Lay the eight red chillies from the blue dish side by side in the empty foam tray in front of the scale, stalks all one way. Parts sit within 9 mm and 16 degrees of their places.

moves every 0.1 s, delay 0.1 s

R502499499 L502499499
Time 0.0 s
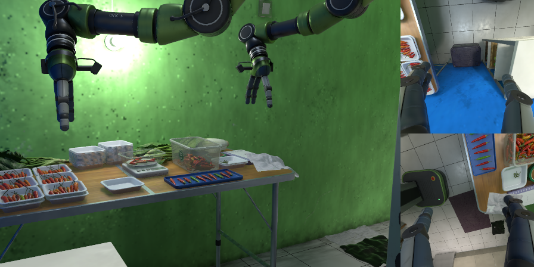C509 R550522582500600500469500595126t500425646i512574647m488574647e608445544 L424523461500600500531500405126t500575645i512426647m488426647e504464467

B503504500
B510514500
L500499500 B519527500
B527538501
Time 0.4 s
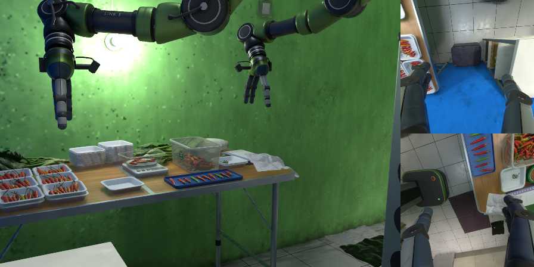C509 R546522584499600500469500595126t500425646i512574647m488574647e602444546 L419522463499600500531500405126t500575645i512426647m488426647e498463469

B532544501
B534546501
B531542500
B524533500
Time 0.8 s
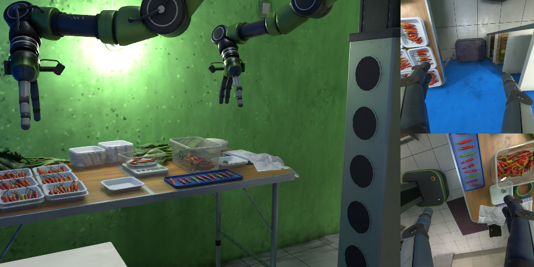C509 R520523591501600500469501595126t500425646i512574647m488574647e580444553 L394524470501600500531499405126t500575645i512426647m488426647e476463476

B514519500
hold
hold
hold
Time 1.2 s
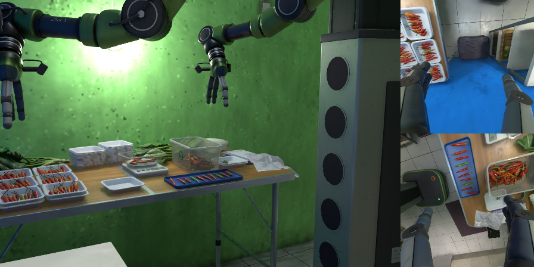C509 R516522593500600500469500595126t500425646i512574647m488574647e576446554 L391522472500600500531500405126t500575645i512426647m488426647e472465478

hold
hold
hold
hold
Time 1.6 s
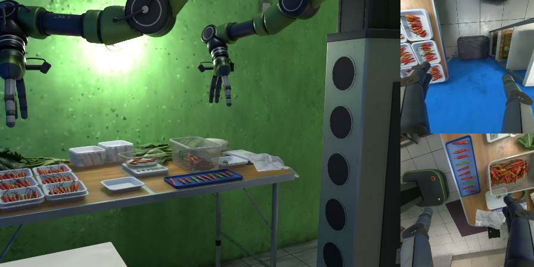C509 R516522593500600500469500595126t500425646i512574647m488574647e574444555 L390523472500600500531500405126t500575645i512426647m488426647e471463478

hold
hold
hold
hold
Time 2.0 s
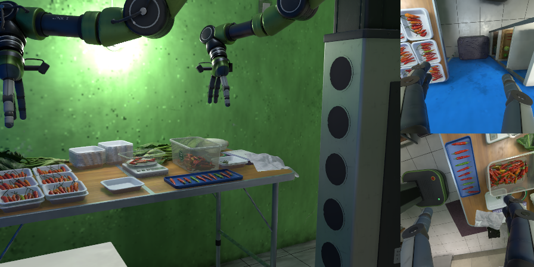C509 R517522593500600500469500595126t500425646i512574647m488574647e575445555 L391522472500600500531500405126t500575645i512426647m488426647e471464478

hold
R500499499
hold
hold
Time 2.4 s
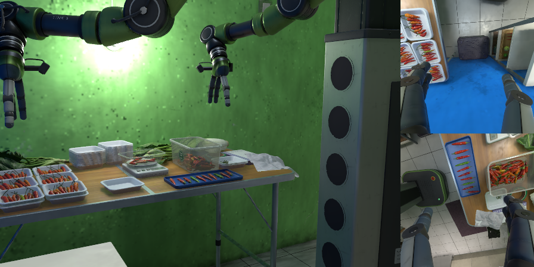C509 R516522593500600500469500595126t500425646i512574647m488574647e575444555 L390523472500600500531500405126t500575645i512426647m488426647e471464478

hold
hold
hold
hold
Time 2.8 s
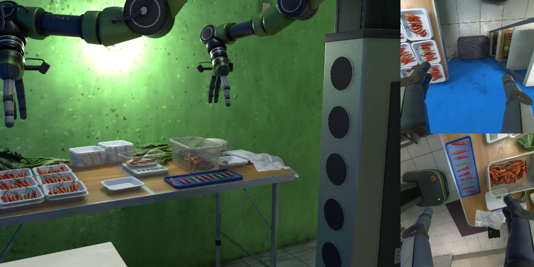C509 R517522593500600500469500595126t500425646i512574647m488574647e575444555 L390523472500600500531500405126t500575645i512426647m488426647e471464478

hold
R502499499
hold
Lt500497500i500503500m500503500
R499500504502502502500 L503499502500501500500t500489500i500511500m500511500
R495502511505503505500 L503500507500502500500t500488500i500512500m500512500
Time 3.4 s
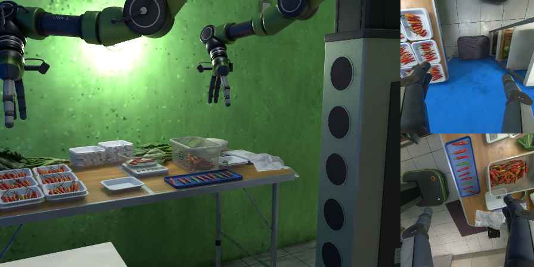C509 R516522593500600500469500595126t500425646i512574647m488574647e575444555 L390523472500600500531500405126t500573646i512428647m488428647e471464478

R497502516506505506500 L504501518500505500500t500489500i500511500m500511500
R505501519505505506500 L506502528501507500500t500489500i500511500m500511500
R514500523504505505500 L510503542501511500500t500489500i500511500m500511500
R521499527504506505500 L514504553501514500500t500489500i500511500m500511500
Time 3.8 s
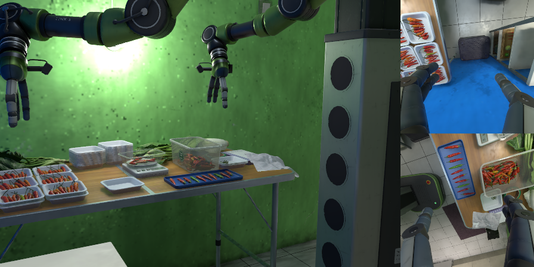C509 R516523598495600505474493596126t500425646i512574647m488574647e578446556 L391523478500600500526500403097t500558646i512444647m488444647e473465481

R528499532505507506500 L520506567501518500500t500489500i500511499m500511499
R534498537505509506500 L526507577502521500500t500489496i500511495m500511495
R541497541506510507500 L535508587502524500500t500489491i500512490m500512490
R547496544507512507500 L544509593503527500500t500487484i500513485m500513485
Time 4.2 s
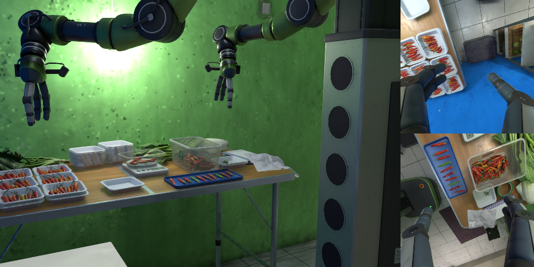C509 R524523609489599511482487598126t500425646i512574647m488574647e586452557 L397526499501600501506501400068t500544644i512458644m488458644e479467489

R553494544508512507500 L553508596503529500500t500489487i500511488m500511488
R557493542509513507500 L561509594503530500500t500489492i500510493m500510493
R559491539510513507500 L568508590503530499500t500489497i500510498m500510498
R561490537511513507500 L573508584503530499500t500488500i500512500m500512500
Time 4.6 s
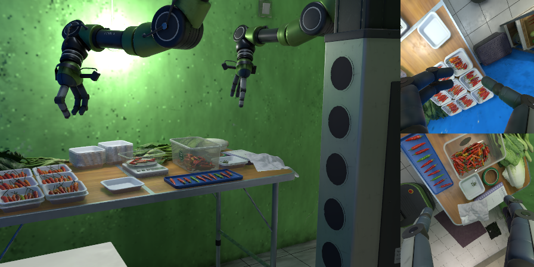C509 R540521624483596521497478598126t500425646i512574647m488574647e599460557 L413529530501600503475503403040t500529630i512472631m488472631e490471498

R562487534512513507500 L578508578502531499500t500488500i500512500m500512500
R564486532512513507500 L583508571502531499500t500498500i500501500m500501500
R565484528513514506500 L587507564502530499500t500493497i500505498m500505498
R566482524513514506500 L590507557502530499500t500498500i500502500m500502500
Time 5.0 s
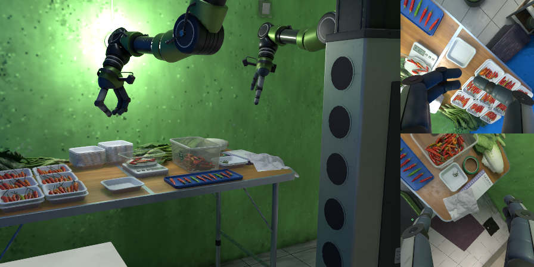C509 R559518635480591535513467593126t500425646i512574647m488574647e611467553 L437532555503600504444505417020t500519630i512482631m488482631e503474502

R564481519513513505500 L588506548502528499500t500493497i500506498m500506498
R560481515512512504500 L585506539502527498500t500490494i500508496m500508496
R554482510511511503500 L576504530502524498500t500500501i500500501m500500501
R547484506509509503500 L567504523502521498500t500498500i500502500m500502500
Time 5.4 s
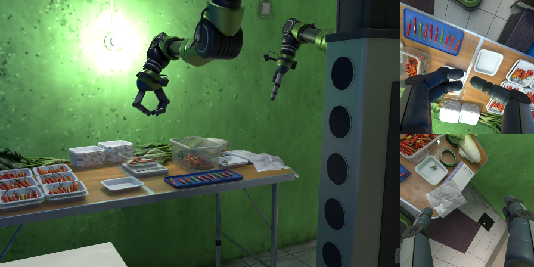C509 R579512643481584550528456585126t500425646i512574647m488574647e620472547 L465534571505600504421506439004t500510625i512489628m488489628e514477501

R538486504508508502500 L555503517502517499500t500505504i500498503m500498503
R531488502507506502500 L545503511501514499500
R523491501505505501500 L533501507501510499500
R516493500 L522500504500507499500t500501501
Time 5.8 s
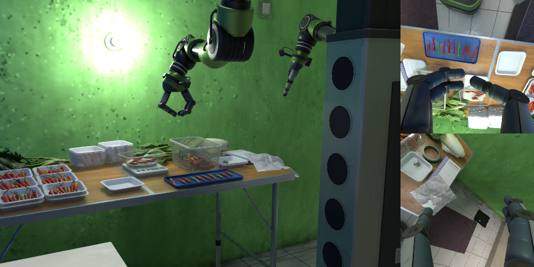C509 R591507644483579559536450578126t500425646i512574647m488574647e625475543 L483535577507600504411508455010t500514629i512487631m488487631e519478500

R509496499502502500500 L513500501
L506500500
hold
hold
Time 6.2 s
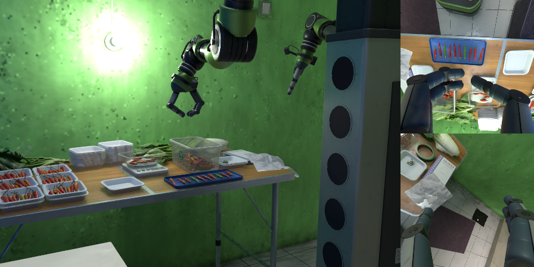C509 R595506645484578561538448576126t500425646i512574647m488574647e626475542 L487535578508600503409508459010t500515629i512487631m488487631e520478499

hold
hold
hold
R500498498 L500499498
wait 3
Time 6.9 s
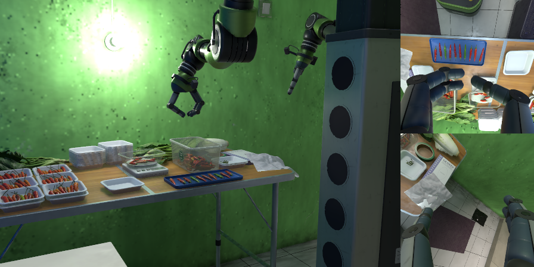C509 R594506644484578561538448576126t500425646i512574647m488574647e626475541 L487535578508600503409508459010t500515629i512487631m488487631e520478499

hold
R501501499 L500501499
R501506499e500506502 L500506499e500507501
R501513499e500513502 L500513499e500514501
R500520499e500521502 L500520499e500522501
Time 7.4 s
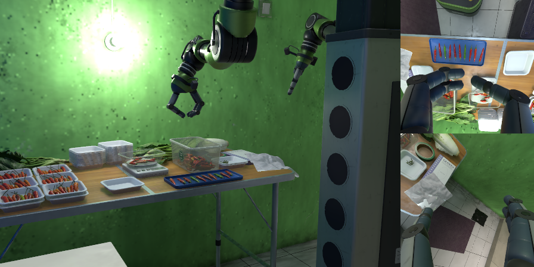C509 R595508644484578561538448576126t500425646i512574647m488574647e626477541 L487537578508600503409508459010t500515629i512487631m488487631e520480499

R500526499e500525501 L500526499e500526501
R500532499e500528500 L500533499e500527501
R500532499e500528500 L500532499e500528501
R500530499e500528501 L501530499e500528501
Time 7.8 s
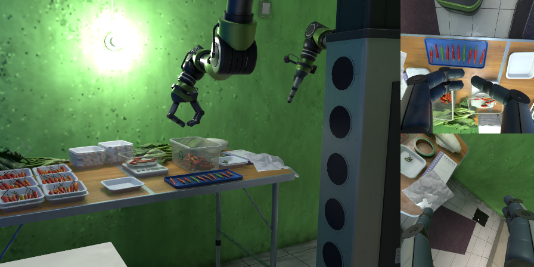C509 R595517644484578561538448576126t500425646i512574647m488574647e626485541 L487547578508600503409508459010t500515629i512487631m488487631e520488499

R500528499e500528502 L501527499e500528501
R500528499e500528502 L501528499e500528501
R500528499e500528502 L500528499e500528501
R500528499e500528502 L500529500e499528501
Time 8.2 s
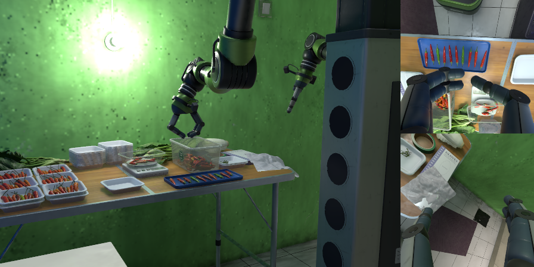C509 R595527644484578561538448576126t500425646i512574647m488574647e626494541 L488556578508600503409508459010t500515629i512487631m488487631e520497499

R500528499e500528501 L500529500e499528501
R500528499e500528501 L500528500e499528501
R500528499e500528501 L500528499e500528501
R501528499e500528502 L500527499e500528501
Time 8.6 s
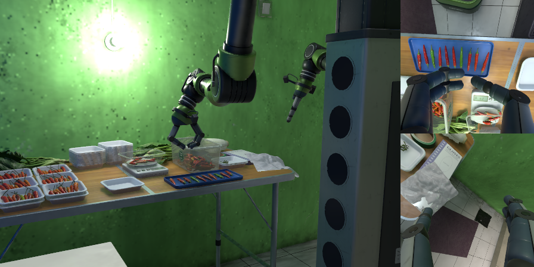C509 R594536644484578561538448576126t500425646i512574647m488574647e626504541 L488565578508600503409509459010t500515629i512487631m488487631e520506499

R501528499e500528502 L500527499e500528501
R501527499e500528502 L500527499e500528501
R500527499e500528502 L500527499e500528501
R500526499e500528502 L500527499e500528501
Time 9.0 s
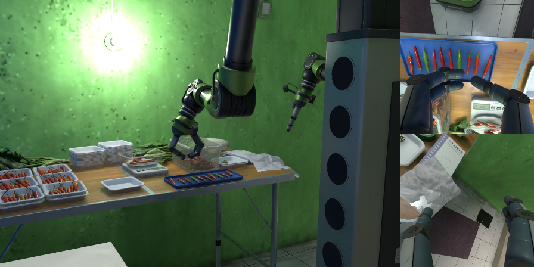C509 R595545644484578561538448576126t500425646i512574647m488574647e626513541 L487574578508600503409508459010t500515629i512487631m488487631e520516499

R500525499e499528502 L500525499e500528501
R500521499e499527503 L500521499e500528501
R500515499e499521503 L500515499e500522501
hold
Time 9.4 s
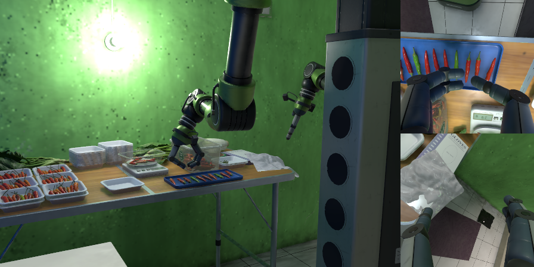C509 R595552644484578561538448576126t500425646i512574647m488574647e626522541 L487581578508600503409508459010t500515629i512487631m488487631e520524499

hold
hold
hold
L501505500500501500500
L502509500
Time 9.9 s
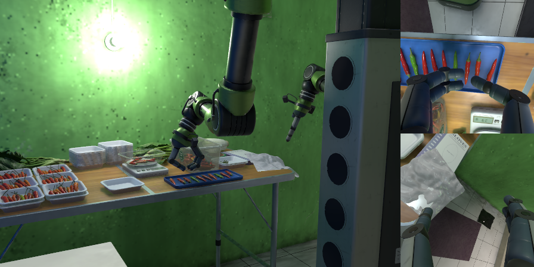C509 R595553644484578561538448576126t500425646i512574647m488574647e626523542 L487582578508600503409508459010t500515629i512487631m488487631e520526499

L503512501501502500500
L503512500501502500500
L503510500
L502507500
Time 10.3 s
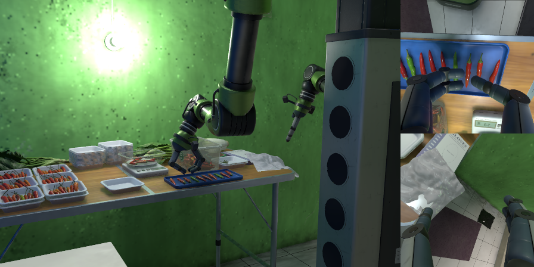C509 R595553644484578561538448576126t500425646i512574647m488574647e626523542 L488586578508600504408509461010t500515629i512487631m488487631e521526499

hold
hold
L500500499
hold
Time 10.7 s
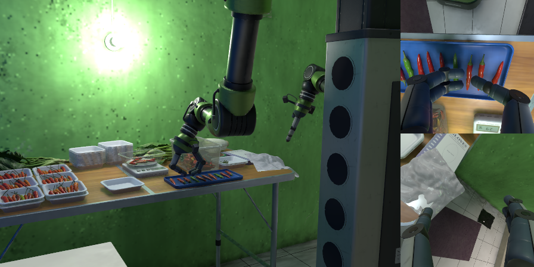C509 R595553644484578561538448576126t500425646i512574647m488574647e626523542 L489587578508600504408509461010t500515629i512487631m488487631e521526499

hold
L500507499
L499513500
L499514500
L499510500
L499506499
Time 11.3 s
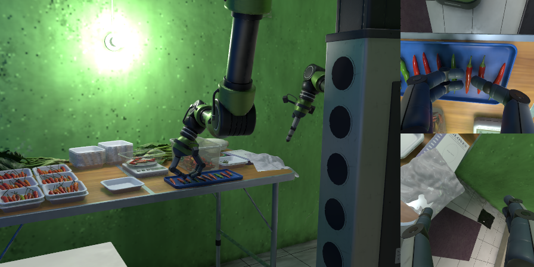C509 R595553644484578561538448576126t500425646i512574647m488574647e626523542 L488591578508600504408509461010t500515629i512487631m488487631e520526499

L498504498
L497504498
L496505497
hold
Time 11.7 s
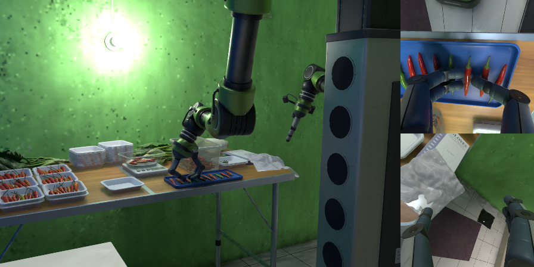C509 R595553644484578561538448576126t500425646i512574647m488574647e626523542 L488592578508600504408509461010t500514629i512487631m488487630e520526499

Lm500499501
hold
Lm500498501
hold
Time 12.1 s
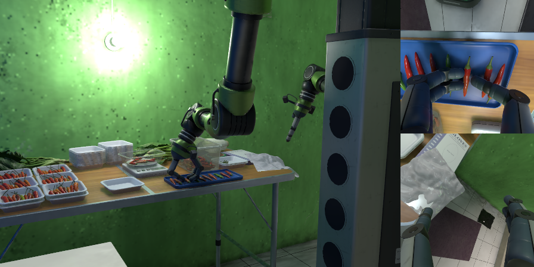C509 R595553644484578561538448576126t500425646i512574647m488574647e626523542 L487592578508600504408509461009t500514629i512487631m488488630e520526499

hold
Lm500498502
Lt500501501
Lt500496501i500505500m500503502
Lm500504501
Lt500495500i500505500m500504500
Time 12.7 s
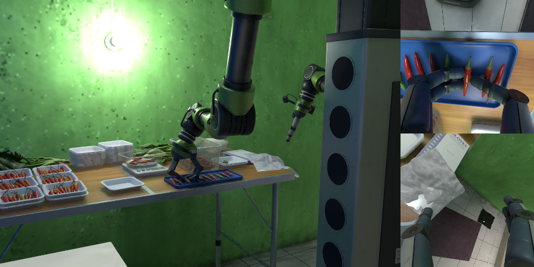C509 R595553644484578561538448576126t500425646i512574647m488574647e626523542 L487592578508600504408509461005t500511630i512490631m488489631e520526499

Lt500499499i500501499m500500499
Lt500498498i500502498m500501499
Lt500497498i500503498m500502499
L501499498
L501494498
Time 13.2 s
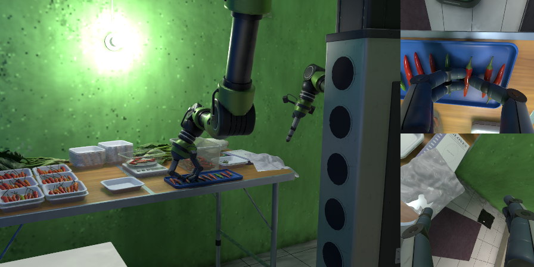C509 R595553644484578561538448576126t500425646i512574647m488574647e626523542 L487592578508600504408509461003t500511629i512490630m488490630e520526499

L499486497507497503500
L496476496521490508500
L491471493533477511500
L484469490538461510500t500496498i500504498m500504498
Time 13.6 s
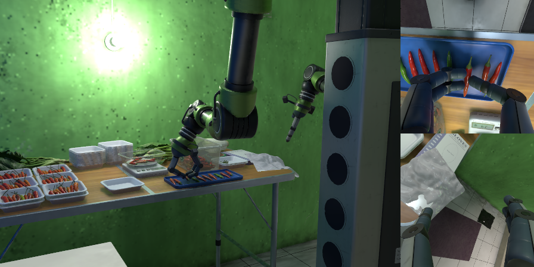C509 R595553645484578561538448576126t500425646i512574647m488574647e626523542 L486587578501598521412510454003t500510629i512490631m488490630e522528490

L477471490537448503500
L471474490532441494500t500495498
L468480491527439485500
L466486491523439477500i500505498m500504498
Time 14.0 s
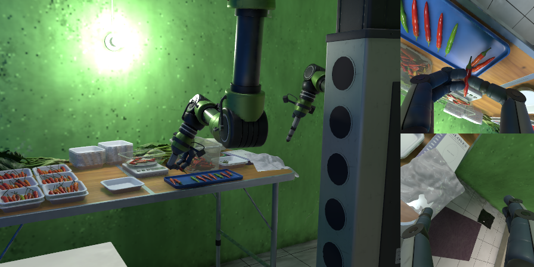C509 R595553644484578561538448576126t500425646i512574647m488574647e626523542 L477578575480584550451535420002t500509629i512490631m488490630e524530480

L466492490520441471500t500496498
L466496490518444466500
L466497490516446462500
L465498491514448458500
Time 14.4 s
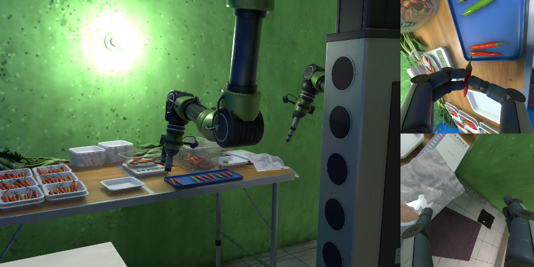C509 R595553644484578561538448576126t500425646i512574647m488574647e626523542 L466576573475581553522558421002t500509629i512491631m488490631e520529483

L465498491513449455500
L465499491512449453500
L465499491510448452500
L465498492507447451500
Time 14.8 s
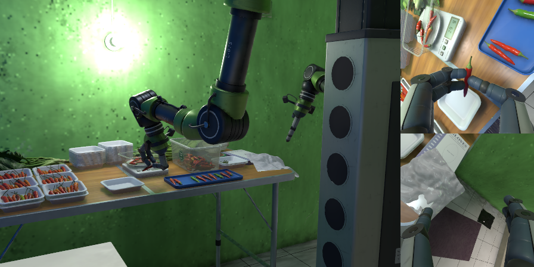C509 R595553644484578561538448576126t500425646i512574647m488574647e626523542 L455576570486584553583539460002t500509629i512491631m488490631e510527487

L465500492503446451500
L466505493497445451500
L471511494488450453500
L478516496478460457500
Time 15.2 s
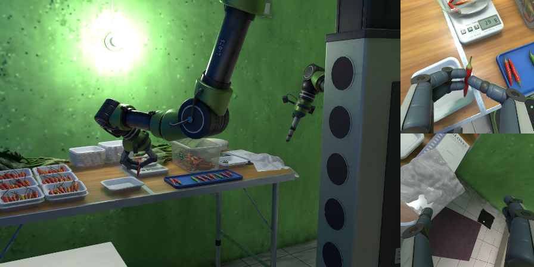C509 R594553644484578561538448576126t500425646i512574647m488574647e626523542 L445578568502588548598488518002t500509629i512491631m488490631e498524490

L486517498477473466500
L493517499483485479500
L498514499
hold
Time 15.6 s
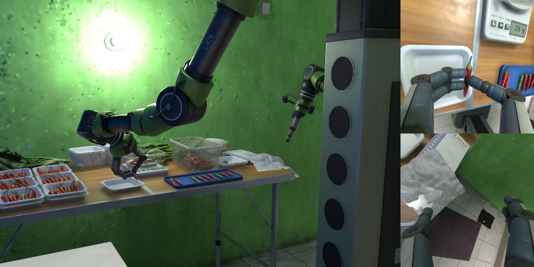C509 R594553645484578561538448576126t500425646i512574647m488574647e626523542 L441584567520592532583466544002t500509629i512491631m488490631e486517496

hold
hold
hold
hold
Lt500497499i500505496m500505497
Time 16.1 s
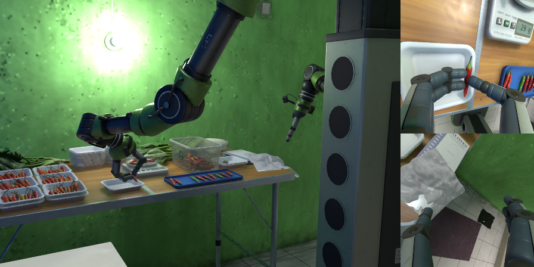C509 R594553644484578561538448576126t500425646i512574647m488574647e626523542 L441585567520593532583466545002t500509629i512491631m488490631e486517497

hold
L502499500
hold
hold
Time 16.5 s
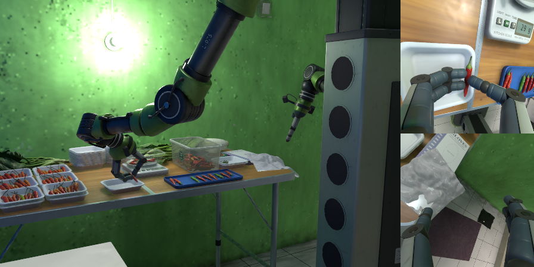C509 R594553644484578561538448576126t500425646i512574647m488574647e626523542 L441585567520593532583466545002t500510629i512491631m488490631e486517497

hold
hold
L501505499
L501511498
L501513498
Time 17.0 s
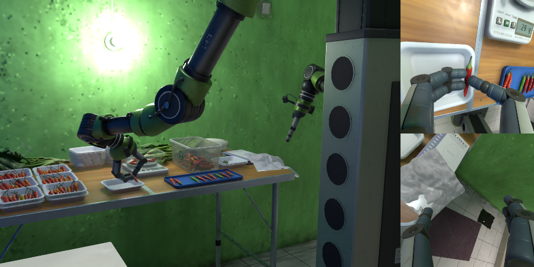C509 R594553644484578561538448576126t500425646i512574647m488574647e626523542 L442587567520593532583466545002t500510629i512491631m488490631e486517497

L501510499
L501505499
hold
hold
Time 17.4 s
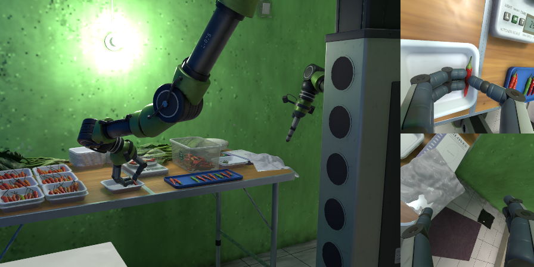C509 R594553644484578561538448576126t500425646i512574647m488574647e626523542 L442589567520593532583466545002t500510629i512491631m488490631e485516497

hold
Lt500498499i500503498m500502498
Lt500499500i500501500m500501500
Lt500502500i500498500m500498500
L501499500t500503500i500497500m500497500
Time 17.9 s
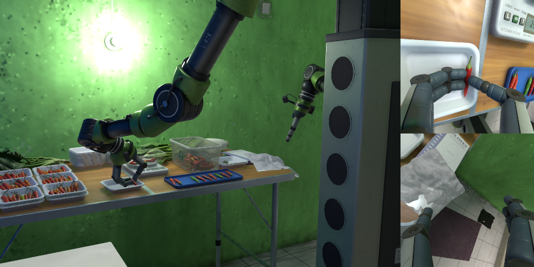C509 R594553644484578561538448576126t500425646i512574647m488574647e626523542 L442589567520593532583466545003t500510630i512490631m488489631e485516497

Lt500503500i500497500m500497500
Lt500503500
Li500499500
hold
L501496499
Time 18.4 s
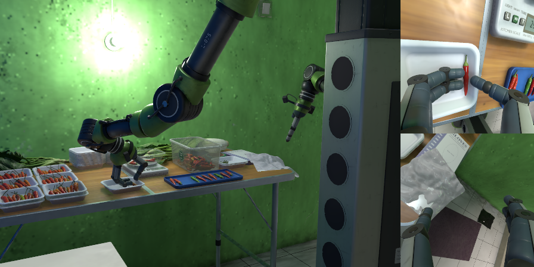C509 R594553644484578561538448576126t500425646i512574647m488574647e626523542 L442590567520593532583466545010t500514629i512487631m488487631e485516497

L501490499
L503483499506503506500
L506475499516509518500
L513471499523521529500
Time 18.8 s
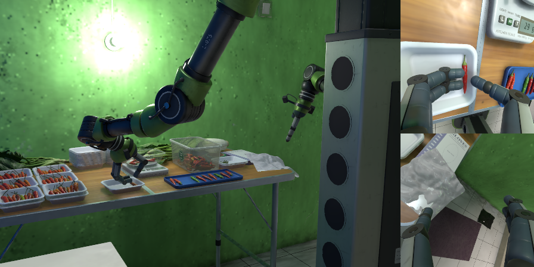C509 R594553644484578561538448576126t500425646i512574647m488574647e626523542 L442585567516592536586469541010t500514629i512487631m488487631e489519495

L520469500522536539500
L526473502515547544500
L529482504507553548500
L531490505499554548500
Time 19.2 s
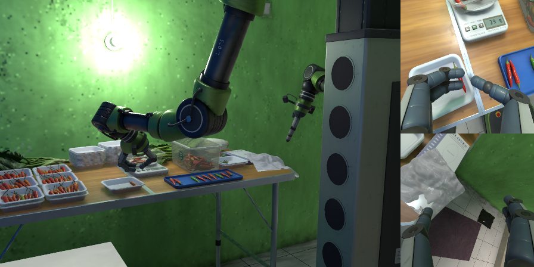C509 R595553644484578561538448576126t500425646i512574647m488574647e626523542 L448577568495585552599509495010t500514629i512487631m488487631e503525489

L531495505494554548500
L531497504490552548500
L531498504487552547500
L531499504485551545500
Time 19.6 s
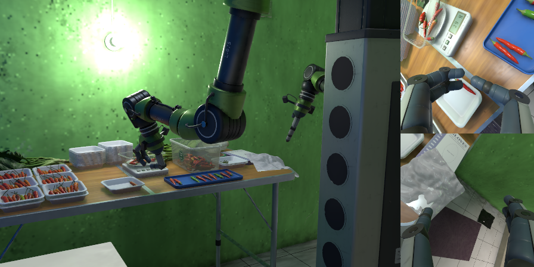C509 R595553644484578561538448576126t500425646i512574647m488574647e626523542 L457576570480583552563552442010t500514629i512487631m488487631e514528486

L530499504483552543500
L530499504482553540500
L529499504481555537500
L529500505479557532500
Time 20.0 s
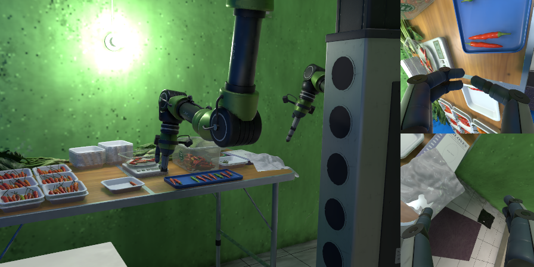C509 R595553644484578561538448576126t500425646i512574647m488574647e626523542 L467576572473582551494551414010t500514629i512487631m488487631e522530482

L528503504476559527500
L527507505473561519500
L526513505469562510500
L521517506464555499500
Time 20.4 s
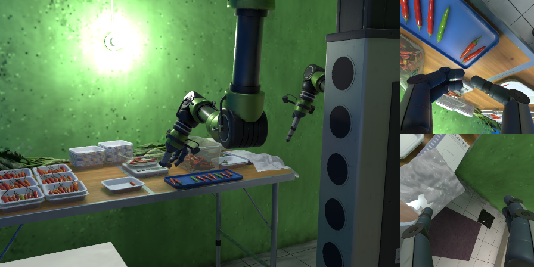C509 R595553644484578561538448576126t500425646i512574647m488574647e626523542 L476578573484590541430519431010t500514629i512487631m488487631e524530480

L516520506460544489500
L509520505465529487500
L505518502476516490500
L502514500
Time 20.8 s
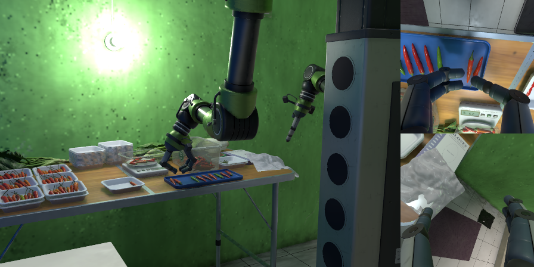C509 R595553645484578561538448576126t500425646i512574647m488574647e626523542 L480585575505600506409507459010t500514629i512487631m488487631e520527495

hold
L501503498
hold
hold
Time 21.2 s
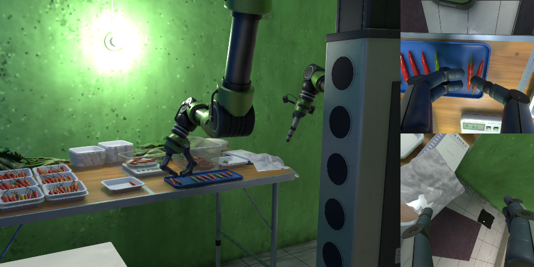C509 R595553644484578561538448576126t500425646i512574647m488574647e626523542 L481587574506600503408507461010t500514629i512487631m488487631e519526497

hold
hold
hold
L500505499500499500500
L501510499
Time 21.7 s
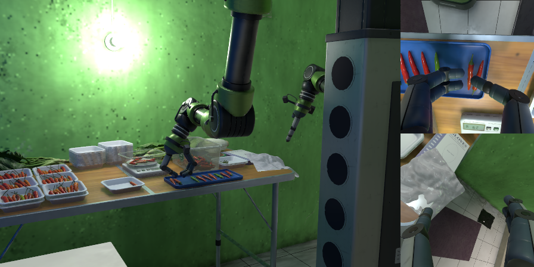C509 R595553644484578561538448576126t500425646i512574647m488574647e626523542 L481587574506600503408507460010t500514629i512487631m488487631e519526497

L501511499
L501508500
L503506501
L506505502
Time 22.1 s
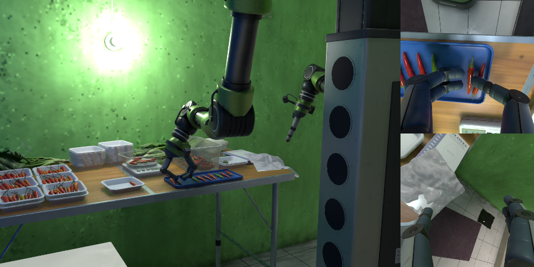C509 R595553644484578561538448576126t500425646i512574647m488574647e626523542 L481591574506600503409507460010t500514629i512487631m488487631e519526498

L509505503
L509505503
L507504502
hold
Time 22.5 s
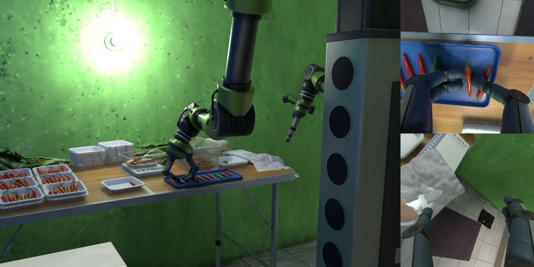C509 R595553644484578561538448576126t500425646i512574647m488574647e626523542 L483592575506600503409507460010t500514629i512487631m488487631e520526498

hold
hold
Lt500501501
hold
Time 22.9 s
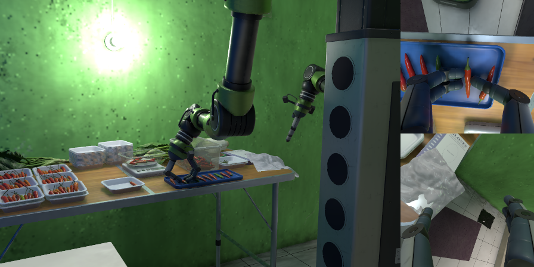C509 R595553644484578561538448576126t500425646i512574647m488574647e626523542 L484593576506600503409507460010t500514629i512487631m488487631e520526498

Lt500497501i500505499m500505499
Lt500496501m500505500
Lt500496501i500506500m500505500
Lt500501500i500501500m500500499
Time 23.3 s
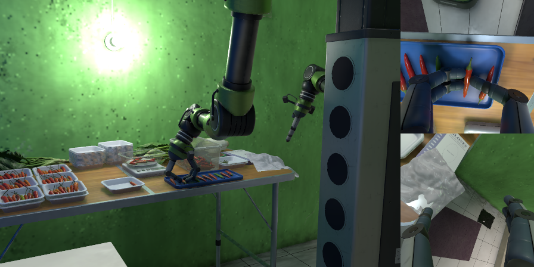C509 R595553644484578561538448576126t500425646i512574647m488574647e626523542 L484593576506600503409507460004t500511629i512490631m488489631e520526498

Lt500499498i500502498m500501498
Lt500498498m500502498
L500500499t500497499
L500495499i500502499
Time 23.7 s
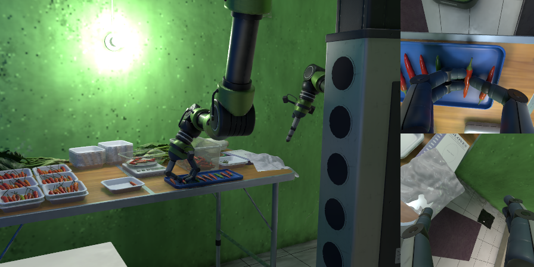C509 R595553644484578561538448576126t500425646i512574647m488574647e626523542 L484593576506600503409507460004t500511628i512490630m488490630e520526498

L500488499503498501500
L497480497515493506500
L494473495528484511500t500498499i500503499m500502499
L488470491536470511500t500497499m500503499
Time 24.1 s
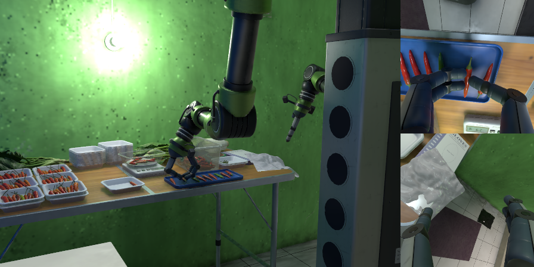C509 R595553645484578561538448576126t500425646i512574647m488574647e626523542 L483588576501599515411508455003t500510628i512490630m488490630e522528492

L481469490539455507500t500497498i500504498
L474472490536445498500t500496498m500504499
L469477491532440489500i500504498m500504498
L467483492527440481500
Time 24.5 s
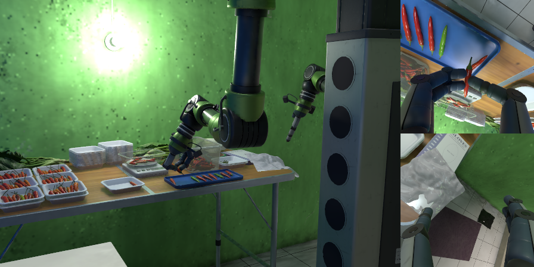C509 R595553644484578561538448576126t500425646i512574647m488574647e626523542 L476579574480586548445531422002t500510628i512491631m488491630e525530479

L466489492524442475500i500505498
L466494491521444469500
L466497491520446465500
L466498491518447462500
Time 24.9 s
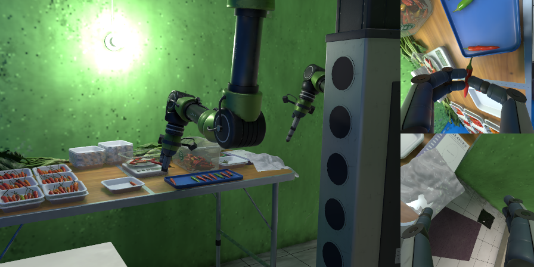C509 R595553644484578561538448576126t500425646i512574647m488574647e626523542 L465576571473580554512558420001t500510628i512491631m488491630e521530481

L466498492516448459500
L466499492514449457500
L465499492513449455500
L465498492511448454500
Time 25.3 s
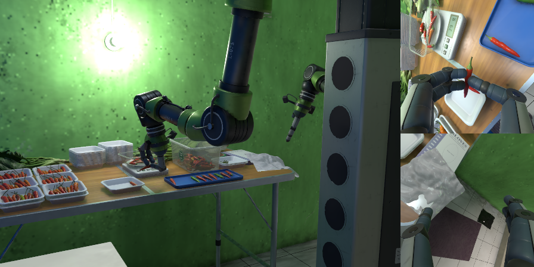C509 R595553644484578561538448576126t500425646i512574647m488574647e626523542 L454576569479582554576548456001t500510628i512491631m488491630e513528485

L465499492508446453500
L467502493501445453500
L469508494494446453500
L475513496483455456500
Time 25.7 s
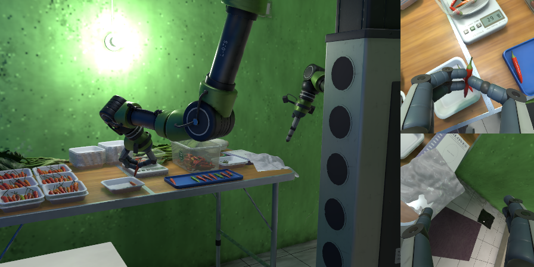C509 R595553644484578561538448576126t500425646i512574647m488574647e626523542 L443577567492587548599502513001t500510628i512491631m488491630e502525489

L482517498476466461500
L490517499479480473500
L496516499
L500511498
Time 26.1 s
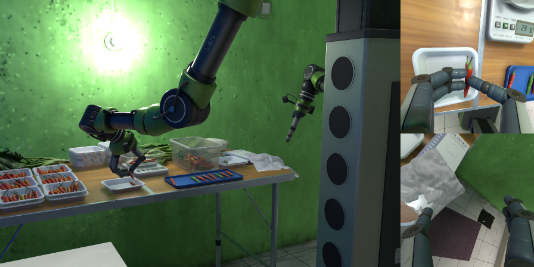C509 R594553645484578561538448576126t500425646i512574647m488574647e626523542 L439583566513595528586475545001t500510628i512491631m488491630e488518496

L501505498499499499500
hold
hold
hold
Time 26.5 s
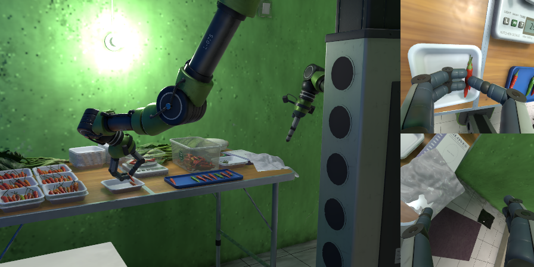C509 R594553644484578561538448576126t500425646i512574647m488574647e626523542 L439585566514595528585475546001t500510628i512491631m488491630e487517496

L501508500
L502516499500499500500
L502518499t500497499i500505496
L502513499
L501507499
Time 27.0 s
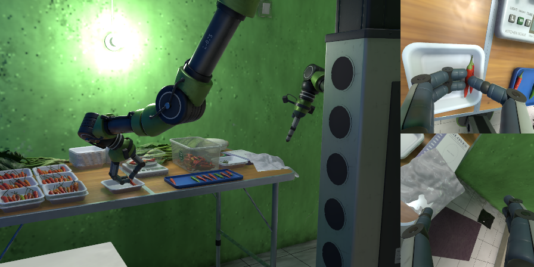C509 R594553644484578561538448576126t500425646i512574647m488574647e626523542 L439589566514595528585474546001t500510628i512491631m488491630e486517497

hold
hold
hold
Lt500498499i500504497
Lt500499500i500501499m500501499
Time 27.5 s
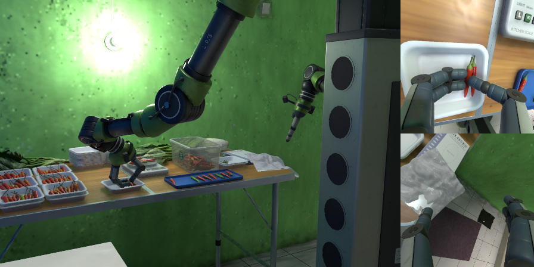C509 R594553644484578561538448576126t500425646i512574647m488574647e626523542 L439591566514595528585474547002t500510628i512491631m488491630e486517497

Lt500501500i500499500m500499500
Lt500502500i500498500m500498500
Lt500503500i500497500m500497500
hold
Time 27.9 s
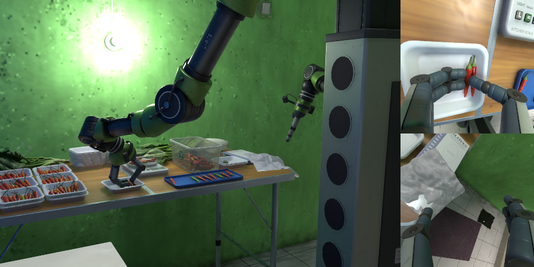C509 R594553644484578561538448576126t500425646i512574647m488574647e626523542 L439591566514595528585474547005t500511628i512490631m488489630e486517497

Li500497500
Lt500501501
L501498499t500501501
L501493499
L502486500500500501500
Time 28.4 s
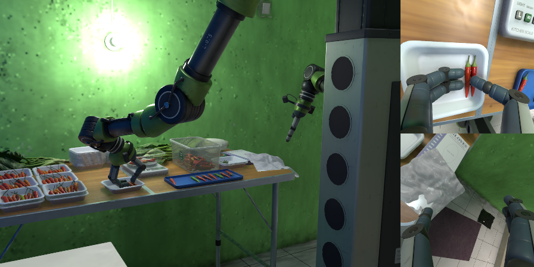C509 R594553644484578561538448576126t500425646i512574647m488574647e626523542 L439591565514595528585474547010t500514629i512487631m488487631e486517497

L509477503497502503500
L521472507494504505500
L542473514488507511500
L563478520482511516500
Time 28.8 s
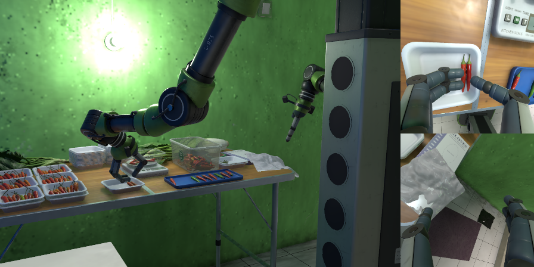C509 R594553644484578561538448576126t500425646i512574647m488574647e626523542 L442584567511597524587479545010t500514629i512486631m488487631e492520496

L577488525479513521500
L580497526479513523500
L567508521483511520500
L549514515488508515500
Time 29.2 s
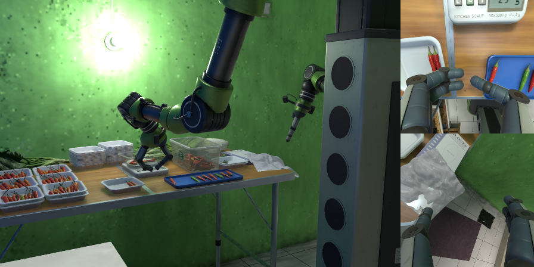C509 R595553644484578561538448576126t500425646i512574647m488574647e626523542 L465581574490600501593509534010t500514629i512486631m488487631e508524499

L528518508493505509500
L514517504
L505512501
L501506500
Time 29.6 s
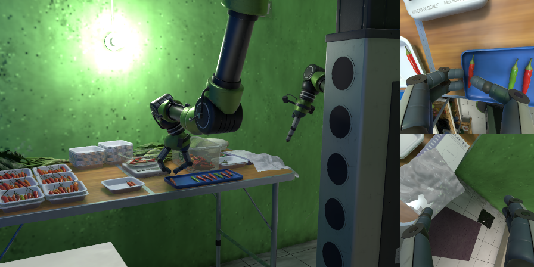C509 R595553644484578561538448576126t500425646i512574647m488574647e626523542 L474586577480598493594521528010t500514629i512486631m488487631e511524500

hold
L500500499
hold
hold
L501506499
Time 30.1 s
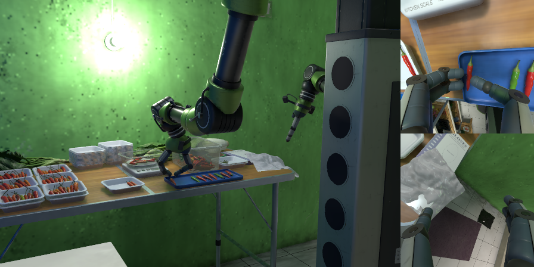C509 R595553644484578561538448576126t500425646i512574647m488574647e626523542 L474587577480598494594521528010t500514629i512486631m488487631e511524500

L501511499
L501513499
L502510500
L504507501
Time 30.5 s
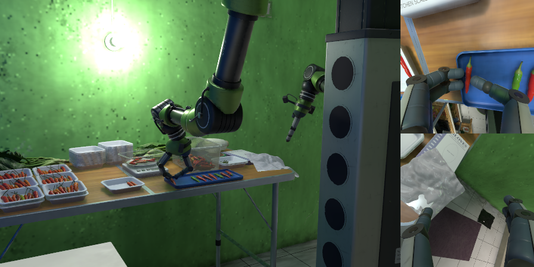C509 R595553644484578561538448576126t500425646i512574647m488574647e626523542 L474591577480598494594521528010t500514629i512486631m488487631e511524500

L507504502
L509502502
L510501501
L507501501501500497500
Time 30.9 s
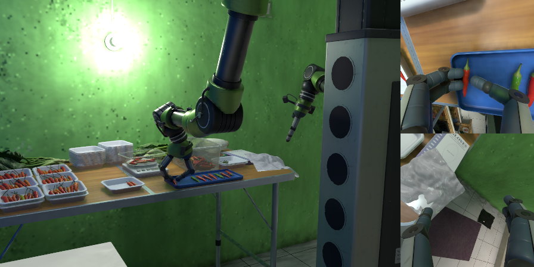C509 R595553644484578561538448576126t500425646i512574647m488574647e626523542 L476592578480598494594521528010t500514629i512486631m488487630e512524500

L504502500502500495500t500501500
L501502500502500495500
L500501499t500502501
hold
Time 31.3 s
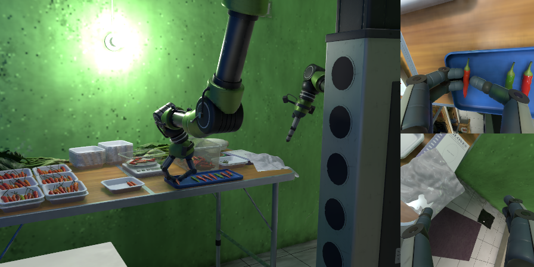C509 R595553644484578561538448576126t500425646i512574647m488574647e626523542 L478593578484599495595517528009t500513628i512486631m488487630e511524500

Lt500503502
hold
hold
Lt500497501i500505499m500505500
hold
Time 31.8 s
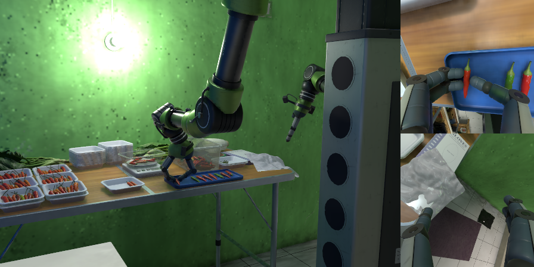C509 R595553644484578561538448576126t500425646i512574647m488574647e626523542 L478592578485599496595516528008t500513628i512487631m488488630e511524500

Lt500496501i500505500m500505500
Lt500501500i500501500m500500499
Lt500499499i500501499m500501499
Lt500498498i500502498m500502498
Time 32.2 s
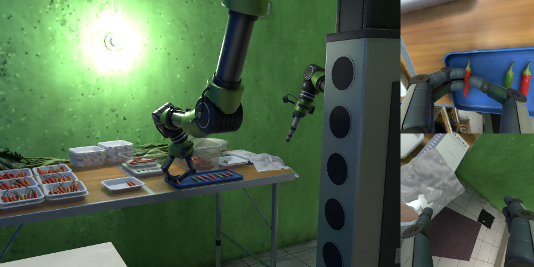C509 R595553644484578561538448576126t500425646i512574647m488574647e626523542 L478592578485599496595516528004t500511629i512489631m488490631e511524500

L500497499t500497499m500503499
L500492499
L496483498501500499500
L489475495502499497500i500503499
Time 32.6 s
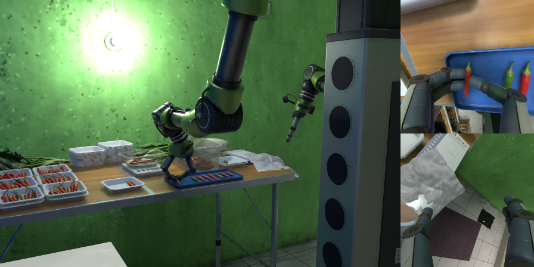C509 R595553644484578561538448576126t500425646i512574647m488574647e626523542 L477591578485599496595516528003t500510628i512490630m488490631e511524500

L475470490505496494500t500497499m500504498
L457469484508493491500t500497498i500504498
L441474479511491488500t500496498m500505497
L431483476514490486500i500504498
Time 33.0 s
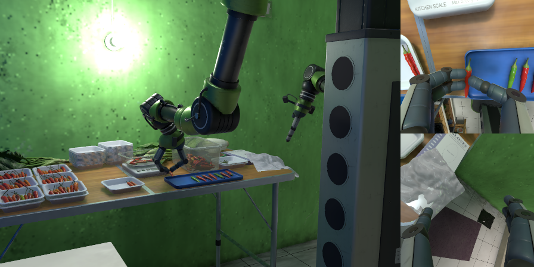C509 R595553644484578561538448576126t500425646i512574647m488574647e626523542 L467582574493600502594506534002t500510628i512490630m488491631e506524498

L427492474515489486500
L428497474516489487500
L437501477514490489500
L452506482511492492500
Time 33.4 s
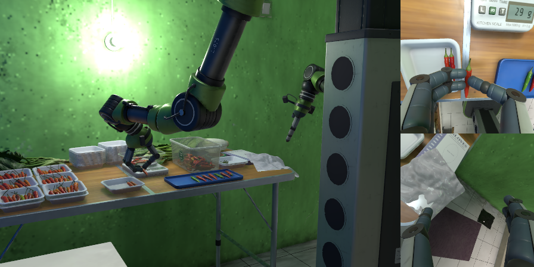C509 R594553644484578561538448576126t500425646i512574647m488574647e626523542 L444580567507598519588485544002t500509628i512490630m488491631e493520496

L470511487507495495500
L485514493
L495512497
hold
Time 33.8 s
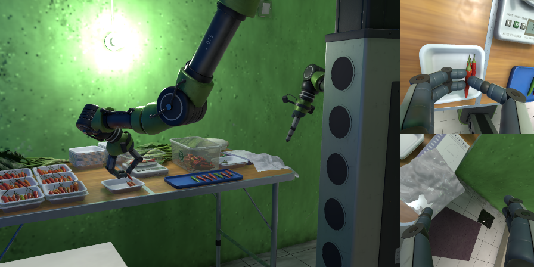C509 R594553644484578561538448576126t500425646i512574647m488574647e626523542 L437584564511596526585478547002t500509628i512490630m488491631e487518496

hold
hold
hold
L500508501
L500516502500501501500
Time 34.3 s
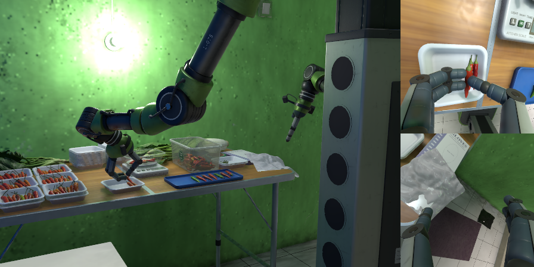C509 R594553644484578561538448576126t500425646i512574647m488574647e626523542 L436585564511596526585478547002t500509628i512490630m488491631e487517496

L500518502
L501514500
L501507499
hold
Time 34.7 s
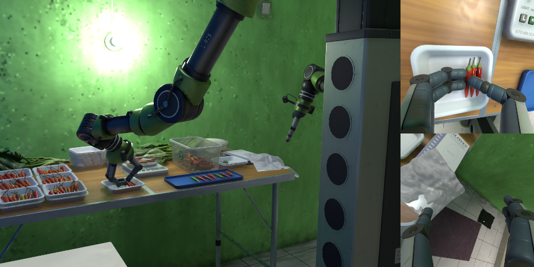C509 R594553644484578561538448576126t500425646i512574647m488574647e626523542 L436590565510596525586478546002t500509628i512490630m488491631e485516497

hold
hold
Lt500499500i500502499m500503499
Lt500499500i500501500m500501500
Lt500502500i500498500m500498500
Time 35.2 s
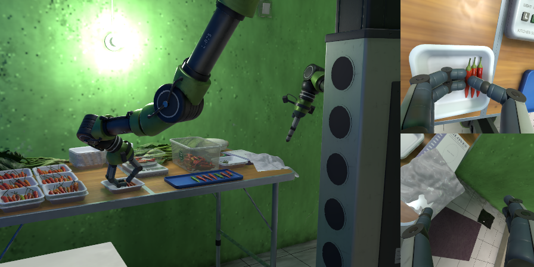C509 R594553644484578561538448576126t500425646i512574647m488574647e626523542 L436591565510596525586479546002t500510628i512490631m488491631e485516497

Lt500503500i500497500m500497500
hold
Lm500497500
Lt500502501
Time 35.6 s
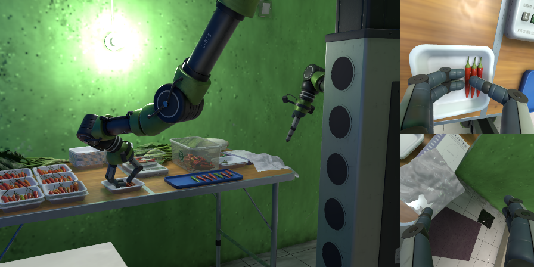C509 R594553644484578561538448576126t500425646i512574647m488574647e626523542 L436591565510596525586479546008t500512628i512487631m488488631e485516497

hold
L501496500
L501490500
L505482501
L512474503499500500500
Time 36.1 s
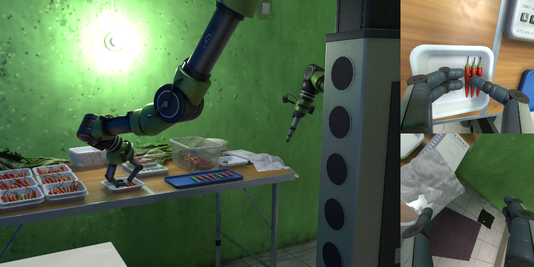C509 R594553644484578561538448576126t500425646i512574647m488574647e626523542 L436589565510596525586479546010t500514629i512487631m488487631e486517497

L527472508497500502500
L545475515495499503500
L562482521493499505500
L573490525492499506500
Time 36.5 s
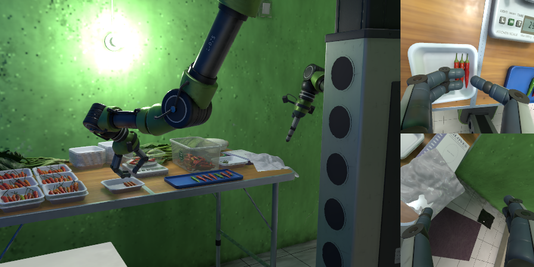C509 R594553644484578561538448576126t500425646i512574647m488574647e626523542 L445581568508597522586482547010t500514629i512487631m488486631e496522495

L578495526492499506500
L580498527492499506500
L580498527491499506500
L580499527491499506500
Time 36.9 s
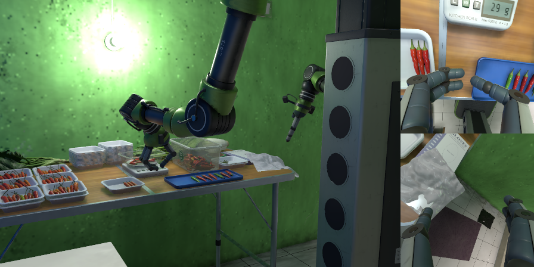C509 R595553644484578561538448576126t500425646i512574647m488574647e626523542 L469580576501599512587493550010t500514629i512487631m488486631e510526494

L578500527491499506500
L576503526492499506500
L566507522493499505500
L551514516495499504500
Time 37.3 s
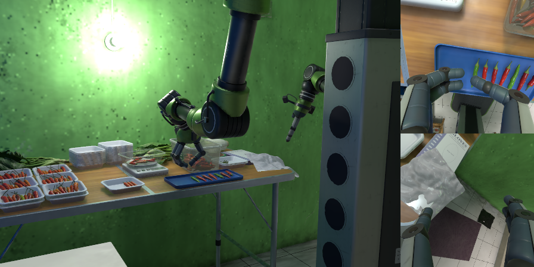C509 R595553644484578561538448576126t500425646i512574647m488574647e625523542 L494580585493600502586505551010t500514629i512487631m488486631e517526496

L532517510
L517519505499500501500
L506515502
hold
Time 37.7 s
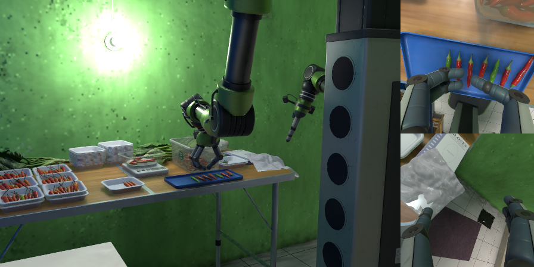C509 R595553644484578561538448576126t500425646i512574647m488574647e626523542 L504586589490600498585509551010t500514629i512487631m488486631e519526498

hold
hold
hold
hold
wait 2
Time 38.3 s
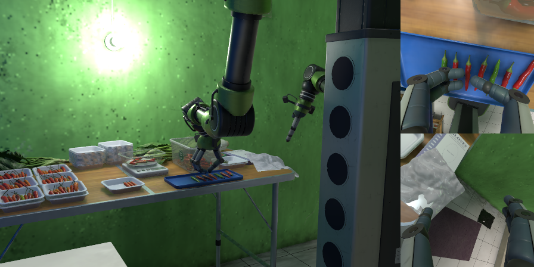C509 R595553644484578561538448576126t500425646i512574647m488574647e626523542 L504587589491600498586509551010t500514629i512487631m488486631e519526498

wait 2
L499507498500499500500
L498513498
L498515498
L499510499
L501506500
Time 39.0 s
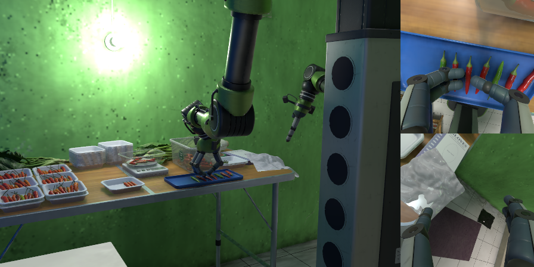C509 R595553644484578561538448576126t500425646i512574647m488574647e626523542 L504591589491600498585509552010t500514629i512487631m488486631e519526498

L503504501
L505504502
L505505502i500499500
L504505501
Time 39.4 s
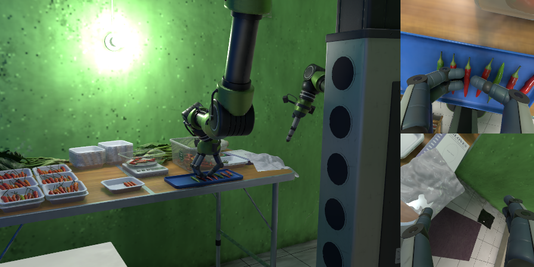C509 R595553644484578561538448576126t500425646i512574647m488574647e626523542 L505592589490600498585509552009t500514629i512487631m488487630e519526499

Lt500501501
L501503499
Lt500501500
hold
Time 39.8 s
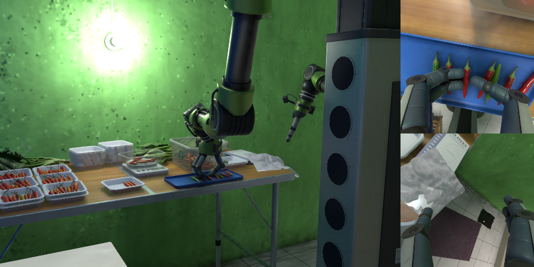C509 R595553644484578561538448576126t500425646i512574647m488574647e626523542 L505592590490599498585509552010t500514629i512487630m488487630e519526499

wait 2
Lt500501501i500499501
hold
Lm500499502
Lt500498501i500503501m500502501
Lt500496500i500505500m500505500
Lt500495500i500505500m500505500
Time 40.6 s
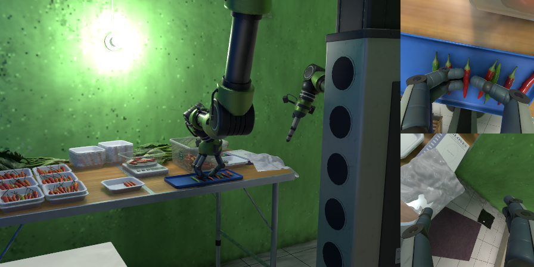C509 R595553644484578561538448576126t500425646i512574647m488574647e626523542 L505592590490600498585509552008t500513629i512488631m488488631e519526499

Lt500495500i500505500m500505500
Lt500499499i500501499m500501499
Lt500498498i500502498m500502498
L500502498
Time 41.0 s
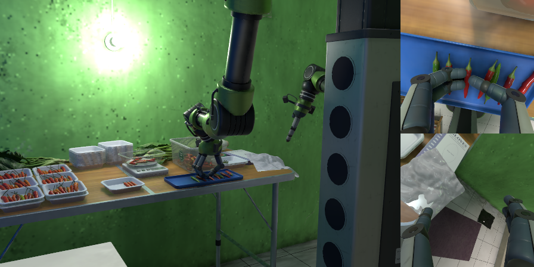C509 R595553644484578561538448576126t500425646i512574647m488574647e626523542 L505592590490600498585509552004t500511630i512490631m488490631e519526499

L500497498t500496498i500503499m500503499
L499490497
L493481495501500499500
L483472493502500498500
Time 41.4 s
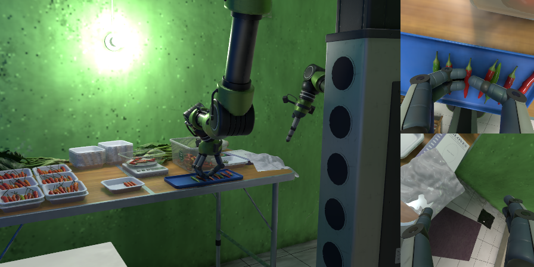C509 R595553645484578561538448576126t500425646i512574647m488574647e626523542 L505591590490600498585509552003t500510629i512490631m488490631e519526498

L465469486504500497500t500496498i500504498m500504498
L447470479506500496500
L431478473507501496500t500495497i500505497m500505497
L422486470508501495500
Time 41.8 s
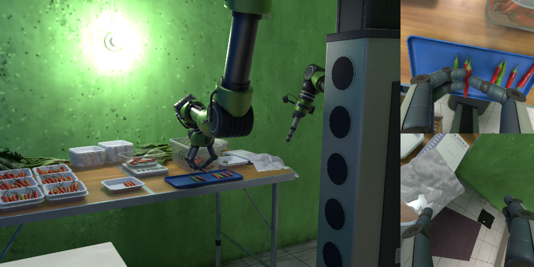C509 R595553644484578561538448576126t500425646i512574647m488574647e626523542 L494582585494600503585504552002t500510629i512491631m488490631e516527495

L418494468508501495500
L417497468508501495500
L417499467508501495500
L418499468509501495500
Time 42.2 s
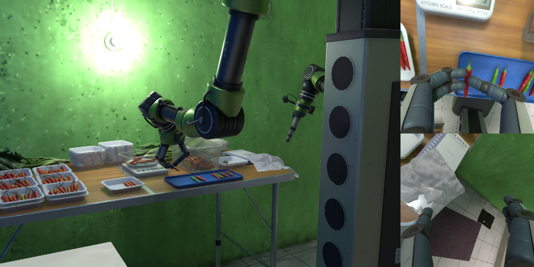C509 R595553644484578561538448576126t500425646i512574647m488574647e626523542 L468580576500599512586494551001t500509628i512491631m488491631e507525494

L420500468508501495500t500496499
L424500470508501496500
L438503475506501497500
L455508481504500498500
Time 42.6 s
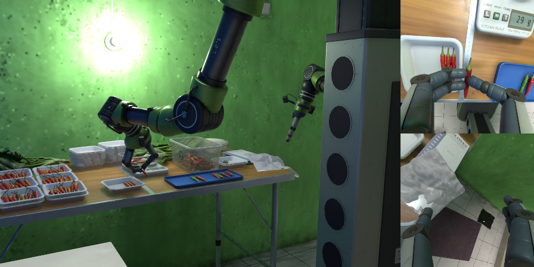C509 R594553644484578561538448576126t500425646i512574647m488574647e626523542 L443580566506598521586484548002t500509629i512491631m488491631e492520495

L475512489502500499500
L489514494
L497510498
L500506499
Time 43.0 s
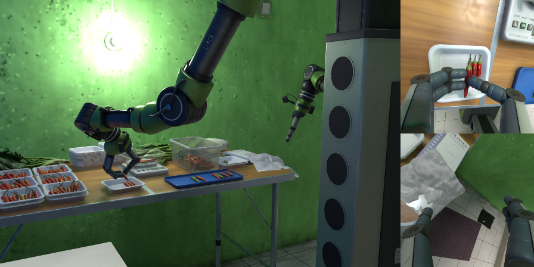C509 R594553644484578561538448576126t500425646i512574647m488574647e626523542 L434584562508597524586481548002t500509629i512491631m488491631e487517496

hold
hold
hold
hold
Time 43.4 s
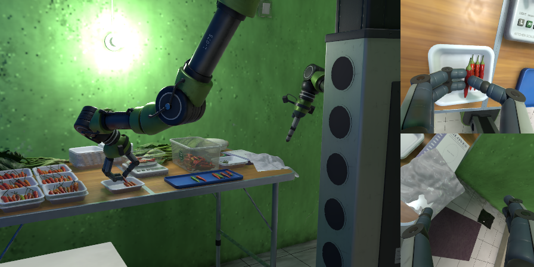C509 R594553644484578561538448576126t500425646i512574647m488574647e626523542 L434585562507597524586482548002t500509629i512491631m488491631e487517496

hold
hold
L502498500
hold
hold
L501499500
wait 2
L501507500
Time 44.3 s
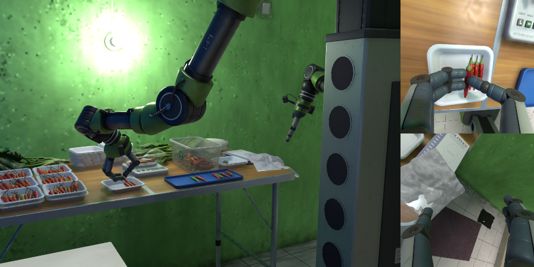C509 R594553644484578561538448576126t500425646i512574647m488574647e626523542 L434585563507597524586482548002t500509629i512491631m488491631e487518496

L502515501
L502517501
L501513501
L501507500
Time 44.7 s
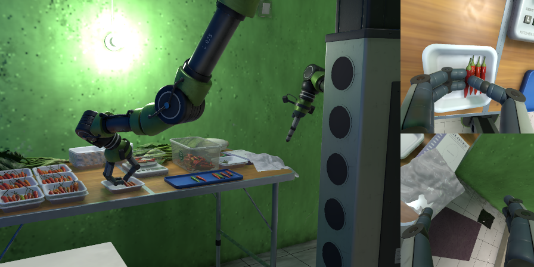C509 R594553644484578561538448576126t500425646i512574647m488574647e626523542 L434590563507597524586482548002t500509629i512491631m488491631e486517497

hold
hold
hold
Lt500498499i500504497m500504497
Lt500499500i500502499m500501499
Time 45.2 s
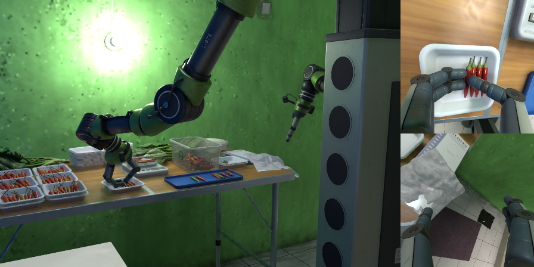C509 R594553644484578561538448576126t500425646i512574647m488574647e626523542 L434591563507597524586482548002t500509629i512491631m488491631e486517497

Lt500501500i500499500m500499500
Lt500502500i500498500m500498500
Lt500503500i500496500m500497500
Lm500497500
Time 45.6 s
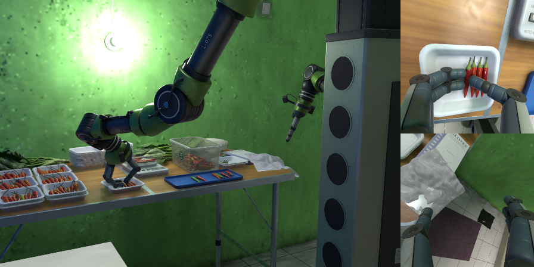C509 R594553644484578561538448576126t500425646i512574647m488574647e626523542 L434591563507597524586482548006t500512629i512489631m488489631e486517497

Lt500502500
hold
L501498499
L501493499
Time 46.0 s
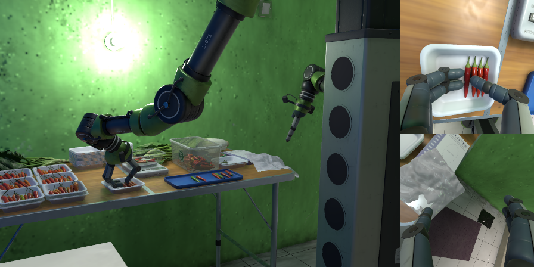C509 R594553644484578561538448576126t500425646i512574647m488574647e626523542 L434590563507597524586482548010t500513629i512486631m488486631e486517497

L502486500
L508478502t500501500
L518472506498500501500
L534473512496500503500
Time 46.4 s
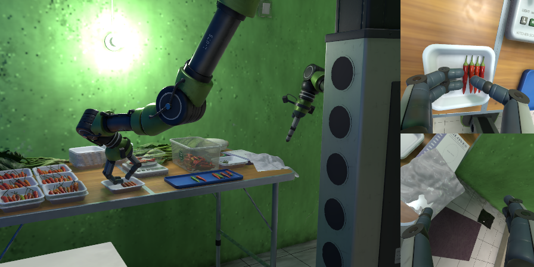C509 R594553644484578561538448576126t500425646i512574647m488574647e626523542 L436585564507597524586482548011t500514629i512486631m488486631e489518496

L550478517494500505500
L564486522492500507500
L571492524491499508500
L574496526491499508500
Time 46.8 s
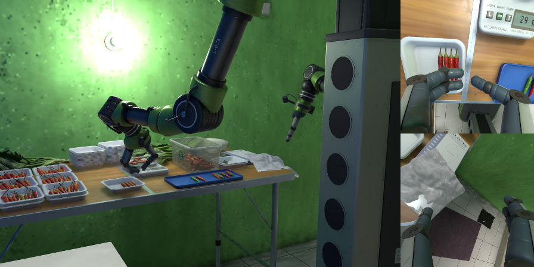C509 R595553644484578561538448576126t500425646i512574647m488574647e626523542 L453580570500599515587492549011t500514629i512486631m488486631e502524494

L575498526491499508500
L575499526492499507500
L575500525492499507500
L573502525492499507500
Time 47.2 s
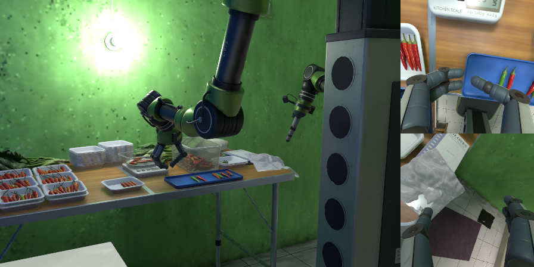C509 R595553644484578561538448576126t500425646i512574647m488574647e626523542 L477580579491599505586505551011t500514629i512486631m488486631e513526494

L568505523492499507500
L555510518494499505500
L540515513496499504500
L523518507
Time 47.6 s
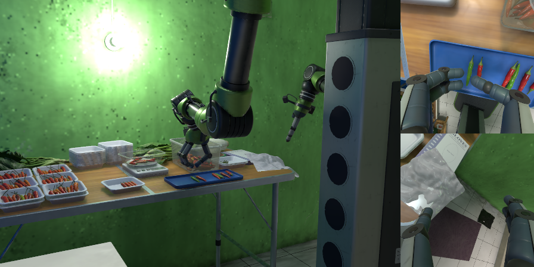C509 R595553644484578561538448576126t500425646i512574647m488574647e625523542 L496582585484599497585515551011t500514629i512486631m488486631e518526496

L511518503
hold
L501506499
L500502499
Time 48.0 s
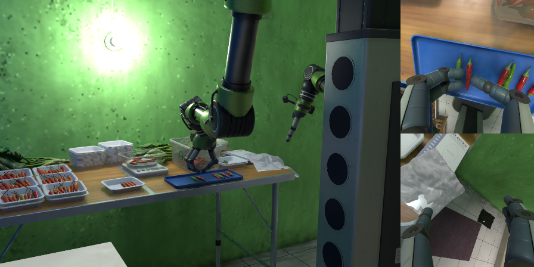C509 R595553644484578561538448576126t500425646i512574647m488574647e626523542 L498587586484599496585516551011t500514629i512486631m488486631e519526497

hold
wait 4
L499499499
hold
hold
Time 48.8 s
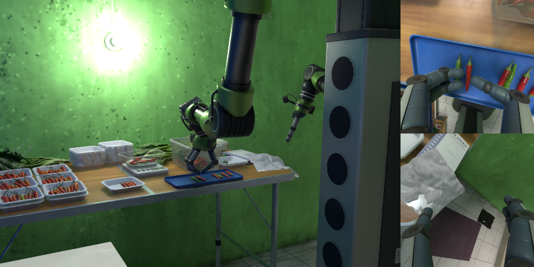C509 R595553644484578561538448576126t500425646i512574647m488574647e626523542 L498587586484599496585516551011t500514629i512486631m488486631e519526497

hold
L500507499
L500514499
L500515499
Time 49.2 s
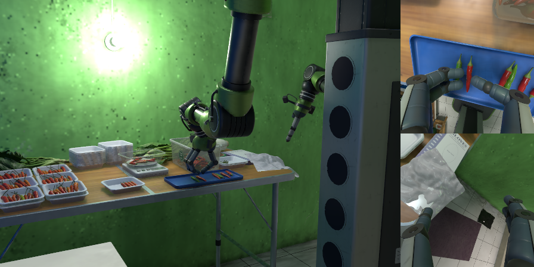C509 R595553644484578561538448576126t500425646i512574647m488574647e626523542 L498589586484599496585516551011t500514629i512486631m488486631e519526497

L500511499
L501505500
L503503501
L505503502
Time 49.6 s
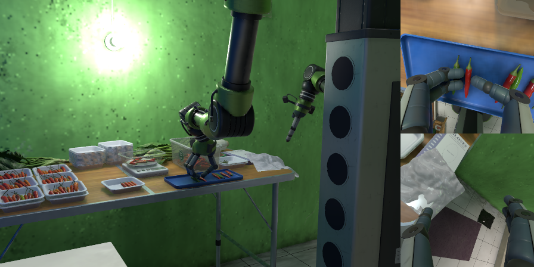C509 R595553644484578561538448576126t500425646i512574647m488574647e626523542 L498592586484599497585516551011t500514629i512487631m488487631e519526497

L506504502
hold
hold
L501501500t500501501
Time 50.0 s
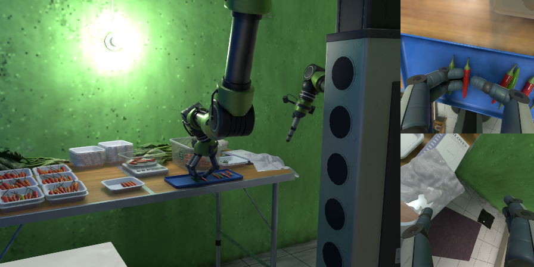C509 R595553644484578561538448576126t500425646i512574647m488574647e626523542 L500592587484599496585516551009t500513628i512487631m488487631e519526498

Li500501500
Lt500502502
hold
Li500499500
Lt500503502i500499500
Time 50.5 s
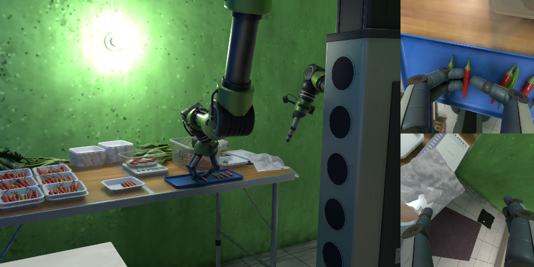C509 R595553644484578561538448576126t500425646i512574647m488574647e626523542 L500592587484599496585516551009t500513628i512487631m488487631e519526498

Lt500497501i500505500m500505500
Li500505500
Lt500496501i500505500m500505500
Lt500501500i500501499m500501499
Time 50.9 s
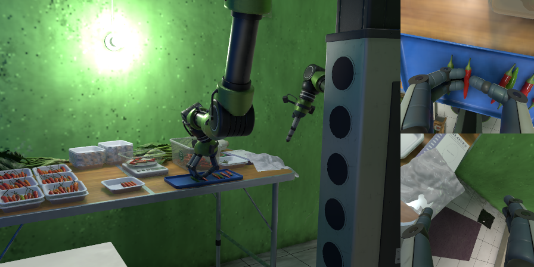C509 R595553644484578561538448576126t500425646i512574647m488574647e626523542 L500592587484599497585516551003t500510629i512490631m488490631e519526498

Lt500499499i500502498m500502498
Lt500498498
L500498499t500497499i500503499m500503499
L500492499
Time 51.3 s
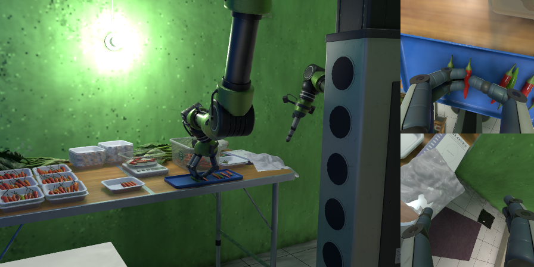C509 R595553644484578561538448576126t500425646i512574647m488574647e626523542 L500593587484599496585516551003t500511628i512490630m488490630e519526498

L496483497
L488474495501500499500
L474470489502500498500t500497499i500504498m500503498
L456469482504500497500
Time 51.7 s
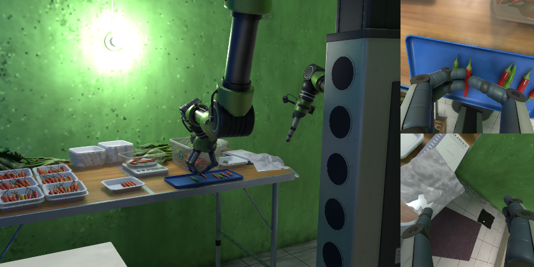C509 R595553644484578561538448576126t500425646i512574647m488574647e626523542 L497586586485599497585515551002t500510628i512490631m488490631e518526497

L440475476505500496500t500496498i500505497m500504498
L429484472507501496500
L424492470507501496500
L422496469507501496500
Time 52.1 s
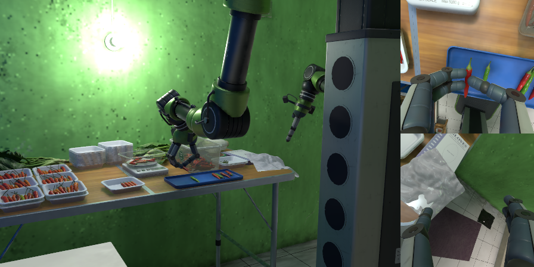C509 R595553644484578561538448576126t500425646i512574647m488574647e626523542 L476580578489599504586507551001t500509628i512491631m488490631e513526493

L421498469507501495500
L421499469507501495500
L422499469507501496500
L425499470507500496500
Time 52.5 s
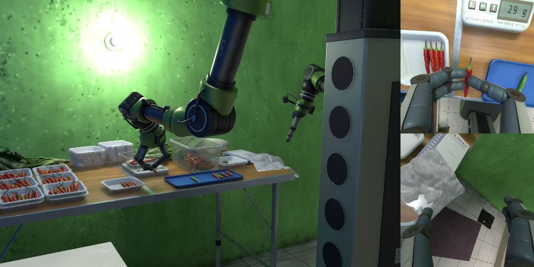C509 R595553644484578561538448576126t500425646i512574647m488574647e626523542 L451580569495599513586498550001t500509628i512491631m488490631e502524494

L436502474506500497500
L451506480505500498500
L469511486
L484514492
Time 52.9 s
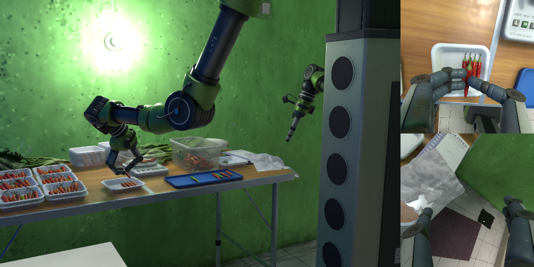C509 R594553644484578561538448576126t500425646i512574647m488574647e626523542 L433581562498598519586492550001t500509628i512491631m488490631e491520495

L494512497500500500500
L499508499500500500500
hold
hold
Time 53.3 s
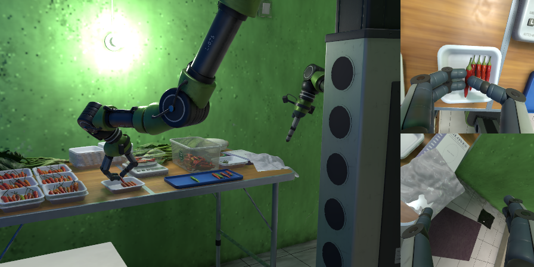C509 R594553644484578561538448576126t500425646i512574647m488574647e626523542 L431585561499598519586492550001t500509628i512491631m488490631e489519495

L501499499
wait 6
L502507500
L503514501
L503516501
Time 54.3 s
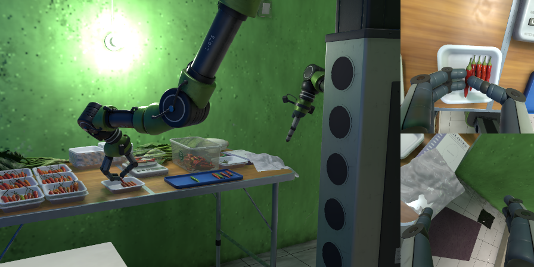C509 R594553644484578561538448576126t500425646i512574647m488574647e626523542 L432586561498598519586492550001t500509628i512491631m488490631e489519495

L502513500t500497499i500506496m500505497
hold
hold
hold
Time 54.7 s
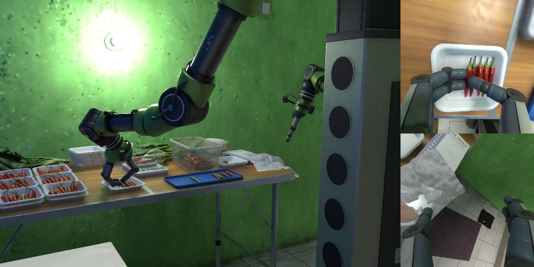C509 R594553644484578561538448576126t500425646i512574647m488574647e626523542 L432590561499598519586492550001t500509628i512491631m488491631e489518496

hold
Lt500498499i500503498m500502498
Lt500500499i500501500m500501500
Lt500502500i500498500m500498500
Lt500503500i500497500m500497500
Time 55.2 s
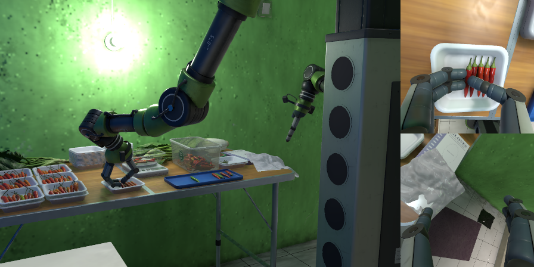C509 R594553644484578561538448576126t500425646i512574647m488574647e626523542 L432590561498598519586492550002t500510628i512490631m488490631e489518496

Li500497500m500497500
Lt500502501i500497500m500497500
Lt500502501
hold
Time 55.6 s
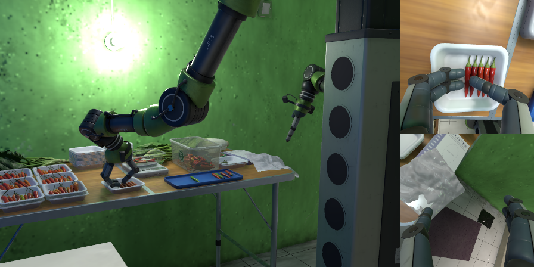C509 R594553644484578561538448576126t500425646i512574647m488574647e626523542 L432590561498598519586492550008t500513629i512487631m488487631e489518496

L501496499
L501490499
L505482501
L512474504
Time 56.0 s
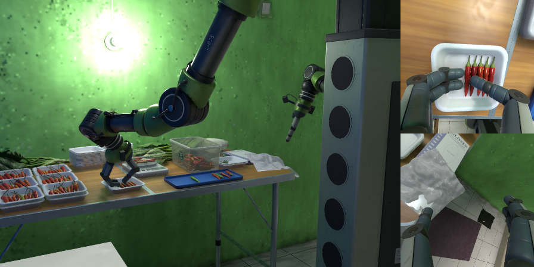C509 R594553644484578561538448576126t500425646i512574647m488574647e626523542 L432589561498598519586492550010t500514629i512486631m488486631e489519495

L527472510498502501500
L544476518497503501500
L560483524496504502500
L570490528496505502500
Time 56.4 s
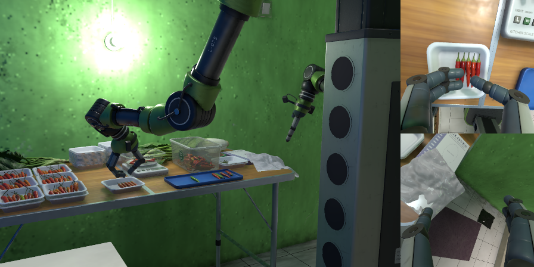C509 R594553644484578561538448576126t500425646i512574647m488574647e626523542 L441581565498598517587494548010t500514629i512486631m488486631e497522495

L575495530496505502500
L577498531496505502500
L577499531496505502500
L578500531496505502500
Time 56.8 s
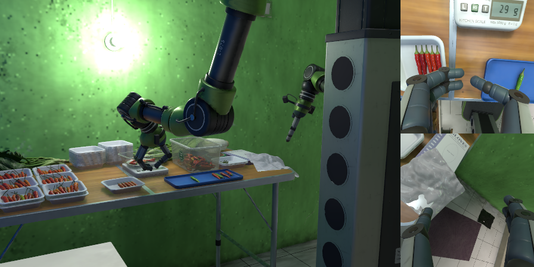C509 R595553644484578561538448576126t500425646i512574647m488574647e626523542 L464579575496599512590498544010t500514629i512486631m488486631e508525495

L578499531496505502500
L578499531496505502500
L576500530496505502500
L573503529497505503500
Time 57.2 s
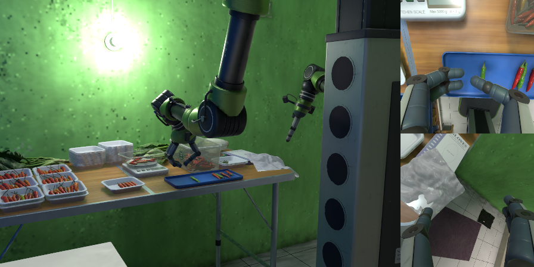C509 R595553644484578561538448576126t500425646i512574647m488574647e626523542 L489580585494600507592503539010t500514629i512486631m488486631e515526497

L564508525497505502500
L549514519
L532517512499502501500
L516518506500501500500
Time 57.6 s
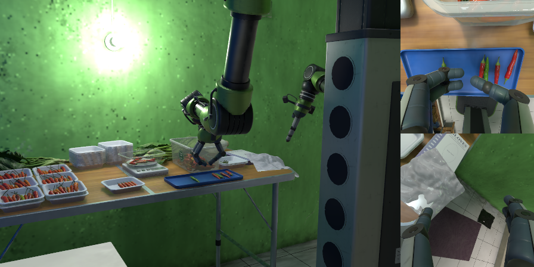C509 R595553644484578561538448576126t500425646i512574647m488574647e626523542 L508583593491600504594507534010t500514629i512486631m488486631e519525502

L507514501
L502509499
hold
L500501499
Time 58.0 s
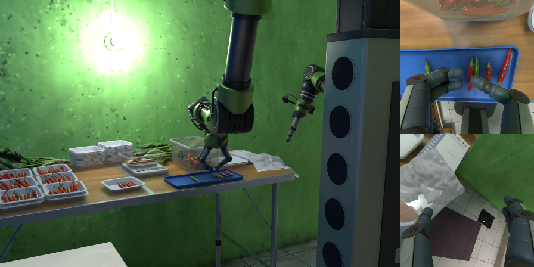C509 R595553644484578561538448576126t500425646i512574647m488574647e626523542 L511587594491600504594507534010t500514629i512486631m488486631e520525502

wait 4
L499500499
hold
hold
hold
L499504499500499500500
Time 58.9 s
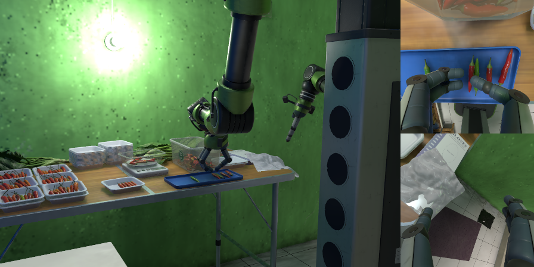C509 R595553644484578561538448576126t500425646i512574647m488574647e626523542 L511587594491600504594507533010t500514629i512486631m488486631e520525502

L498509499500498500500
L498510499
L498507499
L495506497
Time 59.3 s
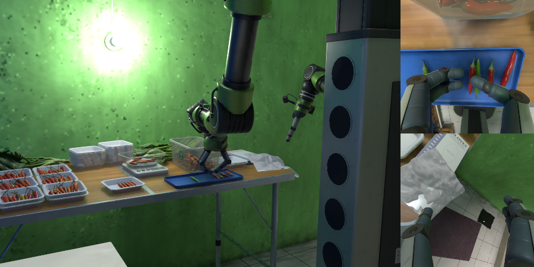C509 R595553644484578561538448576126t500425646i512574647m488574647e626523542 L510590594491600504593507535010t500514629i512486631m488486631e519525502

L492506496t500501501
L489508494
L488509494t500502502
L491508495
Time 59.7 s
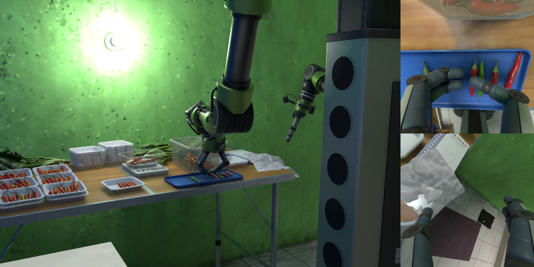C509 R595553644484578561538448576126t500425646i512574647m488574647e626523542 L508591594491600504593507535008t500512627i512486631m488486631e519525502

Lt500504504
Lt500505504
Lt500506504
Lt500506504
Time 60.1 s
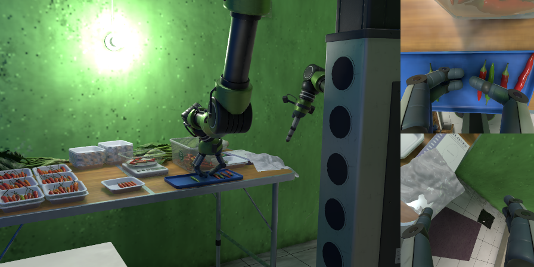C509 R595553644484578561538448576126t500425646i512574647m488574647e626523542 L506592593492600504593506535009t500512629i512486631m488486631e518525502

Lt500505503
hold
hold
L501496499
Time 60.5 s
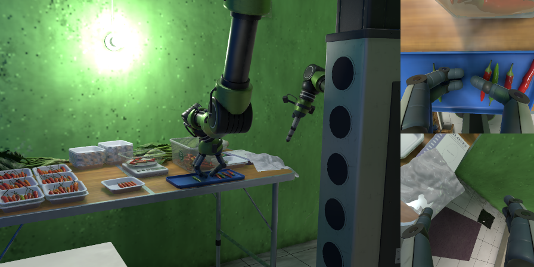C509 R595553644484578561538448576126t500425646i512574647m488574647e626523542 L506592593491600504593507535010t500514629i512486631m488486631e518525502

L501491499
L501486499t500504502
L500483499t500500499
L500486499t500497498
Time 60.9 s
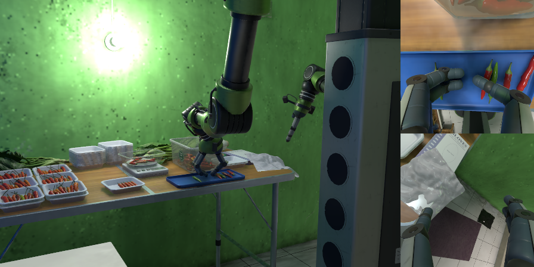C509 R595553645484578561538448576126t500425646i512574647m488574647e626523542 L506590593491600504593507535014t500518632i512486631m488486631e519525501

hold
hold
hold
hold
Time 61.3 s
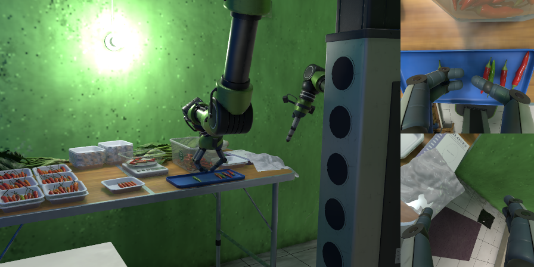C509 R595553644484578561538448576126t500425646i512574647m488574647e626523542 L506587593491600504593507535011t500515630i512486631m488486631e519525501

L507494501500501500500
L514489503499503500500
L519489505499504500500
L520494506499505500500
L515503504
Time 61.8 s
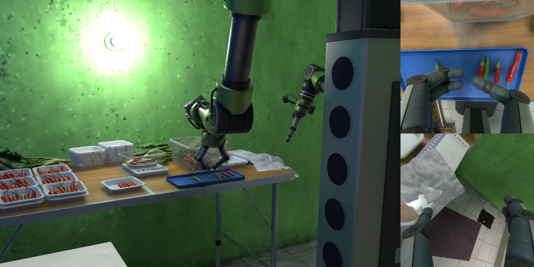C509 R595553644484578561538448576126t500425646i512574647m488574647e626523542 L510585594491600503594507532011t500515630i512486631m488486631e520524503

L508509502
L503509500
L501505499
hold
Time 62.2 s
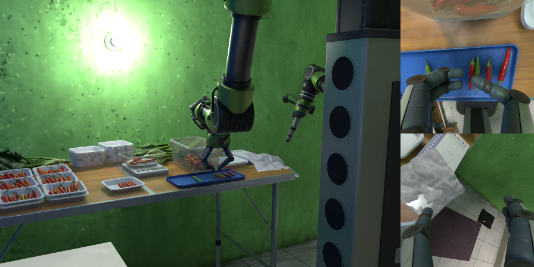C509 R595553644484578561538448576126t500425646i512574647m488574647e626523542 L513587595491600503595507530011t500515630i512486631m488486631e520524504

hold
L499505500501499500500
L498510501501498500500
L498511501
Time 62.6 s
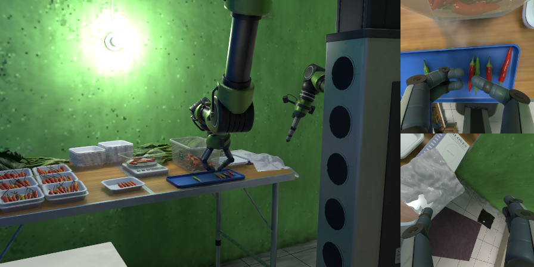C509 R595553644484578561538448576126t500425646i512574647m488574647e626523542 L513589595491600503595507531011t500515630i512486631m488486631e520524503

L498508500501499500500
L496505499
L492505497
L490507495
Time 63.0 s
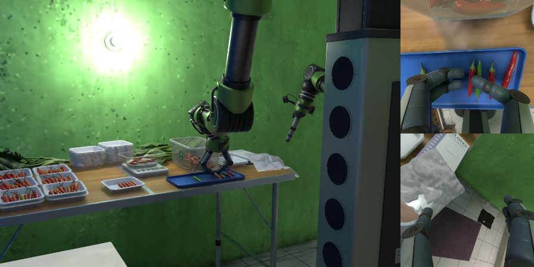C509 R595553644484578561538448576126t500425646i512574647m488574647e626523542 L511591595491600504595507532011t500514629i512486631m488486631e520524503

L489508495
L491505496
hold
hold
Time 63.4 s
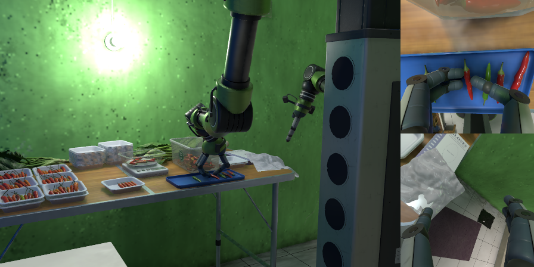C509 R595553644484578561538448576126t500425646i512574647m488574647e626523542 L509592594491600504595507532010t500514629i512486631m488486631e519524503

hold
hold
hold
hold
Lt500496501i500506500m500506500
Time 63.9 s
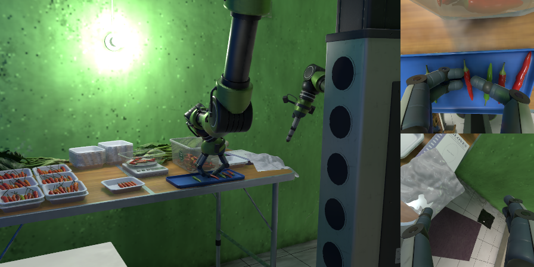C509 R595553644484578561538448576126t500425646i512574647m488574647e626523542 L508593594491600504595507532010t500514629i512486631m488486631e519524503

hold
Lt500496501
Lt500501500i500501499m500501499
Lt500498498i500502497m500502497
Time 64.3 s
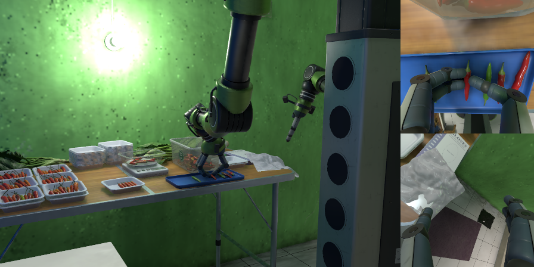C509 R595553644484578561538448576126t500425646i512574647m488574647e626523542 L508592594491600504595507532004t500511629i512490632m488490632e519524503

Li500503497
L501498499t500497499m500503499
L501492499i500503499
L496484497
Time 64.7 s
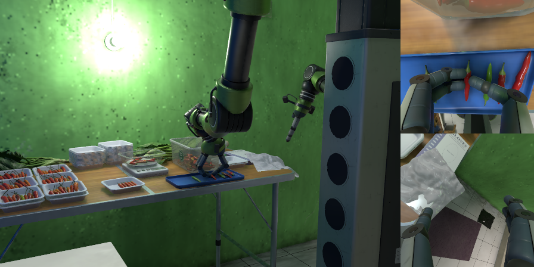C509 R595553644484578561538448576126t500425646i512574647m488574647e626523542 L508592594491600504595507532003t500511629i512490630m488490631e519524503

L489475494501499500500
L474470488501498501500t500497498i500503498m500503498
L457469481501496501500t500496498i500504498
L442474474502495501500m500504498
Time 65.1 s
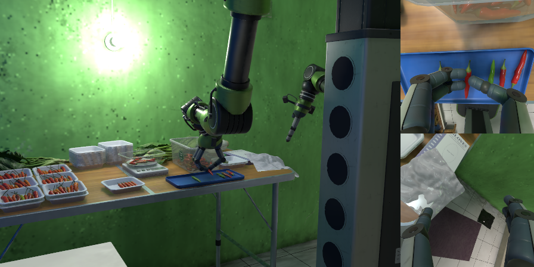C509 R595553644484578561538448576126t500425646i512574647m488574647e626523542 L502584591491599505594507533002t500510628i512490631m488491631e518525500

L431482469502494501500t500496498
L426491467502494501500
L424496466502494501500i500505498
L423498466502494502500
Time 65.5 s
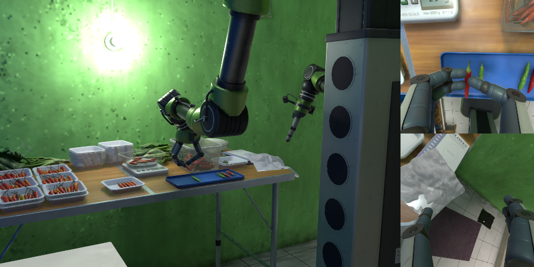C509 R595553644484578561538448576126t500425646i512574647m488574647e626523542 L479580581490599507592506540001t500509628i512491631m488491631e513526496

L423499466502494502500
L423499466502494502500
L424500465502494502500
L425499466503494502500
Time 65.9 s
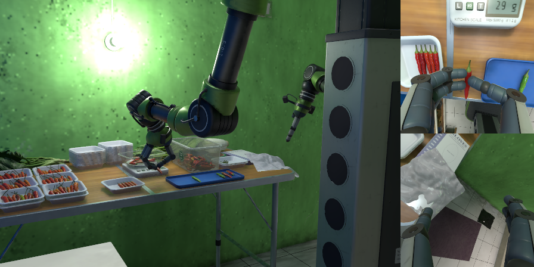C509 R595553644484578561538448576126t500425646i512574647m488574647e626523542 L455580571488599509589506546001t500510628i512491631m488491631e505525494

L427499467503494502500
L437501472502495502500
L452506478501496502500
L470511486
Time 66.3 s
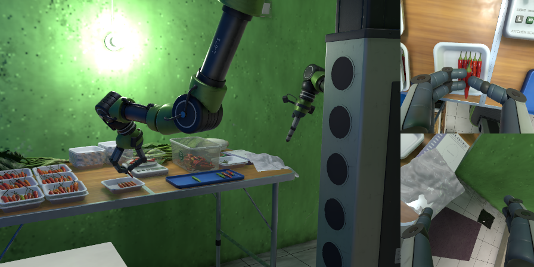C509 R594553644484578561538448576126t500425646i512574647m488574647e626523542 L433580561486598511586506551001t500509628i512491631m488491631e495522494

L485514492
L495512496500499501500
L499508499
hold
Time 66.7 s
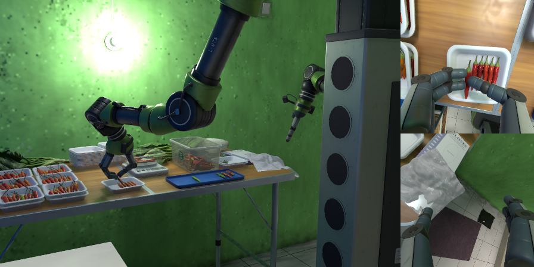C509 R594553644484578561538448576126t500425646i512574647m488574647e626523542 L429584559485598511585507552001t500509628i512491631m488491631e493521495

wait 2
L501499499
L501500499
L500506501
L499513503
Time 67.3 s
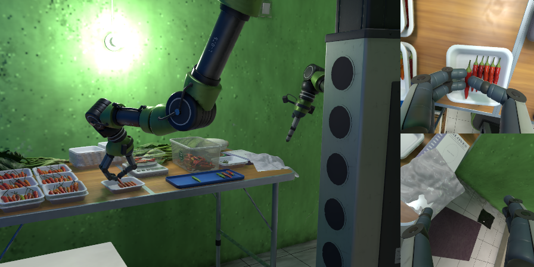C509 R594553644484578561538448576126t500425646i512574647m488574647e626523542 L429585560485598511585507552001t500509628i512491631m488491631e493521495

L499514503
L500512502
hold
hold
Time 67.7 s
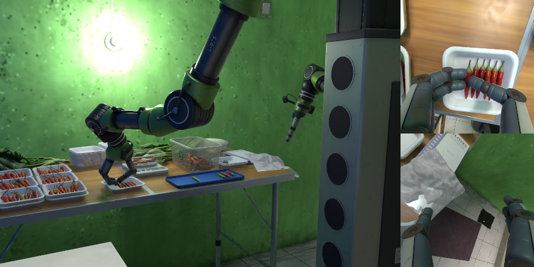C509 R594553644484578561538448576126t500425646i512574647m488574647e626523542 L429590561485598511585507552001t500509628i512491631m488491631e492520496

L501500499
hold
Lt500497499i500505497m500504497
hold
hold
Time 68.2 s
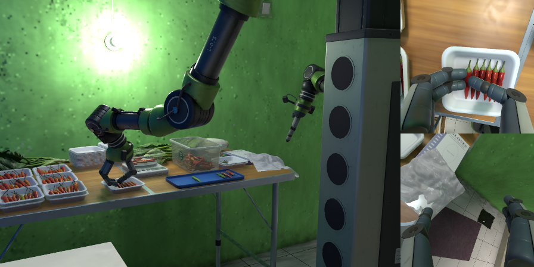C509 R594553644484578561538448576126t500425646i512574647m488574647e626523542 L429590561485598511585507552001t500510628i512491631m488491631e492520496

hold
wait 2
Lt500499500i500502499m500502499
Lt500500499i500501500m500501500
Lt500502500i500498500m500498500
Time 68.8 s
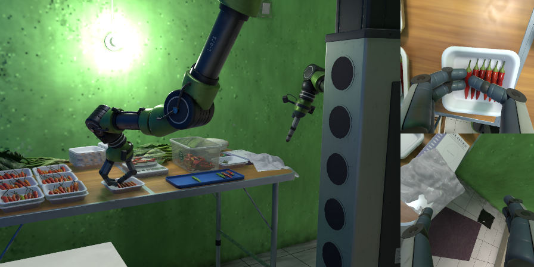C509 R594553644484578561538448576126t500425646i512574647m488574647e626523542 L429590560485598511585507552002t500510628i512491631m488491631e492520496

Lt500503500i500497500m500497500
Li500497500m500497500
Lt500501500i500497500m500497500
hold
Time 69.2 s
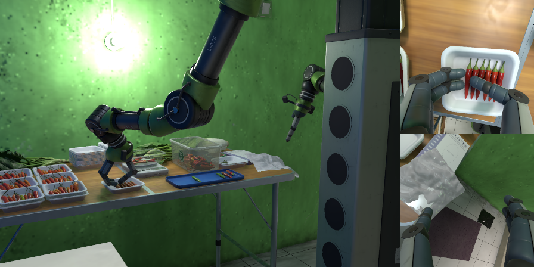C509 R594553644484578561538448576126t500425646i512574647m488574647e626523542 L429590560485598511585507552008t500513628i512487631m488487631e492520496

hold
L502496499
L502490499
L506482501
L513474505499501500500t500501501
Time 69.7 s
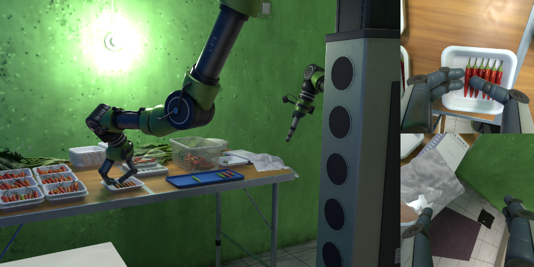C509 R594553644484578561538448576126t500425646i512574647m488574647e626523542 L429588560485598511585507552009t500513628i512487631m488487631e493520495

L529473511498501501500
L549477518496501502500
L567485524495501503500i500500499
L578491528494501503500t500501500
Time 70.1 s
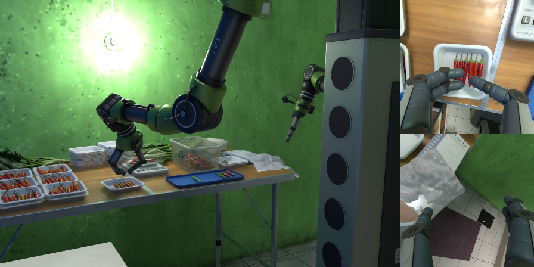C509 R594553644484578561538448576126t500425646i512574647m488574647e626523542 L442580566483598508585511551010t500514629i512487631m488487631e501523495

L584496530493501503500
L586498531493501503500
L587499532493501503500
L587499531494502503500
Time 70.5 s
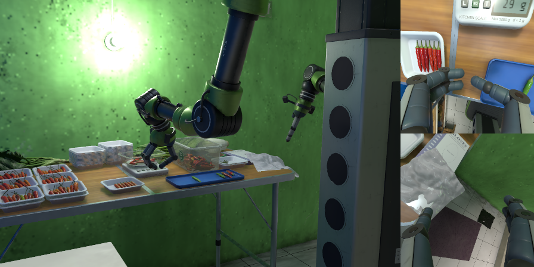C509 R595553644484578561538448576126t500425646i512574647m488574647e626523542 L468580576479598500585518549010t500514629i512487630m488487631e512526494

L587499532494502503500
L587499531494502503500
L586501531494501503500
L583503530494501503500
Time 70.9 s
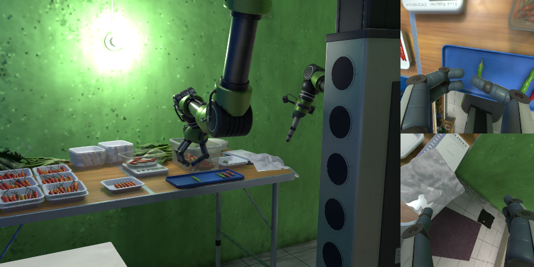C509 R595553644484578561538448576126t500425646i512574647m488574647e625523542 L496580586475597493585525546010t500514629i512487630m488487631e519526499

L571508526495501502500
L555514519496501501500
L535517511
L518518505
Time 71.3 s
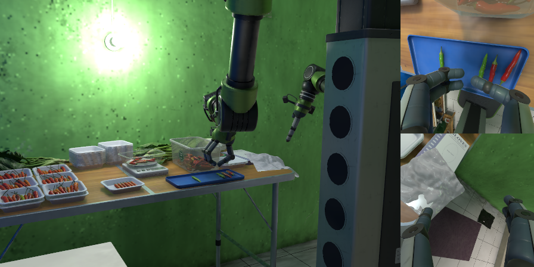C509 R595553645484578561538448576126t500425646i512574647m488574647e626523542 L515583593473596488585530543010t500514629i512487630m488487631e524523506

L507515501
hold
hold
hold
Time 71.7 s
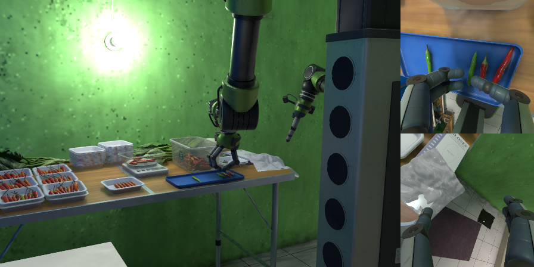C509 R595553644484578561538448576126t500425646i512574647m488574647e626523542 L517587594473596488585529543010t500514629i512487630m488487631e524523507

hold
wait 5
L498503500501499501500
L498506500502498501500
L498508499
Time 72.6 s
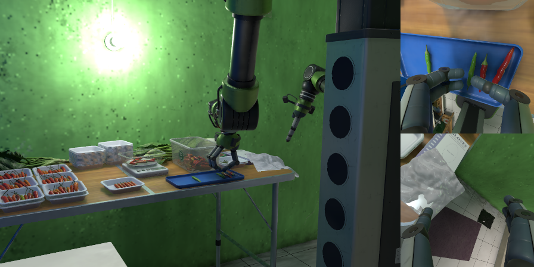C509 R595553644484578561538448576126t500425646i512574647m488574647e626523542 L517588594473596488585529544010t500514629i512487630m488487631e524523506

L498507499
L495506497
L492505495
L489504493
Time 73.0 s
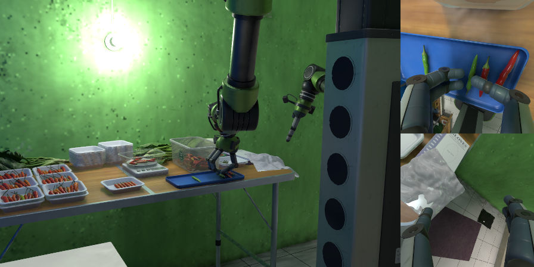C509 R595553644484578561538448576126t500425646i512574647m488574647e626523542 L516590594473596489584529545010t500514629i512487630m488487631e524524506

L488501493
L491499494
L496497497
L502494501502500496500
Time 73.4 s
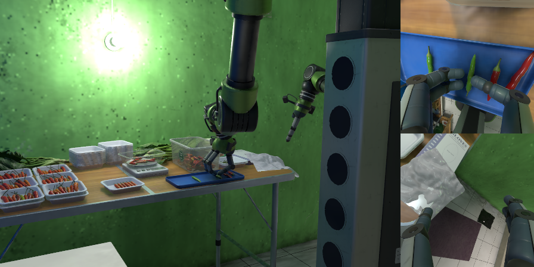C509 R595553644484578561538448576126t500425646i512574647m488574647e626523542 L513591592473596489584529545010t500514629i512487630m488487631e523524504

L509491506504500492500
L517493511506501488500
L524497515507501487500
L522501515506501489500
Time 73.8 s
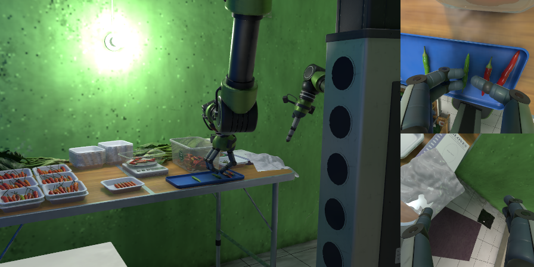C509 R595553644484578561538448576126t500425646i512574647m488574647e626523542 L517589595483598494587518546010t500514629i512487630m488487631e523524504

L517503511505500491500
L510505506
L505506501
L501506499
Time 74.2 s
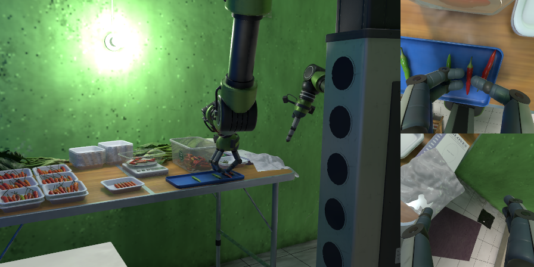C509 R595553644484578561538448576126t500425646i512574647m488574647e626523542 L522591598490600498588509547010t500514629i512487630m488487631e523524505

L498505498
L496505497
L496505497
L497504497
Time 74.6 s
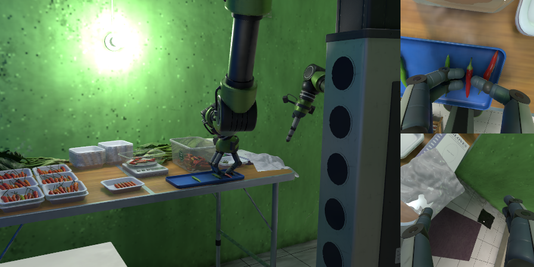C509 R595553644484578561538448576126t500425646i512574647m488574647e626523542 L521592598491600499588509547010t500514629i512487630m488487631e523524505

hold
Lt500500501
Lm500499500
hold
hold
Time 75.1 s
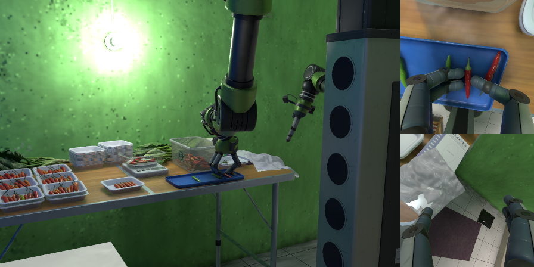C509 R595553644484578561538448576126t500425646i512574647m488574647e626523542 L521592598490600499588509547010t500514629i512487630m488487630e522524505

Lt500501501
Lm500499501
hold
Lt500496501i500505500m500504501
hold
Lt500495500i500505500m500505500
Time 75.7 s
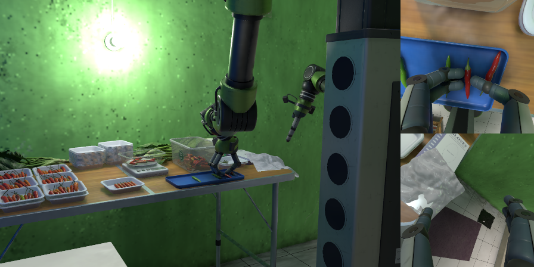C509 R595553644484578561538448576126t500425646i512574647m488574647e626523542 L521592598490600499588509547006t500512629i512489631m488488631e522524505

Lt500499500i500501500m500501500
Lt500498498i500501499m500502499
Lt500497497i500502498m500502498
L500499499
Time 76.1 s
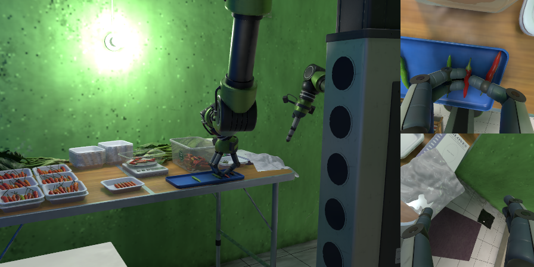C509 R595553644484578561538448576126t500425646i512574647m488574647e626523542 L520592597490600499588509547004t500511629i512490631m488489631e522524505

L500493499i500503499m500503499
L496485497t500497499
L488475494
L474470488501500501500i500504498
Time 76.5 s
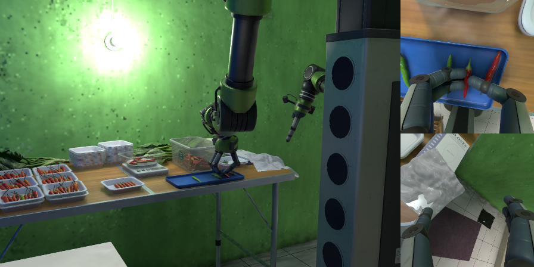C509 R595553645484578561538448576126t500425646i512574647m488574647e626523542 L520590597490600499588509547002t500510628i512490631m488490631e522524504

L456469481501499502500
L440475474501499503500t500496498i500505497m500504498
L429483470501498504500
L424491467501498504500
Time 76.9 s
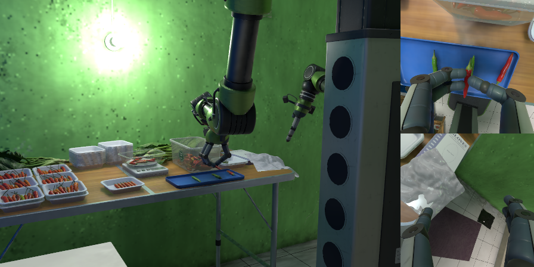C509 R595553644484578561538448576126t500425646i512574647m488574647e626523542 L506581591489599500587510547002t500509629i512490631m488490631e519526499

L422496467501498504500
L421498467502499504500
L421499466502499504500
L421499466502499505500
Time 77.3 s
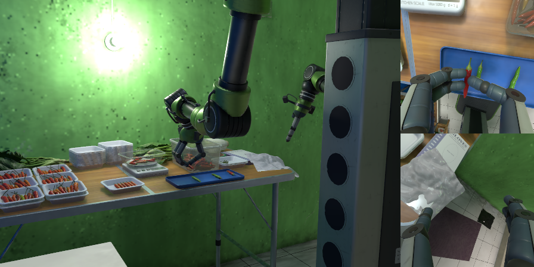C509 R595553644484578561538448576126t500425646i512574647m488574647e626523542 L481580581485599502586512549002t500509628i512490631m488490631e514526494

L422499466501498505500
L422500466501498505500
L422500467501498505500
L423499467
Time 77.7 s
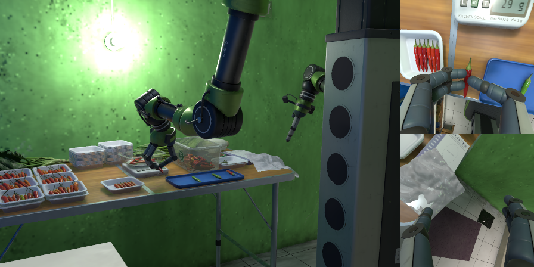C509 R595553644484578561538448576126t500425646i512574647m488574647e626523542 L456580570480598504585515551002t500509628i512490631m488490631e507525494

L426499468501499504500
L435501472501499504500
L451506478
L469511486500499503500
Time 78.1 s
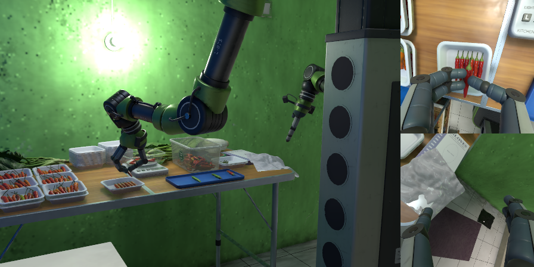C509 R594553644484578561538448576126t500425646i512574647m488574647e626523542 L433580561477597505583518552002t500509628i512490631m488490631e497522494

L484514492
L494513497t500497499i500506496
hold
hold
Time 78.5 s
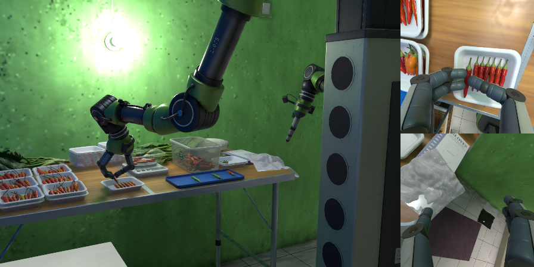C509 R594553644484578561538448576126t500425646i512574647m488574647e626523542 L427584558475597504583519553002t500509629i512490631m488490631e495521495

hold
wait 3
L502499500
hold
hold
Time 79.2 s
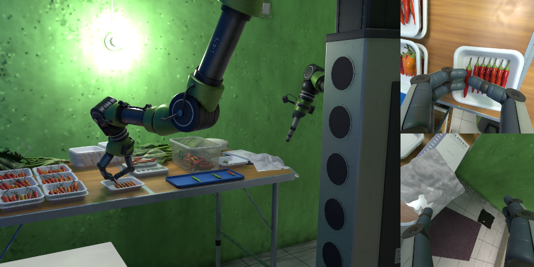C509 R594553644484578561538448576126t500425646i512574647m488574647e626523542 L427585558475597504583519553002t500509629i512491631m488490631e496522495

hold
hold
L502506499500498500500
L502512499500497500500
L502514499
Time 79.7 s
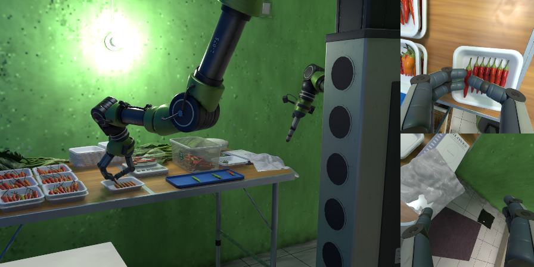C509 R594553644484578561538448576126t500425646i512574647m488574647e626523542 L427586558475597504582519554002t500509629i512491631m488490631e496522495

L501510499
L501505499
L501502499501500500500
hold
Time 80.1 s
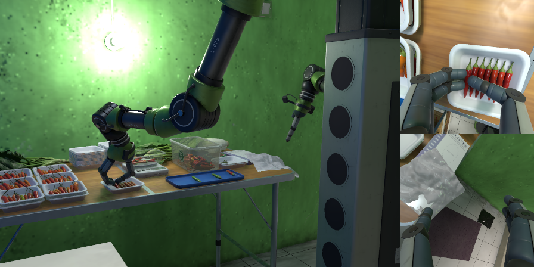C509 R594553644484578561538448576126t500425646i512574647m488574647e626523542 L427589558475597503581519555002t500509629i512491631m488490631e496522495

hold
hold
Lt500498499i500505496m500503498
Lt500499500i500502499m500501499
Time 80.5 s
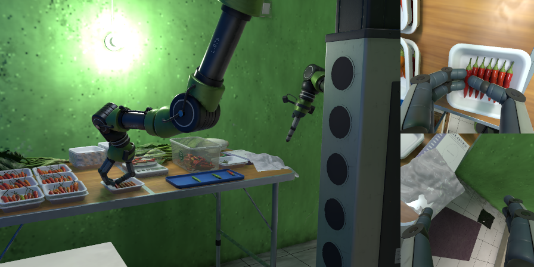C509 R594553644484578561538448576126t500425646i512574647m488574647e626523542 L427589558475597504581519555002t500509629i512491631m488490631e496522494

Lt500501500i500499500m500499500
Lt500502500i500498500m500498500
Lt500503500i500497500m500497500
hold
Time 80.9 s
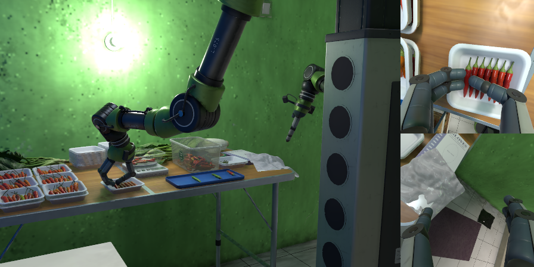C509 R594553644484578561538448576126t500425646i512574647m488574647e626523542 L427589558475597504581519555006t500512629i512489631m488488631e496522494

Lt500502500i500498500
hold
L501498500t500501500
L501493500
L502487500500501500500
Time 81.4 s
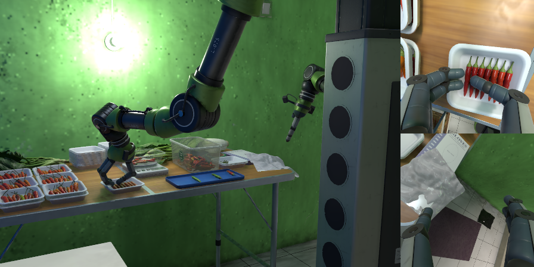C509 R594553644484578561538448576126t500425646i512574647m488574647e626523542 L427589558475597504581519555010t500514629i512487631m488487631e496522494

L508478502502507502500
L517472506504516505500
L534470512506532511500
L551472518508547515500
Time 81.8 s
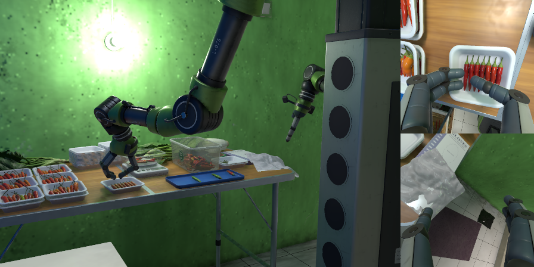C509 R594553644484578561538448576126t500425646i512574647m488574647e626523542 L431581560471595511588521543010t500514629i512487631m488487631e500524492

L564479523507559519500
L571487527506566521500
L574494529502569522500
L575498530500569523500
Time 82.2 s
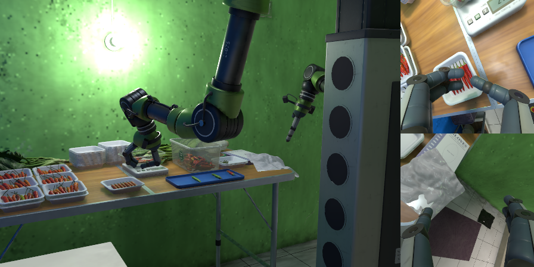C509 R595553644484578561538448576126t500425646i512574647m488574647e626523542 L452576569468586539589541482010t500514629i512487631m488487631e513528487

L575499530496569523500
L575499531494568522500
L574499531491568522500
L574499532489567521500
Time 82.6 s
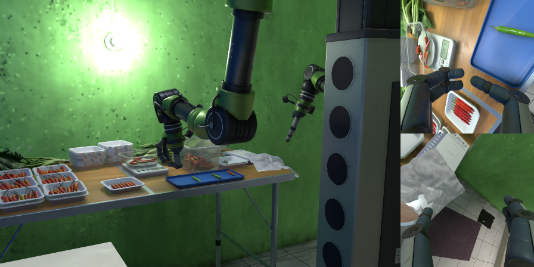C509 R595553644484578561538448576126t500425646i512574647m488574647e626523542 L476576580483583554540556427010t500514629i512487631m488487631e519529487

L573499532486568520500
L574499533484568518500
L574501533481569516500
L574504534480569514500
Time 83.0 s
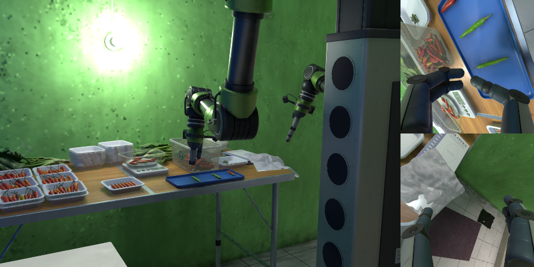C509 R595553644484578561538448576126t500425646i512574647m488574647e626523542 L500576591503589545467543416010t500514629i512487631m488487631e522527496

L572510533479568512500
L567515531479564509500
L554519524481553506500
L539520517486538503500
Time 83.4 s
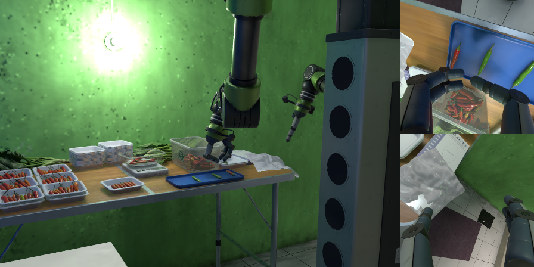C509 R595553644484578561538448576126t500425646i512574647m488574647e626523542 L522581601514598515414520453010t500514629i512487631m488487631e528520514

L522519508492522501500
L510517503
L503511500499504500500
hold
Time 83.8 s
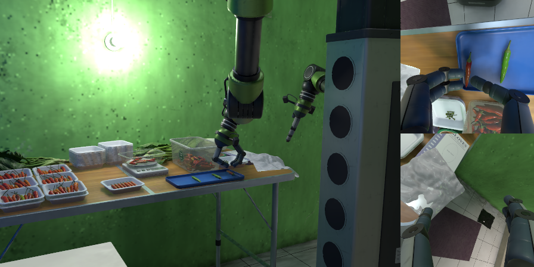C509 R595553644484578561538448576126t500425646i512574647m488574647e626523541 L527587603515599505406516469010t500514629i512487631m488487631e530517520

hold
L500500499
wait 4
L499500498
hold
hold
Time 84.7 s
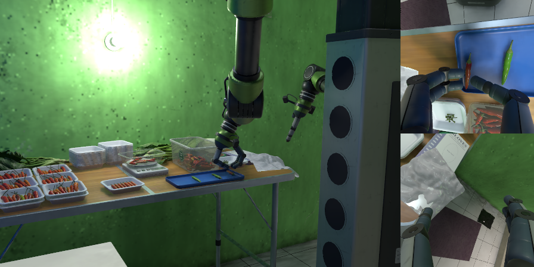C509 R595553644484578561538448576126t500425646i512574647m488574647e626523542 L527587603515599505406516470010t500514629i512487631m488487631e530517520

L499499499
hold
hold
L500506498
L500511497
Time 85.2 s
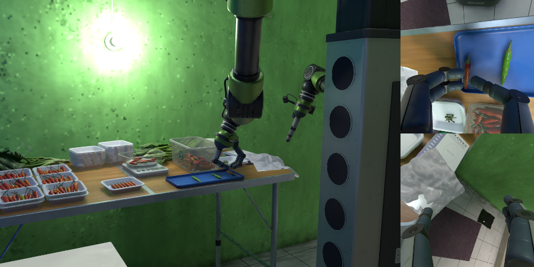C509 R595553644484578561538448576126t500425646i512574647m488574647e626523542 L527588603515599505406516470010t500514629i512487631m488487631e530517520

L500513497
L500509498
L497506498
L495504498
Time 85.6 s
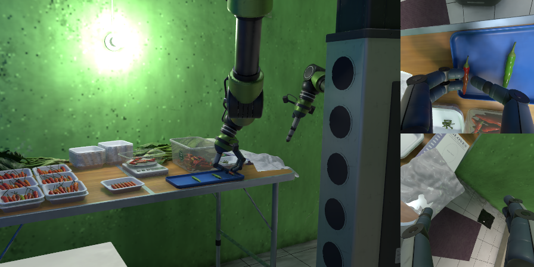C509 R595553644484578561538448576126t500425646i512574647m488574647e626523542 L527591602515599505406516470010t500514629i512487631m488487631e530517520

L493503497
L493503497
L494503497
hold
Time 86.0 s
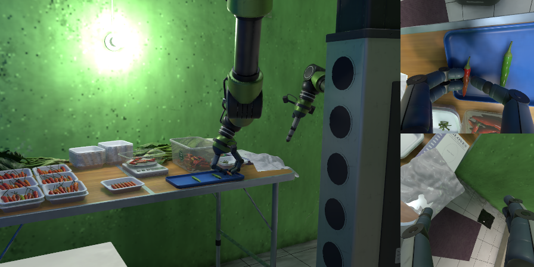C509 R595553644484578561538448576126t500425646i512574647m488574647e626523542 L525592602515599505406516470009t500513629i512487631m488487631e530517519

Lt500501501
hold
Lt500503502
hold
Lt500497502i500505500m500505500
Lt500497501
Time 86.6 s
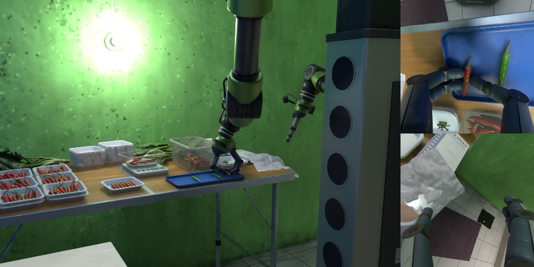C509 R595553644484578561538448576126t500425646i512574647m488574647e626523542 L525592602515599505406516470007t500512629i512488631m488487631e529517519

Lt500496501i500505500m500505500
Lt500500499i500501499m500501499
Lt500498499i500502498m500502498
Lt500498498
L500497499t500497499i500503498m500503498
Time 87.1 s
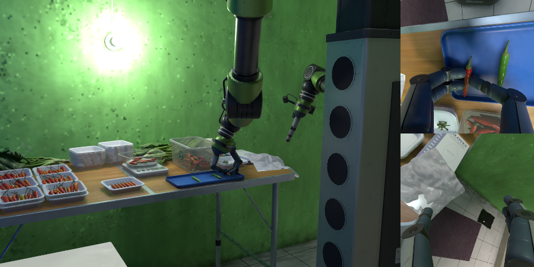C509 R595553644484578561538448576126t500425646i512574647m488574647e626523542 L525593602515599505406516470004t500510629i512490631m488489631e529517519

L500491499m500503499
L496483497502497500500
L489475494505490499500
L475470486510476498500
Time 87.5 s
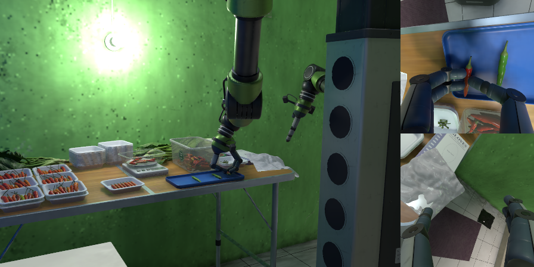C509 R595553645484578561538448576126t500425646i512574647m488574647e626523542 L524590601515599506406516468002t500510628i512490630m488490631e529518517

L459469478516460495500t500496498i500504498m500504498
L444472471520446492500
L433475466523437489500
L428480464523433486500i500505498
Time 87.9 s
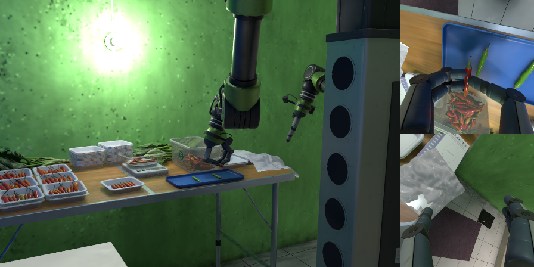C509 R595553644484578561538448576126t500425646i512574647m488574647e626523542 L511580596513595529429529436002t500509628i512490631m488490631e524525502

L427487463522431484500
L427493463520431483500
L428497464519432482500
L428499465517432481500
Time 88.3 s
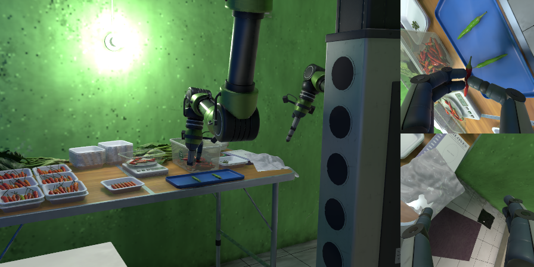C509 R595553644484578561538448576126t500425646i512574647m488574647e626523542 L488576585495583555496555417001t500509628i512490631m488490631e521529487

L428500465515432480500
L427500466511432479500
L427499467508432479500
L427499468505431479500
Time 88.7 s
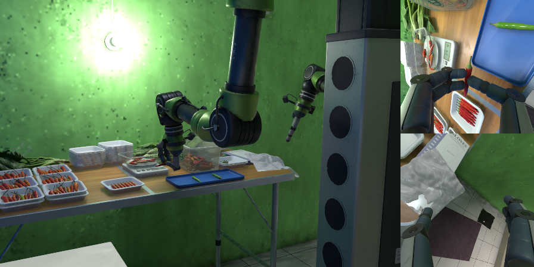C509 R595553644484578561538448576126t500425646i512574647m488574647e626523542 L464576574470578555562560449001t500509628i512490631m488490631e519529482

L427499468502430479500
L428501469498430480500
L429505470494431481500
L439511474492440484500
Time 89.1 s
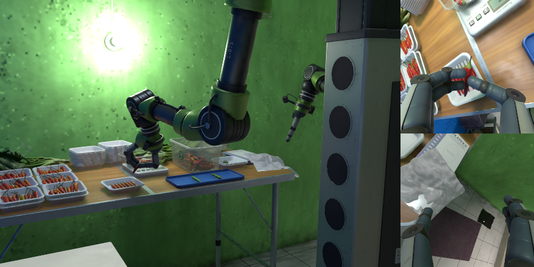C509 R595553644484578561538448576126t500425646i512574647m488574647e626523542 L440576564457586526590542512001t500509628i512490631m488490631e509527488

L453516480492453488500
L471518487494470492500
L485518493496484496500
L495514496
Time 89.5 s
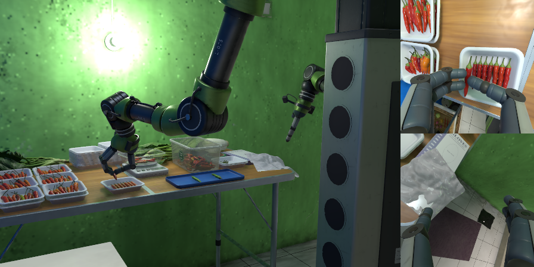C509 R594553644484578561538448576126t500425646i512574647m488574647e626523542 L425582557463593498579532553001t500509628i512490631m488490631e499523494

hold
hold
hold
hold
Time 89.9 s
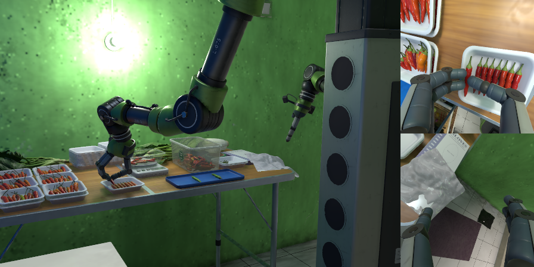C509 R594553644484578561538448576126t500425646i512574647m488574647e626523542 L424585556464593496577532555001t500509628i512490631m488490631e498523494

hold
hold
L501499500
hold
Lt500497499m500505497
L501499500
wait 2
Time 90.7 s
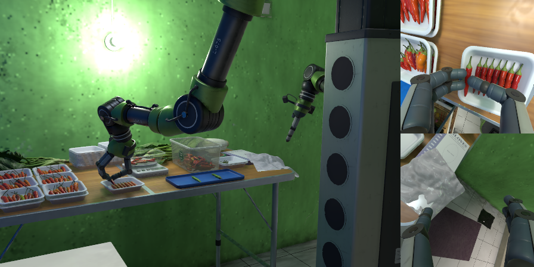C509 R594553644484578561538448576126t500425646i512574647m488574647e626523542 L424585556464593496577532555001t500509628i512491631m488490631e498523494

L502504499500499500500
L502509498500498500500
L503511498
L502509499
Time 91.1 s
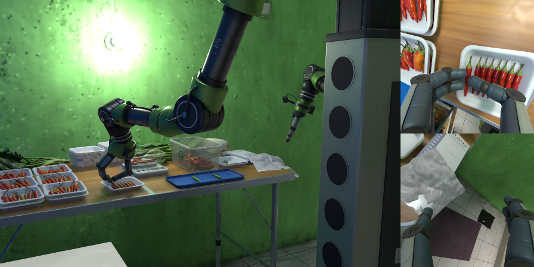C509 R594553644484578561538448576126t500425646i512574647m488574647e626523542 L425587556464593495576532556002t500509628i512491631m488490631e498523494

L501505499
hold
hold
hold
Lt500498499i500503498m500503498
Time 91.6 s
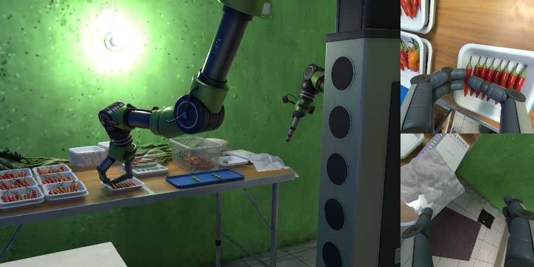C509 R594553644484578561538448576126t500425646i512574647m488574647e626523542 L425589556464593495576532556002t500509628i512491631m488490631e499523494

Lt500499499i500501499m500501499
Lt500501500i500499500m500499500
Lt500502500i500498500m500498500
Lt500503500i500497500m500497500
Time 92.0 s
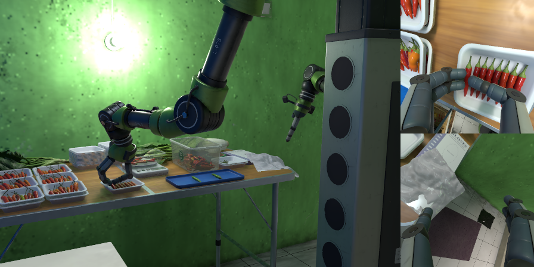C509 R594553644484578561538448576126t500425646i512574647m488574647e626523542 L425589556464593495576532556004t500510629i512489631m488489631e499523494

Lm500497500
Lt500503501i500498500m500498500
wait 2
L501494500501500499500
L501486500501500498500
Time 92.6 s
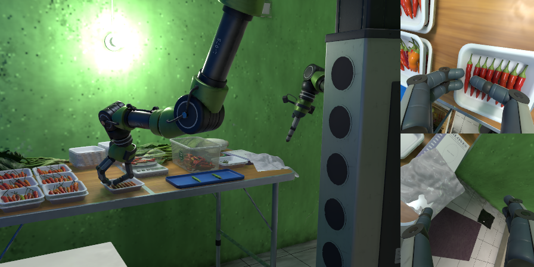C509 R594553644484578561538448576126t500425646i512574647m488574647e626523542 L425589556464593495576532556010t500514629i512487631m488486631e499523494

L500475499502501492500
L499465499504502486500
L498458499505502481500
L498455499505502480500
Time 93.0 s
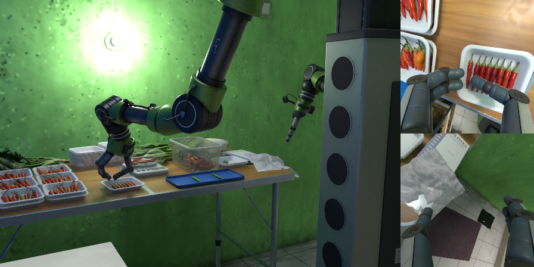C509 R595553644484578561538448576126t500425646i512574647m488574647e626523542 L425581556473596498579524556010t500514629i512487631m488486631e494521495

L498462499
L499472499501501492500
L500484499
L501491499
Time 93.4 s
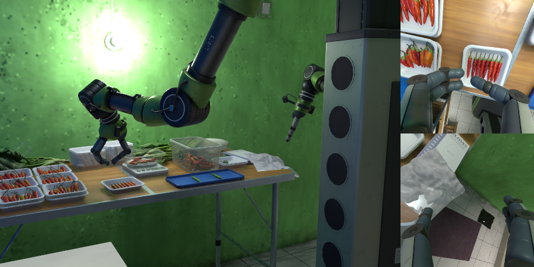C509 R594553644484578561538448576126t500425646i512574647m488574647e626523542 L425570556487599502583510556010t500514629i512487631m488486631e489518497

hold
hold
hold
L503496496502500502500t500504500i500496500m500496500
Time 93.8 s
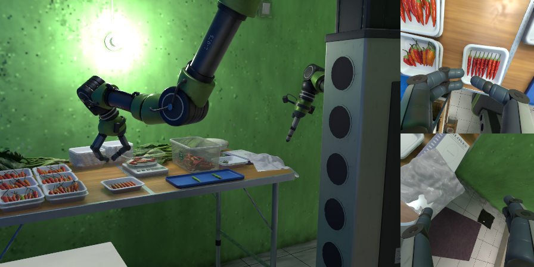C509 R594553644484578561538448576126t500425646i512574647m488574647e626523542 L425569556488599502583509555010t500514629i512487631m488486631e489518497

L507492491503500504500t500512500i500489500m500489500
L512485482506500507500t500511500
L517478475508500510500
L521473469510500512500
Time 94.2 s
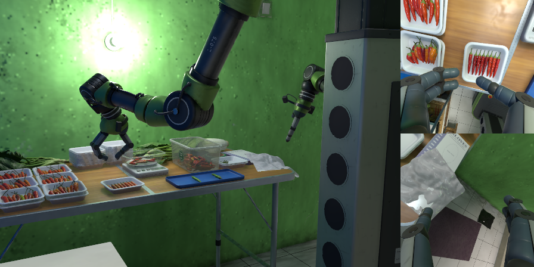C509 R594553644484578561538448576126t500425646i512574647m488574647e626523542 L427565552482598507582511556031t500525630i512477631m488477631e495522492

L523470466510500514500
L523470466510500514500
L522472468510500514500
L518477473508500511500
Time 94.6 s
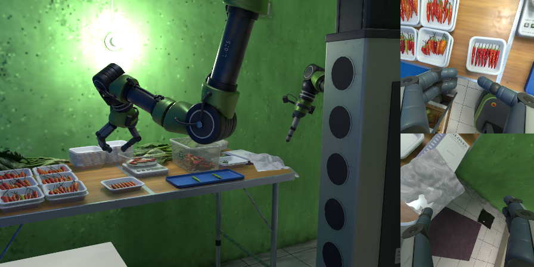C509 R595553644484578561538448576126t500425646i512574647m488574647e626523542 L434556542467593518580517558033t500526630i512476631m488476631e510528481

L513482480506500508500
L508489488503500505500
hold
hold
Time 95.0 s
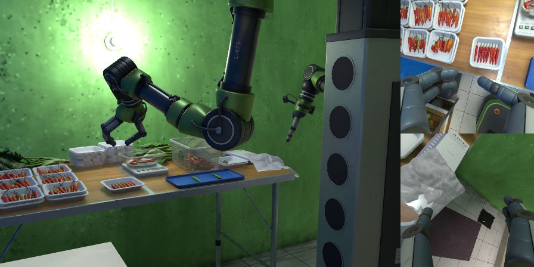C509 R595553644484578561538448576126t500425646i512574647m488574647e626523542 L437551537460589523579520558033t500526630i512476631m488476631e517530477

hold
L500499499
hold
hold
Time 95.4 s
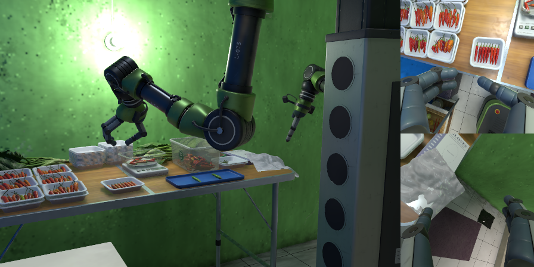C509 R594553644484578561538448576126t500425646i512574647m488574647e626523542 L437551537460589523578521558033t500526630i512476631m488476631e517530476

hold
L500500499
hold
hold
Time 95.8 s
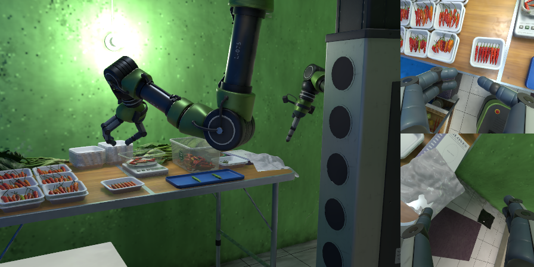C509 R594553644484578561538448576126t500425646i512574647m488574647e626523542 L437551537460589523578521558033t500526630i512476631m488476631e517530477

L500500499
hold
hold
hold
hold
L501499499
done
